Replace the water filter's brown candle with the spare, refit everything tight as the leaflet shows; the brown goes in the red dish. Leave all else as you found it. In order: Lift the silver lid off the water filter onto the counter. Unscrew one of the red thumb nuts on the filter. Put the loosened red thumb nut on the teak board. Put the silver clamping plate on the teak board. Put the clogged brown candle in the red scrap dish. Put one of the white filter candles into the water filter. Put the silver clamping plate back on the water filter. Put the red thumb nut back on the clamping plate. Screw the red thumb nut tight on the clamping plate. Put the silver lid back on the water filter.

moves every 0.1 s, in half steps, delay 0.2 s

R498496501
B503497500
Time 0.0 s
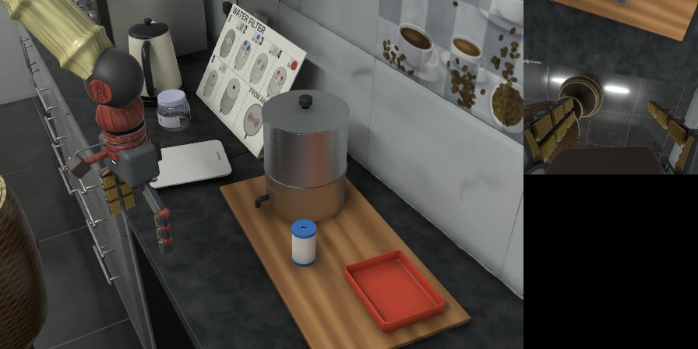C535 R445661441499600500564500423132e371522462

B512490500
B523481500
R504502501 B532475500
R506502500 B535472500
B533474500
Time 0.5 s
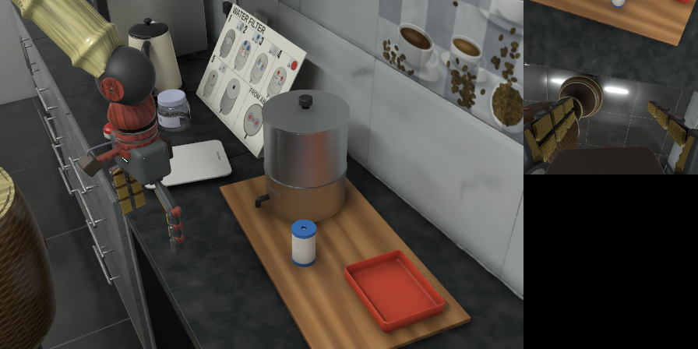C535 R452660441500600500564500423132e377522462

B525479500
B514488500
hold
hold
hold
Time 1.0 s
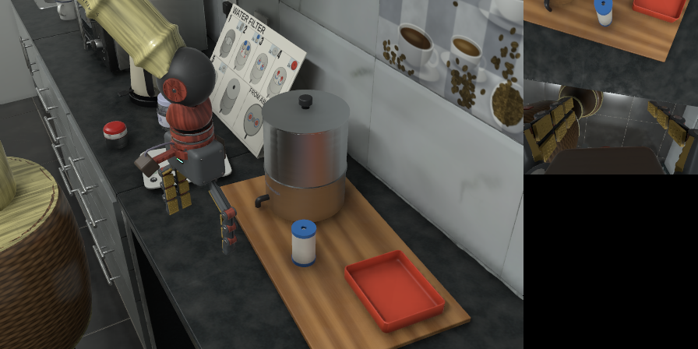C535 R469661441498600500564501423132e394521462

hold
hold
hold
hold
hold
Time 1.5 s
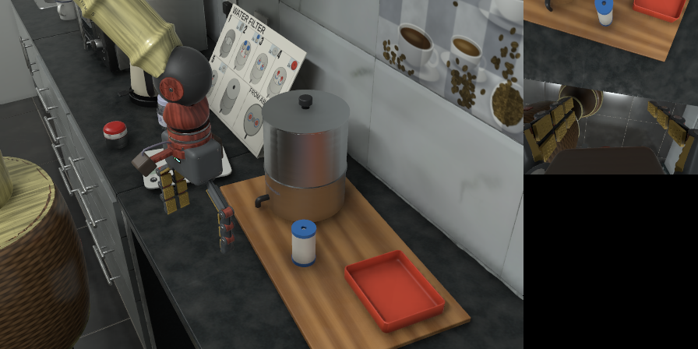C535 R469661441499600500564501423132e395522462

hold
hold
R504478511499502498460
R514460527501506497460
R528452556501508497460
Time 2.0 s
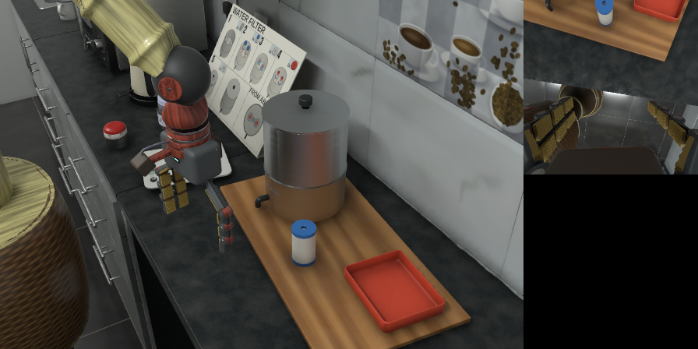C535 R469661441499600500564501423132e395522462

R543460580500510500500
R553466596500510500460
R557470601502510499460
R555472601502512499460
R555470601502512499460
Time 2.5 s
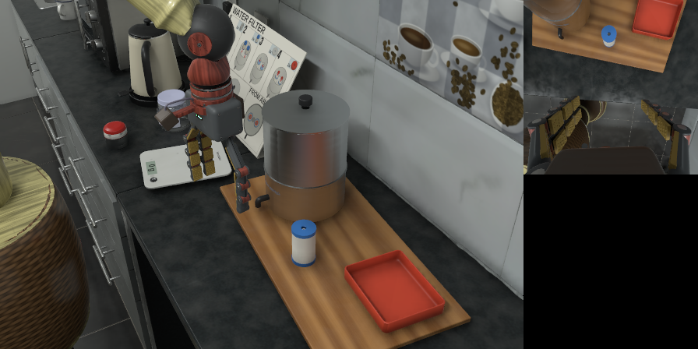C535 R479651458500600499557499418110e394520468

R555470601502512499464
R558470603502510499500
R558470603502510499500
R558472603502512499500
R555472601504512499500
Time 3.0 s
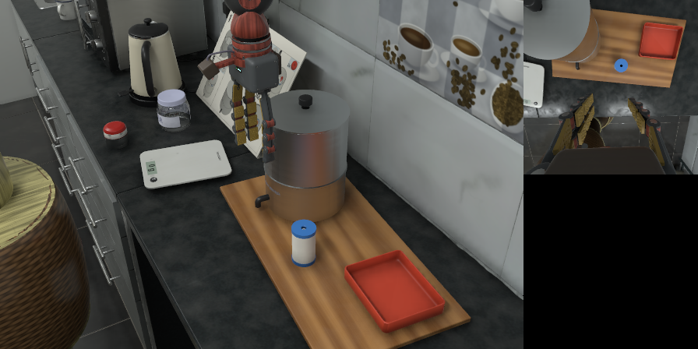C535 R494645484500600499549499413063e402522476

R555474601504512499500
R555474601502512499500
R555474601502512499500
R554474600502510499500
R552474594502510499500
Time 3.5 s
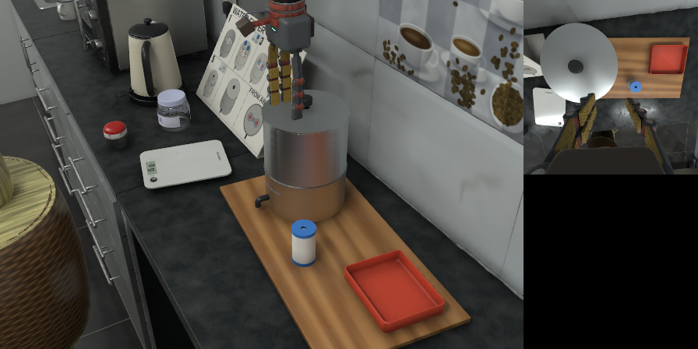C535 R509639510499600499539499408060e414528486

R542480576502508499500
R528486556501506497500
R512490528
hold
R496494499502500499500
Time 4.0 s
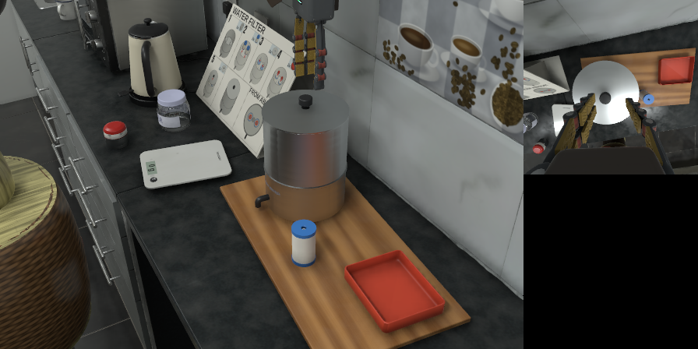C535 R521634529500600499532499405060e424536496

hold
R498498501
hold
hold
R495494498
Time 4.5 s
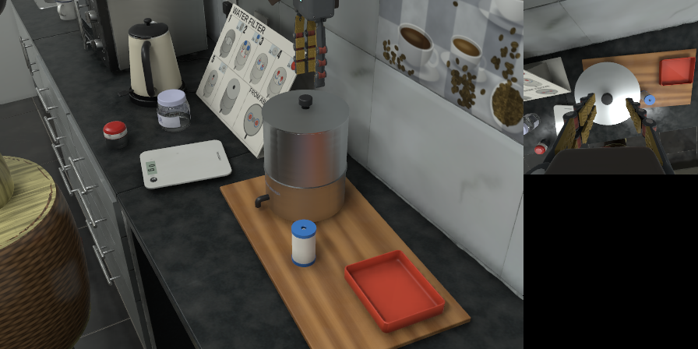C535 R521634530500600500532500405060e425536496

hold
hold
hold
hold
R484508508500500500490
R472520512
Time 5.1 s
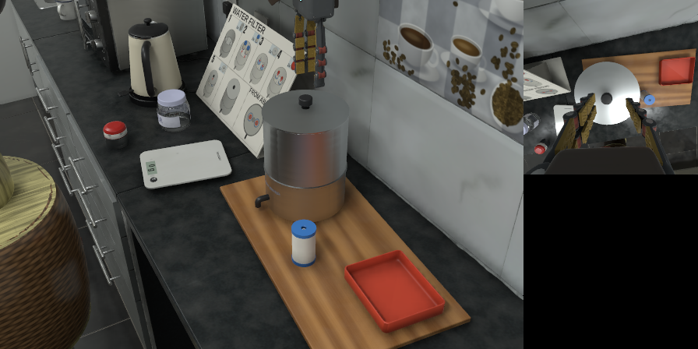C535 R521634529500600500532500405060e424536496

R474540509
R487550505
R496548501
R498536501
R497524499
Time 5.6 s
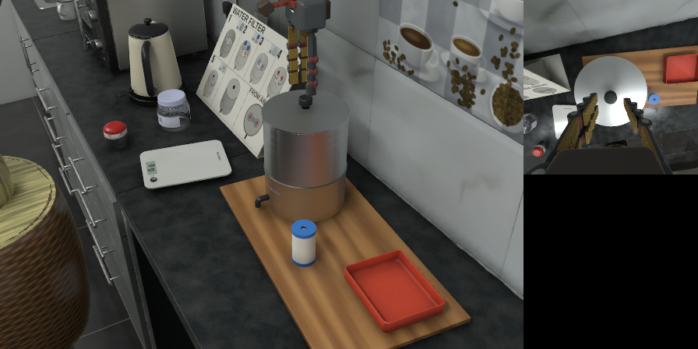C535 R517641531500600500532500405050e424537497

R495516498
R496508499
hold
hold
hold
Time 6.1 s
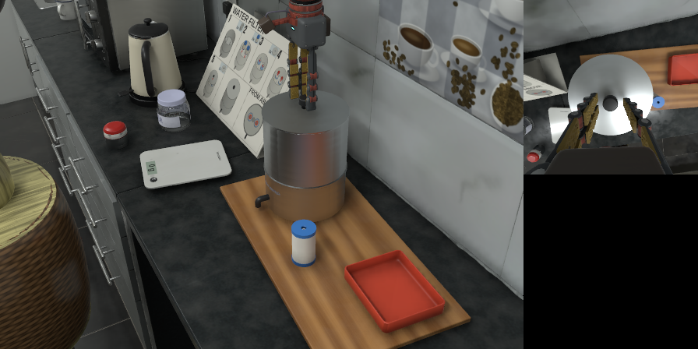C535 R517648531500600500532500405050e425539498

hold
hold
hold
R496494499
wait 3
R497496499500500500473
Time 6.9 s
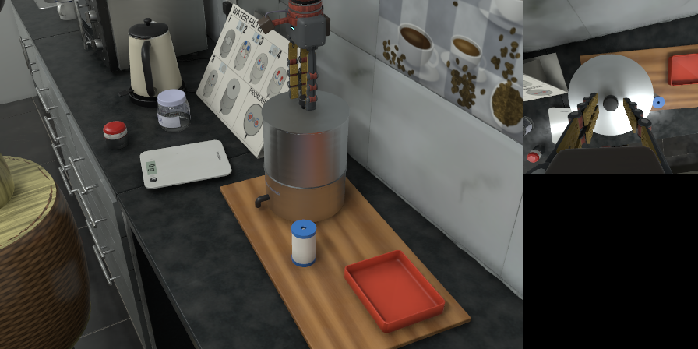C535 R517648531500600500532500405050e425539498

hold
hold
hold
R496498501
hold
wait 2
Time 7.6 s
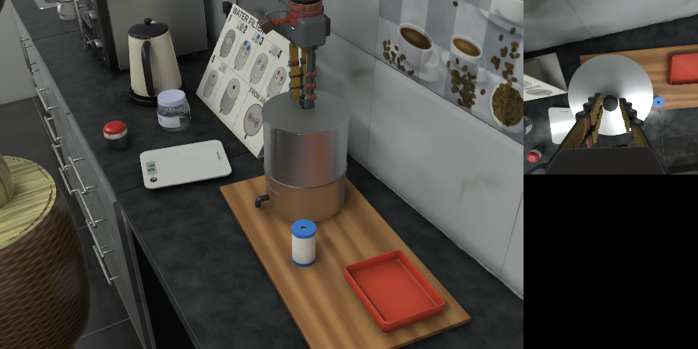C535 R517648531500600500532500405029e425539498

hold
hold
R496486501
R496472499
R493450498
R485436493
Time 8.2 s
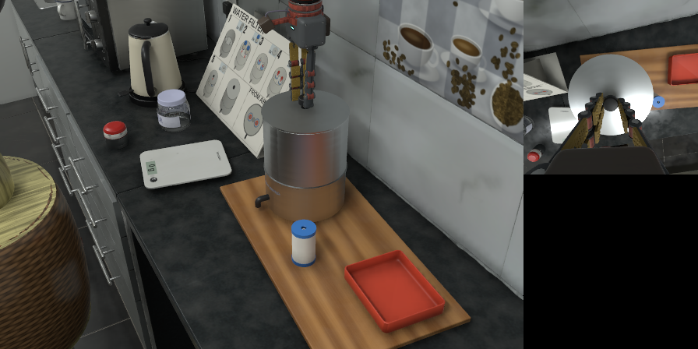C535 R517648531499600500532500405028e425539498

R466436482
R443448471
R417476457
R402496450
R393510444
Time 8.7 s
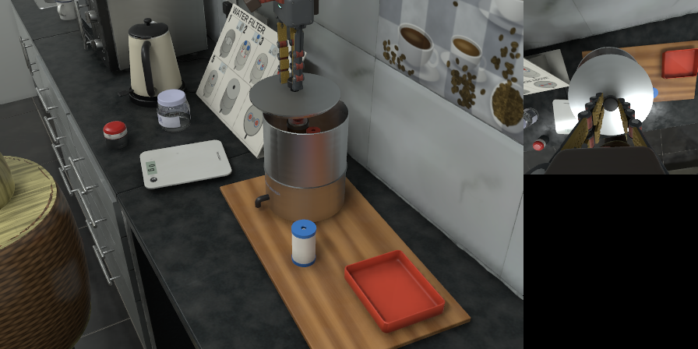C535 R509635527500600500532500405028e417531494

R393510444
R393514444
R394520446
R404538451
R416560455
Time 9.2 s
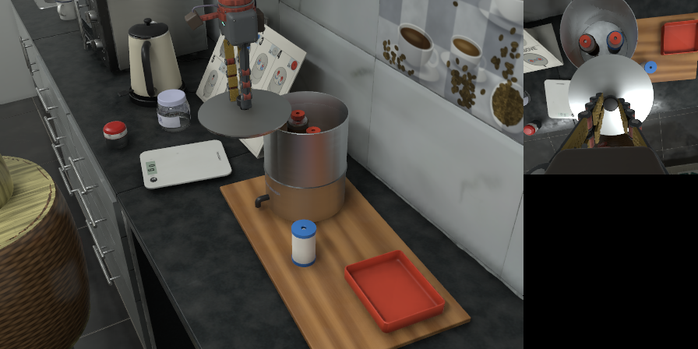C535 R483639513501600500532500405028e396520486

R437586467
R456602477
R466610482
R469610483
R468610482
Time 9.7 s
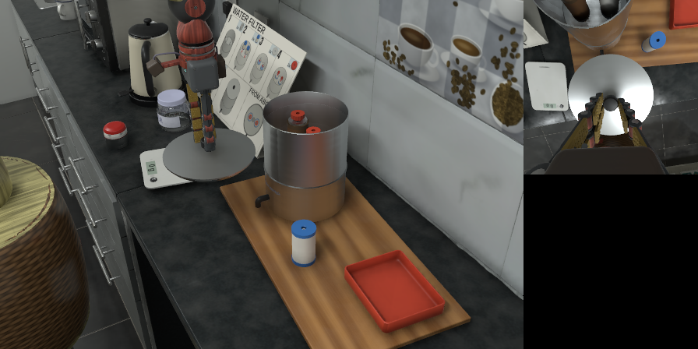C535 R466659505499600500532500405028e390520483

R468610482
R468612482499502498500
R471610485
R479600488
R487586494
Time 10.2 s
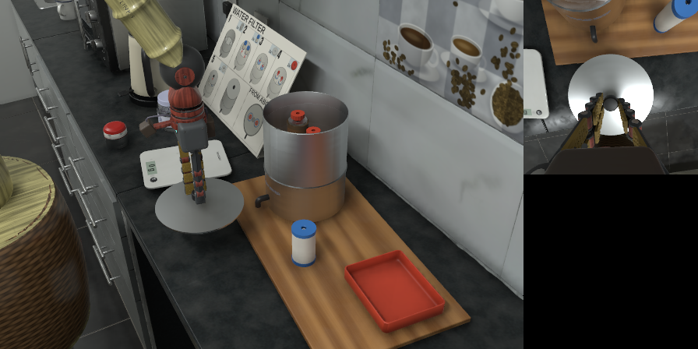C535 R459688500499600500532500405028e404529486

R495560498
R495538498
R497514499
hold
hold
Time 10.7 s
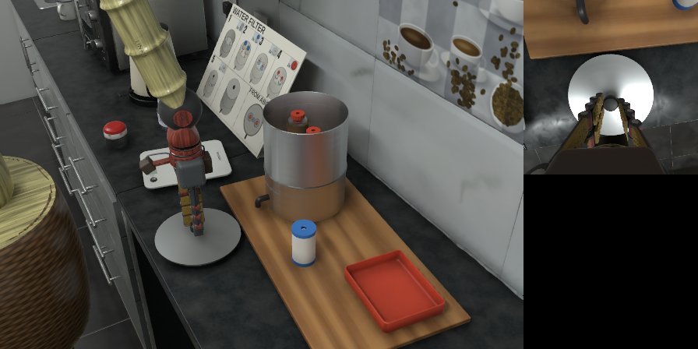C535 R456706499500600500532500405028e416540489

hold
hold
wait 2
R500496500
hold
hold
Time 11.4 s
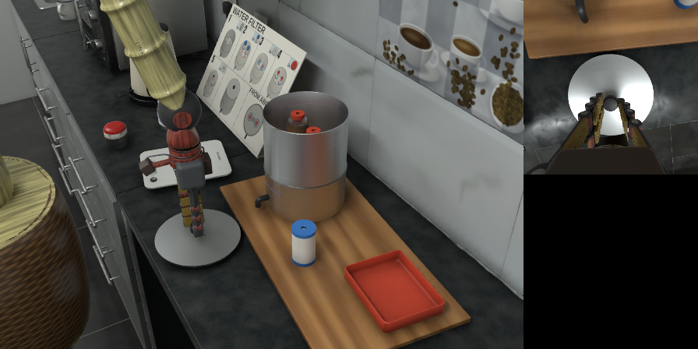C535 R456707499500600500532500405028e417541489

hold
R497498499
R497502499
R498506501
R498508501
R497508499
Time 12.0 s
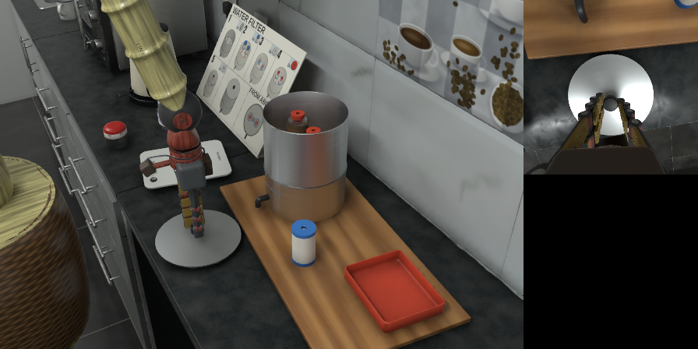C535 R457707499500600500532500405028e417541489

R497496499
hold
hold
hold
hold
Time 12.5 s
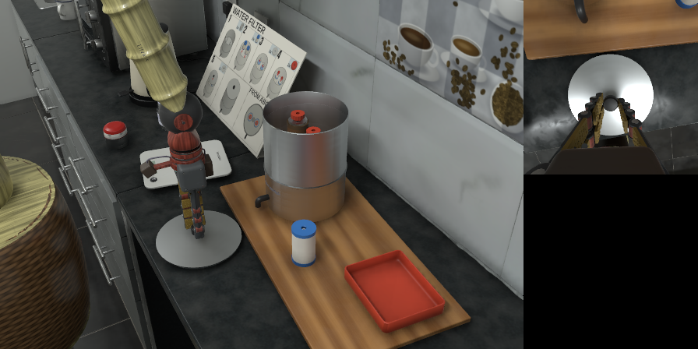C535 R457708499500600500532500405028e418542489

hold
R497496499500500500514
hold
hold
hold
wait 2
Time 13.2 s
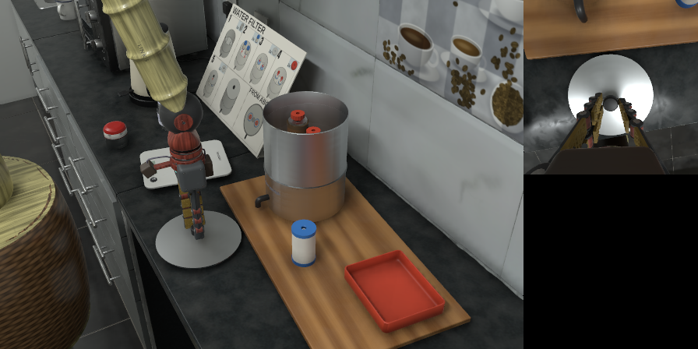C535 R457708499500600500532500405035e418542489

hold
hold
R499470503500500500496
R503442503
R514418510501510497500
R521412516500522500500
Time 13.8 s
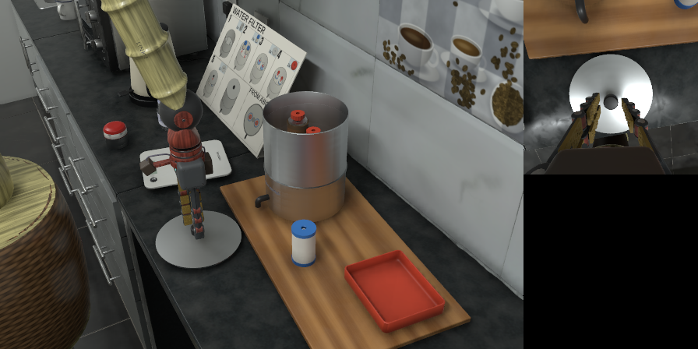C535 R457705500500600500532500405042e417541489

R530410525500532500500
R535414528501536502500
R538416529501538502500
R540414528501540502500
R537414527500540500500
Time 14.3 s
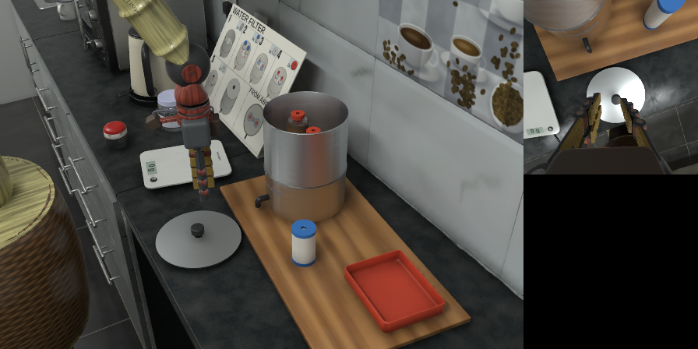C535 R464684505500600500510500400038e405530487

R537416527500540500500
R535416528500540500500
R538416529501538502500
R540420530503538501500
R546428535503538501500
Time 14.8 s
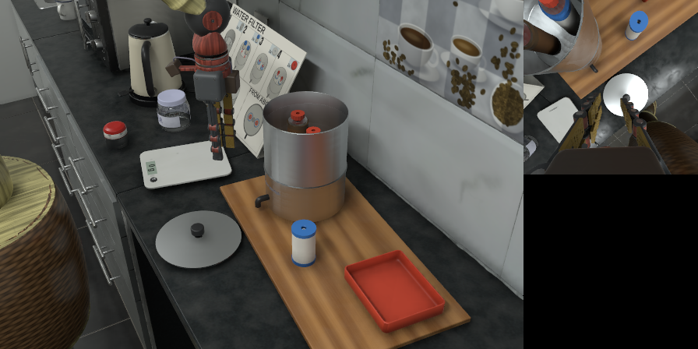C535 R474663512500600499475500403038e399525487

R556442539500540500500
R565458547500540500500
R569478552500538500500
R572490555500538500500
R574496554500538500500
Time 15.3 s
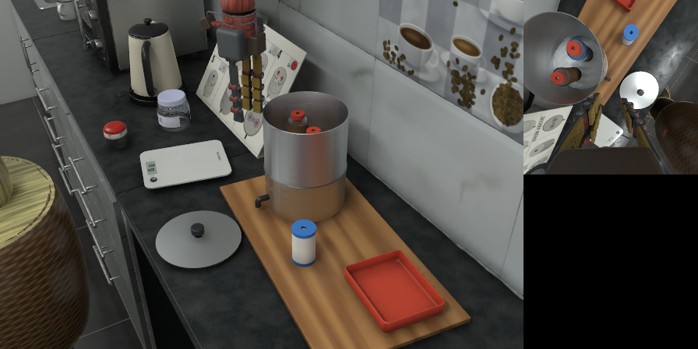C535 R488648522500600500443500418038e402524490

R574496554502540499500
R572500553501538497500
R567502551501536497500
R552510539501526497500
R535514526501516497500
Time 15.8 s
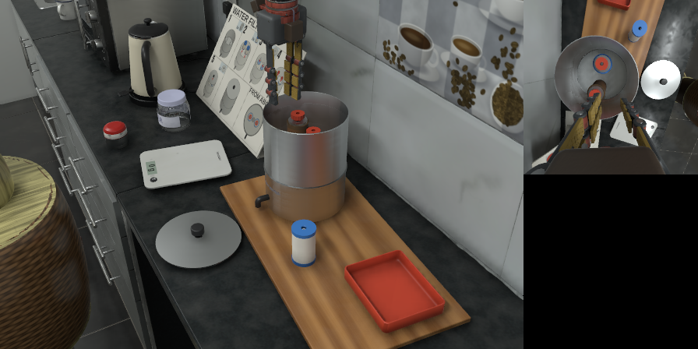C535 R507648536499600499419499441038e418534498

R512512511
hold
hold
hold
hold
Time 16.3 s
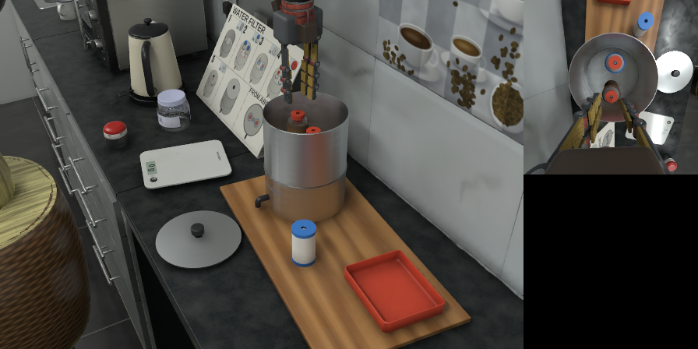C535 R514651541500600499414500450038e425540502

hold
hold
R497498499
hold
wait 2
R496514499
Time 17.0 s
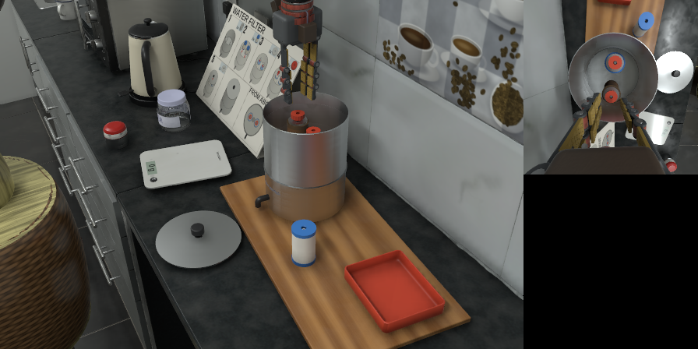C535 R514651540500600500414500449038e425540502

R494532500
R494546500501500502500
R496542501
R497532499
R497520499
R497508497
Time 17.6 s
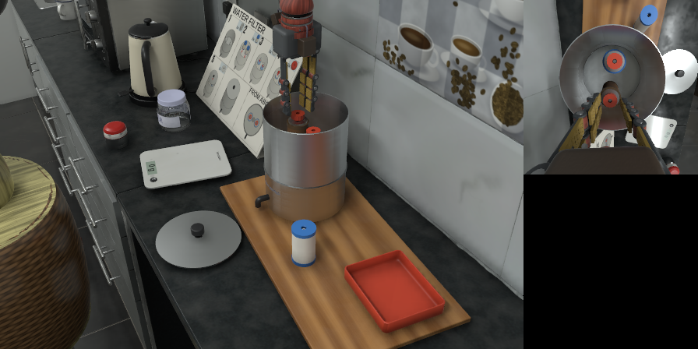C535 R513659541499600500414499449038e427543503

hold
hold
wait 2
R496498501500500500486
hold
hold
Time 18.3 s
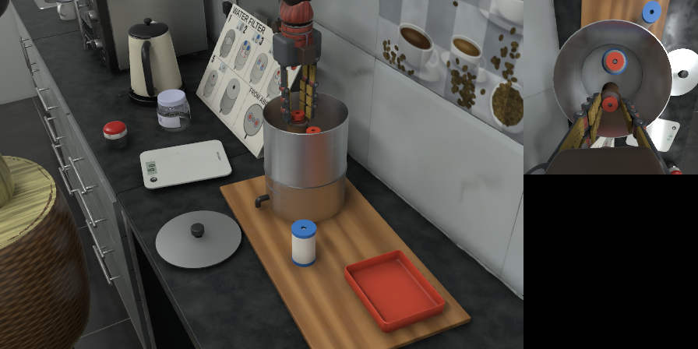C535 R513663540499600500414499449038e428544503

R497496499
hold
hold
hold
hold
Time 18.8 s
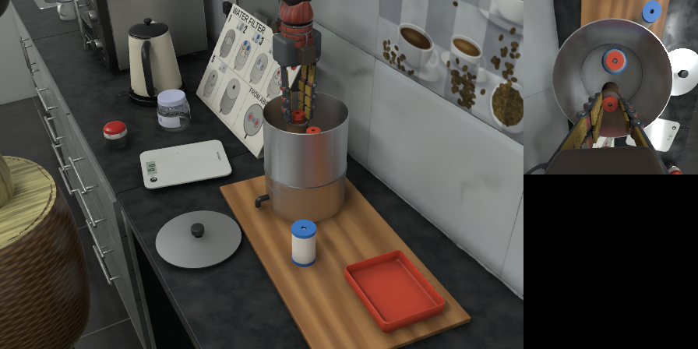C535 R513663541499600500414500449030e428544503

R495496498500494500500
R496496499499458498500
R496496499499416498500
R496496499499390498500
R497494499500386500500
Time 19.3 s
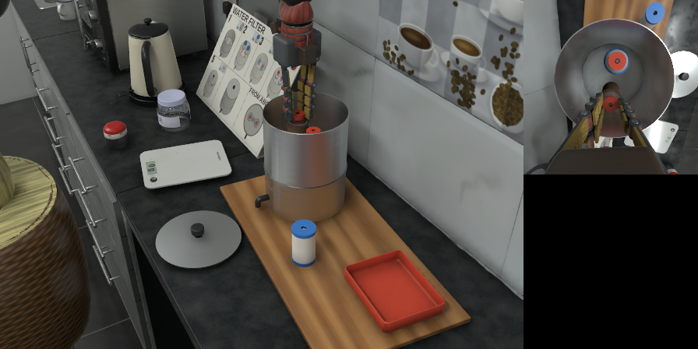C535 R513663541500600500419500441028e428544503

R497494499500386500500
R497496499500388500500
R497496499499388498500
R496494501499386498500
R496494501499386498500
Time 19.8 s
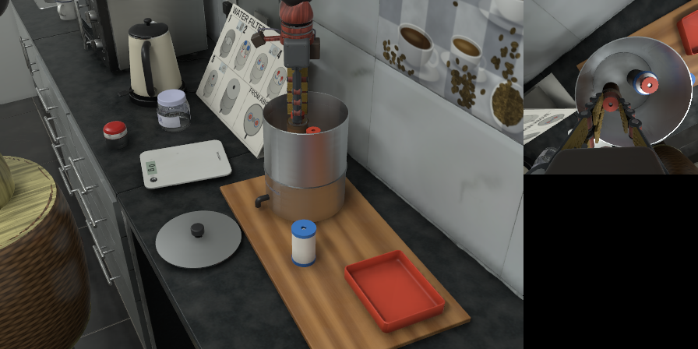C535 R513663540499600500503500400028e428544503

R496494501499386498500
R496494501499388498500
R496494501499388498500
R496494501499386498500
R494494502499386498500
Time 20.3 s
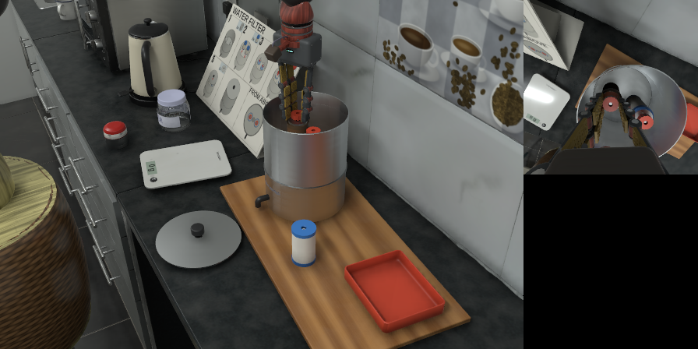C535 R513663540500600500585500448028e428544503

R494494502499386498500
R494494502499386498500
R494494502499386498500
R494494502499388498500
R492494503501388497500
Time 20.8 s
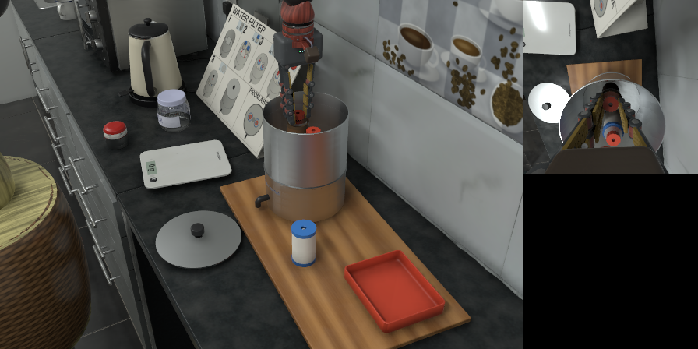C535 R514663540499600500590501543028e428544503

R492494501502386499500
R492494501500386500500
R494494500500394500500
R494494500500432500500
R494494500500472500500
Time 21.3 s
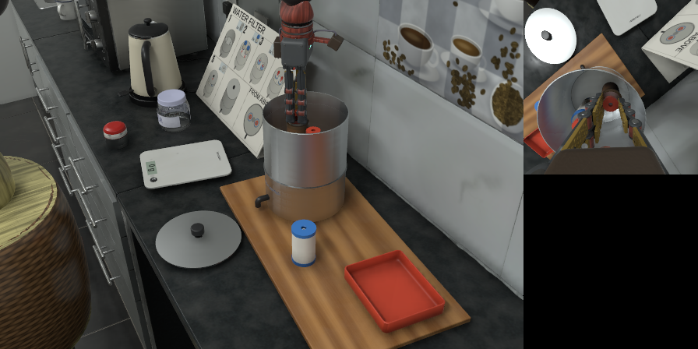C535 R514663541500600500513500599028e427544503

hold
hold
R496496499500500500500
hold
hold
hold
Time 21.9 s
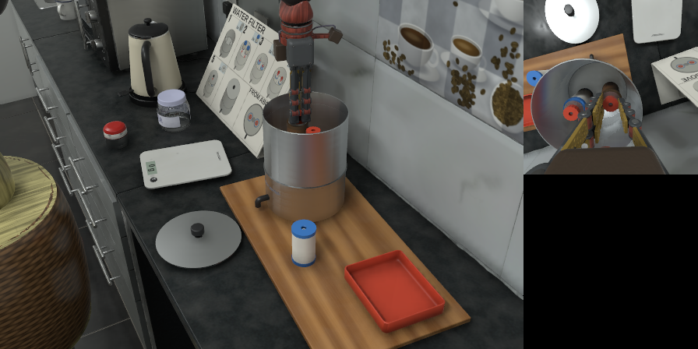C535 R514663541501600500482500598028e427544503

R497496499500500500500
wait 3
R497496499500500500510
R496496499500502500500
R494494500
R493494498501502502500
R493494498501510502500
R496494499500548500500
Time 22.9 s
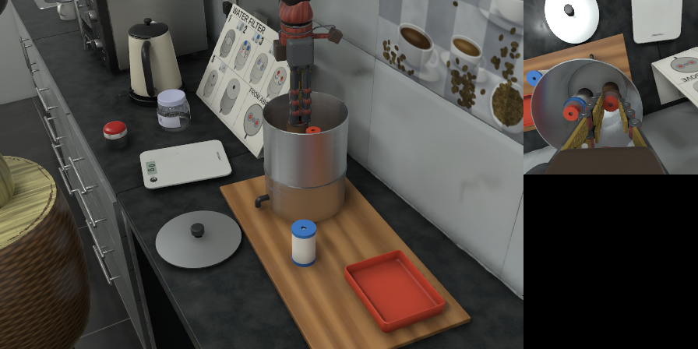C535 R514663541501600500482500598028e427544503

R498496501500590500500
R498498501500614500500
R498498501500618500500
R498496501500618500500
R497496499501618502500
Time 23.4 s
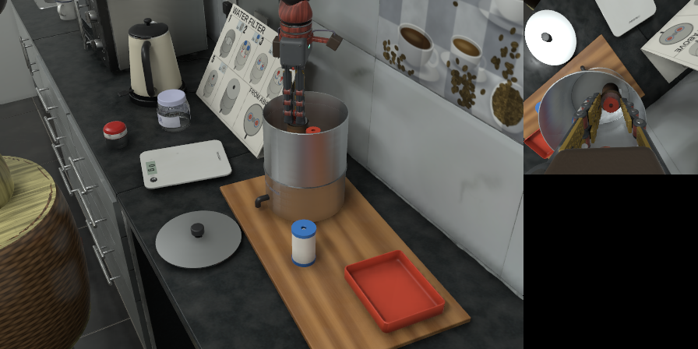C535 R513662540500600500534500594038e427544503

R497496499501618502500
R497498499500618500500
R498496501500620500500
R496496499500620500500
R497496499500618500500
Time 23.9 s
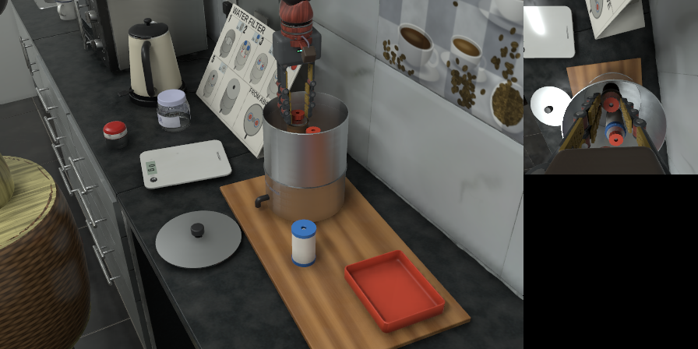C535 R513663540500600500598500519038e427544503

R497496499500618500500
R498496501503618501500
R498496501503618501500
R497496499501618502500
R497496499500620500500
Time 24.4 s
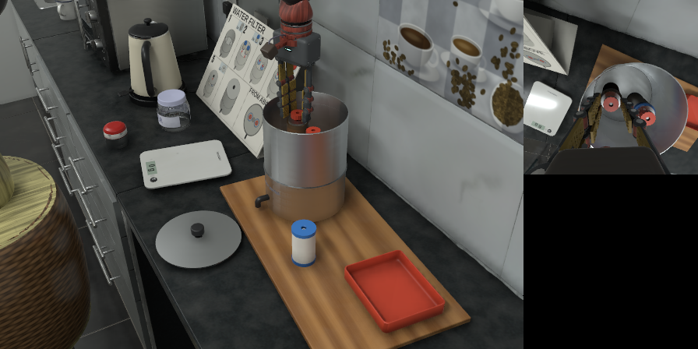C535 R513662541500600500566500425038e427544503

R497498499500620500500
R496498499500618500500
R496496499501618502500
R497496499501618502500
R497496499500618500500
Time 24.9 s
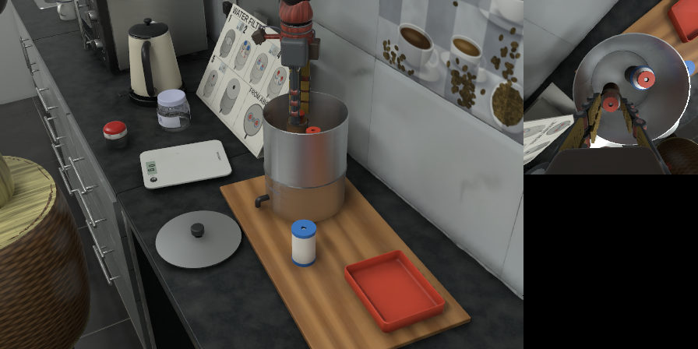C535 R513663541500600500468500405038e427544503

R497496499500618500500
R496496501502618499500
R498496501502620499500
R497496499500620500500
R497496499501618502500
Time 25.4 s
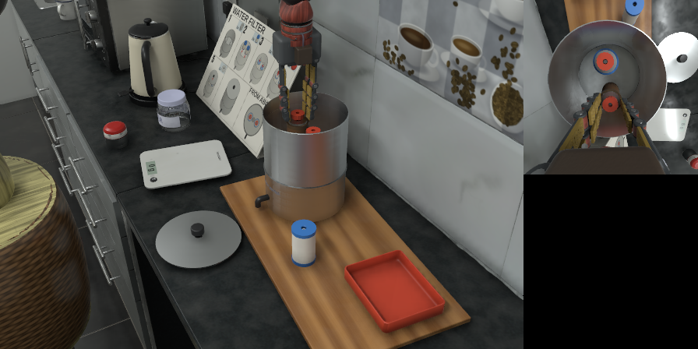C535 R513662541500600500402500479038e427544503

R496498499501618502500
R497498499500610500500
R497496499500572500500
R498496501500530500500
hold
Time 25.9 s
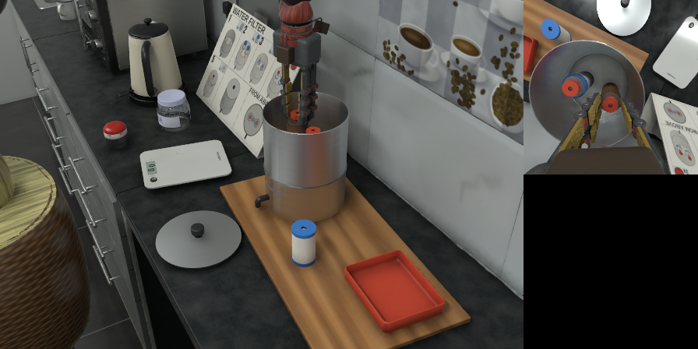C535 R513663540500600500431500573038e427544503

hold
hold
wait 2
R496494499
hold
hold
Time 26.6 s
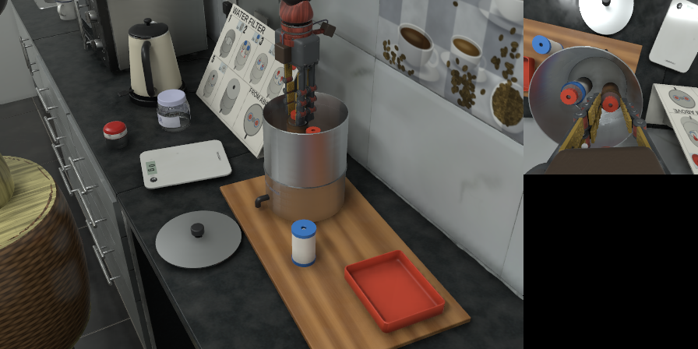C535 R513663541500600500441500581038e428544503

hold
R497496499500500500486
hold
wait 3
R497496499499490498500
R496496499499452498500
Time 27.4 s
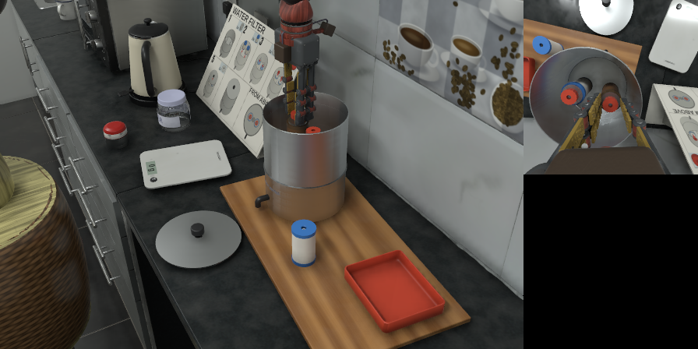C535 R513662540500600500441500581035e427544503

R496496499500410500500
R496496501500388500500
R496496501500382500500
R496496501502380499500
R496496501501380497500
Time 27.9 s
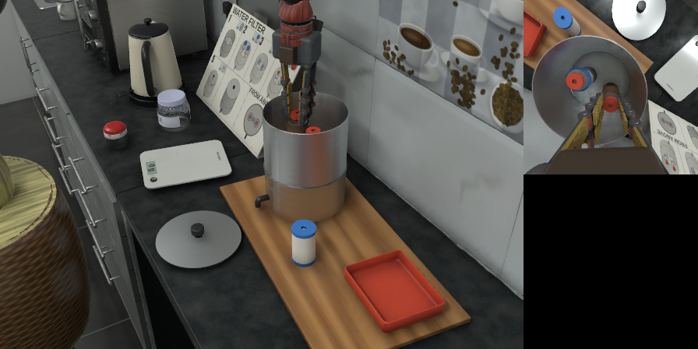C535 R513662540500600500409500542028e427544503

R496496501499382498500
R494496502499382498500
R494496502500382500500
R494496502500380500500
R494496500500380500500
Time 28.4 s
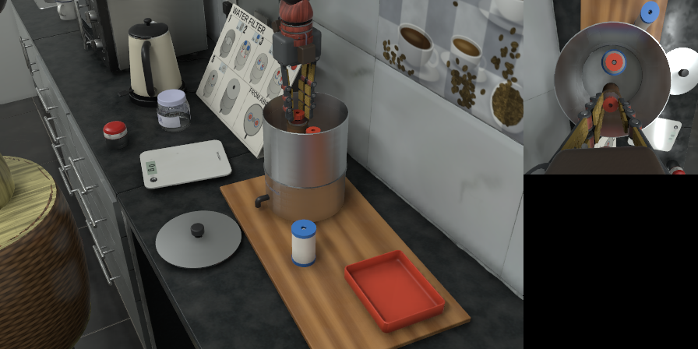C535 R514662540500600500418500443028e427544503

R494496500500382500500
R494496500500382500500
R492496501500382500500
R492496501498380501500
R492496501498380501500
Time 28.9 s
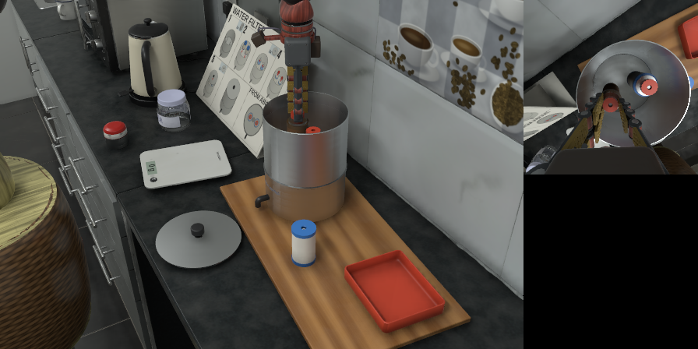C535 R514662540500600500508500400028e427544503

R494496500498382501500
R493496498500382500500
R493496498499382498500
R493496498497380499500
R493498498497380499500
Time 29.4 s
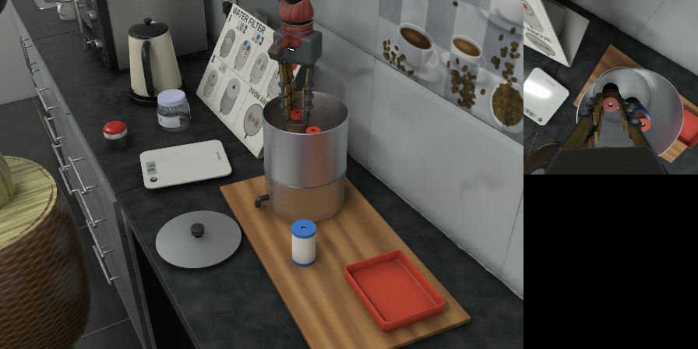C535 R514662541500600500590500456028e427544503

R493498498497380499500
R493498498500382500500
R495498498499382498500
R495496498499382498500
R495496498499382498500
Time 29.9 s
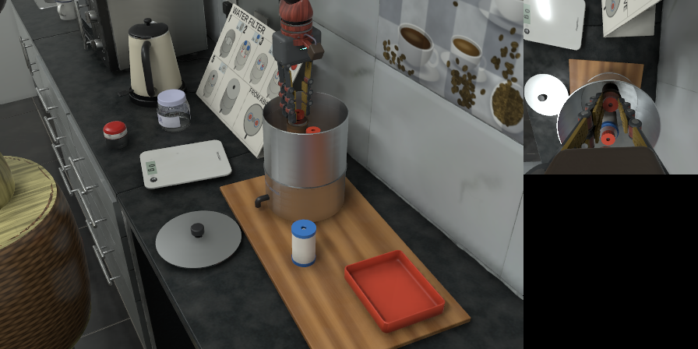C535 R513662541500600500583500556028e427544503

R495496498500382500500
R495496498498388501500
R496496499499426498500
hold
hold
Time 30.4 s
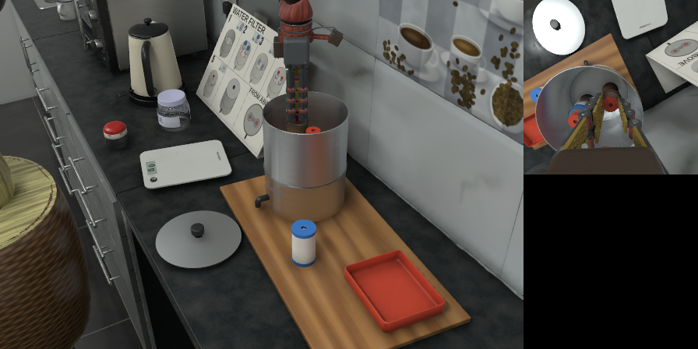C535 R513662541500600500496500600028e427544503

R496498499498500501500
hold
hold
R496496499500500500510
hold
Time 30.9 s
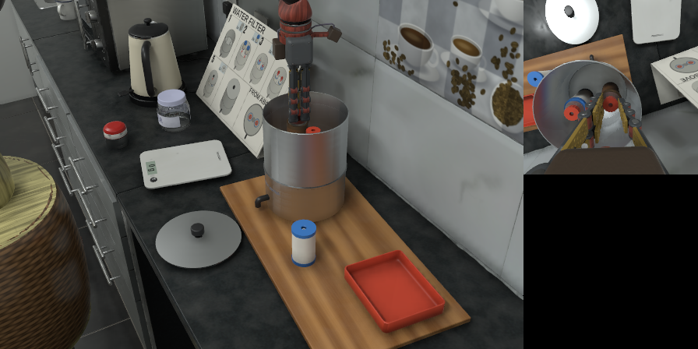C535 R513662541501600500483500598028e427544503

hold
R496496499501510502500
R497496499501548502500
R499498498500590500500
R499498498500614500500
R498496501500618500500
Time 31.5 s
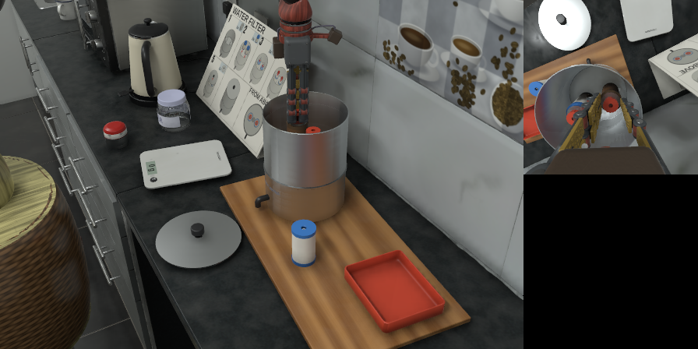C535 R513662540500600500504500600038e427544503

R498496501500618500500
R497496499500618500500
R497498499501618502500
R497496499501618502500
R497496499500620500500
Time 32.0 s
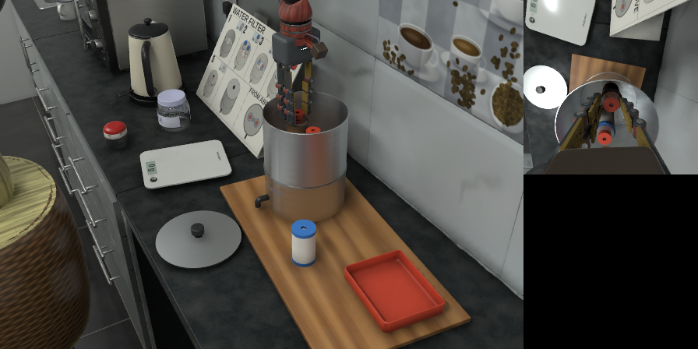C535 R513662540500600499588500548038e427544503

R497496499500620500500
R496496501500618500500
R496496501501618502500
R498496501500618500500
R497496499500618500500
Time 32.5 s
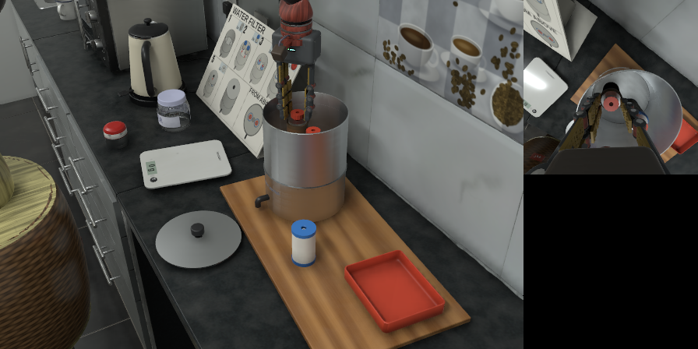C535 R513662540500600499586500449038e427544503

R497496499500618500500
R497496499503620501500
R497496499502620499500
R497496499500618500500
R496496499500618500500
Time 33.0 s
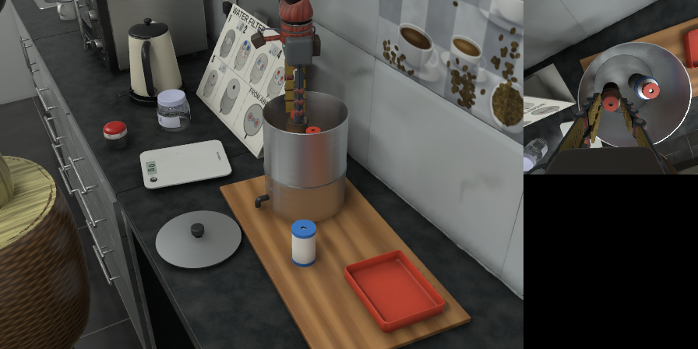C535 R513662541499600500499500400038e427544503

R497498499501618502500
R497498499503618501500
R497496499500618500500
R497496499500618500500
R496496501500618500500
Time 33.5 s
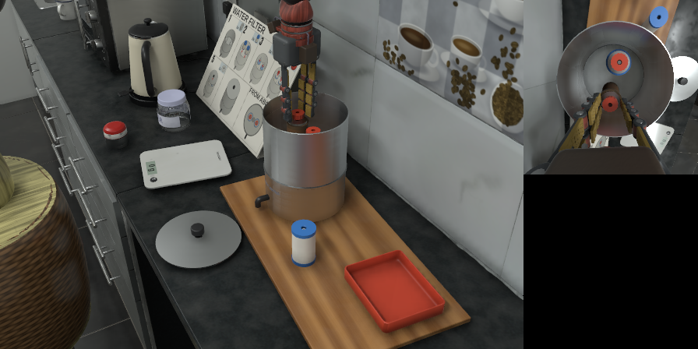C535 R513662540500600501413500450038e427544503

R498496501502620499500
R498496501500620500500
R497496499501618502500
R496498499501610502500
R497496499500572500500
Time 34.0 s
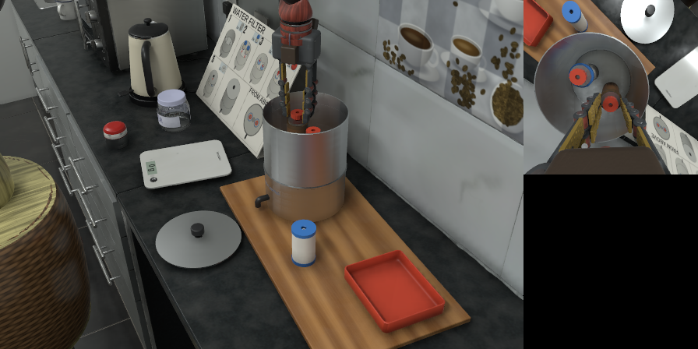C535 R513662540500600500413500550038e427544503

R497496499499530498500
hold
hold
hold
R498496501500500500486
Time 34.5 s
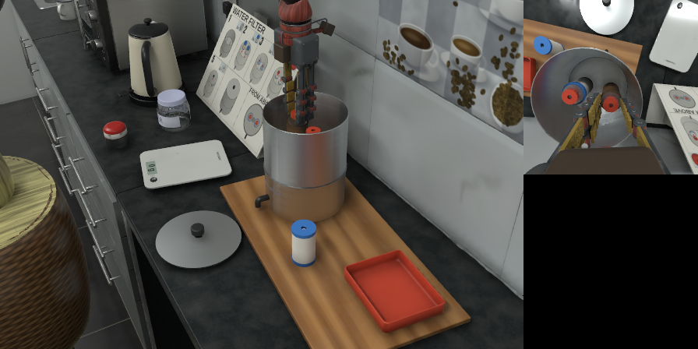C535 R513662540500600500441501581038e427544503

hold
hold
R496498499500498500500
hold
R497496499500492500500
R497496499500454500500
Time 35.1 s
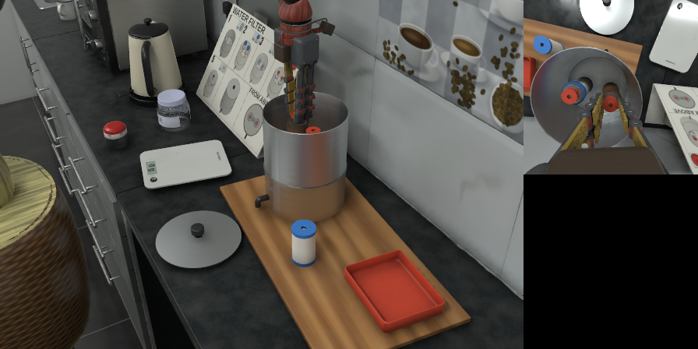C535 R513662540500600500441500581029e427544503

R497496499500410500500
R497496499500386500500
R497496499500382500500
R496496499500382500500
R496496499499380498500
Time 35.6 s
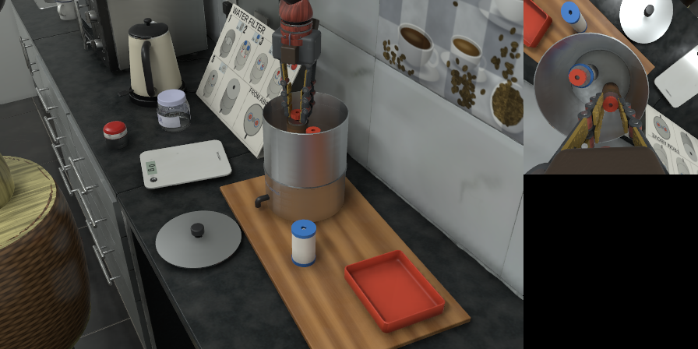C535 R513662540500600500405500532028e427544503

R496496499499380498500
R496496499499382498500
R496496499500382500500
R496496499500380500500
R494496500500380500500
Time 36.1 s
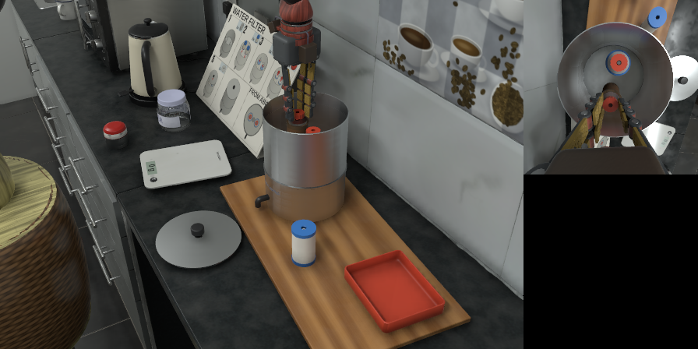C535 R513662540500600500424500435028e427544503

R494496500499382498500
R494496500499382498500
R494496500498382501500
R494496500498380501500
R494496500498380501500
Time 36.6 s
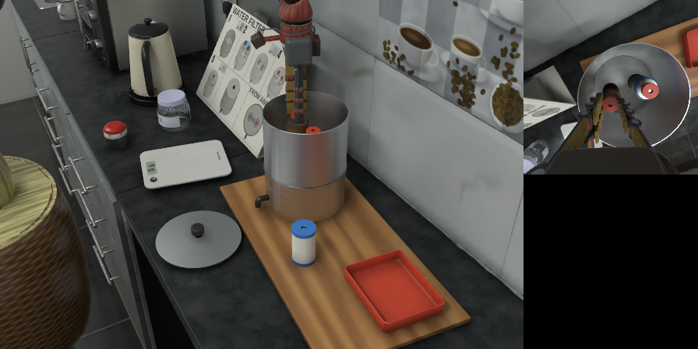C535 R514662540501600500518500402028e427544503

R493496498497382499500
R493496498497382499500
R493496498497380499500
R493496498498380501500
R495496498498382501500
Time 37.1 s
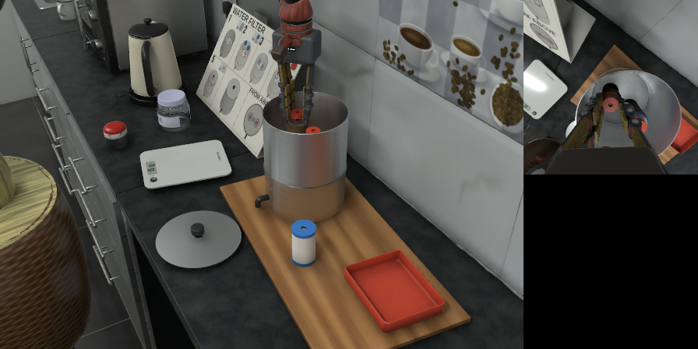C535 R514662541500600500594500466028e427544503

R495496498499382498500
R495496498499382498500
R495496498499380498500
R495496498497380499500
R495496498499382498500
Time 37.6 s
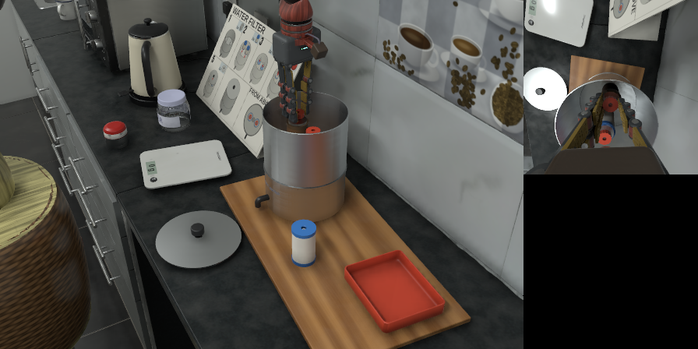C535 R513662541500600500577500564028e427544503

R495496498499382498500
R497496497499388498500
R497496497500426500500
R497496499500470500500
hold
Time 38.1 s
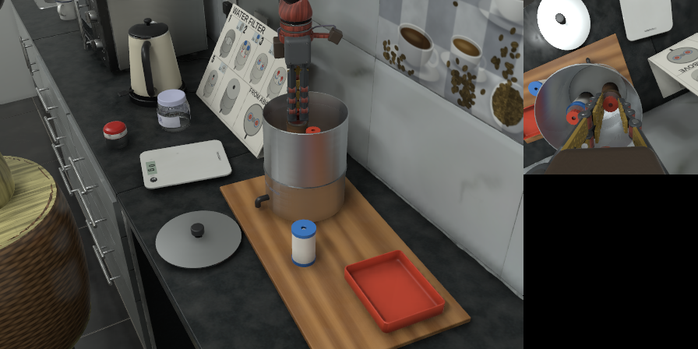C535 R513662541500600501488499599028e427544503

hold
R497496499500500500510
hold
R497496499500502500500
R497496499500510500500
R497498499500548500500
R497498499500590500500
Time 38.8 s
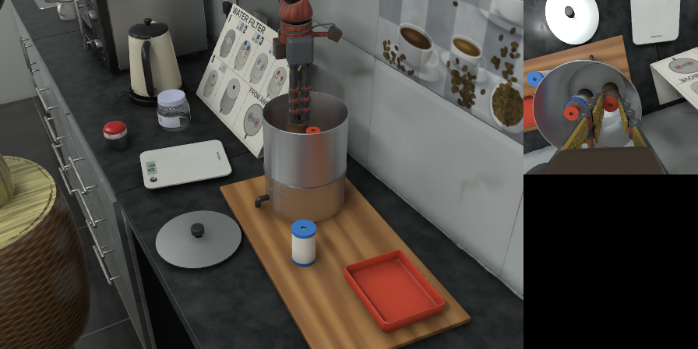C535 R513662541500600501483499598030e427544503

R496498499500614500500
R498496501500618500500
R498496501501618502500
R498496501501618502500
R497496499501618502500
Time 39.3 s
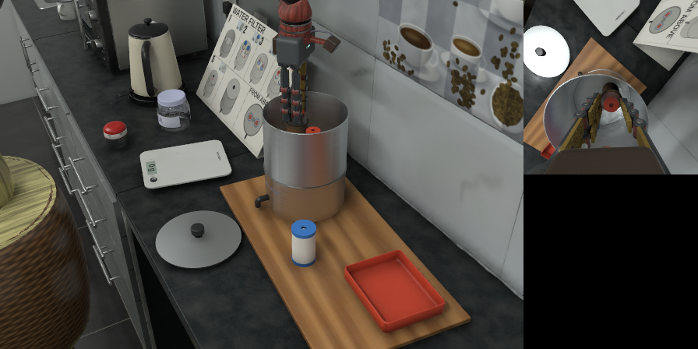C535 R513662540501600500552500585038e427544503

R497496499500618500500
R497496499500618500500
R496496499500620500500
R496496499501620502500
R498496501501618502500
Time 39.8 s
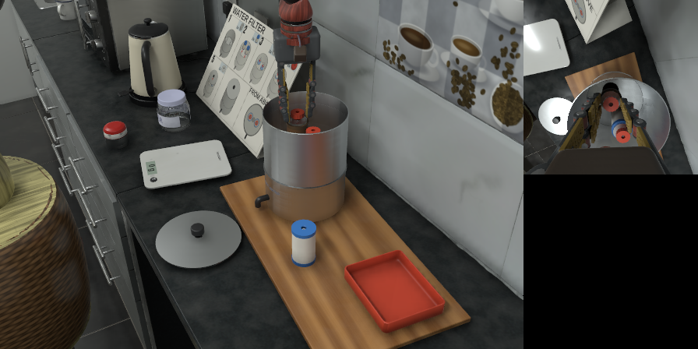C535 R513662540500600500600500499038e427544503

R498498501501618502500
R497498499500618500500
R497496499500618500500
R497494499500618500500
R497496499501620502500
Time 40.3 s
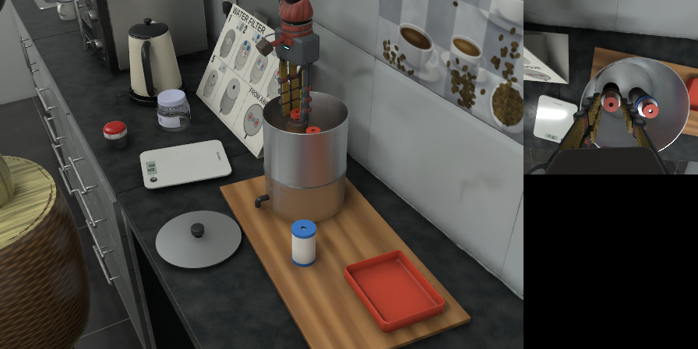C535 R513662540500600500549500413038e427544503

R496498499501620502500
R497496499500618500500
R498496501500618500500
R498496501502618499500
R496496499502618499500
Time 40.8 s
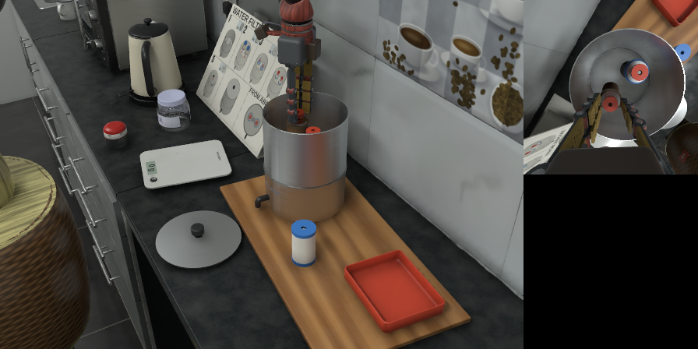C535 R513662540499600500450499414038e427544503

R496496499500618500500
R497496499501618502500
R498498501501618502500
R497496499500620500500
R497496499500620500500
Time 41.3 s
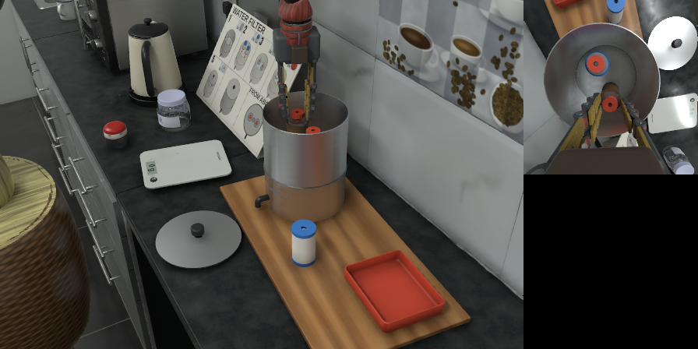C535 R513662541500600500400500499038e427544503

R497496499500612500500
R497496499500572500500
hold
R498496501500504500500
hold
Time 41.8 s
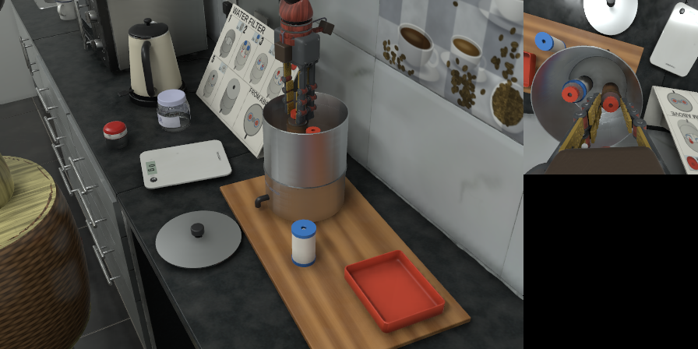C535 R513662540500600500440500580038e427544503

hold
R496496499500500500486
hold
hold
hold
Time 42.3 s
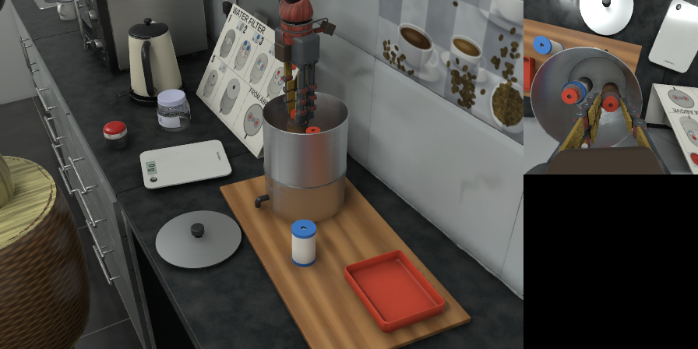C535 R513662540500600500441500581038e427544503

R497498499500498500500
R497498499500490500500
R498496501501452497500
R498496501501412497500
R498496501499386498500
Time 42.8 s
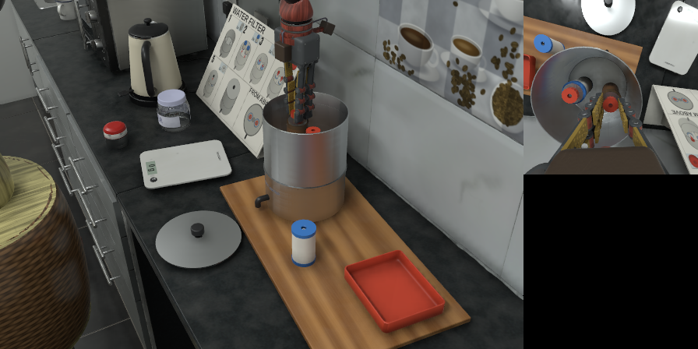C535 R513662540499600500437500578028e427544503

R498496501499382498500
R498496501499382498500
R496496501499382498500
R496496501499380498500
R496496501502380499500
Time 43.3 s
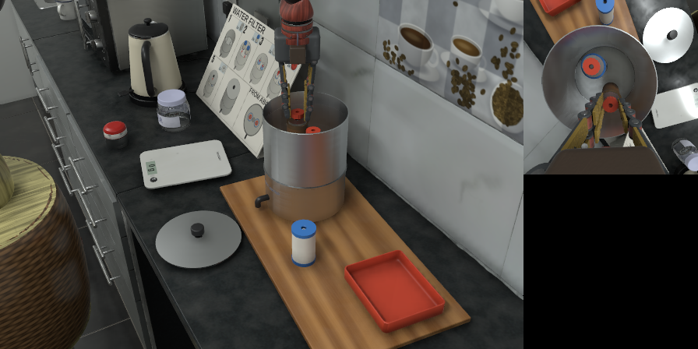C535 R513662540500600500400500491028e427544503

R496496501502382499500
R494496502500382500500
R494496502499380498500
R494496500500380500500
R494496500500382500500
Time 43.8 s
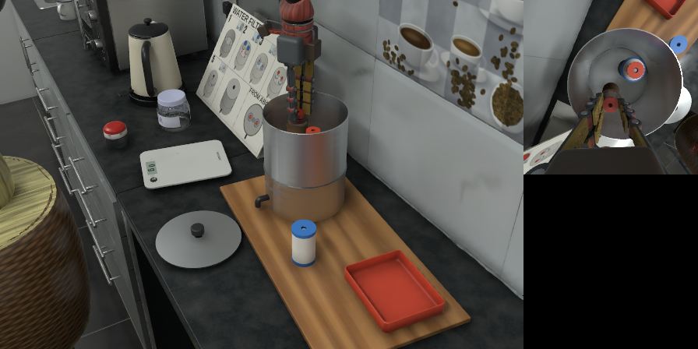C535 R514662540500600500458499409028e427544503

R494496500500382500500
R494496500500382500500
R494496500500382500500
R493496498500380500500
R493496498499380498500
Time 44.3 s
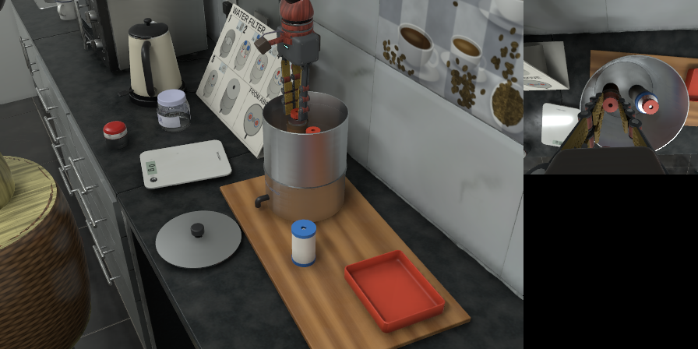C535 R514661541500600500556500417028e427544503

R493496498497382499500
R493496498497382499500
R495496498497382499500
R495496498499380498500
R495496498499380498500
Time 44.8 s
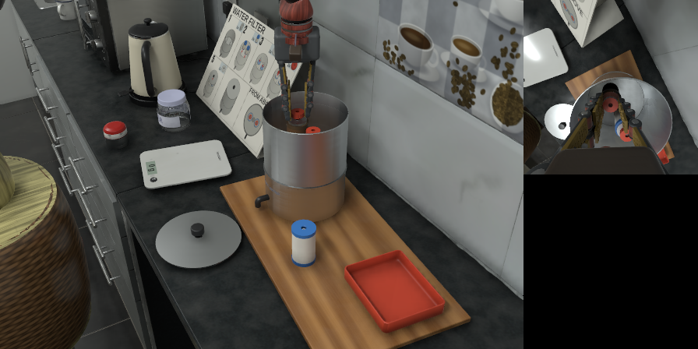C535 R514661541500600500600500507028e427544503

R495496498499382498500
R497496497499382498500
R497496497499382498500
R497496497499380498500
R497496499499388498500
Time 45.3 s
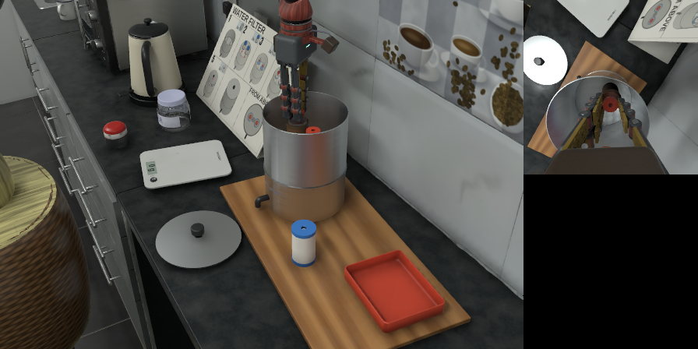C535 R513661541500600500544500590028e427544503

R497496499499428498500
R497496499500470500500
hold
hold
R497496499500502500510
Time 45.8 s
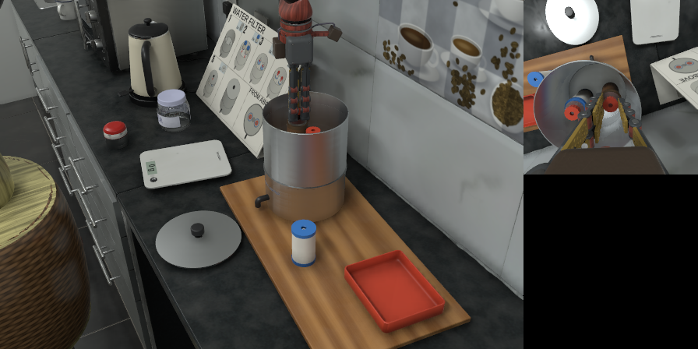C535 R513661541500600500482500598028e427544503

hold
hold
R497496499500508500500
R497498499500546500500
R497498499500590500500
R497498499500614500500
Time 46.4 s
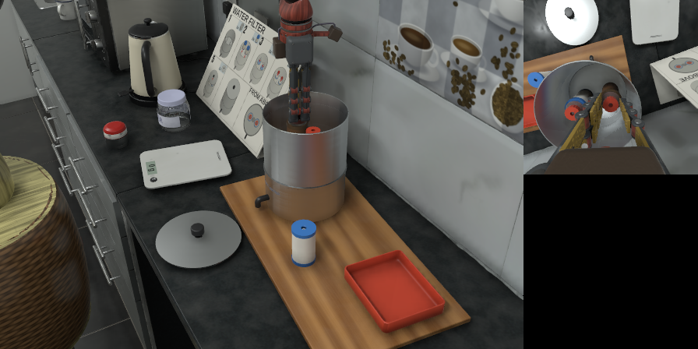C535 R513661540500600500485500599038e427544503

R498496501500618500500
R496496501500618500500
R496496501500618500500
R497496499501620502500
R497496499501620502500
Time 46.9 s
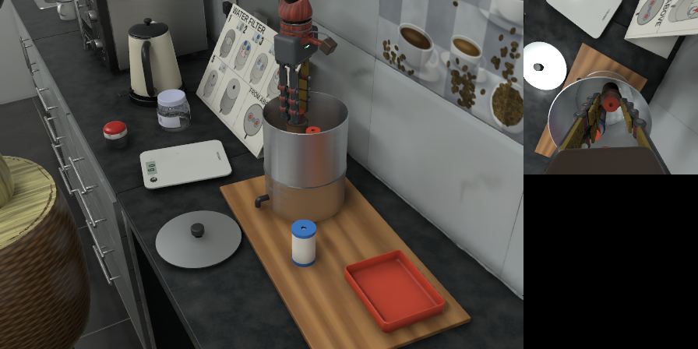C535 R513661540500600500568500573038e427544503

R497496499501618502500
R497498499500618500500
R497498499500618500500
R497496499500618500500
R496496501501618502500
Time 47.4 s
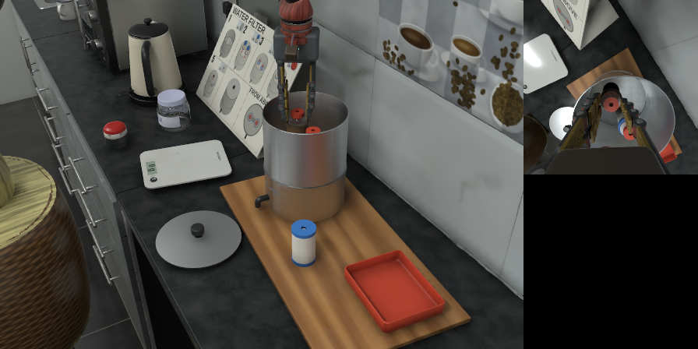C535 R513661540500600500597500478038e427544503

R498496501501620502500
R497498499500620500500
R497496499500618500500
R496496499500618500500
R497496499500618500500
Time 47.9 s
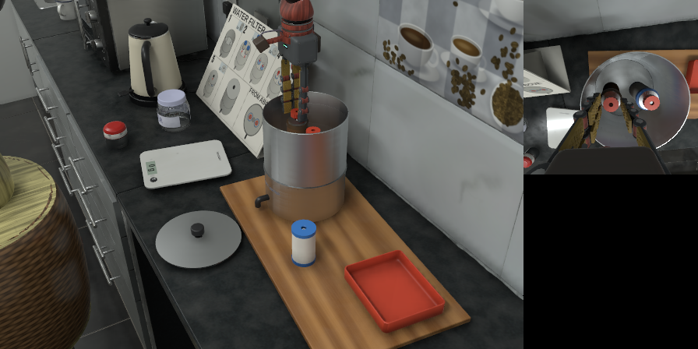C535 R513662541500600500530500405038e427544503

R497496499500618500500
R497496499503618501500
R496496499503620501500
R497496499500620500500
R498496501500618500500
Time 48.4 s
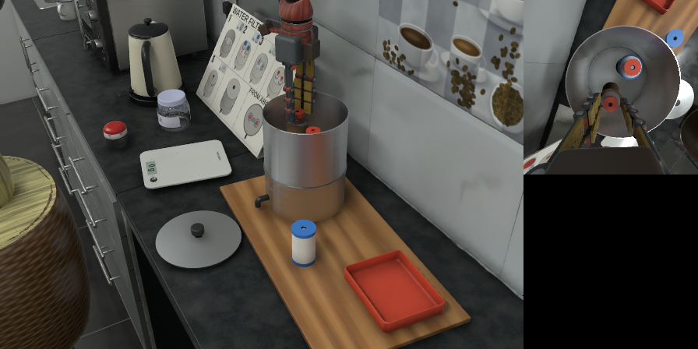C535 R513661540500600500433500426038e427544503

R498496501500618500500
R496498499500618500500
R497496499500618500500
R497496499502618499500
R498496501502612499500
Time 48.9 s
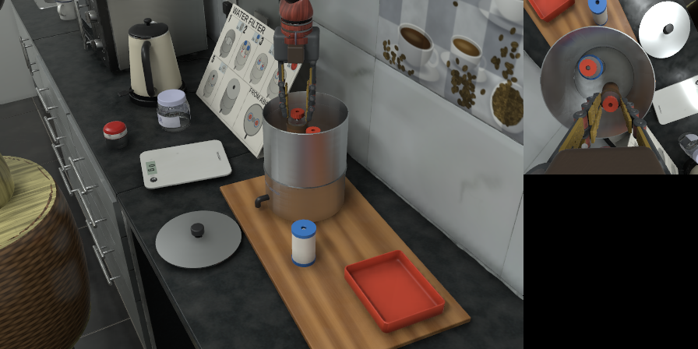C535 R513661540500600500402500520038e427544503

R496498499500574500500
R498496501
R498496501500504500500
hold
hold
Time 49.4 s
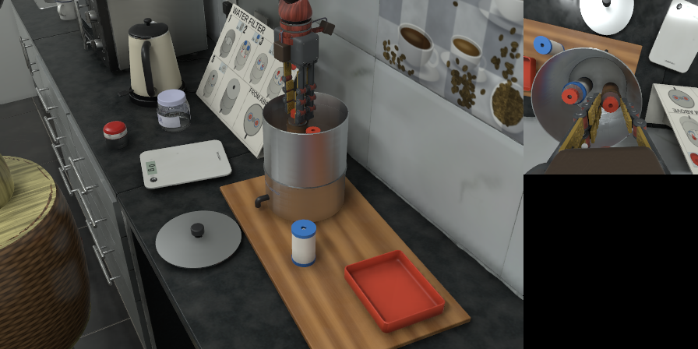C535 R513661540500600500441500581038e427544503

R497496499500500500486
hold
R497496499500498500500
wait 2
R497496499500492500500
R497496499500454500500
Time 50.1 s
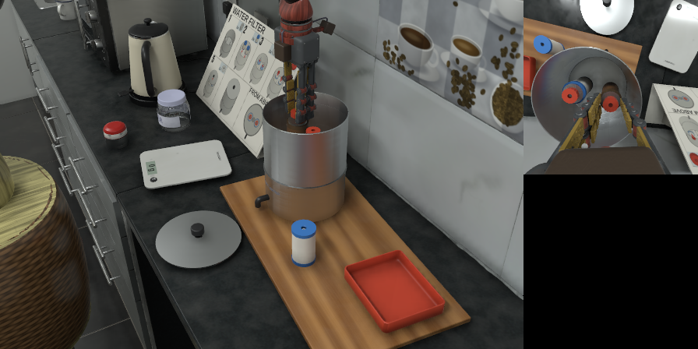C535 R513661540500600500441500580036e427544503

R497496499499414498500
R497496499499390498500
R497496499499384498500
R498496501500384500500
R496496501500384500500
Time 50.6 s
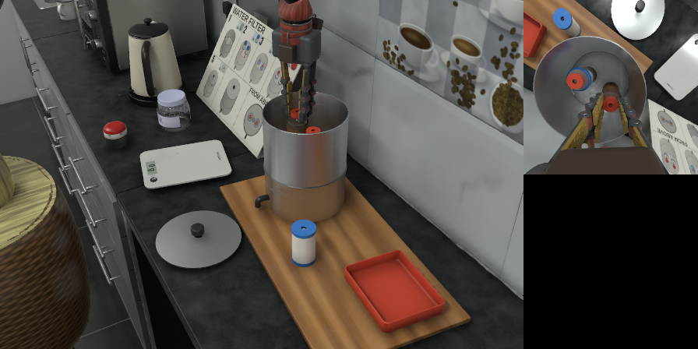C535 R513661540500600500410500543028e427544503

R496496501499384498500
R496496501499384498500
R496496501499384498500
R496496499500384500500
R496496499500384500500
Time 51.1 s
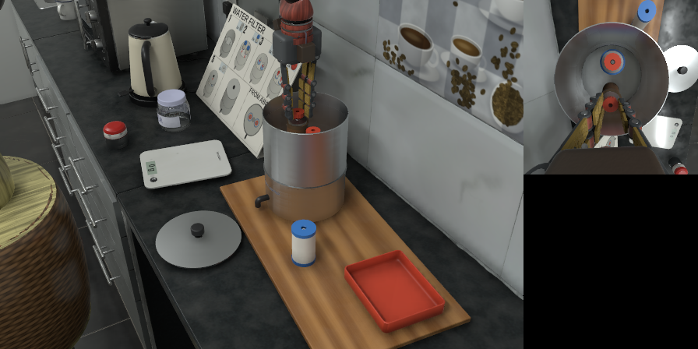C535 R513661540500600500416500446028e427544503

R496496499500384500500
R496496499500384500500
R494496500500384500500
R494496500500384500500
R494496500499384498500
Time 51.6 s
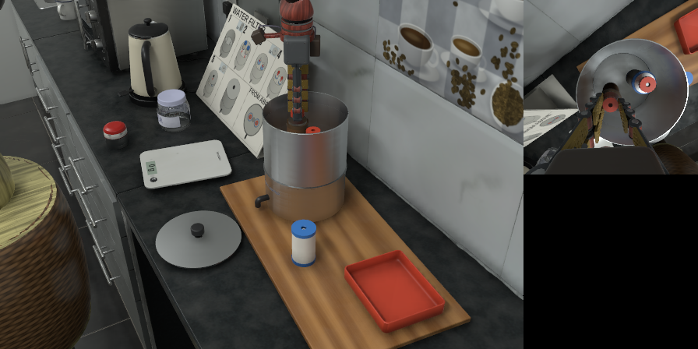C535 R514661540500600500502500400028e427544503

R494496500499386498500
R496496499499384498500
R496496499498384501500
R496496499498384501500
R496498499497386499500
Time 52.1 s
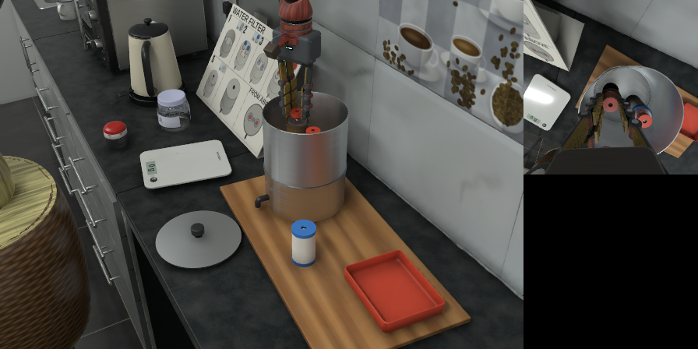C535 R513661541501600500586500449028e426544503

R496498499499392498500
R496496499500428500500
hold
R497496499500496500500
hold
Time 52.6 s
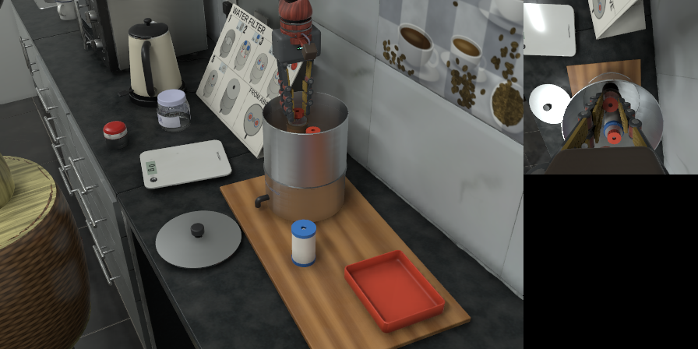C535 R513661541500600500593500536028e427544503

hold
R496492499
R496490499
R497486499
R497486499
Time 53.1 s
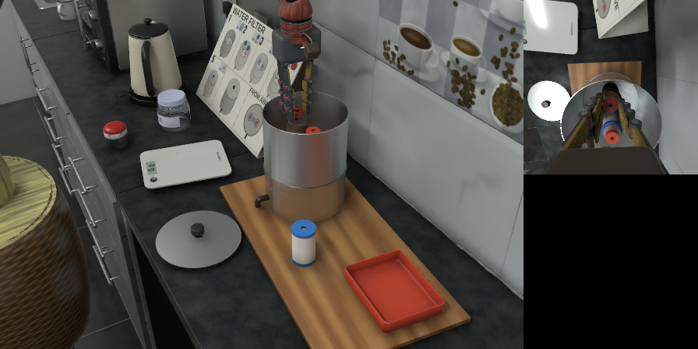C535 R513661541500600500593500537028e426544503

R497488499
hold
hold
hold
hold
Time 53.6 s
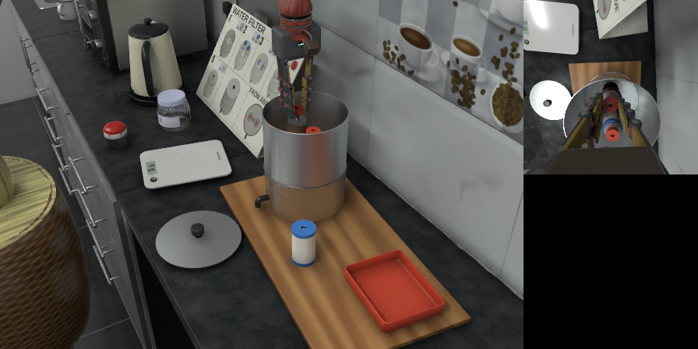C535 R513659540500600500593500537028e426543503

R497468497
R497442491
R499430466
R498444439
R502466408
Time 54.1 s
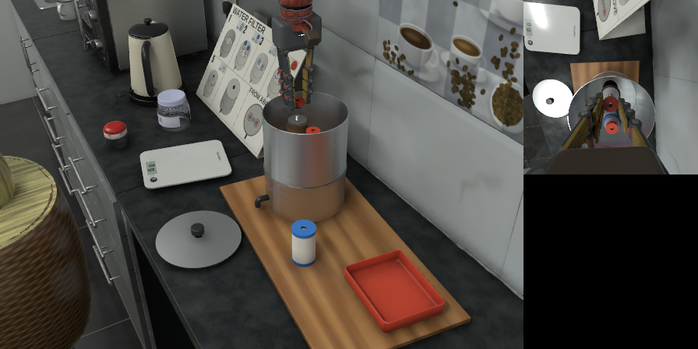C535 R513652539501600500593499537028e424541502

R503484389
R504498380
R504498380
R502500380
R501506383
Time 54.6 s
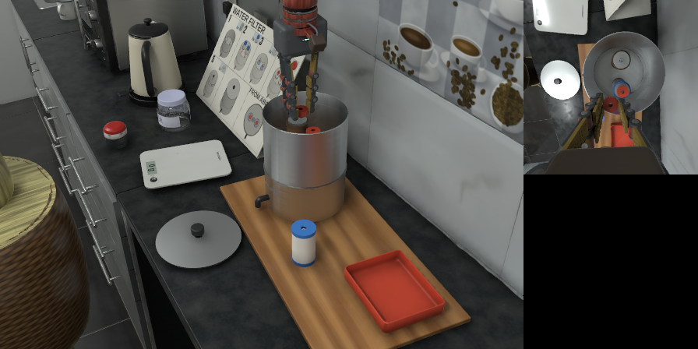C535 R514647515500600501593500537028e421535491

R499526390
R500548398
R500572409
R502582416
R500588422
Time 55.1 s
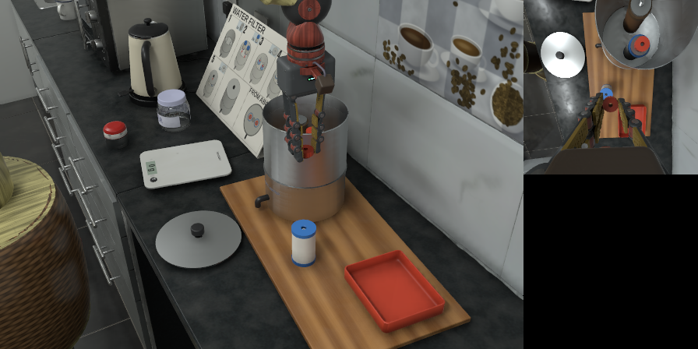C535 R515654486500600501593500537028e422535479

R499590424
R499590426
R499592432
R500600447
R498608465
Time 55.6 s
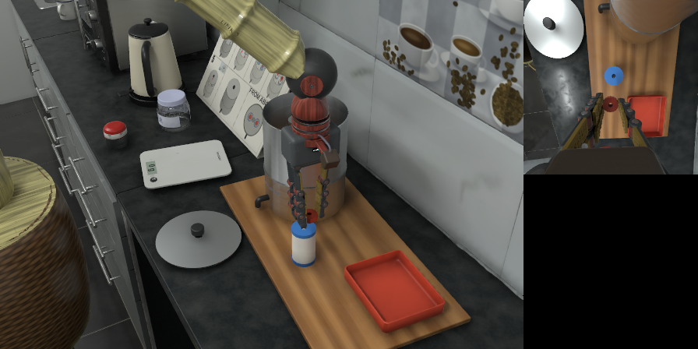C535 R516677467499600501593500537028e431544471

R498610484
R499600496
R496580501
R497554503
R499530503
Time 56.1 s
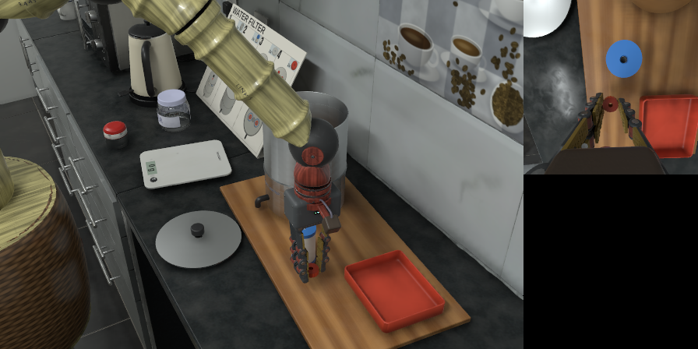C535 R516704460499600501593501538028e441559466

R496518501499500498500
R498508501
hold
hold
hold
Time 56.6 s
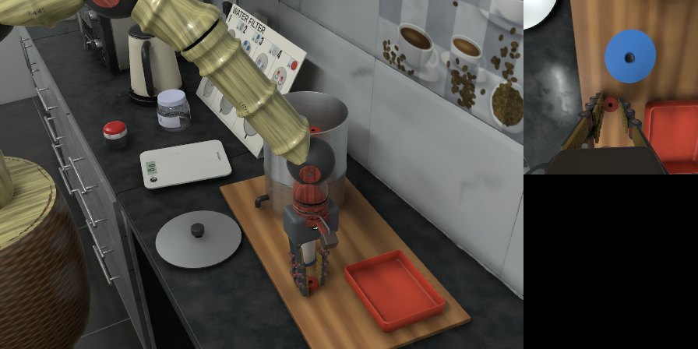C535 R516711460500600500593500538028e444564466

R498498501500500500514
hold
hold
hold
hold
hold
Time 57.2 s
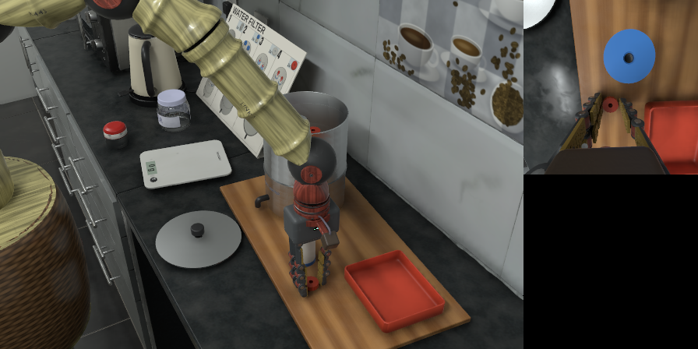C535 R516711460500600500593500538038e445565466

hold
hold
R496472499500500500506
R496444501
R498410501
R497396503
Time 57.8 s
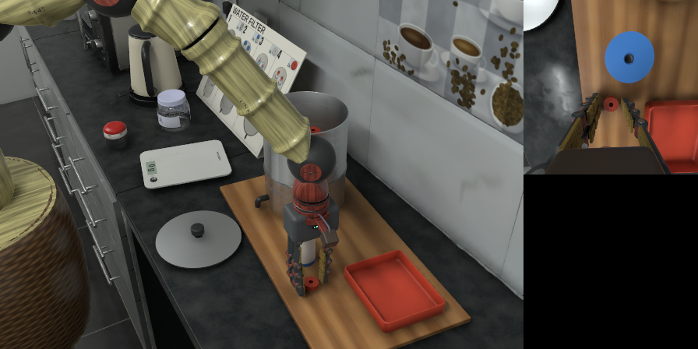C535 R516708460500600500593500538042e444564466

R498388511
R499390526
R497396546
R494404561
R495408570
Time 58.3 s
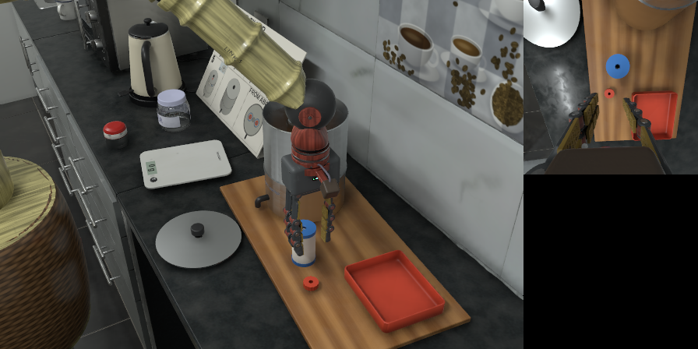C535 R516683464501600500593500537048e434549468

R496410572
R496410573
R495412576
R494418580
R493428587
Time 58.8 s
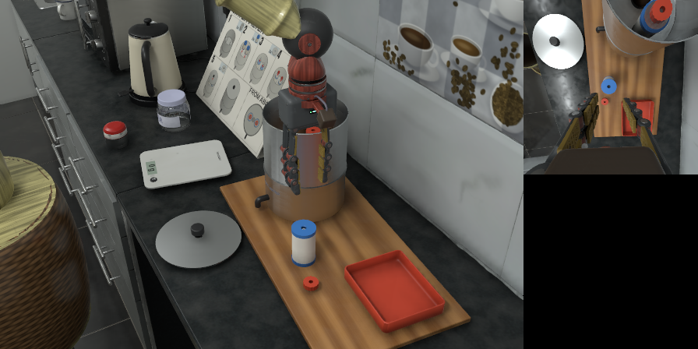C535 R515661481500600499593500537048e425539476

R494448598
R493468606
R493486611
R493494611
R493496611
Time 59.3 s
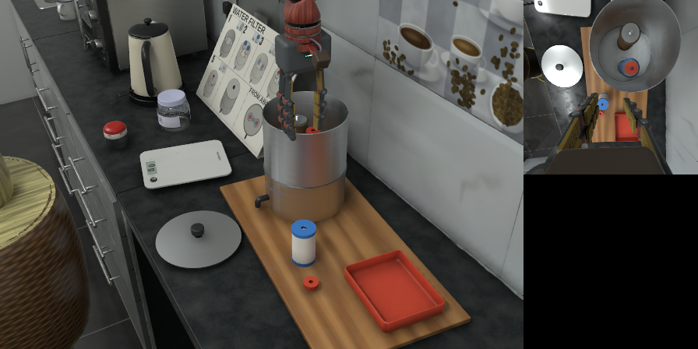C535 R514648505500600499593500537048e421535485

R492498609
R492498605
R491502594
R493508570
R496514544
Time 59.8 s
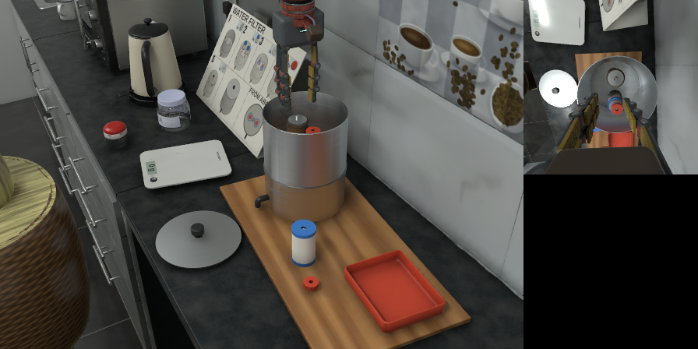C535 R514648532500600499593500537048e422538497

R498512518
hold
hold
hold
hold
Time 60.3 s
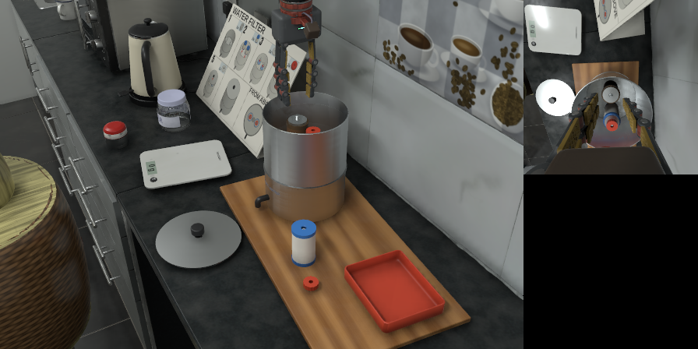C535 R513651541500600499593500537048e424540502

R497520499
R499542498
R497558499
R500550500502500499500
R497538499
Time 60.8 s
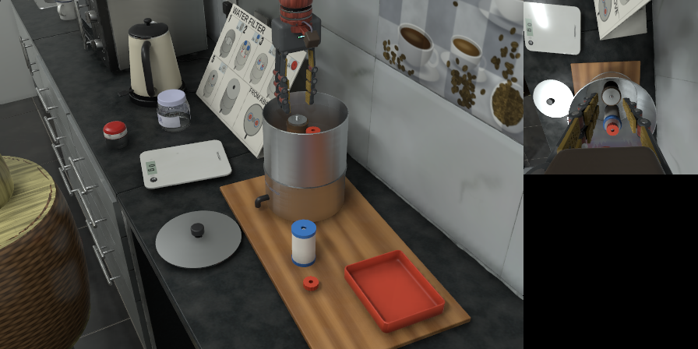C535 R513657540500600500593500537048e425542502

R497522497
R496510499
hold
hold
hold
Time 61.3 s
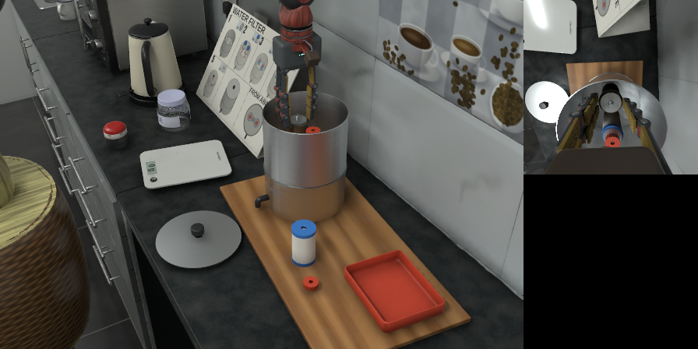C535 R513665540500600500593500537048e428545503

R497496499500500500489
hold
hold
hold
hold
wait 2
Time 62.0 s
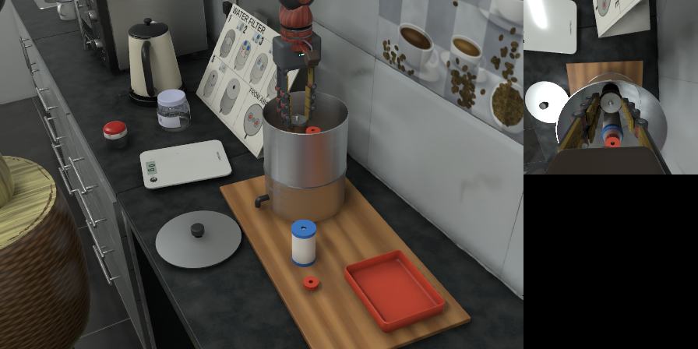C535 R513665540500600500593500537041e428545503

hold
R497486499
R497472499
R497458499
R499450496
R505438485
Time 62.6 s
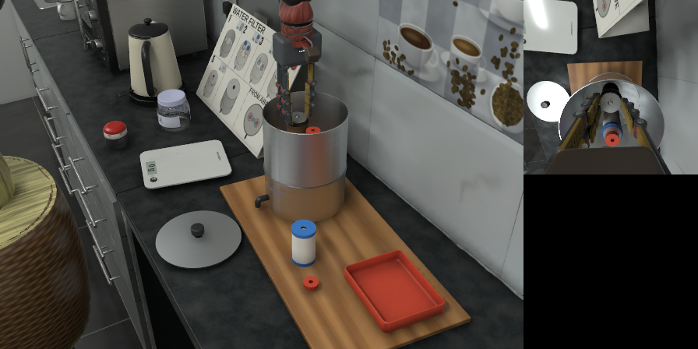C535 R513662540500600500593500537040e427544503

R514430467
R525444440
R534468416
R543488400
R546494395
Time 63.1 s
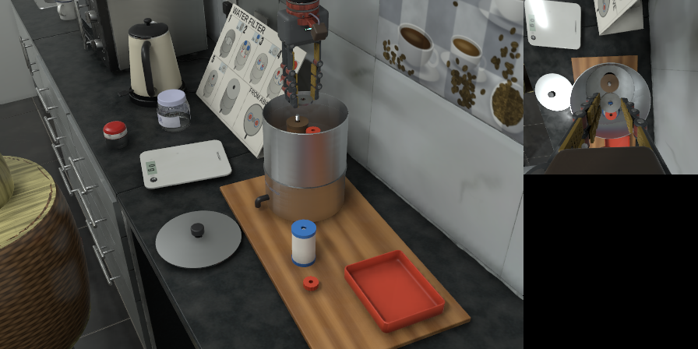C535 R517648532500600500593500537040e425540499

R545498393
R544498395
R540510403
R535530413
R526562436
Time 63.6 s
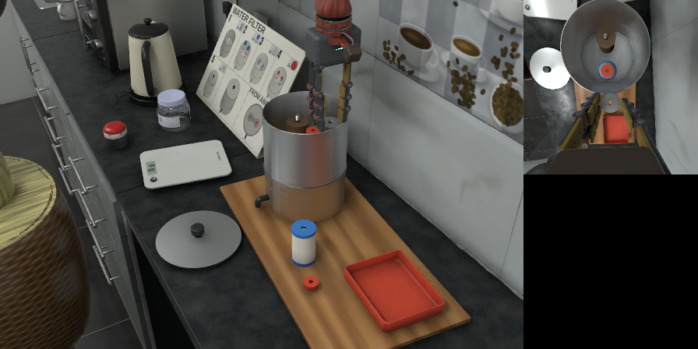C535 R529648506499600501593500537040e431542488

R516586456
R510604473
R508608480
R506610481
R504610482
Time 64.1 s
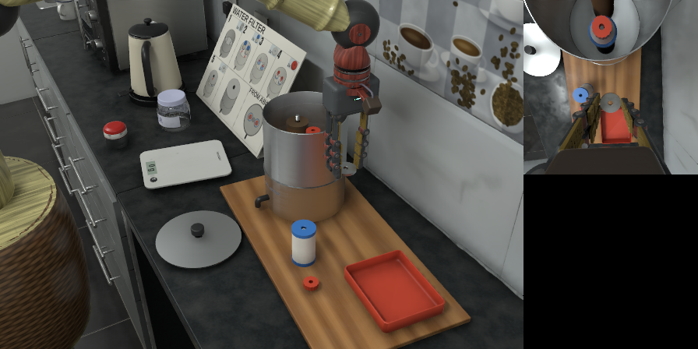C535 R535668492499600501593501537040e440551482

R504608482
R503608484
R502604487
R501596491
R499572496
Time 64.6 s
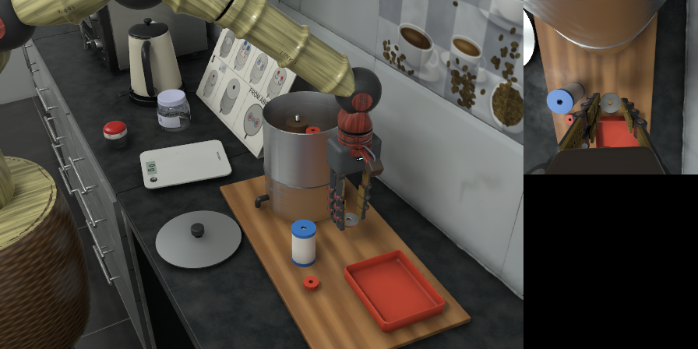C535 R537696487499600501593501538040e449566480

R498548501
R496526501
R496516501499500498500
hold
hold
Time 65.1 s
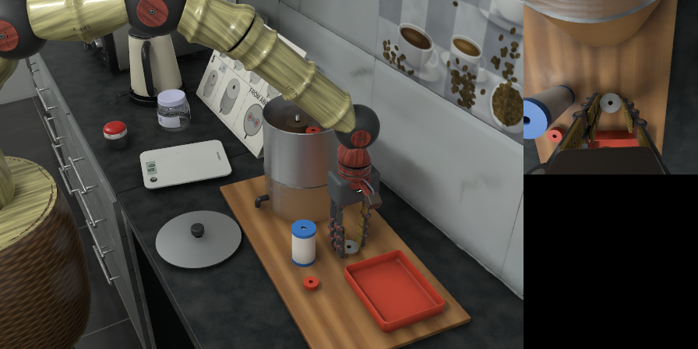C535 R538711486499600501593500537040e454577480

hold
R496498501
hold
R496500501
R496500501
hold
hold
R498496501
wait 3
R496496499500500500512
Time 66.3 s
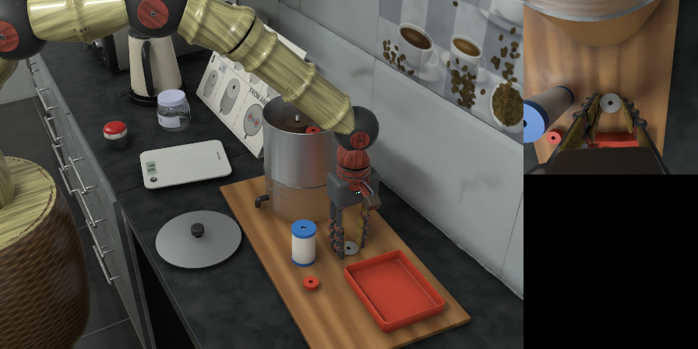C535 R538712487500600500593500538040e455578480

hold
hold
hold
hold
hold
hold
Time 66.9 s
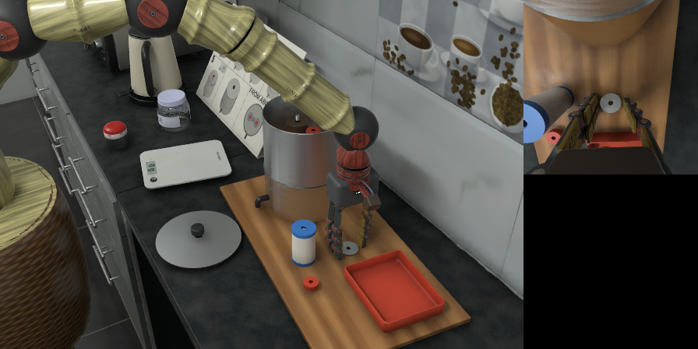C535 R538712486500600500593500538052e455578480

hold
hold
hold
R497494499
R499494498
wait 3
R494472502499500498510
R493444505
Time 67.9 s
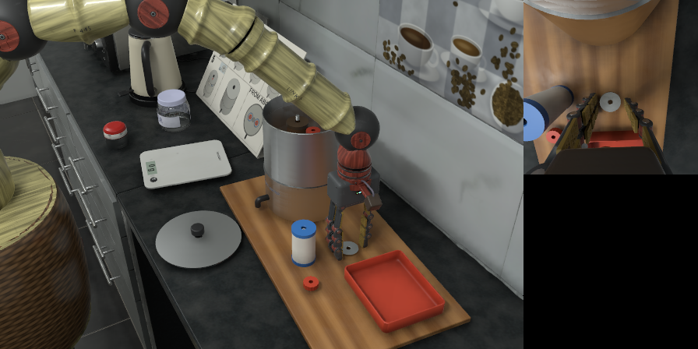C535 R538712486500600500593500537052e455578480

R495410510
R492396513
R491386516
R490384519501500502500
R490384519
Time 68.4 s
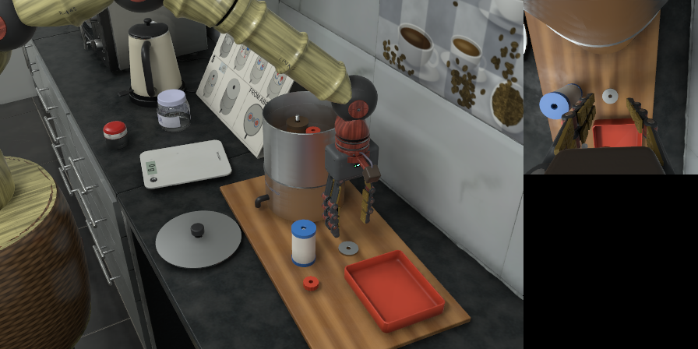C535 R537694488501600500593499537062e450568480

R490384520
R490384519
R488384521
R485390529
R478402540
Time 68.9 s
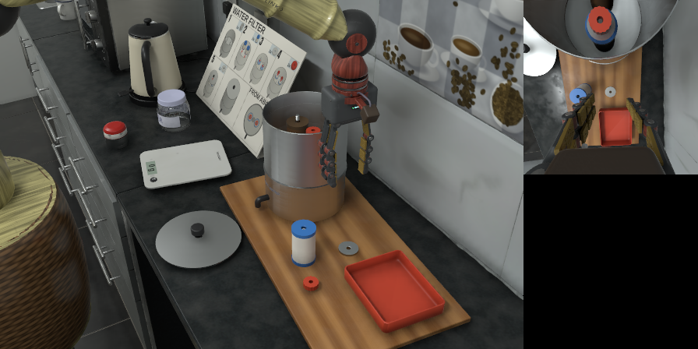C535 R535666493501600500593499537062e440553482

R471426561
R461454582
R454480597
R451492602
R450496605
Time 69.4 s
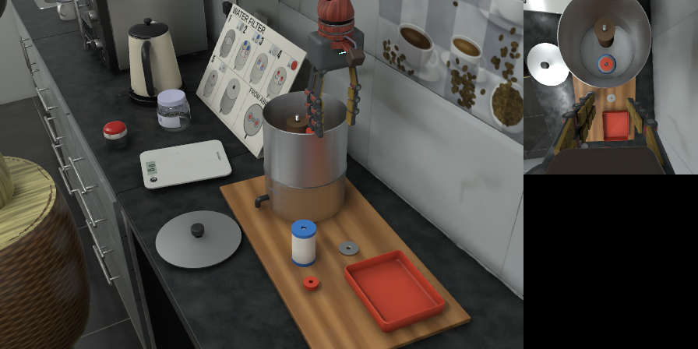C535 R528648507500600500593500537062e432543487

R449496603
R452498598
R457502587
R468508566
R479514542
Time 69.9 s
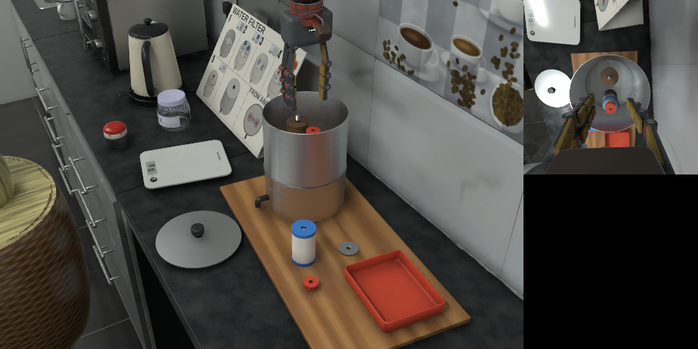C535 R517648533500600499593500537062e425540497

R489512517
hold
hold
hold
hold
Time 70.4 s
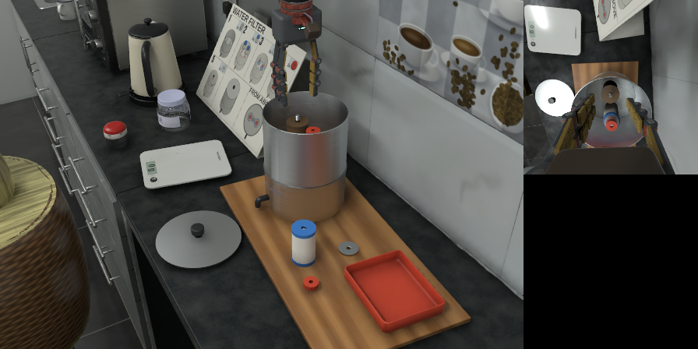C535 R514651541500600500593500537062e424540502

R498524501
R498552501
R496580499
R497580499
R497564499
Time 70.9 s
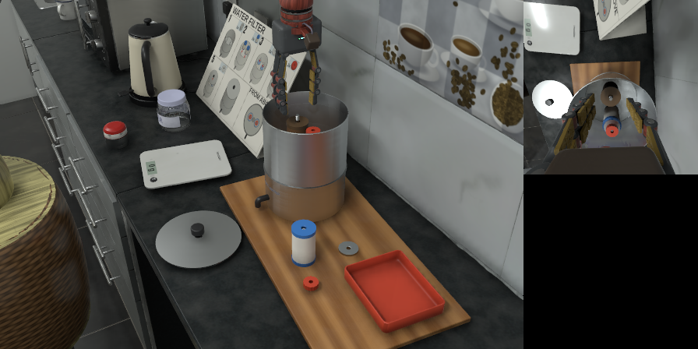C535 R513658541500600500593500537062e426542502

R497540499
R497514499
hold
hold
R498496501
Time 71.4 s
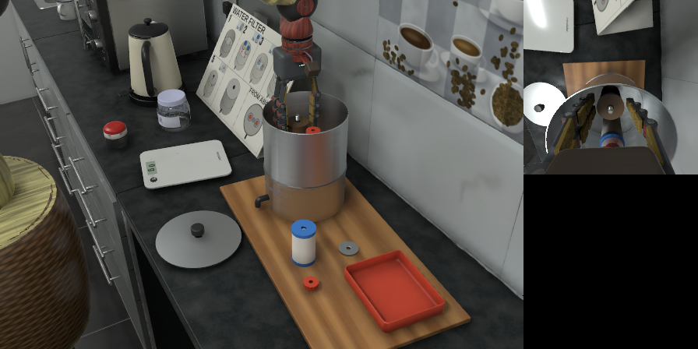C535 R513671540500600500593500537062e429548504

hold
hold
R497496499500500500481
hold
hold
hold
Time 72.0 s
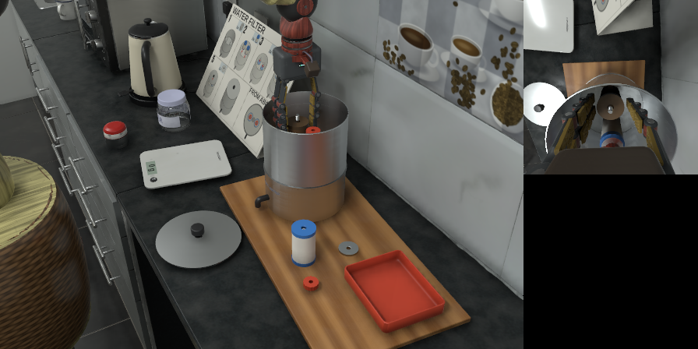C535 R513671541500600500593500537062e430548504

hold
hold
hold
hold
hold
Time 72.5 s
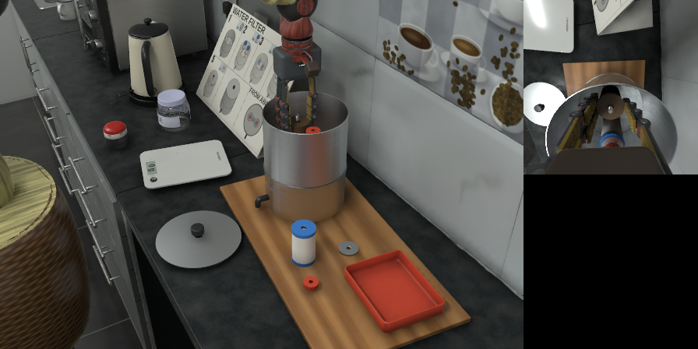C535 R514670540500600500593500537048e430548504

hold
R497472499
R497444499
R498418501
R496410501
R496410501
R498408501
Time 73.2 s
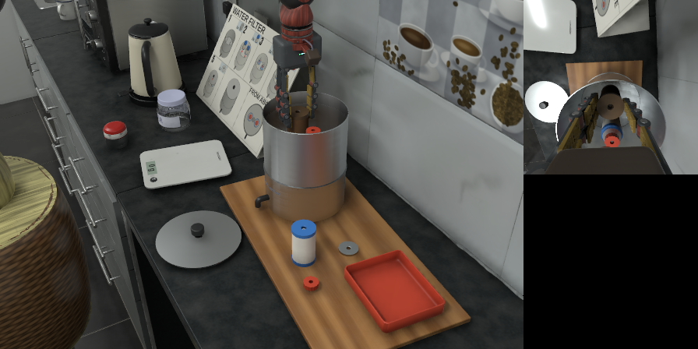C535 R514662540500600500593500537048e427544503

R501408496
R504406486
R515418463
R525440440
R538468415
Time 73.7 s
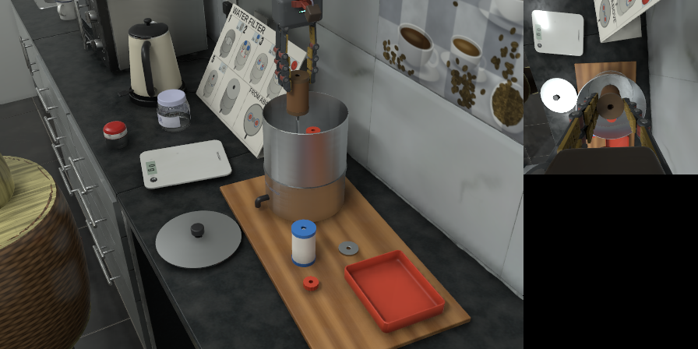C535 R514640540500600500593500537048e421537500

R544488402
R547496394
R546496395
R546498395
R542508396
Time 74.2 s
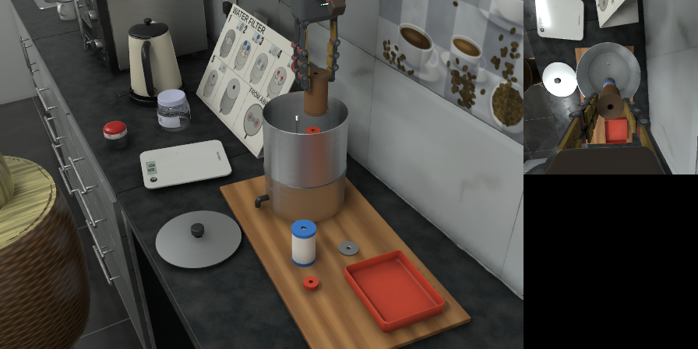C535 R524632519499600501593500537048e425537491

R542526402
R540544409
R536562417
R532572423
R529578426
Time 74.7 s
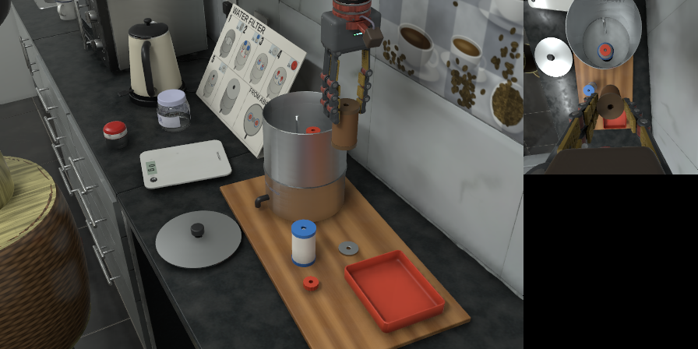C535 R535638494499600501593500537048e434543482

R530578428
R530578428
R530578428
R530578428
R532578427
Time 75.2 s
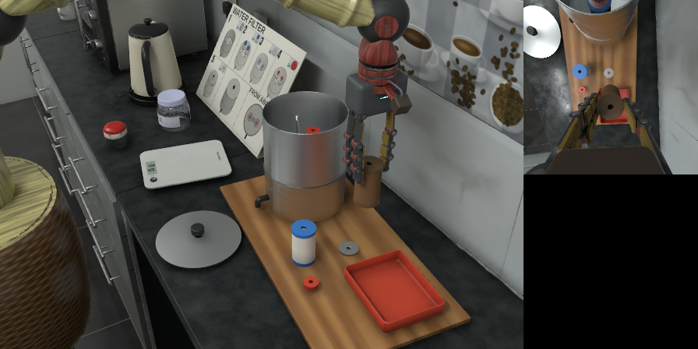C535 R544658474499600501593501537048e444555473

R530576430
R526572436
R518560454
R511544471
R503522490
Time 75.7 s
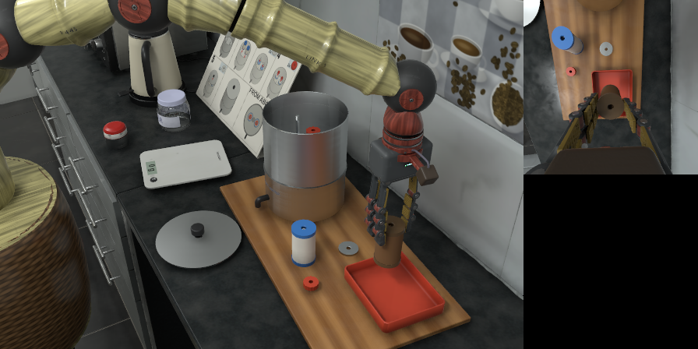C535 R552678456499600501593501537048e454571464

R497504499
hold
hold
hold
R501518496
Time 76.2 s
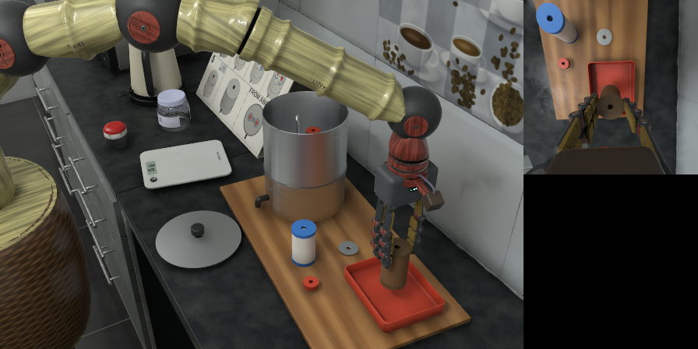C535 R554685452500600500593500537048e456576462

R501538491
R499546492
R499534496
R496520501
R494514502
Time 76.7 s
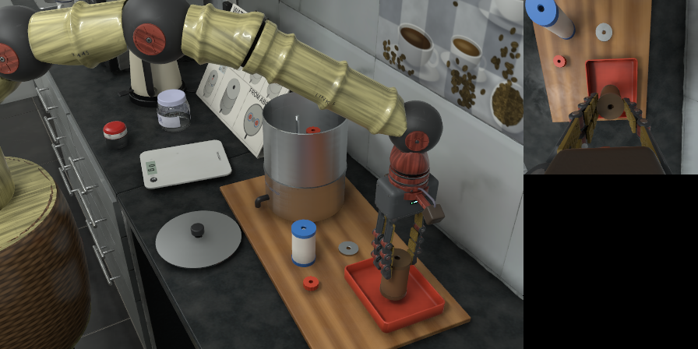C535 R555692451499600501593500537048e458581461

hold
hold
R496498499500500500516
hold
hold
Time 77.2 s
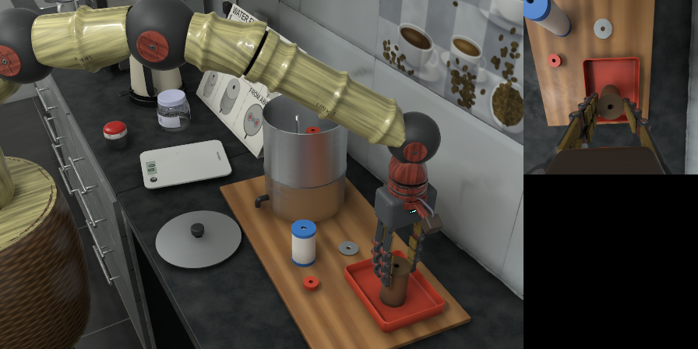C535 R555695451500600500593500537048e459583461

hold
hold
hold
hold
hold
hold
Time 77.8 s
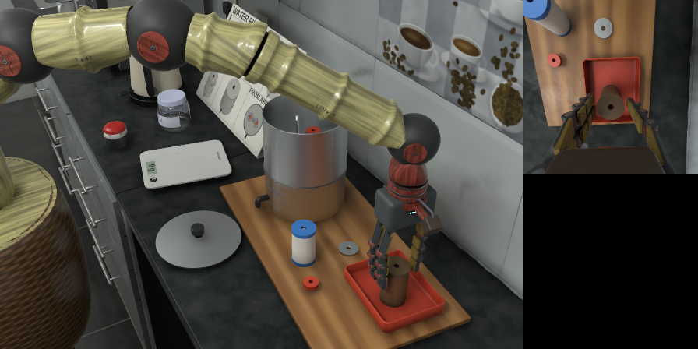C535 R555696451499600500593500537064e459583461

R498496501
hold
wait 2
R492468503499500498504
R487444507
R468430522
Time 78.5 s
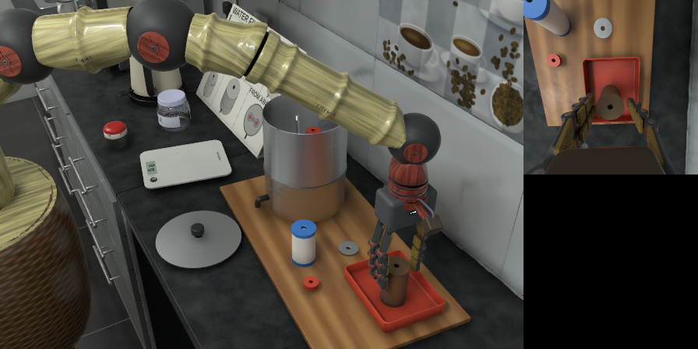C535 R555696451500600500593500537064e459583461

R441446538
R417464555
R406480563
R399490568
R399492569
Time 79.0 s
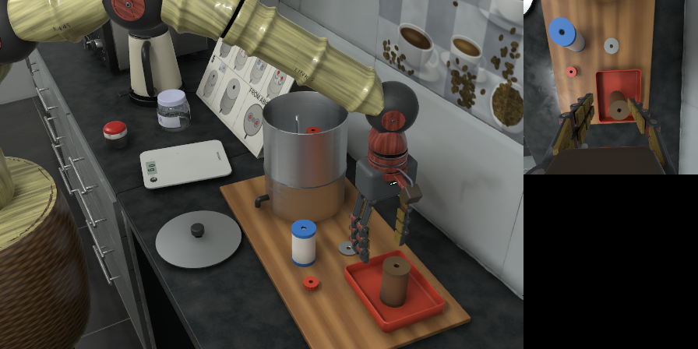C535 R545684458501600500593499537068e450566465

R401492567
R406494563
R422494551
R443494537
R469494520
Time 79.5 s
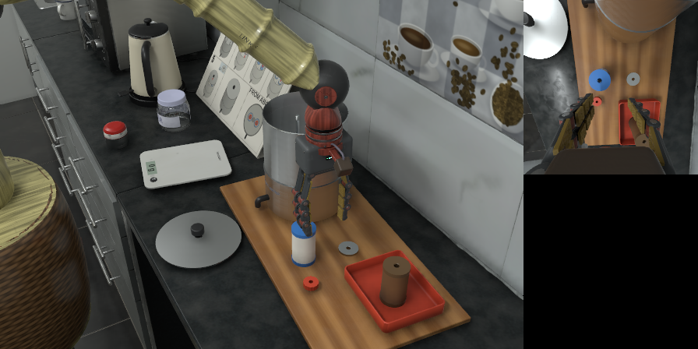C535 R520683475501600500593499537068e435550474

hold
hold
R500496500501500502500
hold
hold
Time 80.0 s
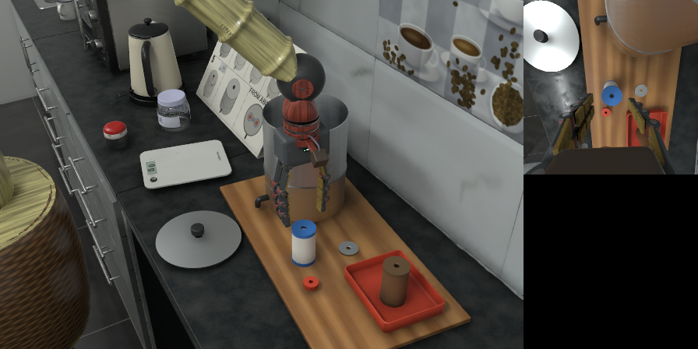C535 R513682480501600500593500537068e431546476

R497518503
R499538504
R499556504
R503554503
R498544501
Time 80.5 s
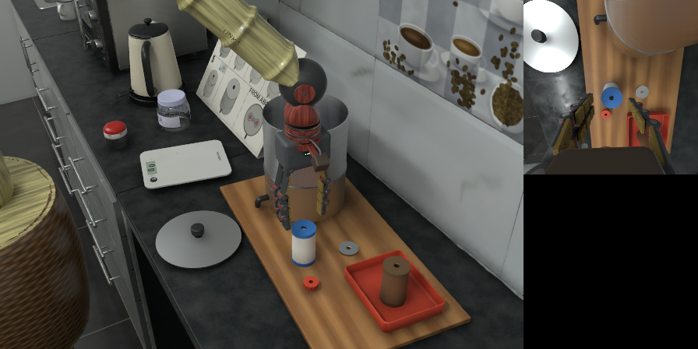C535 R513686480499600500593501537068e434549476

R497526499
R496510499
hold
hold
hold
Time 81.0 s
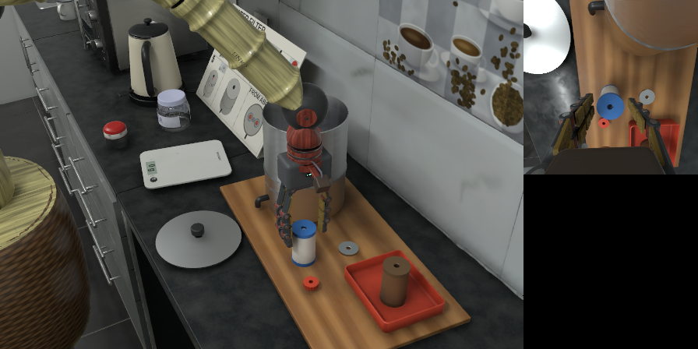C535 R514697481499600500593500537068e438554477

R497496499500500500476
hold
hold
hold
hold
hold
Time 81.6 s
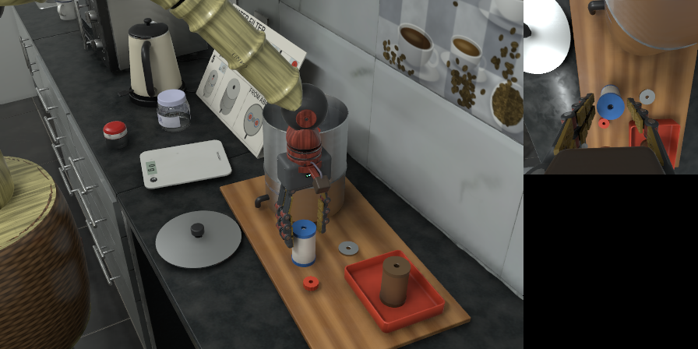C535 R514697480500600500593500537061e438554477

hold
R496496501
R496496501500500500495
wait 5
R498478501
R499458503
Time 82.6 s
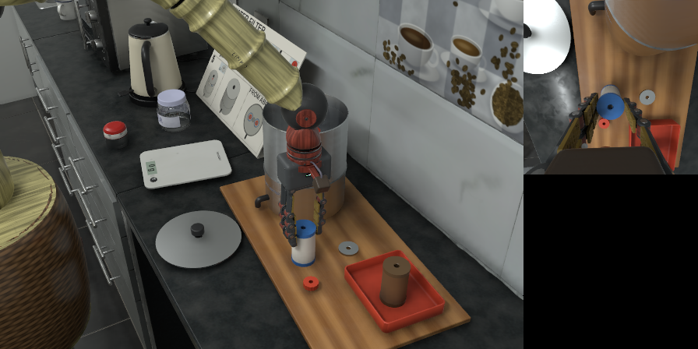C535 R514697481499600500593501537048e438554477

R498426507
R494406513
R498386520
R499382526
R497382529
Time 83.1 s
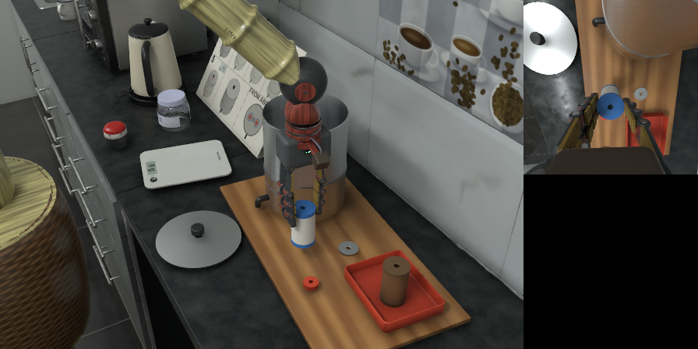C535 R513682482500600500593500537048e433548477

R500380530
R499380528
R497380529
R497384535
R496390544
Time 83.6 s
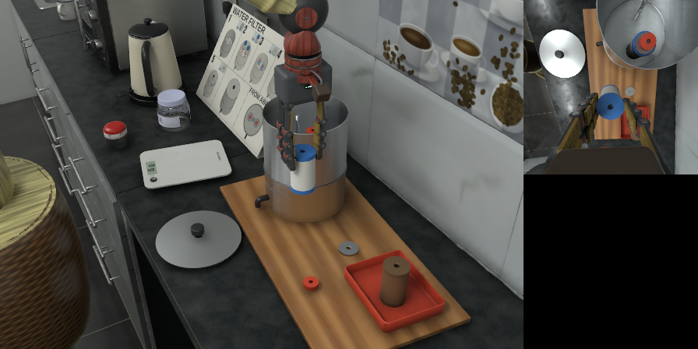C535 R514653489500600500593500537048e422536479

R497412565
R497440588
R497468607
R498484615
R496490616
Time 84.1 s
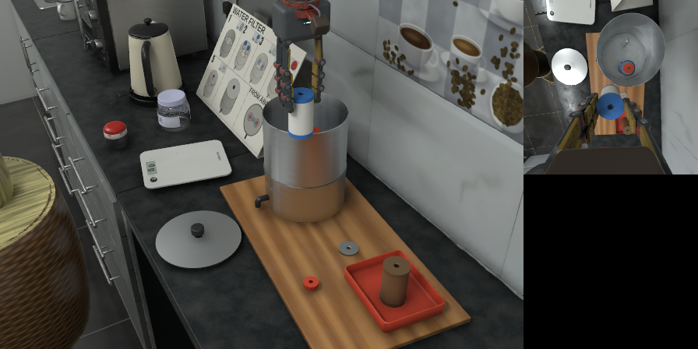C535 R514632505499600499593501537048e416530484

R494492615
R494496608
R494502598
R497516569
R496526537
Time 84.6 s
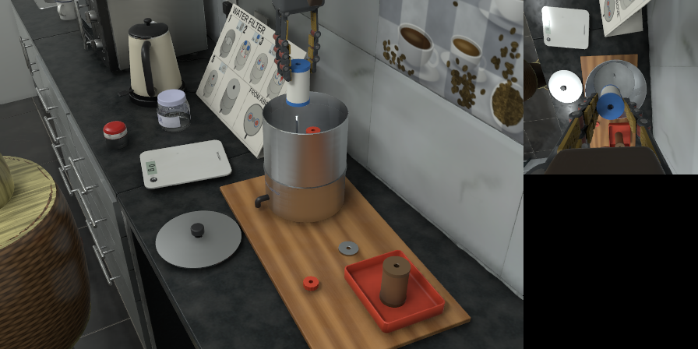C535 R514632533499600499593501537048e419534496

R498518511
hold
hold
hold
hold
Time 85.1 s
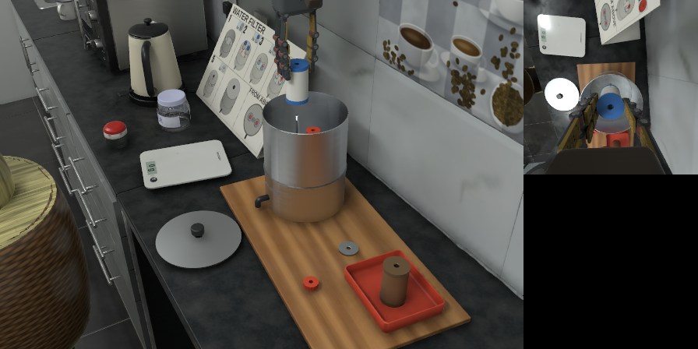C535 R514636541500600500593500537048e420536500

hold
R498514501
R497532499
R497540499
R497532499
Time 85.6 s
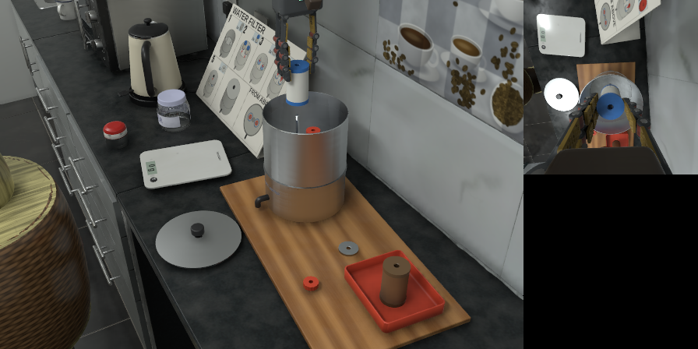C535 R514638541500600500593501537048e421537501

R496520499
R496512499
R497506499
R497508499
hold
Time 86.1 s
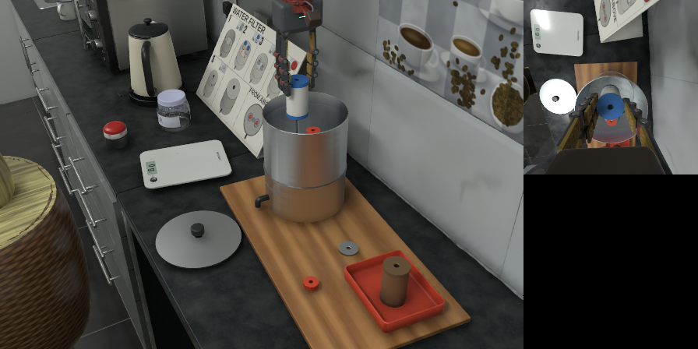C535 R514645541500600500593500537048e423539501

hold
hold
hold
R496518499
R497540499
R497558499
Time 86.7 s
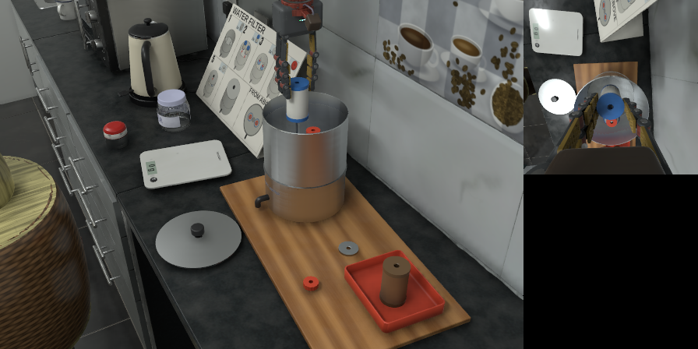C535 R514647541500600500593500537048e423540501

R498558501
R496558499
R496554499
R496548499
R496544499
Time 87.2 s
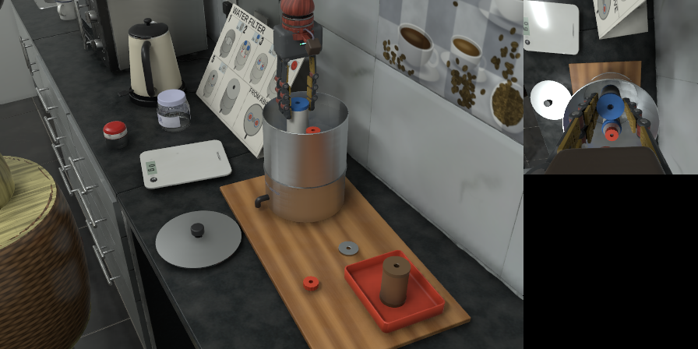C535 R514660541499600500593501537048e427544503

R498530501
R497516499
hold
hold
R496500499500500500514
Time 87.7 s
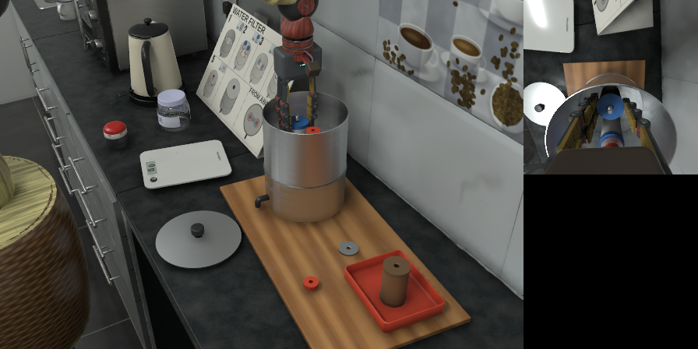C535 R514671541500600500593500537048e430548504

hold
hold
hold
hold
hold
hold
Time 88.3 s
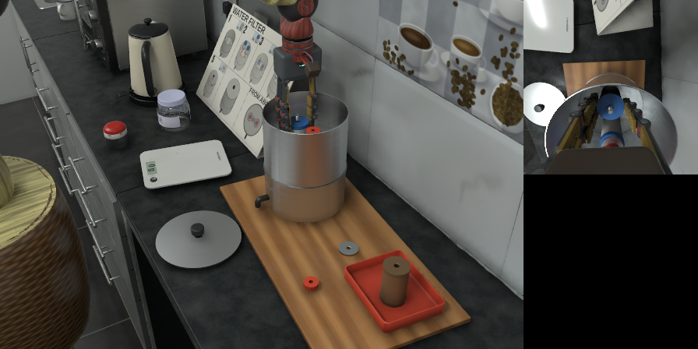C535 R514671541500600500593500537051e430548504

hold
hold
hold
R498472501500500500494
R498444501
R499412498
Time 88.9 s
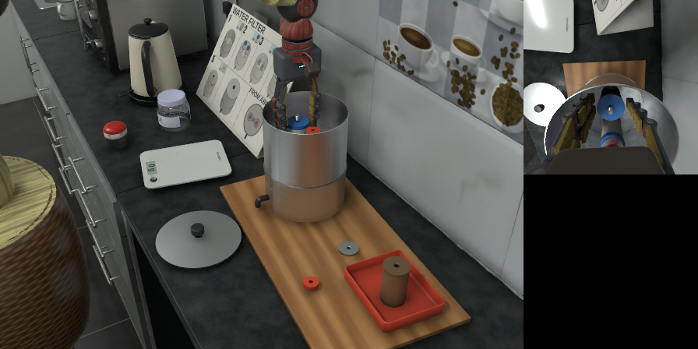C535 R513671541500600500593500537062e430548504

R500402489
R509410471
R521432450500500500500
R533462425
R542482409
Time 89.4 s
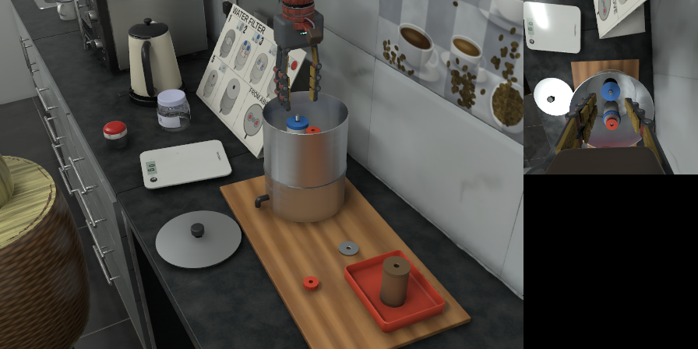C535 R515651537500600500593500537056e425541501

R544496397
R544496395
R542498396
R543500400
R536520411
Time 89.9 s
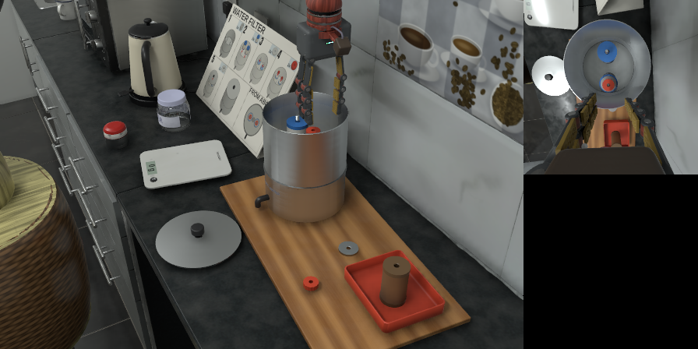C535 R526648513499600501593500537056e429541491

R531542425
R521572446
R513592466
R507604478
R506604481
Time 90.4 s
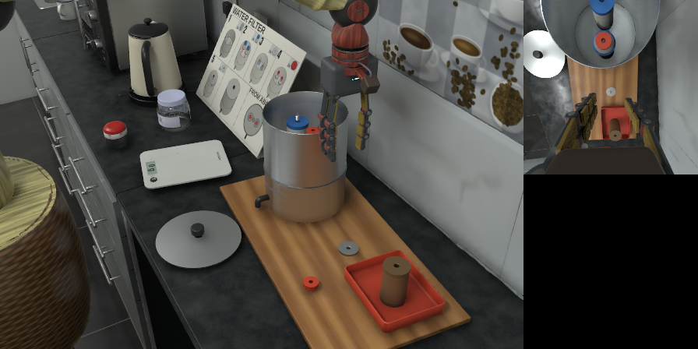C535 R534659494499600501593501537056e437548483

R503606480
R503606480
R505604483
R505596485
R502578489
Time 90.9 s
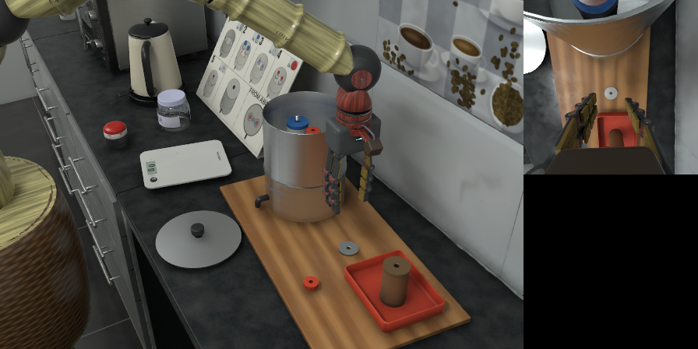C535 R537686489499600500593501537056e446561481

R501552491
R498524494
hold
R496496501499500498500
hold
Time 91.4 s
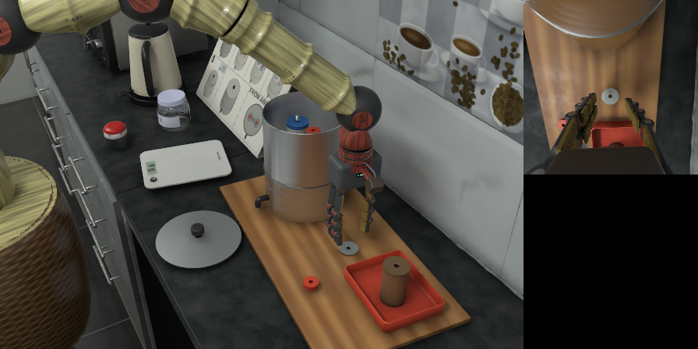C535 R538702486499600500593501537056e452571480

R498498501
hold
hold
R497496499
hold
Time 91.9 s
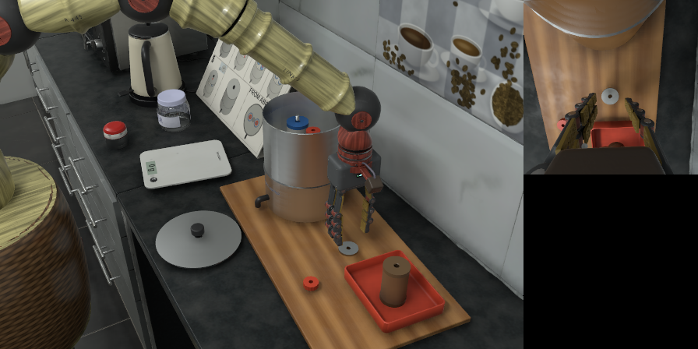C535 R538702486500600500593500537056e452571480

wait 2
R496514501500500500496
R496532501
R496542501
R498534501
R496526499499500498500
R496516499
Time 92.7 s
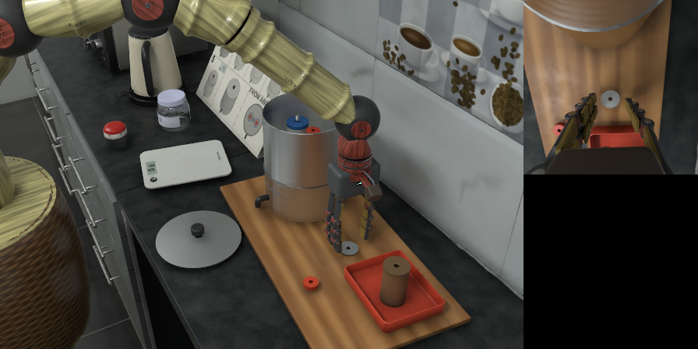C535 R538708486499600500593501537056e454575480

R496506501
R498500501
hold
hold
R498498501500500500485
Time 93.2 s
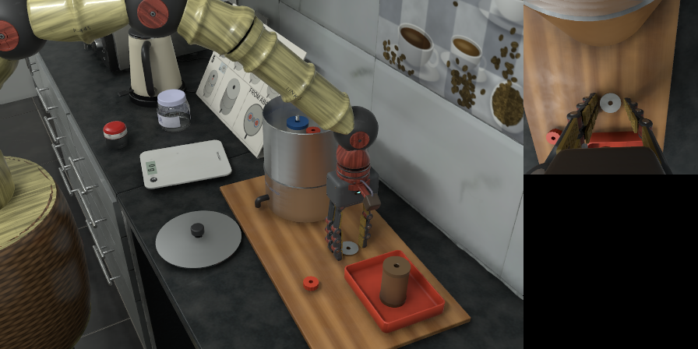C535 R538712487500600500593500537052e455578480

hold
hold
hold
hold
hold
hold
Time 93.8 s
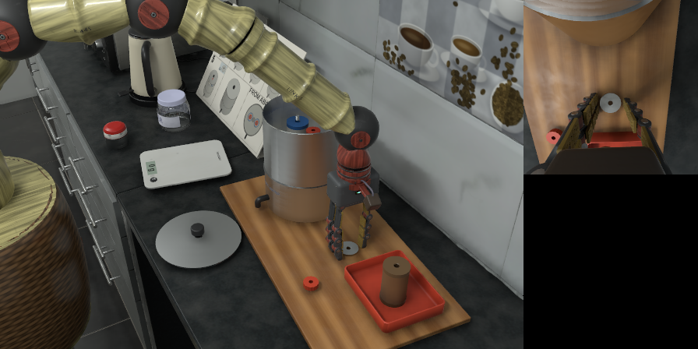C535 R538712487499600500593501537046e455578480

hold
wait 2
R498480501
R496460501
R496426506
R491404510
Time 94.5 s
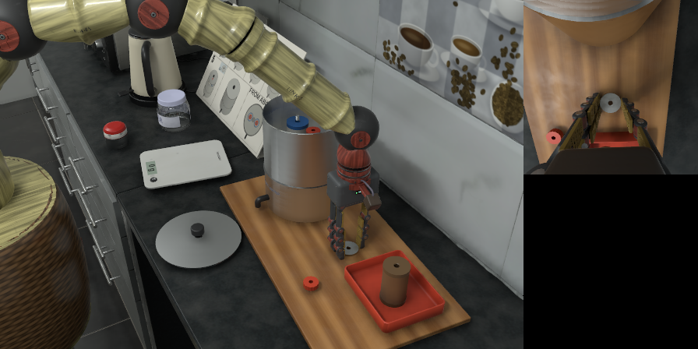C535 R538712487499600500593501537040e455578480

R491386516
R488382519
R487380524
R487380524
R487380524
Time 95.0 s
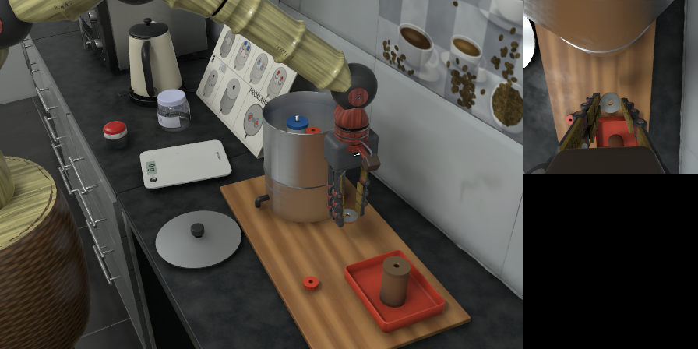C535 R536689489501600500593500537040e447563481

R487380524
R485384529
R482392538
R471416561
R463442581
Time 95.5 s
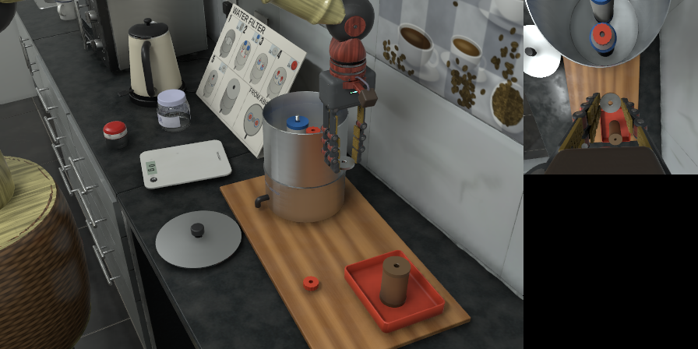C535 R534660495500600500593500537040e437548483

R454470597
R450484605
R449492607
R449494607
R452496600
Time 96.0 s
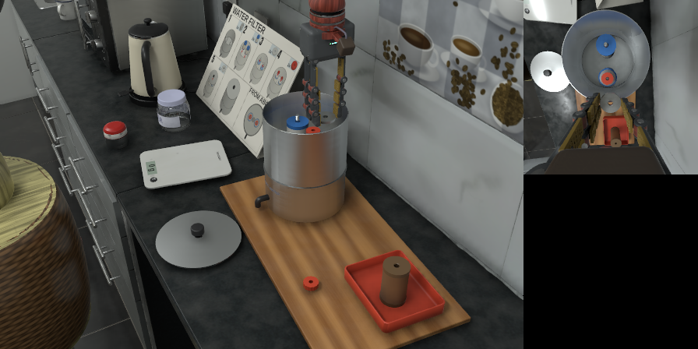C535 R525647516500600499593500537040e429541491

R457502589
R469516562
R480524535
R491520510
hold
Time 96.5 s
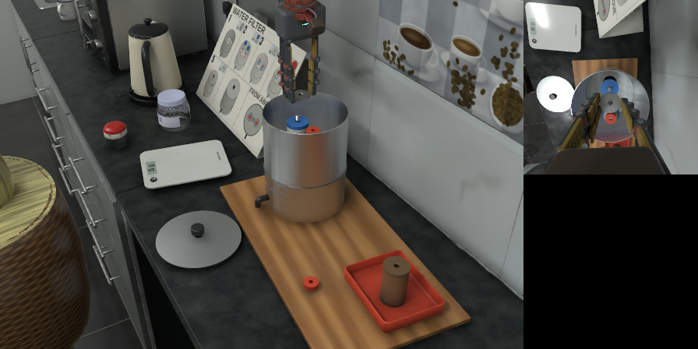C535 R515649539500600499593500537040e424540501

R497496499502500499500
hold
hold
hold
R499520498
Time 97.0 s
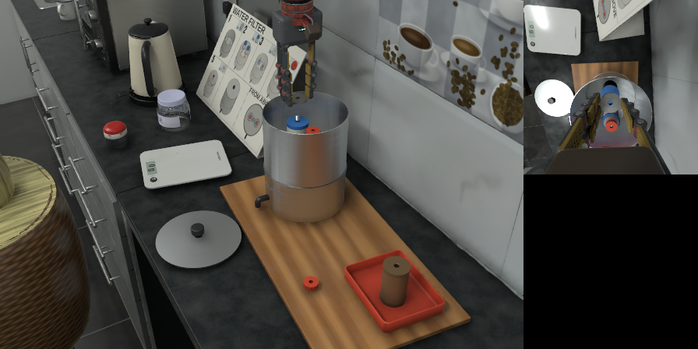C535 R514651541500600500593500537040e424541502

R499540498
R497546499
R498530501
R496518499
R495514498
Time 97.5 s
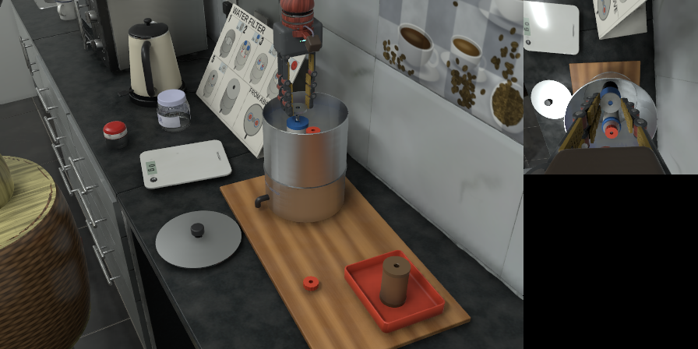C535 R514658541500600500593500537040e426544503

R497512499
R498514501
R498512501
R497510499
R497504499
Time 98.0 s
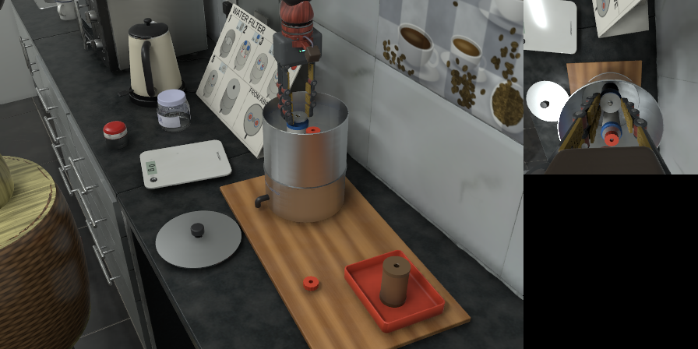C535 R514663541500600500593500537040e428545503

hold
hold
R498498501500500500510
hold
hold
hold
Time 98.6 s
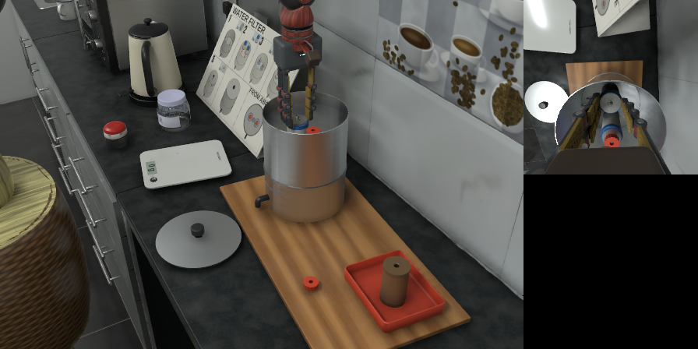C535 R514665540500600500593500537040e428546504

hold
hold
hold
hold
hold
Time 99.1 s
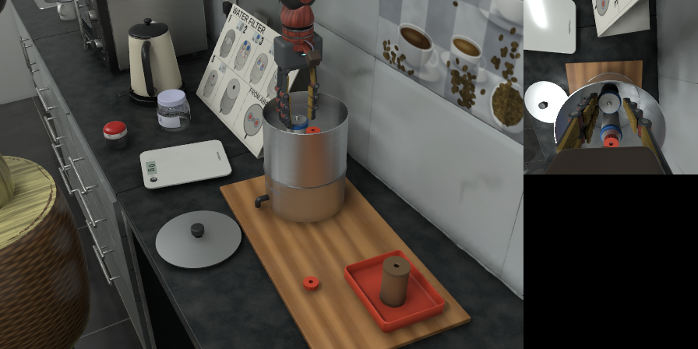C535 R514665541500600500593500537050e428546504

R497492499500500500497
R497472499
R497446497
R497424486
R496422470
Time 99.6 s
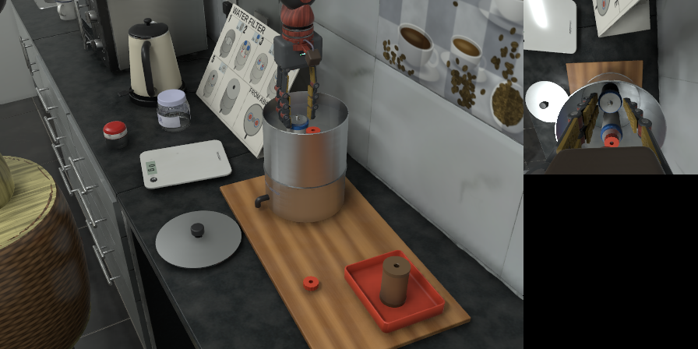C535 R514664541500600500593501537050e428545503

R500438441
R502462415
R504484397
R504494391
R503498389
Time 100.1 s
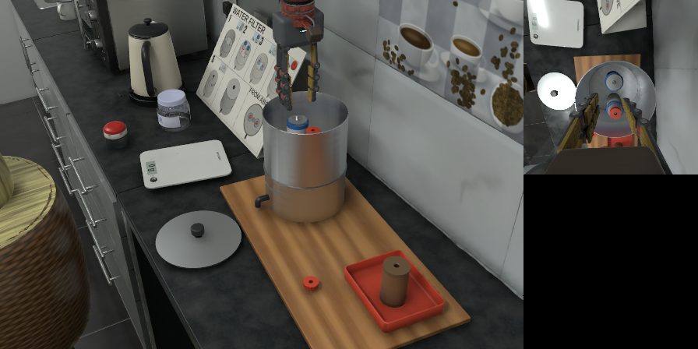C535 R514648530500600500593500537047e422538497

R501498389
R501504389
R501518394
R500542404
R501564419
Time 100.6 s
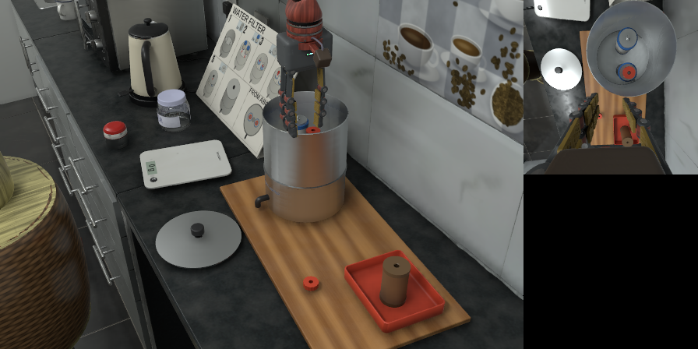C535 R515649502500600501593500537047e421535484

R499582432
R498588439
R496592442
R498590441
R498592441
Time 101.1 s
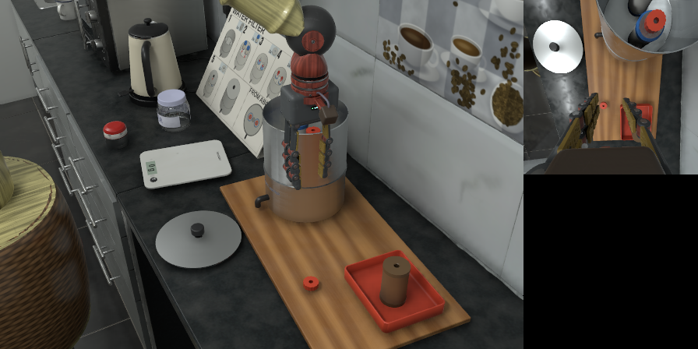C535 R516666482499600501593501537047e427541476

R501590442
R498590446
R499582449
R498566458
R498546471
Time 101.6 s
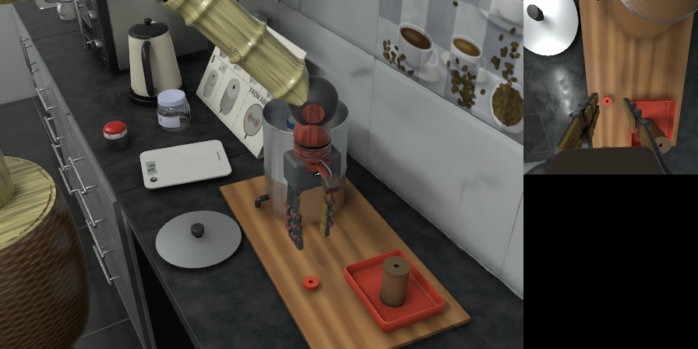C535 R516689467499600501593501537047e437552470

R499522485
hold
hold
R496496501499500498500
hold
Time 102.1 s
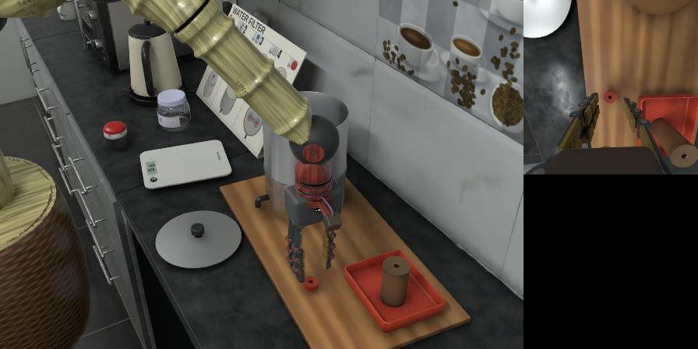C535 R516701460499600500593501538047e441558466

R497496499
R497506499500500500495
R497524499
R496540501
R496542501
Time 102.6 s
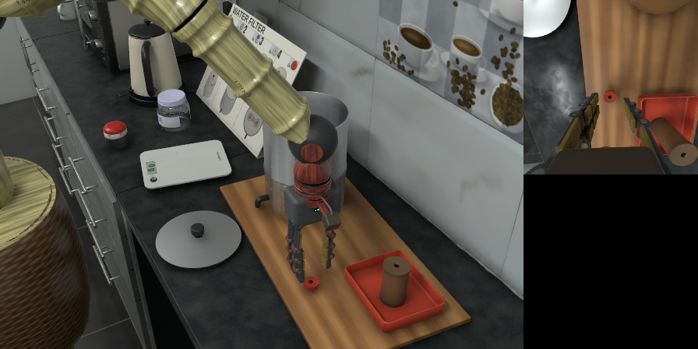C535 R516701460500600500593500538047e441558466

R496534501499500498500
R496522499
R497510499
hold
R498498501
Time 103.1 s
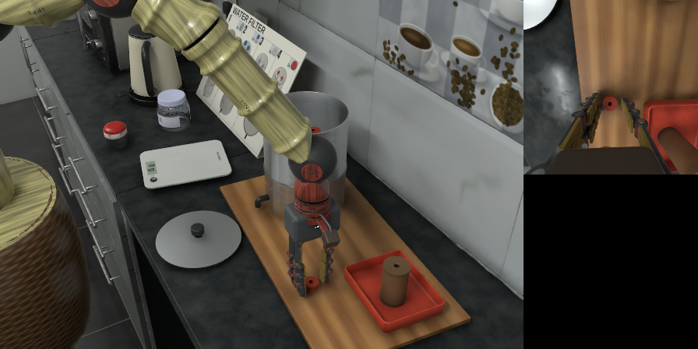C535 R516710460500600500593500538042e444564466

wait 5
R496496501
hold
hold
hold
R498496501500500500482
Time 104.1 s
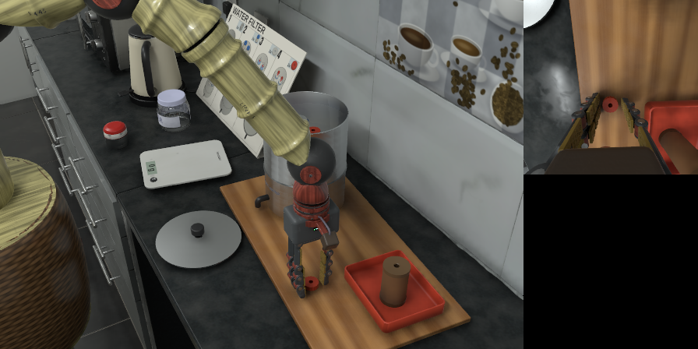C535 R516711460500600500593500538042e445565466

hold
hold
hold
hold
hold
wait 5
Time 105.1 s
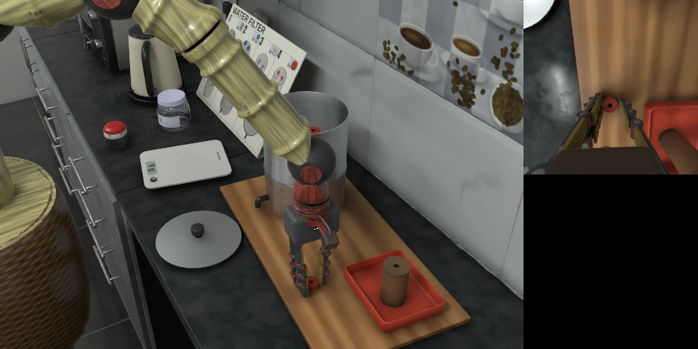C535 R516711460500600500593500538029e445565466

hold
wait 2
R496478501
R497458503500498500500
R497428516500490500500
R495412529500480500500
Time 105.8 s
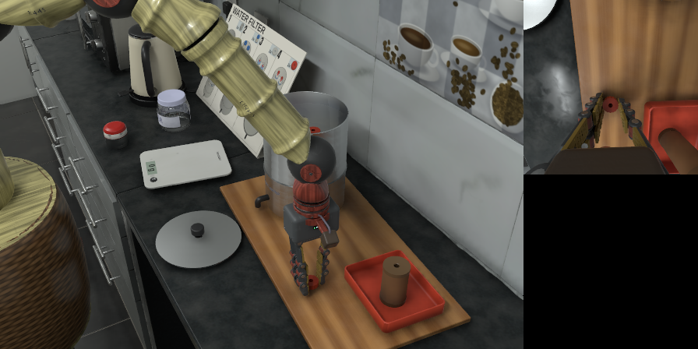C535 R516709461500600500593500538028e444564466

R496400544500470500500
R493400553501464502500
R497398558500462500500
R497400558500460500500
R495400559501460502500
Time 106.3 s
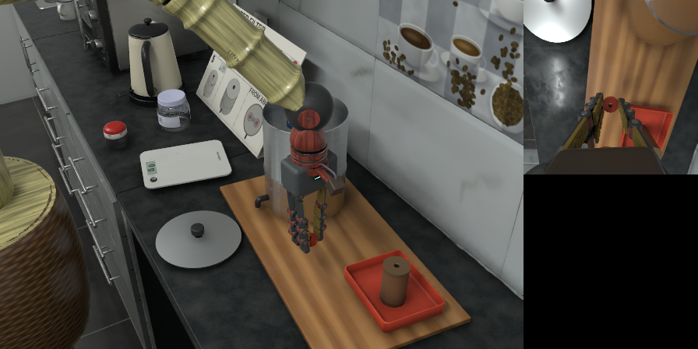C535 R516687470501600500582500557028e436551471

R495398559501460502500
R497396558501460502500
R495400559500460500500
R495404565500460500500
R494414574501460502500
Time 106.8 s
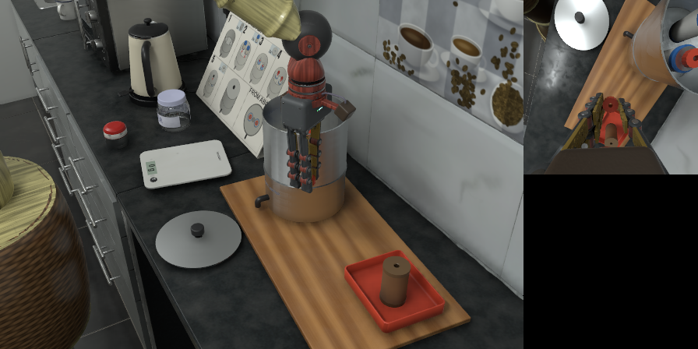C535 R515663484500600500558500582028e426540477

R495434589501460502500
R494460602503460501500
R494480610502460499500
R493488613502460499500
R491492613500460500500
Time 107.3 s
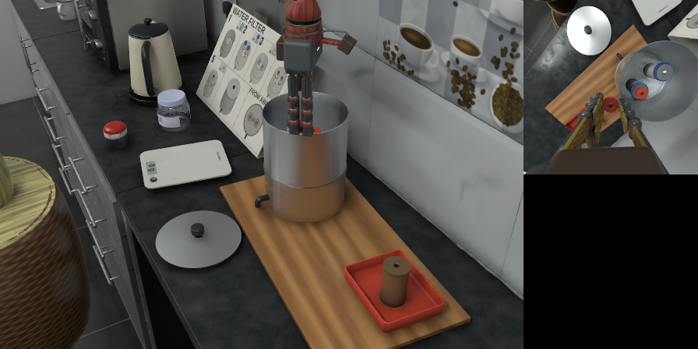C535 R515647506500600500526500596028e420535485

R493494611502462499500
R493498606502464499500
R493504596502466499500
R492516568502474499500
R494524536502484499500
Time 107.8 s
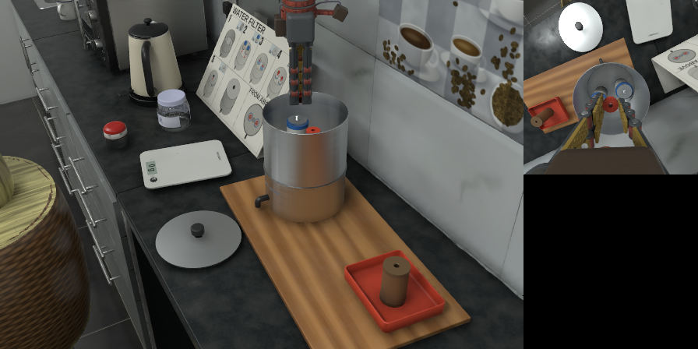C535 R514646533500600500493500600028e422538497

R498518511502492499500
R498506501
hold
hold
hold
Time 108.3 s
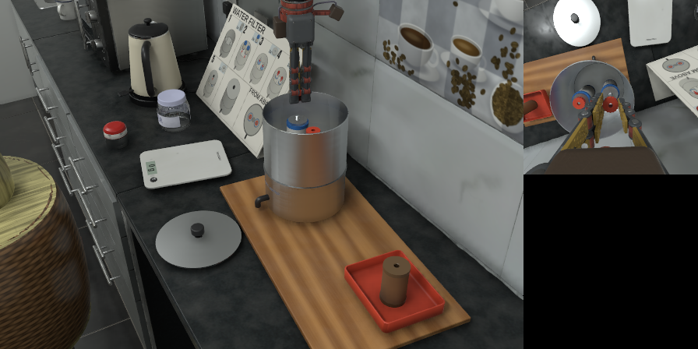C535 R514651541500600500482500598028e424541502

R497520499
R497540499
R497548499
R500532500
R497514499
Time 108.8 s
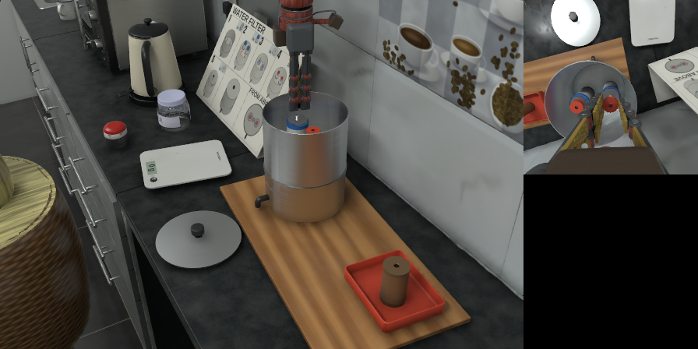C535 R513656541500600500482500598028e425542502

hold
hold
hold
hold
R498498501500504500500
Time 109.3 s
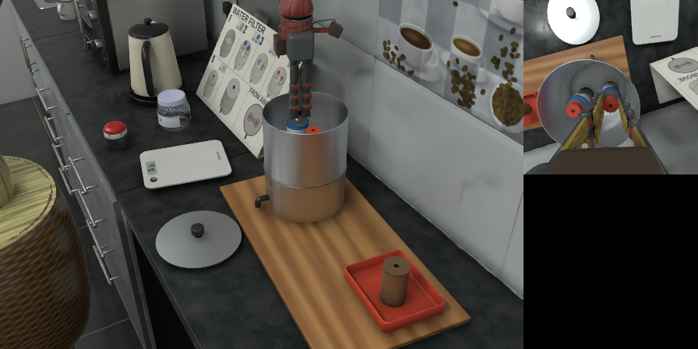C535 R514659541500600500482500598028e426544503

R496500501500510500500
R496500499500520500500
R496502499500534500500
R497502499500554500500
R497502499500574500500
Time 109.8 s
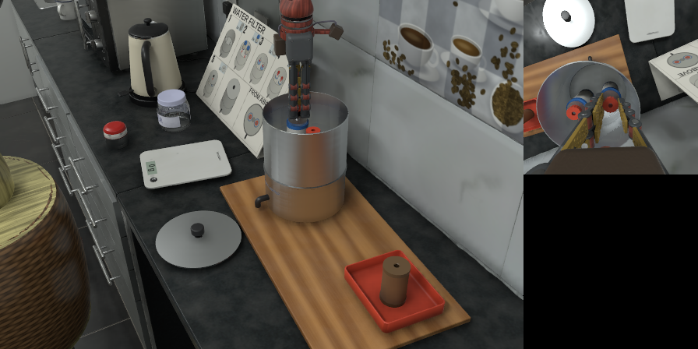C535 R514660541500600500492500600028e426544503

R498500501500586500500
R498498501500590500500
R498498501501590502500
R498500501500592500500
R497502499500592500500
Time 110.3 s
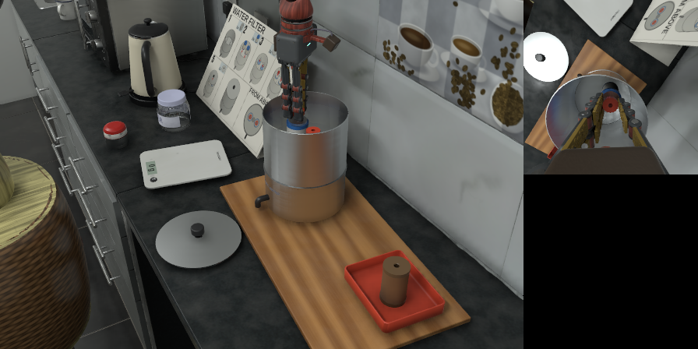C535 R514661541500600500556500583028e427544503

R496502499500592500500
R498502501502590499500
R498502501500590500500
R498504501500592500500
R498504501502592499500
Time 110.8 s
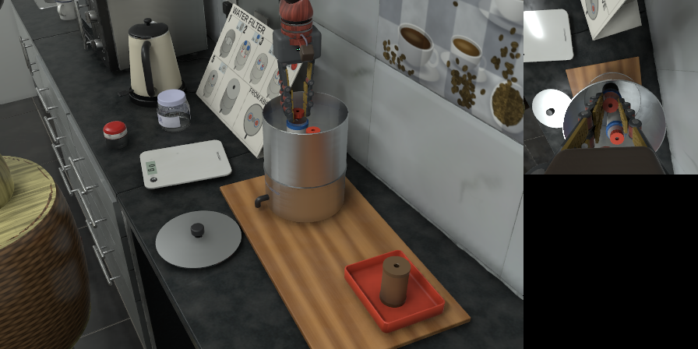C535 R513662541500600500599500517028e427545503

R498502501502592499500
R498502501503590501500
R499500503501590502500
R499500503501592502500
R499502503500592500500
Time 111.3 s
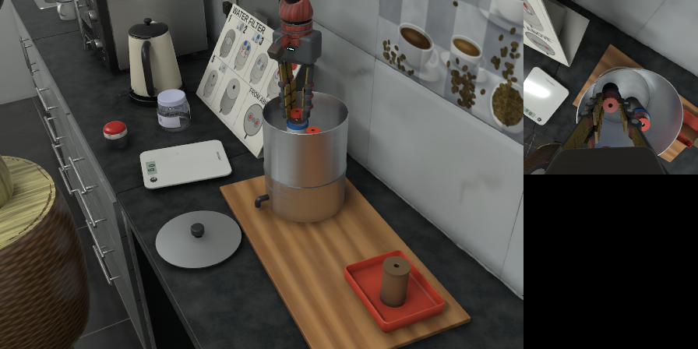C535 R514662541500600500581500441028e427545503

R499502503502592499500
R499500503502590499500
R499500503502592499500
R499500503502592499500
R499500503502592499500
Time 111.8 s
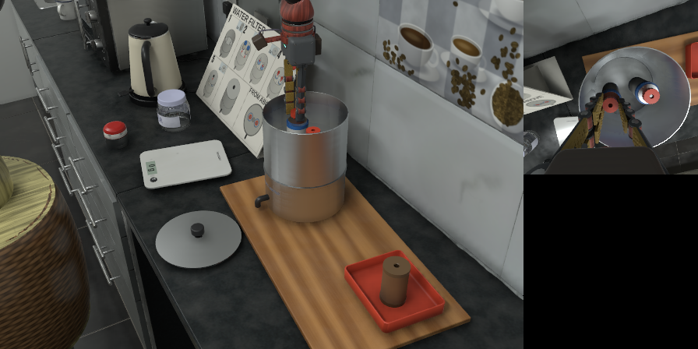C535 R514662540499600499514499401028e428545504

R499500503502590499500
R501500502502590499500
R501500502502592499500
R501500502502592499500
R501500502502592499500
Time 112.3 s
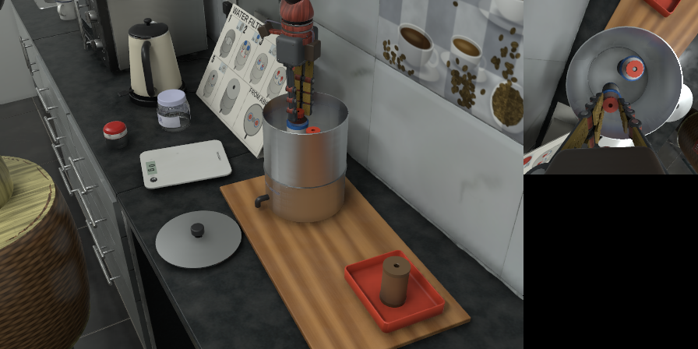C535 R513662540499600500439499421028e428545503

R501500502502592499500
R501502502502592499500
R501500502500590500500
R501500502500590500500
R501500502500592500500
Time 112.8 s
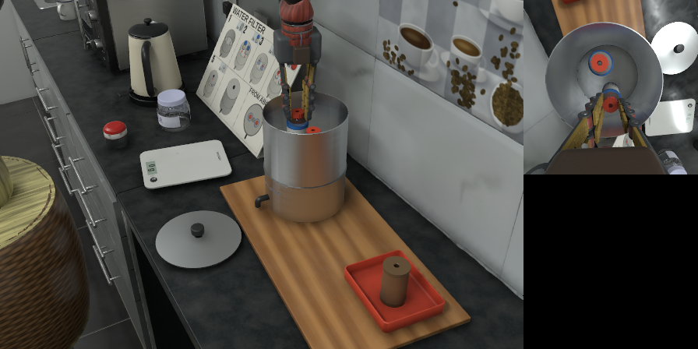C535 R513662540499600500401499490028e428545503

R500500500502592499500
R500500500502592499500
R500498500502590499500
R500498500500572500500
R500498500499538498500
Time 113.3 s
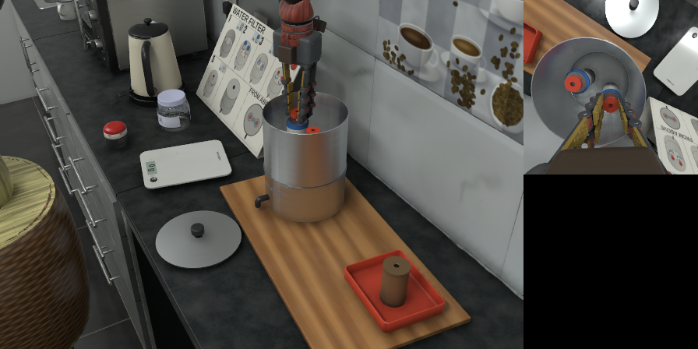C535 R513662541499600500423499564028e428545503

hold
hold
hold
R497496499500500500500
hold
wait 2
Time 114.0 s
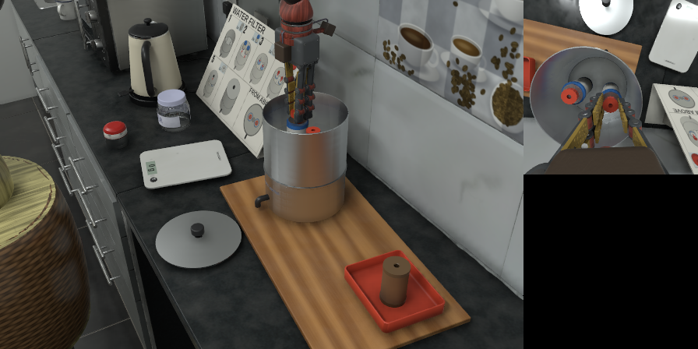C535 R513662541500600500442500581028e427545503

hold
hold
hold
hold
R497496499500500500510
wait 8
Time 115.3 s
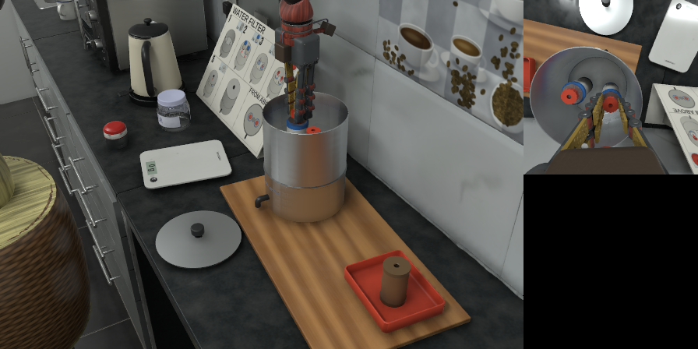C535 R513662541500600500441500581029e427545503

hold
R496498499500490500500
R498498501501448497500
R500496500501406497500
R500494500499386498500
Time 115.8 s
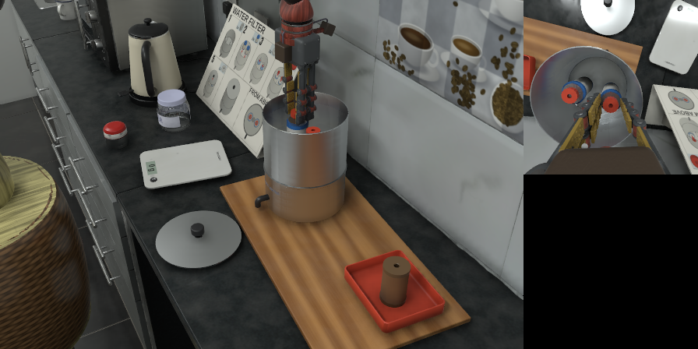C535 R513662540499600500437500578038e427545503

R500494500500382500500
R498496501500380500500
R497496499500380500500
R496494499499382498500
R496494499499382498500
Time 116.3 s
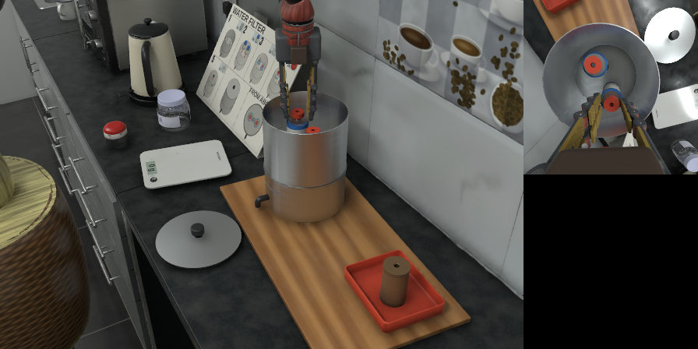C535 R514662541500600500401500489038e427545503

R496496499499382498500
R497496499499382498500
R498496501500382500500
R498496501500380500500
R497498499499380498500
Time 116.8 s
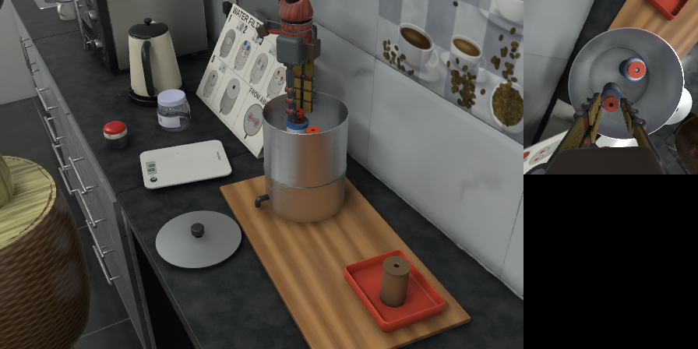C535 R514661541500600500459500409038e427544503

R497498499499382498500
R497496499499382498500
R498496501499382498500
R497496499499380498500
R497496499499380498500
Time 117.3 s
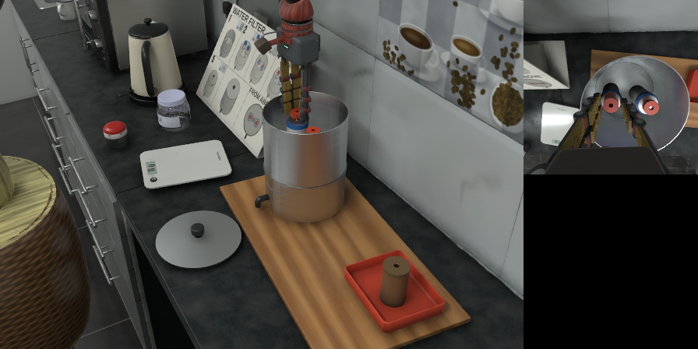C535 R514662541500600500558500418038e427545503

R497496499499382498500
R497496499499382498500
R496496499497382499500
R498496501497380499500
R498496501500380500500
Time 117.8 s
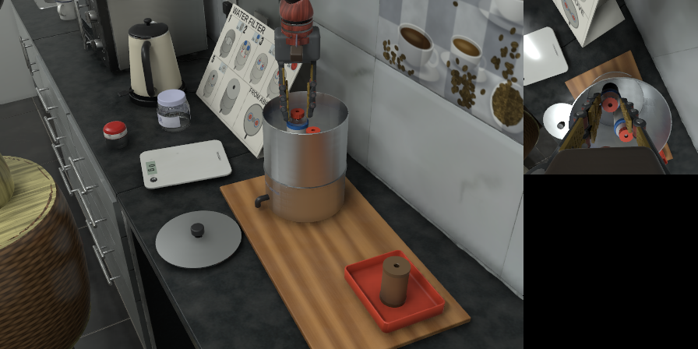C535 R514662541500600500600500509038e427544503

R498498501500382500500
R497498499500382500500
R496496499499382498500
R496496499499382498500
R496496499499392498500
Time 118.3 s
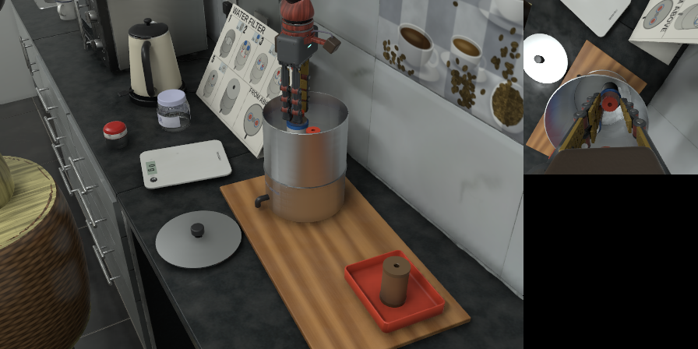C535 R514662541500600500543500591038e427545503

R497496499500432500500
R497496499500472500500
hold
hold
R498496501502502499486
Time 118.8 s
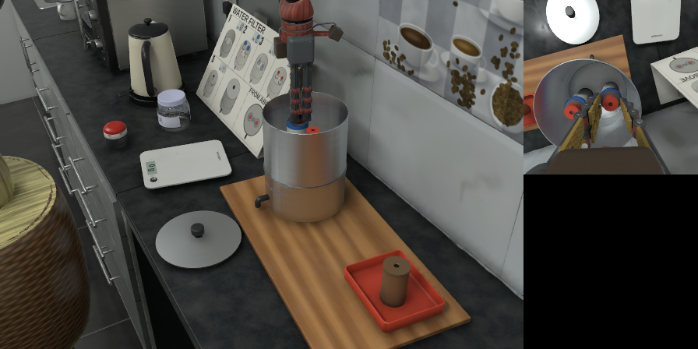C535 R514661541500600500482500598038e427545503

hold
hold
hold
hold
R496496499500502500500
R496496499500510500500
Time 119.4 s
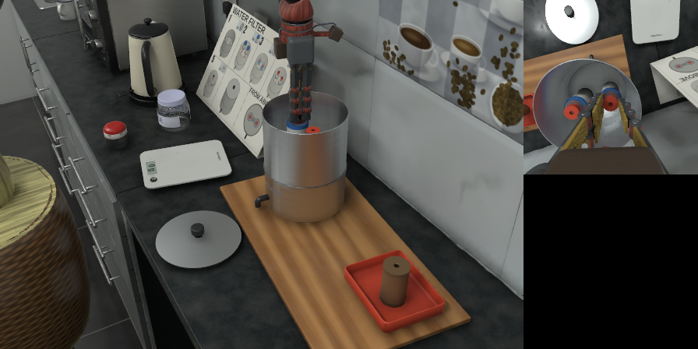C535 R514662541500600500483500598029e427544503

R496496499500548500500
R496496499500588500500
R496496501501612502500
R496496501501618502500
R496496501501620502500
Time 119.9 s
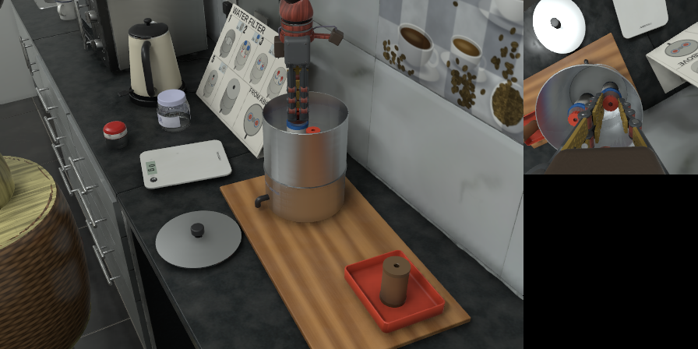C535 R514662541501600500514500599028e427544503

R496496501501620502500
R496496501501620502500
R497496503501620502500
R497496503500618500500
R499496503502618499500
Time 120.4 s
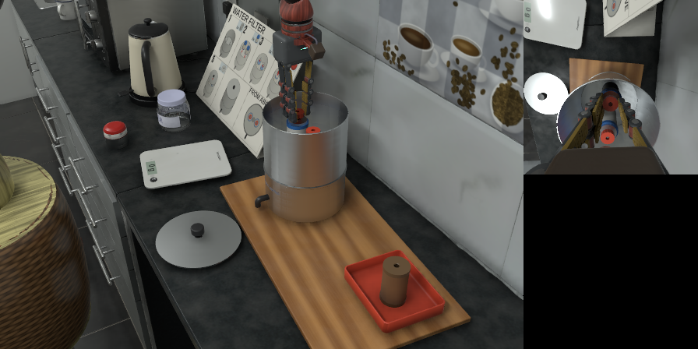C535 R514662540500600500592500539028e427544503

R499496503502620499500
R499496503502620499500
R499496503502620499500
R499496503502618499500
R501496502503618501500
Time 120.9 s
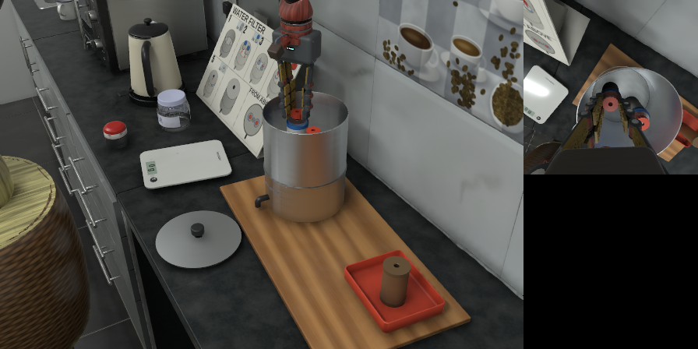C535 R513662540500600499580499440028e427545503

R501496502503620501500
R501496502502620499500
R501496502501620497500
R501496502501618497500
R501496502502620499500
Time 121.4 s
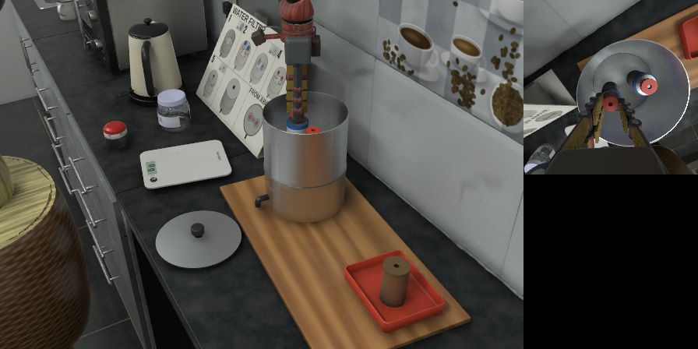C535 R513662541499600499489499401028e427545503

R500496500502620499500
R500496500502620499500
R500496500500618500500
R500496500500618500500
R500496500500618500500
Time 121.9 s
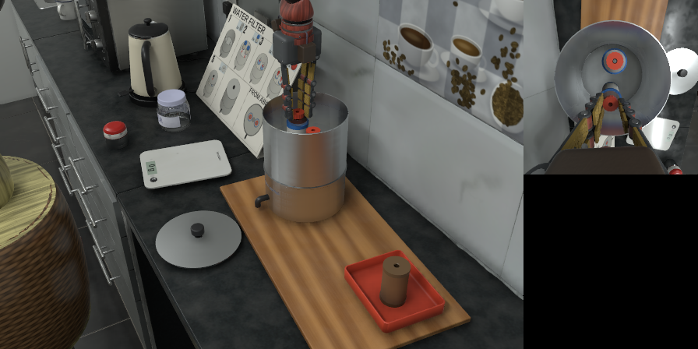C535 R513662541499600500409499460028e427545503

R499496498500620500500
R499496498500620500500
R499496498500612500500
R497496499500572500500
R497496499500530500500
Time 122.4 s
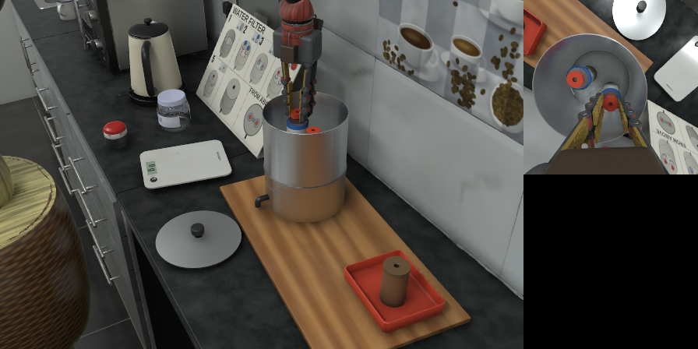C535 R514662541500600500419500558028e427545503

hold
hold
R497496499502498499510
hold
hold
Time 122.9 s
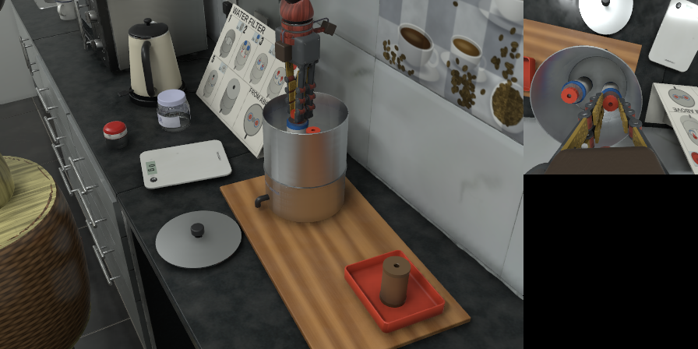C535 R514662541500600500442500581028e427545503

R497496499500492500500
R497496499500454500500
R497496499500410500500
R497498499499386498500
R498498501499382498500
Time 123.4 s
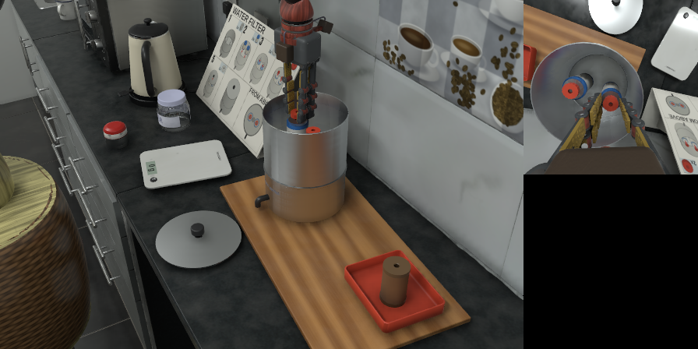C535 R514662541500600500426500567038e427544503

R496496501499382498500
R497496499500380500500
R497496499500380500500
R497498499499382498500
R497496499499382498500
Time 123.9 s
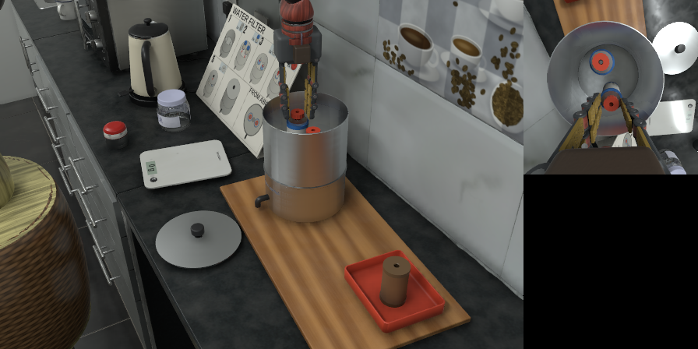C535 R514662541500600500404500470038e427545503

R496496499499382498500
R497496499499382498500
R497498499499382498500
R497496499497380499500
R498496501498380501500
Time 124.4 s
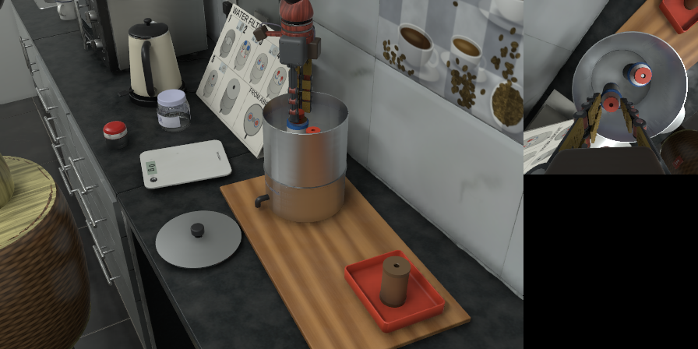C535 R514662541500600500477500403038e427545503

R498496501500382500500
R497498499500382500500
R496496499499382498500
R496496499499382498500
R496496501499382498500
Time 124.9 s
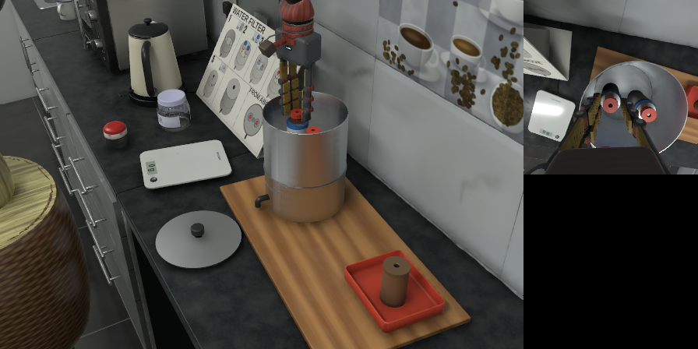C535 R514662541500600500572500431038e427545503

R497496499499382498500
R498496501499380498500
R497496499500380500500
R497498499500382500500
R497498499499382498500
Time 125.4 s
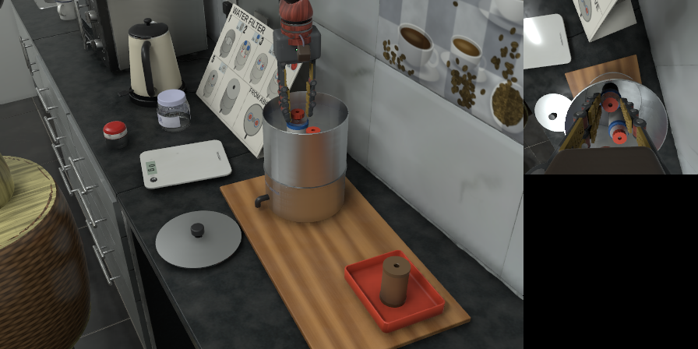C535 R514662541500600500596500527038e427544503

R497496499499382498500
R498494501499382498500
R498496501500382500500
R497498499500388500500
R497498499500426500500
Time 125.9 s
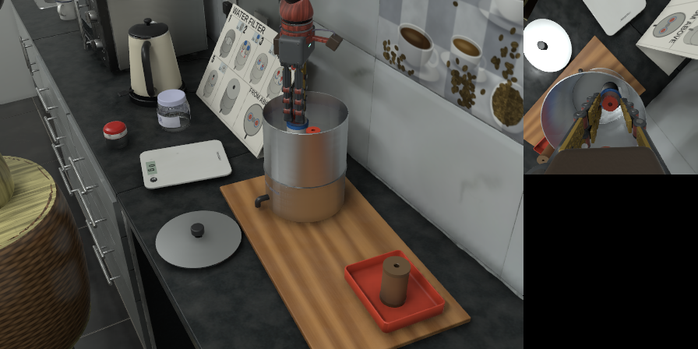C535 R514662541500600500526500597038e427545503

hold
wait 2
R496496499500500500486
hold
hold
R497496499500502500500
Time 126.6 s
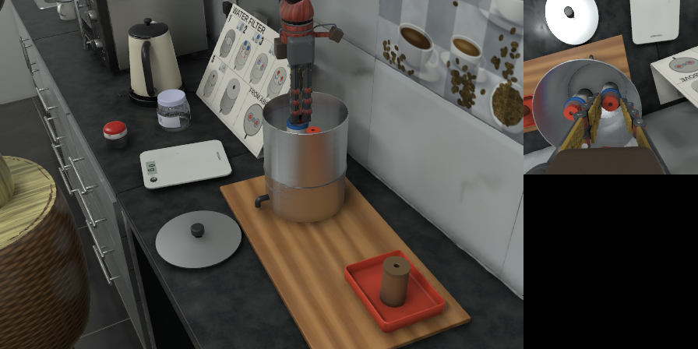C535 R514662541500600500483500599038e427545503

hold
R497496499499508498500
R498496501500546500500
R498496501500590500500
R498496501500614500500
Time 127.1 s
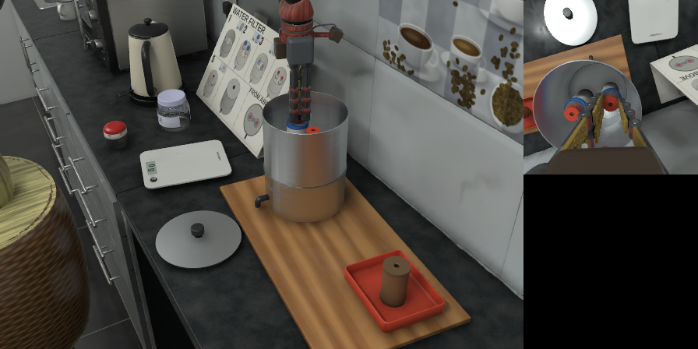C535 R514662541500600500488500599028e427545503

R498496501500618500500
R498496501500618500500
R498496501500620500500
R498496501500620500500
R498496501503618501500
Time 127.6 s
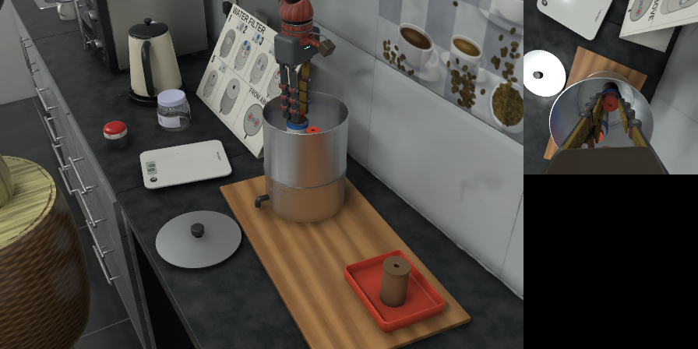C535 R514662541500600500576500565028e427545503

R498496501503618501500
R498496501500618500500
R499496503500620500500
R499496503501620502500
R499496503502620499500
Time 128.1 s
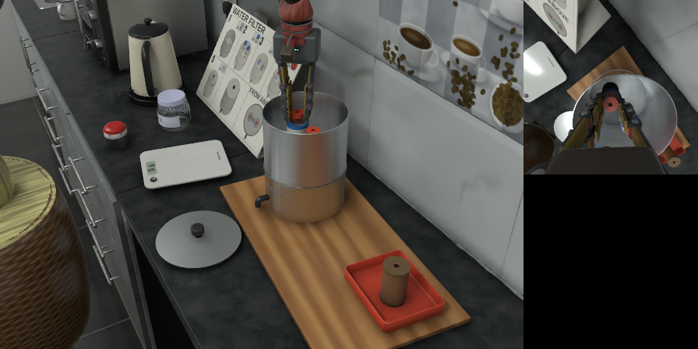C535 R514662540500600499595500468028e427545503

R499496503502618499500
R499496503502618499500
R499496503502618499500
R499496503502618499500
R501496502502620499500
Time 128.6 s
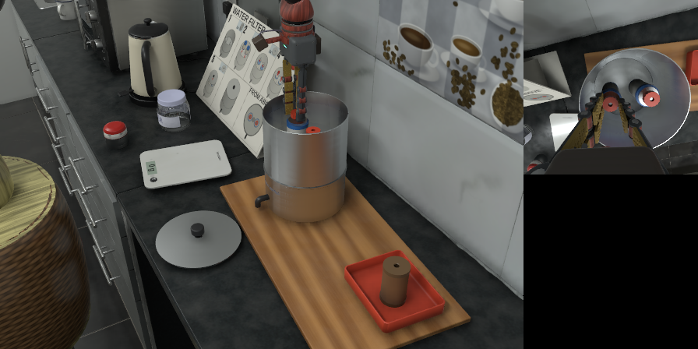C535 R513662540499600499520499402028e428545504

R501496502502620499500
R501496502502618499500
R500496500502618499500
R500496500502620499500
R500496500502620499500
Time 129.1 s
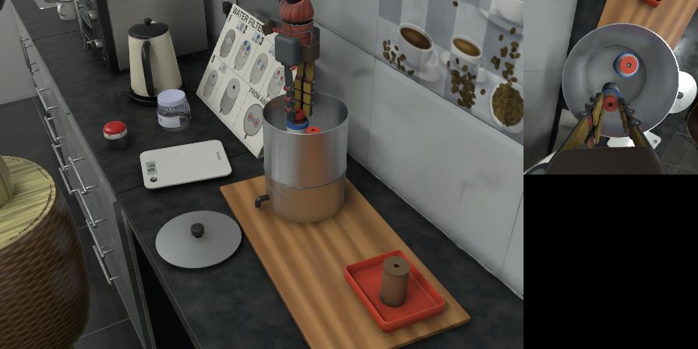C535 R513662541499600500426499433028e428545503

R500496500500618500500
R500496500500618500500
R500496500500618500500
R500496500500620500500
R500496500500612500500
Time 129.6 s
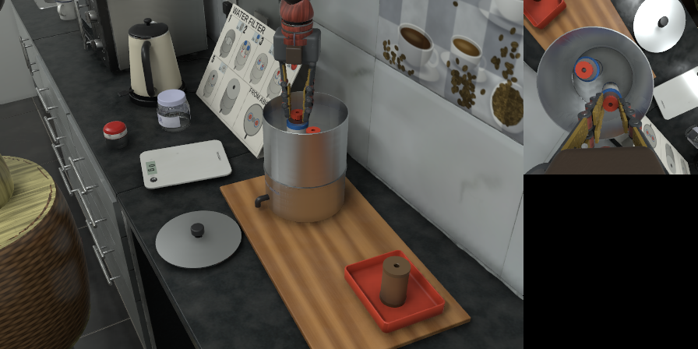C535 R513662541499600500405499530028e427545503

R500496500500572500500
R498496501502530499500
hold
hold
R498496501500498500510
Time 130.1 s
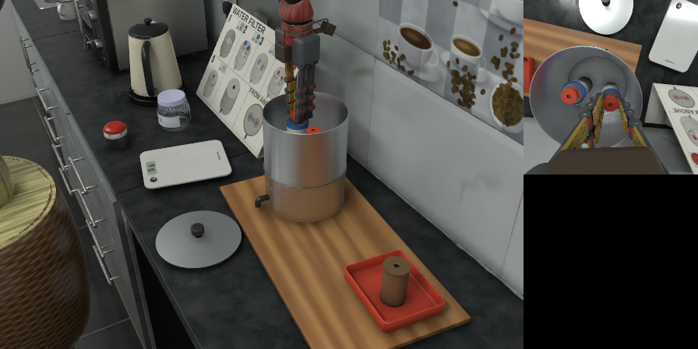C535 R513662541500600500442500581028e427545503

hold
hold
R497496499502490499500
R497498499500452500500
R497496497499410498500
R497496499499386498500
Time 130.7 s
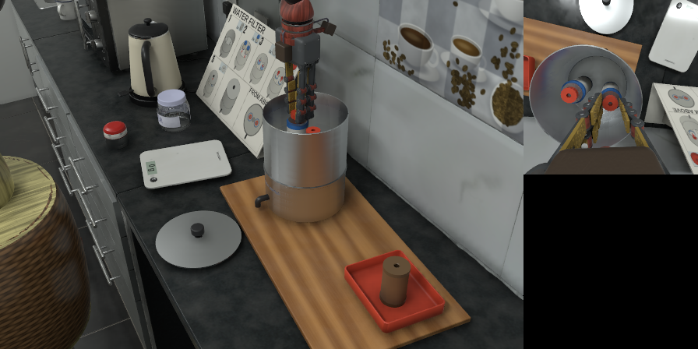C535 R514662541500600500440500580037e427545503

R497496499499382498500
R497498499500382500500
R497496499500382500500
R497496499500382500500
R496496499499382498500
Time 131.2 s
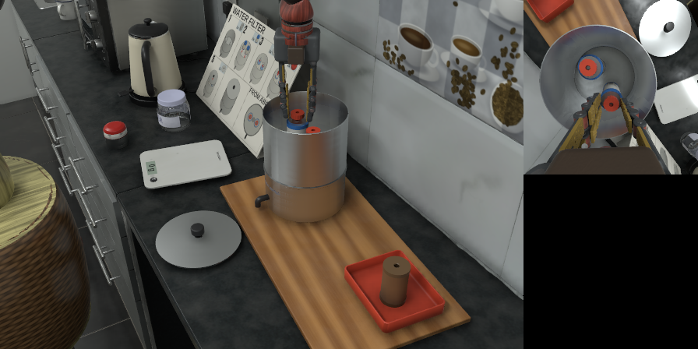C535 R514662541500600500400500501038e427545503

R496496499499380498500
R496496499499380498500
R498496501500382500500
R498498501500382500500
R497498499500382500500
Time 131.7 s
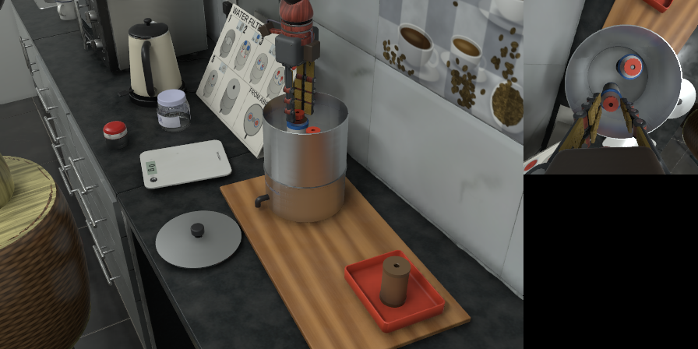C535 R513662541500600500449500414038e427545503

R497496499499382498500
R497496499499382498500
R497496499499380498500
R497498499499380498500
R497496499499382498500
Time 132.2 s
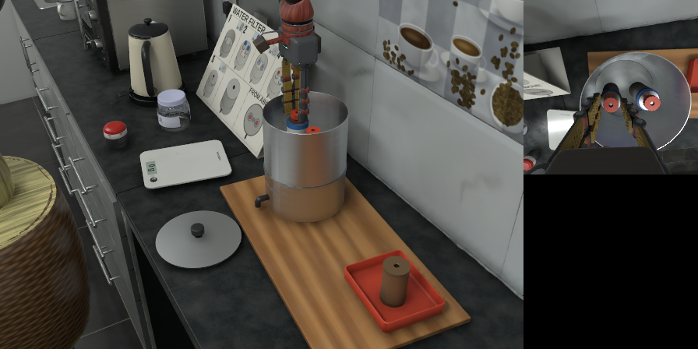C535 R514662541500600500547500412038e427545503

R498496501499382498500
R498496501499382498500
R498496501499382498500
R496496499500382500500
R496496499500380500500
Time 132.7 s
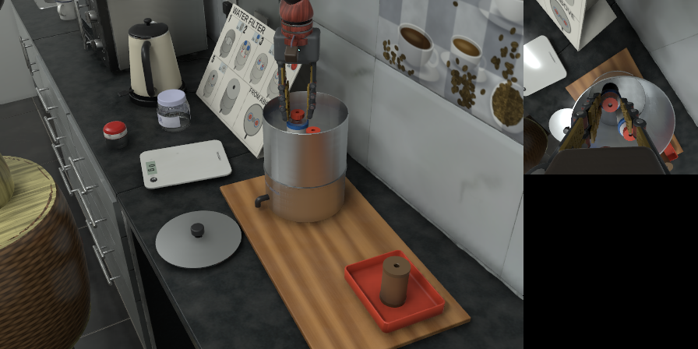C535 R514662541500600500600500496038e427545503

R497498499499380498500
R497498499499382498500
R497496499499382498500
R498494501499382498500
R497496499499390498500
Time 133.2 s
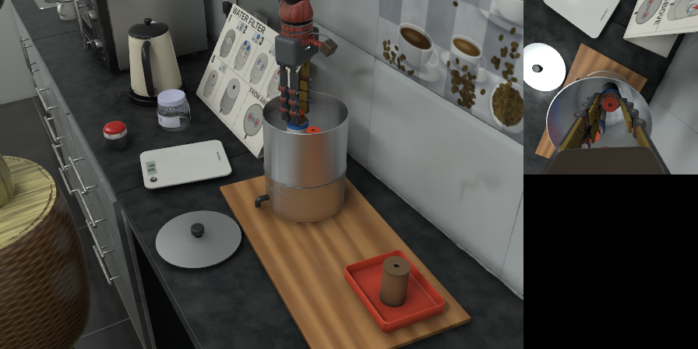C535 R514662541500600500554500584038e427545503

R497496499500428500500
R497496499500470500500
R498496501
hold
hold
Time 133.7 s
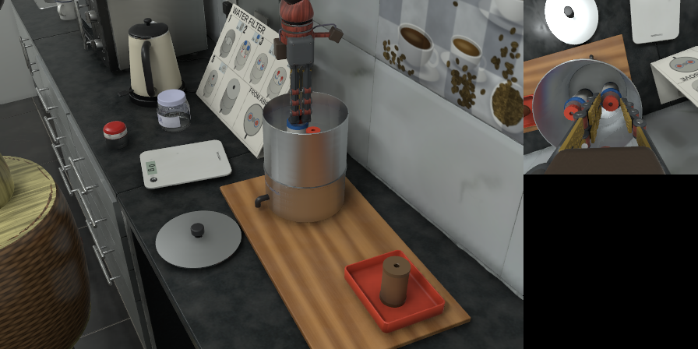C535 R514662541500600500483500599038e427545503

R496496499500500500486
hold
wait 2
R497498499500502500500
R498498501500510500500
R498498501500548500500
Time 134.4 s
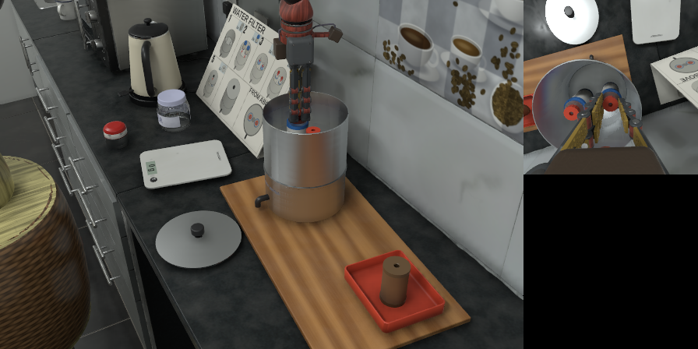C535 R513662541500600500483500599029e427545503

R498498501500588500500
R498498501500612500500
R498498501500618500500
R498498501502620499500
R498498501503620501500
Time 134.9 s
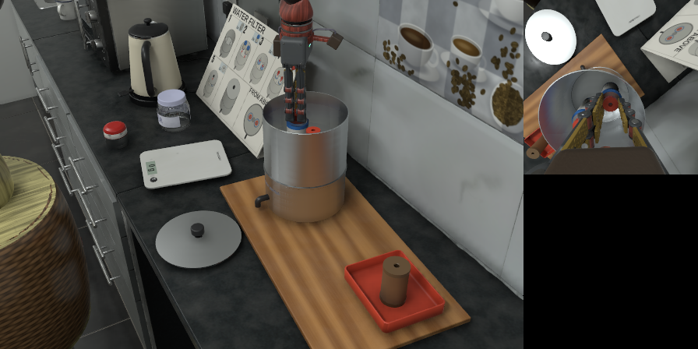C535 R514662541500600500533500594028e427545503

R498498501503618501500
R498498501503618501500
R498498501500618500500
R498498501500620500500
R498498501501620502500
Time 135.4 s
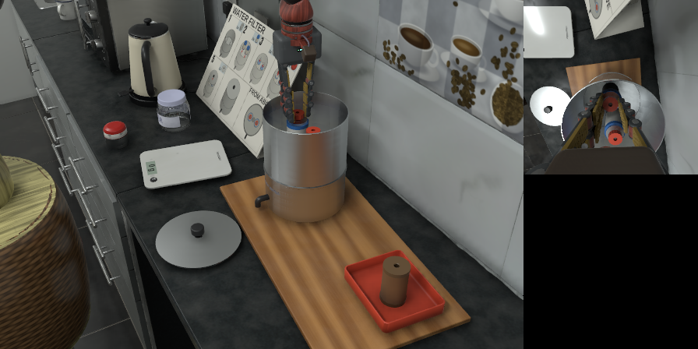C535 R514662541500600500598500519028e427545503

R498498501503620501500
R498498501502618499500
R498498501502618499500
R498498501502618499500
R498498501502620499500
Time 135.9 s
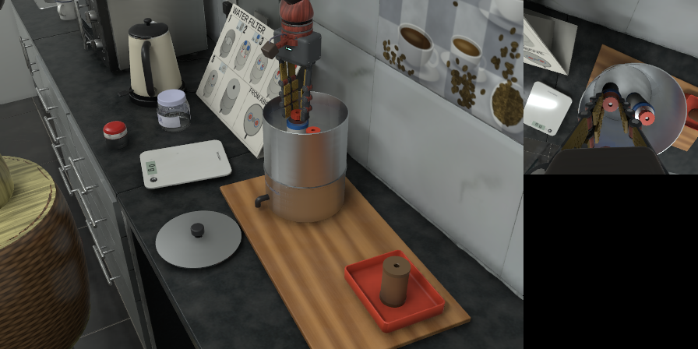C535 R514662541500600499566500425028e427545503

R498498501503620501500
R498498501503618501500
R498498501502618499500
R498498501500618500500
R498498501500620500500
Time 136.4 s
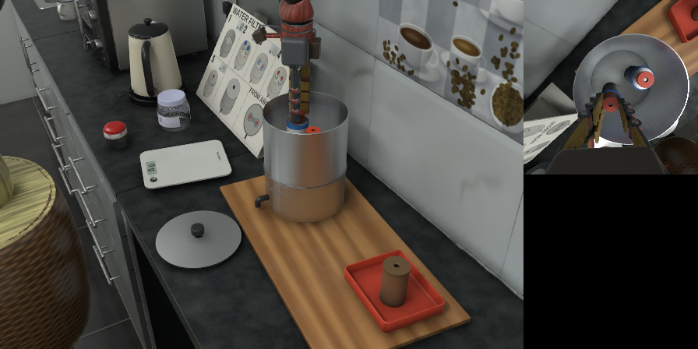C535 R513662541499600500469499405028e428545503

R498498501502620499500
R498498501502620499500
R500498500502618499500
R500498500500618500500
R500498500500618500500
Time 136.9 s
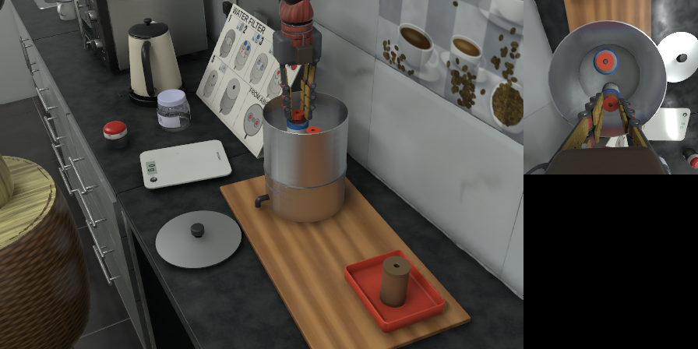C535 R513662541500600500402500479028e427545503

R500498500500620500500
R498498501502612499500
R498498501502572499500
R498498501502530499500
hold
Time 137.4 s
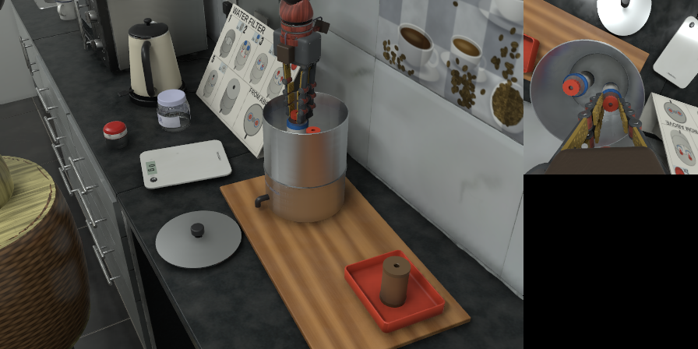C535 R513662541500600500431500573028e427545503

hold
R500496500500498500510
hold
hold
R497496499502490499500
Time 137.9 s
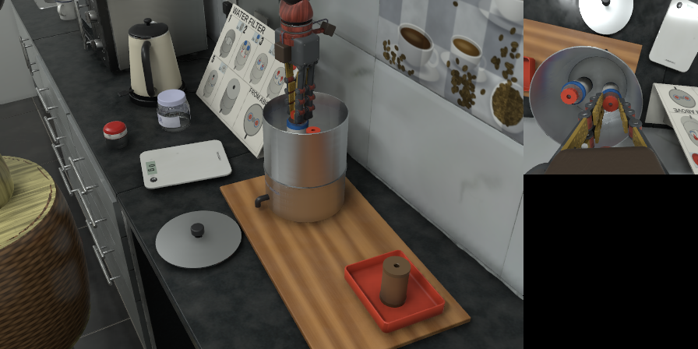C535 R513662541500600500441500581028e427545503

R497496499502452499500
R497498499500410500500
R497496499499386498500
R497496499499382498500
R496496499500382500500
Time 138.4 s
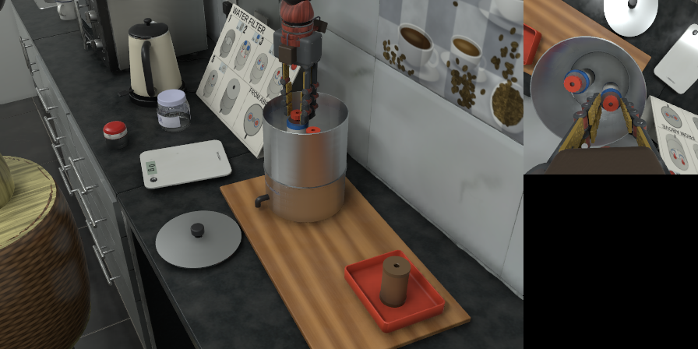C535 R514662541500600500414500551038e427545503

R496496499500380500500
R497496499500380500500
R497496499499382498500
R497498499499382498500
R497498499500382500500
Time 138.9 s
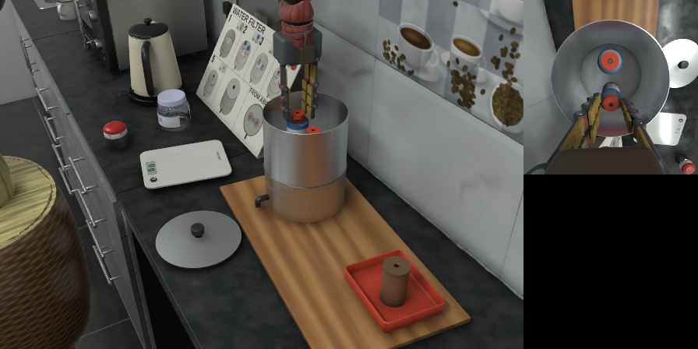C535 R514662541499600500413499451038e427545503

R497496499500382500500
R498496501499382498500
R497496499499380498500
R496496499499380498500
R497496499500382500500
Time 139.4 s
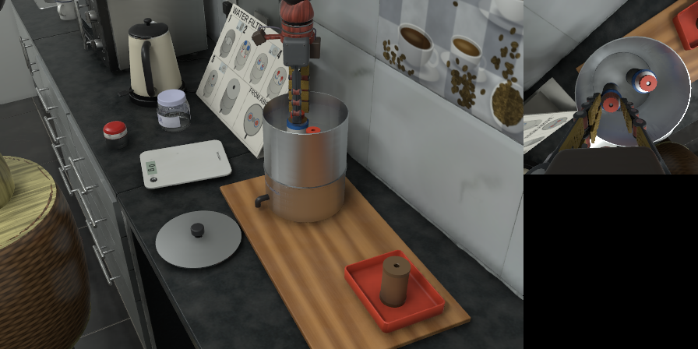C535 R514662541500600500497500400038e427545503

R498496501500382500500
R498498501499382498500
R497498499499382498500
R497496499499382498500
R497496499499382498500
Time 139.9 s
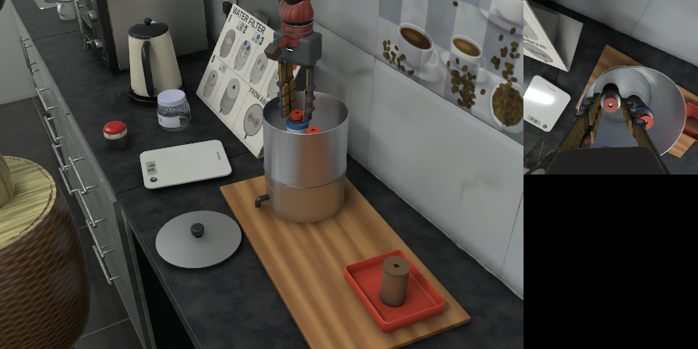C535 R514663541500600500585500447038e427545503

R497496499499380498500
R496498499499380498500
R498496501500382500500
R498496501500382500500
R498496501499382498500
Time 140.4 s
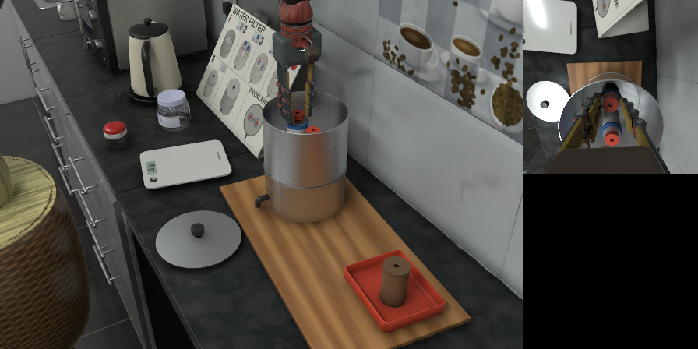C535 R513663541500600500588500547038e427545503

R497496499499382498500
R496496499499382498500
R497496499499388498500
R497498499500426500500
R497496499500470500500
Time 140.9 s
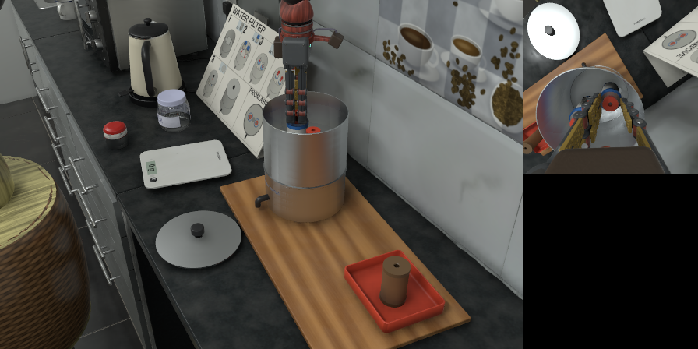C535 R514662541500600500505500600038e427545503

hold
hold
R496496499500502500483
hold
R498496501
hold
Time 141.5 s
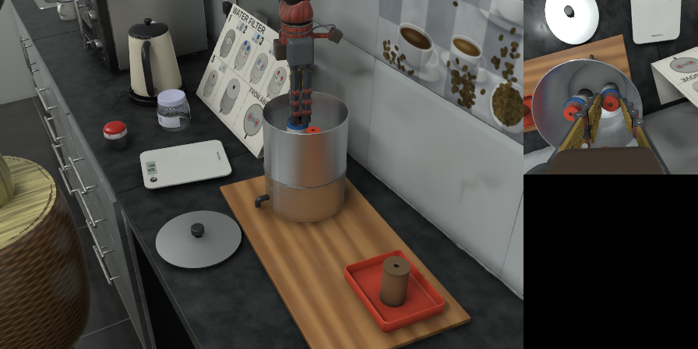C535 R514662541500600500483500599038e427545503

hold
R497498499500508500500
R496498499500544500500
R496498499500584500500
R496498499500606500492
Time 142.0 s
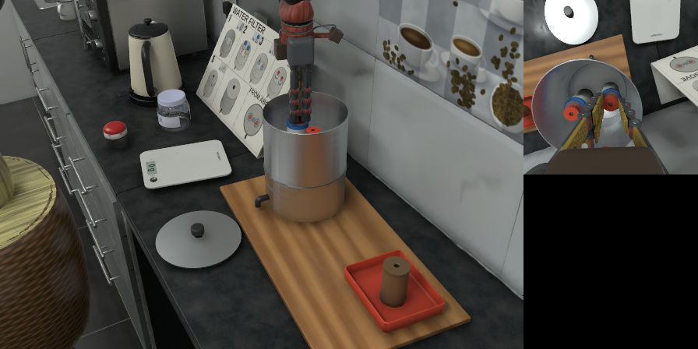C535 R514662541500600500485500599029e427545503

R496498499501610502500
R496498501501610502500
R496498501501610502500
R496498501500612500500
R496498501500606500500
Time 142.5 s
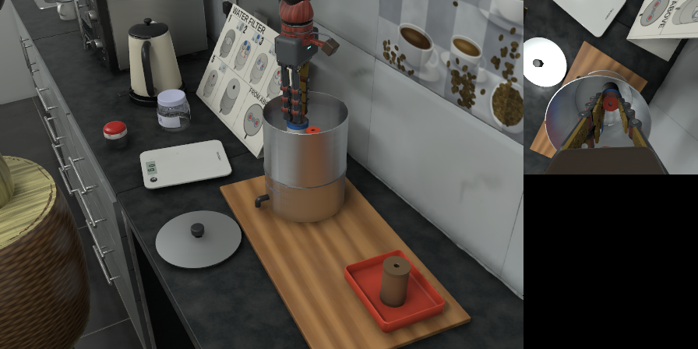C535 R514662540500600500564500577028e427545503

R496498501501582502500
R498498501503556501500
R498498501502540499500
R499498503500538500500
R499498503500536500500
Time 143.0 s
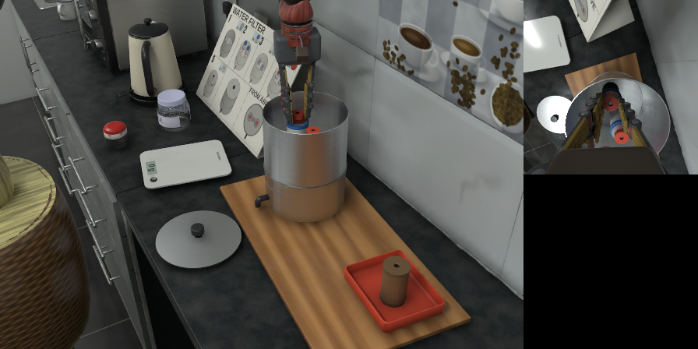C535 R514662540500600500600500509028e427545503

R499498503500542500500
R499498503502564499500
R499498503502592499500
R499498503502608499500
R499498503503610501500
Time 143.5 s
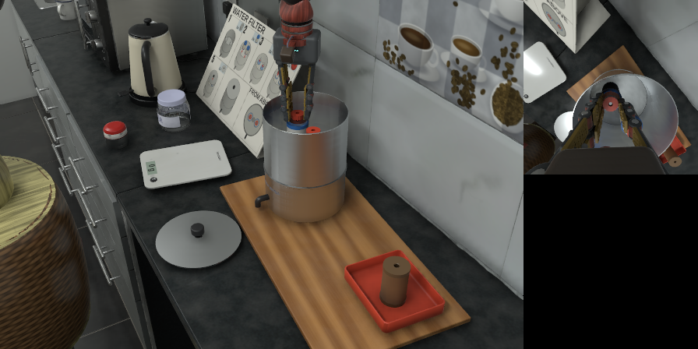C535 R513662540500600499595500470028e427545504

R499498503503610501500
R498498501502610499500
R498498501502612499500
R500498500502608499500
R497496499500482500500
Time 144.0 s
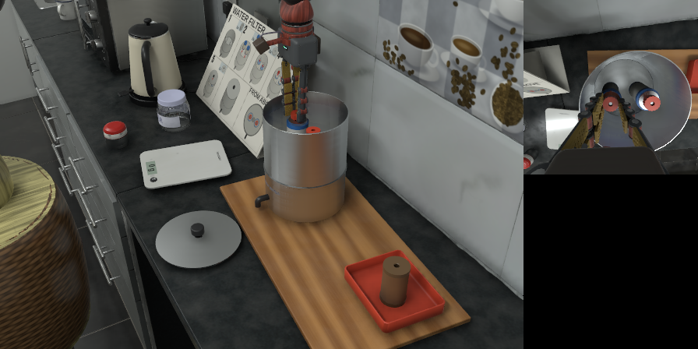C535 R513662541499600499531499405028e428545504

hold
hold
hold
hold
R496496499500522500500
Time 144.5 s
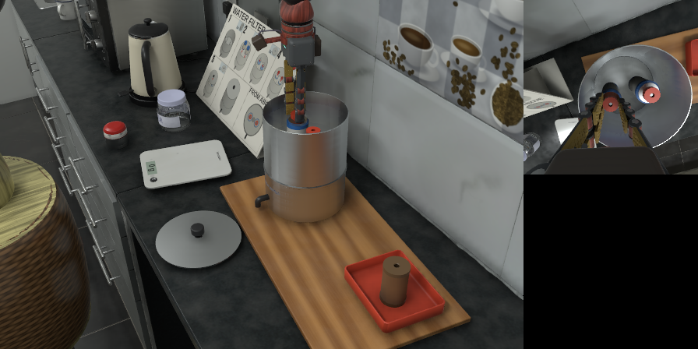C535 R513662541499600499519500402028e427545503

R496496499500542500500
R496496499500554500500
R496496499500552500500
R496496499500536500500
hold
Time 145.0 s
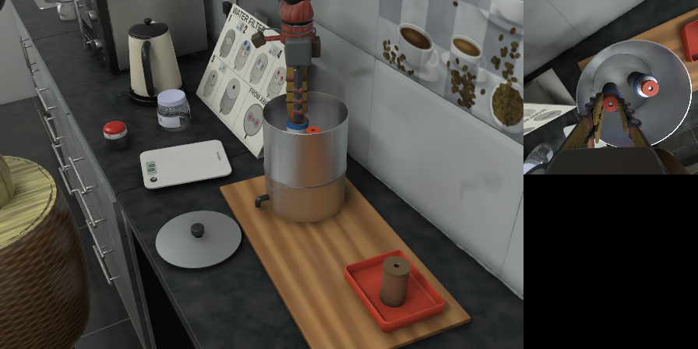C535 R513662541500600499497499400028e427545503

hold
hold
R497496499500502500512
hold
hold
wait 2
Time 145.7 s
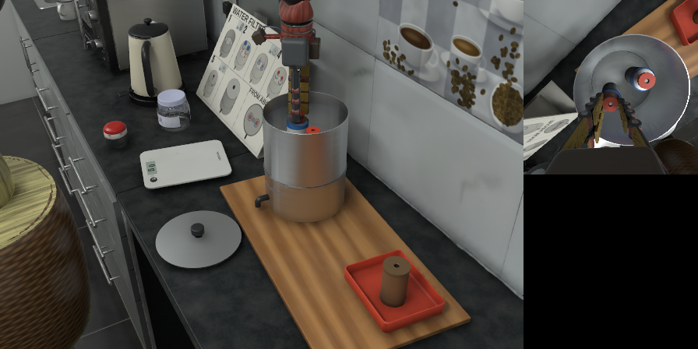C535 R513662541500600499482499402028e427545503

hold
hold
hold
hold
hold
R496470499500500500516
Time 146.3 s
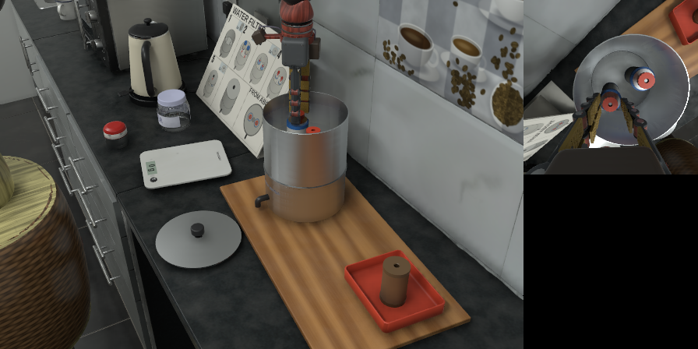C535 R513662540500600499481499402040e427545503

R492444496501500497500
R478424486
R458430470
R435450455
R420474441
R408492433
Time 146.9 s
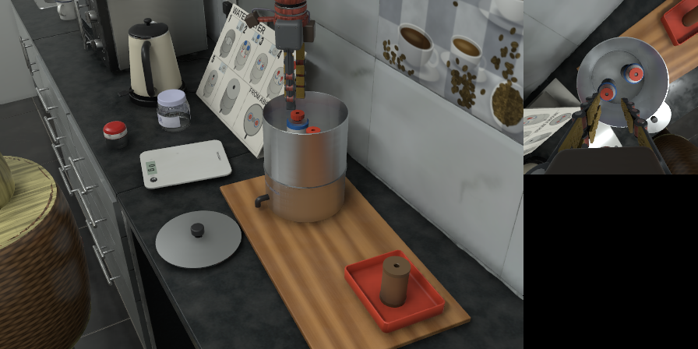C535 R510651538501600500481500402044e420537500

R405496430
R406510431
R411524434
R420550441
R431570450
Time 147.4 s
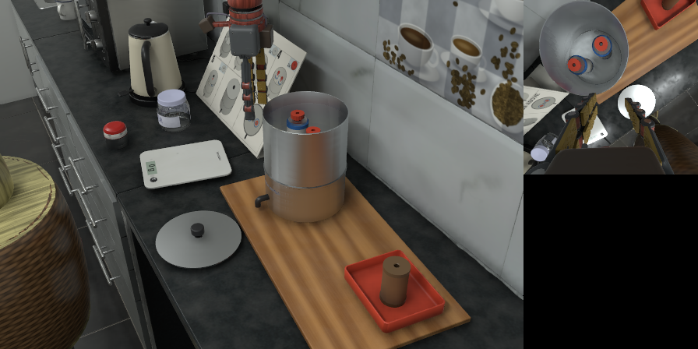C535 R488648522501600501481501402056e402526490

R440586457
R447592459
R446594460
R446594460
R446590460
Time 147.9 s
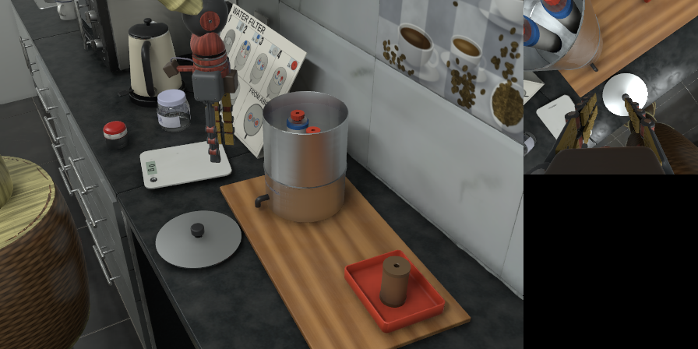C535 R471667510501600500481500402056e397526486

R451586462
R460568472
R472548480
R483522489
hold
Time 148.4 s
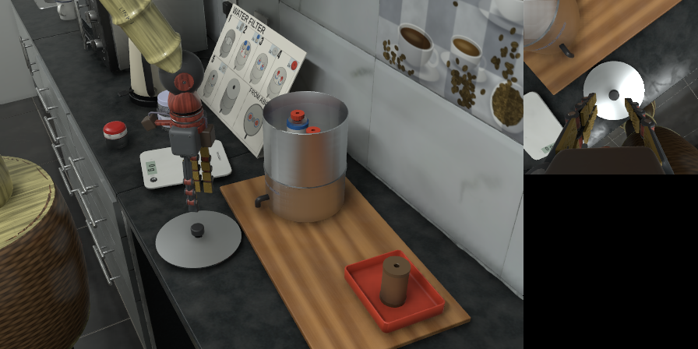C535 R458690500500600500481500402056e404532485

hold
hold
hold
hold
hold
R499498498
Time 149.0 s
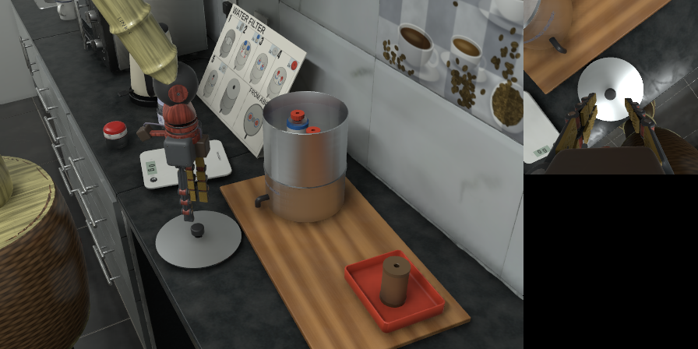C535 R457693499500600500481500402056e405534485

hold
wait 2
R498516501498500501494
R496536501
R496552501
R498552501
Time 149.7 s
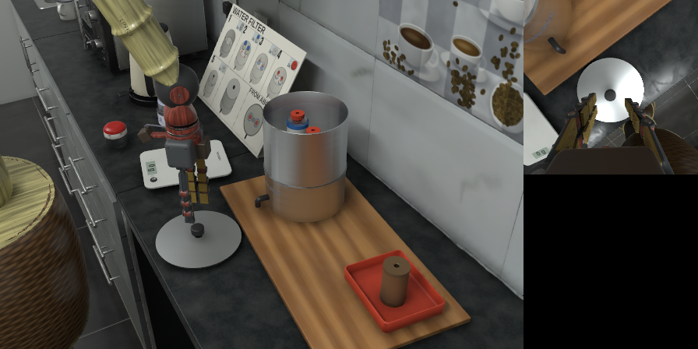C535 R457695499500600499481500402056e406534486

R497542499
R497528499
R497518499
R497514499
R497508499
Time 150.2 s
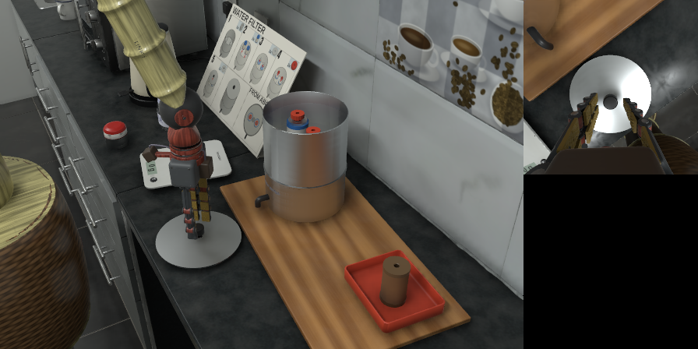C535 R457706499500600499481499402050e414542488

hold
hold
hold
R498496501500500500473
hold
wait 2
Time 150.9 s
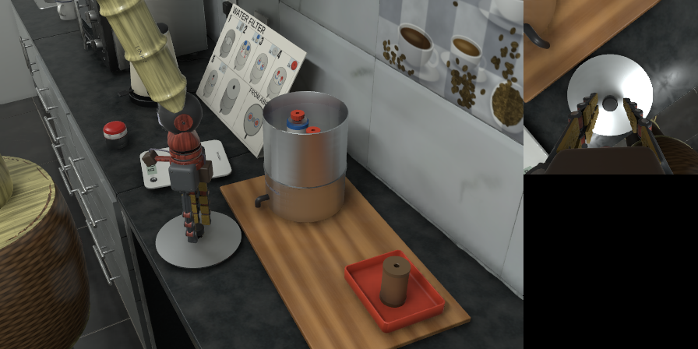C535 R457708499500600499481499402050e416543488

R497498499
hold
hold
hold
hold
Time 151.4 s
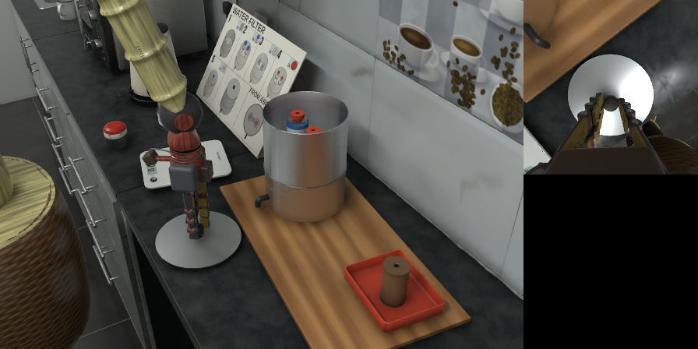C535 R457708499500600499481499402029e416543489

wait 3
R500482500
R500460500
R508430504
R511410507
R519394510
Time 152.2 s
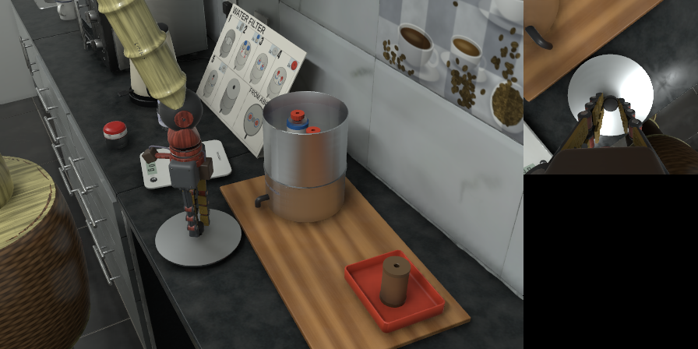C535 R457705499500600499481499402028e414541488

R522388514
R527386516
R527386516
R529386515
R529386515
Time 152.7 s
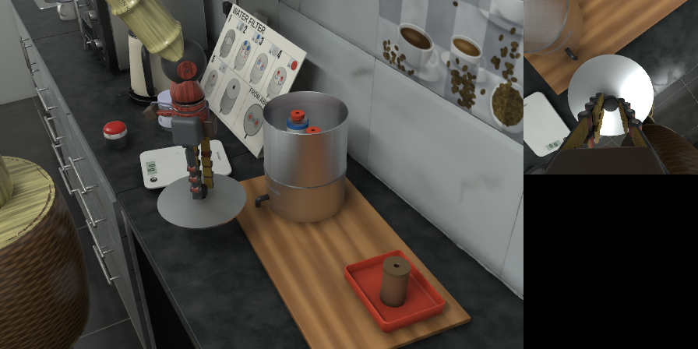C535 R461680502500600499481499402028e399529485

R527386516
R529388517
R542400521
R557418531
R576448541
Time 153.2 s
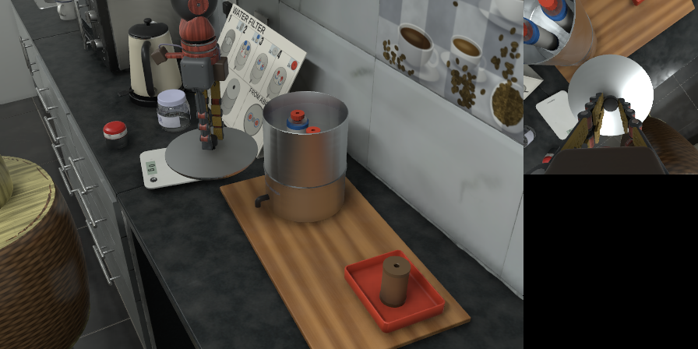C535 R469653506500600499481499402028e388521482

R591472548502500499500
R599490552
R599494552
R596494551
R595496551
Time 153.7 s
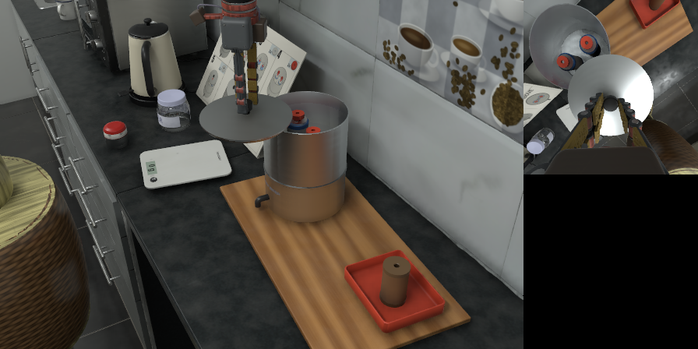C535 R489641516499600499481499402028e401524487

R589498549
R579506544
R556514531
R529522517
R508514506
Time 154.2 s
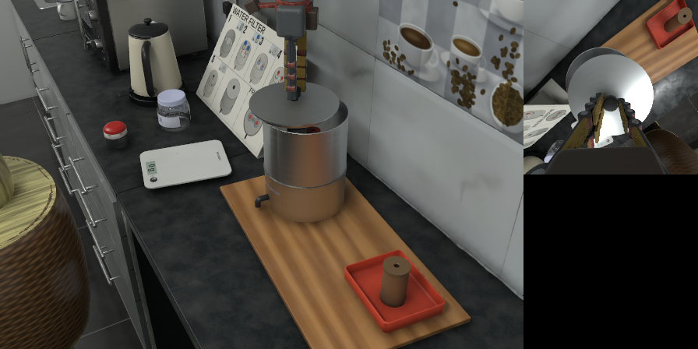C535 R513642529499600499481499402028e420535496

hold
R496494499
hold
hold
hold
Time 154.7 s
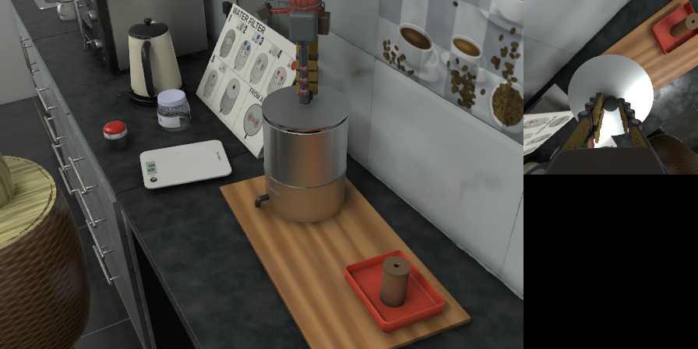C535 R517645531500600500481500402028e424539497

hold
hold
hold
R494496502
R494500502
R496504499
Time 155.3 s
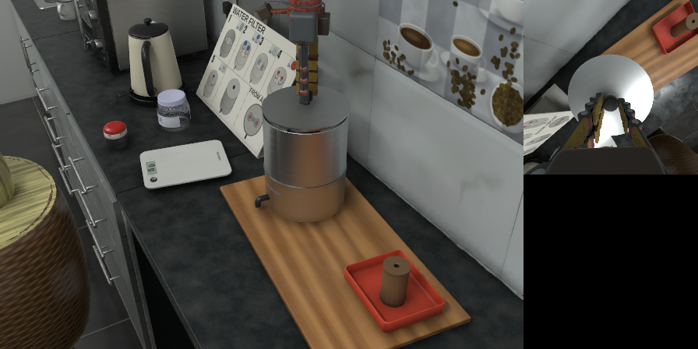C535 R517646531500600500481500402028e424539497

R497506499
R497504499
R496504499
R496502499
hold
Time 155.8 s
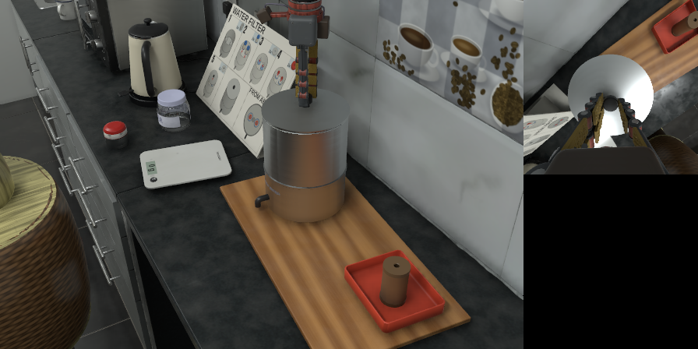C535 R517648531500600500481500402028e425539498

hold
R496498501500500500522
hold
hold
hold
hold
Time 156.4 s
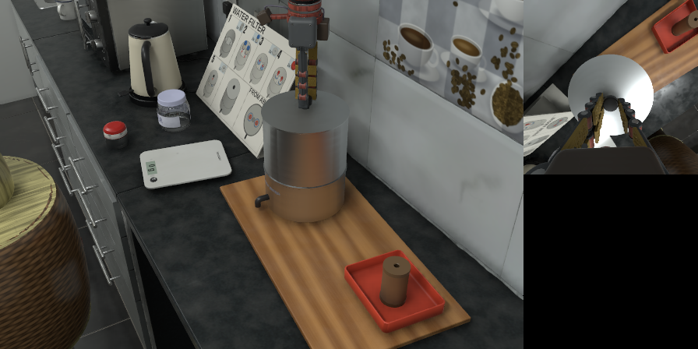C535 R517648531500600499481499402029e425540498

R497496499
hold
hold
hold
hold
R496470501500500500540
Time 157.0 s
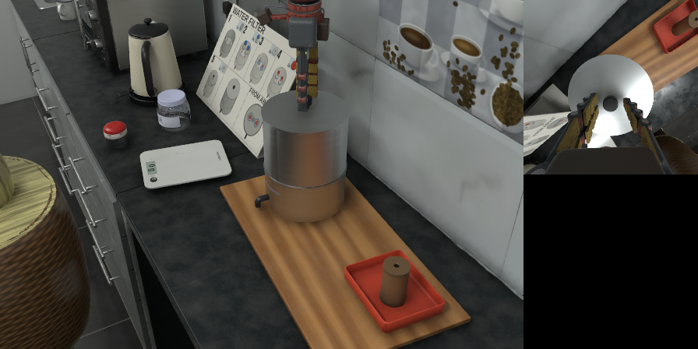C535 R517649531500600500481500402050e425540498

R496440499500500500540
R486406496502500499540
R468398488500500500540
R446404479500500500540
R427426473500500500540
R429450474500500500540
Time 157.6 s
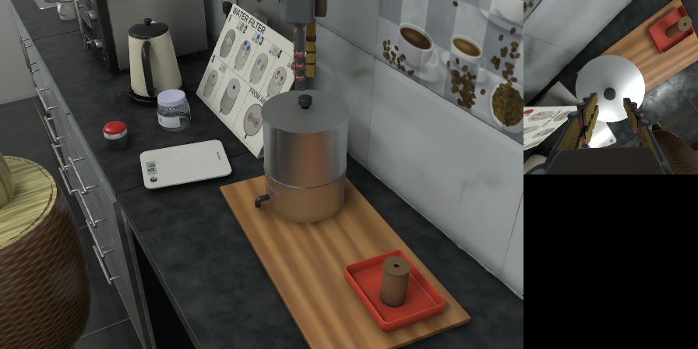C535 R515634530500600500481500402052e419534495

R444468480498500501540
R469486490499500503540
R489496498499500503540
R498500501499500503540
hold
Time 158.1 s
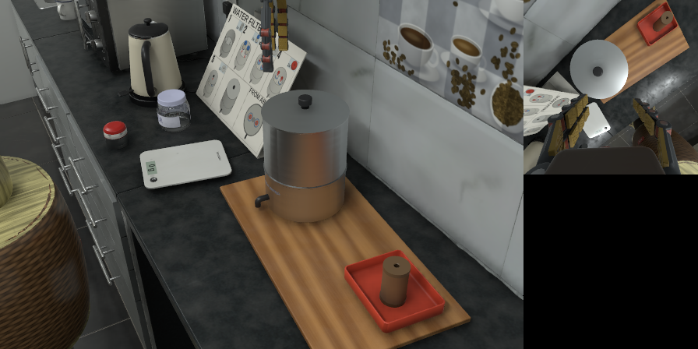C535 R500622525501600500481500402092e405524490

hold
R495494498
hold
hold
hold
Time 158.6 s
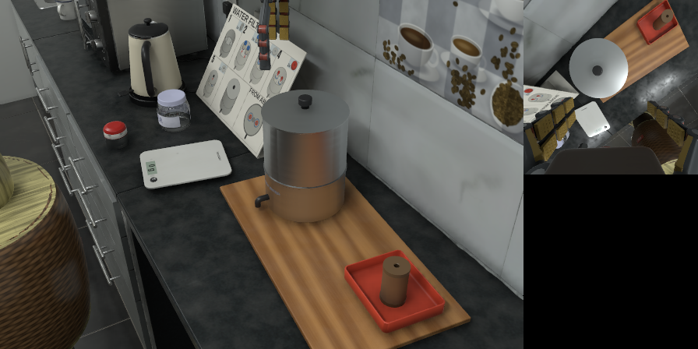C535 R500622525500600500481500402132e405525491

hold
hold
hold
hold
hold
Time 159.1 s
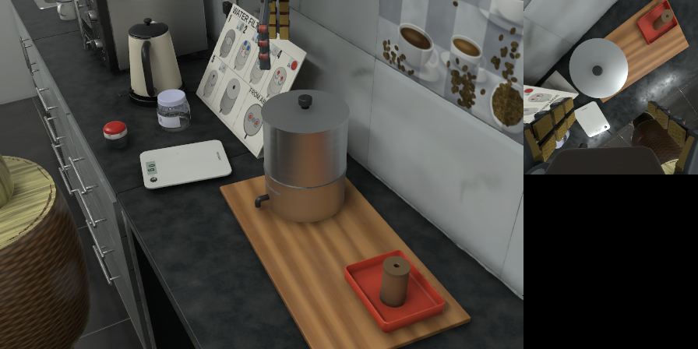C535 R501622525500600500481499402132e405525491

hold
hold
hold
hold
hold
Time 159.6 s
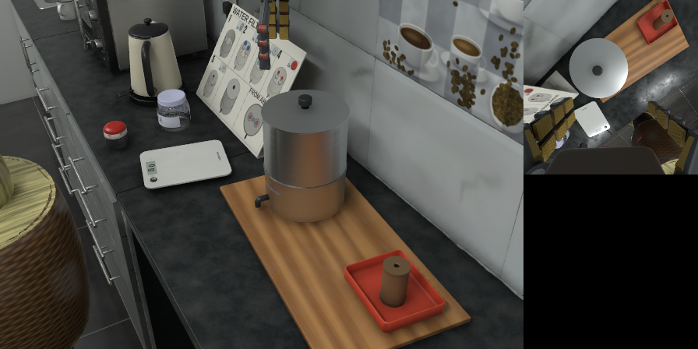C535 R500622525500600500481499402132e405525491

done
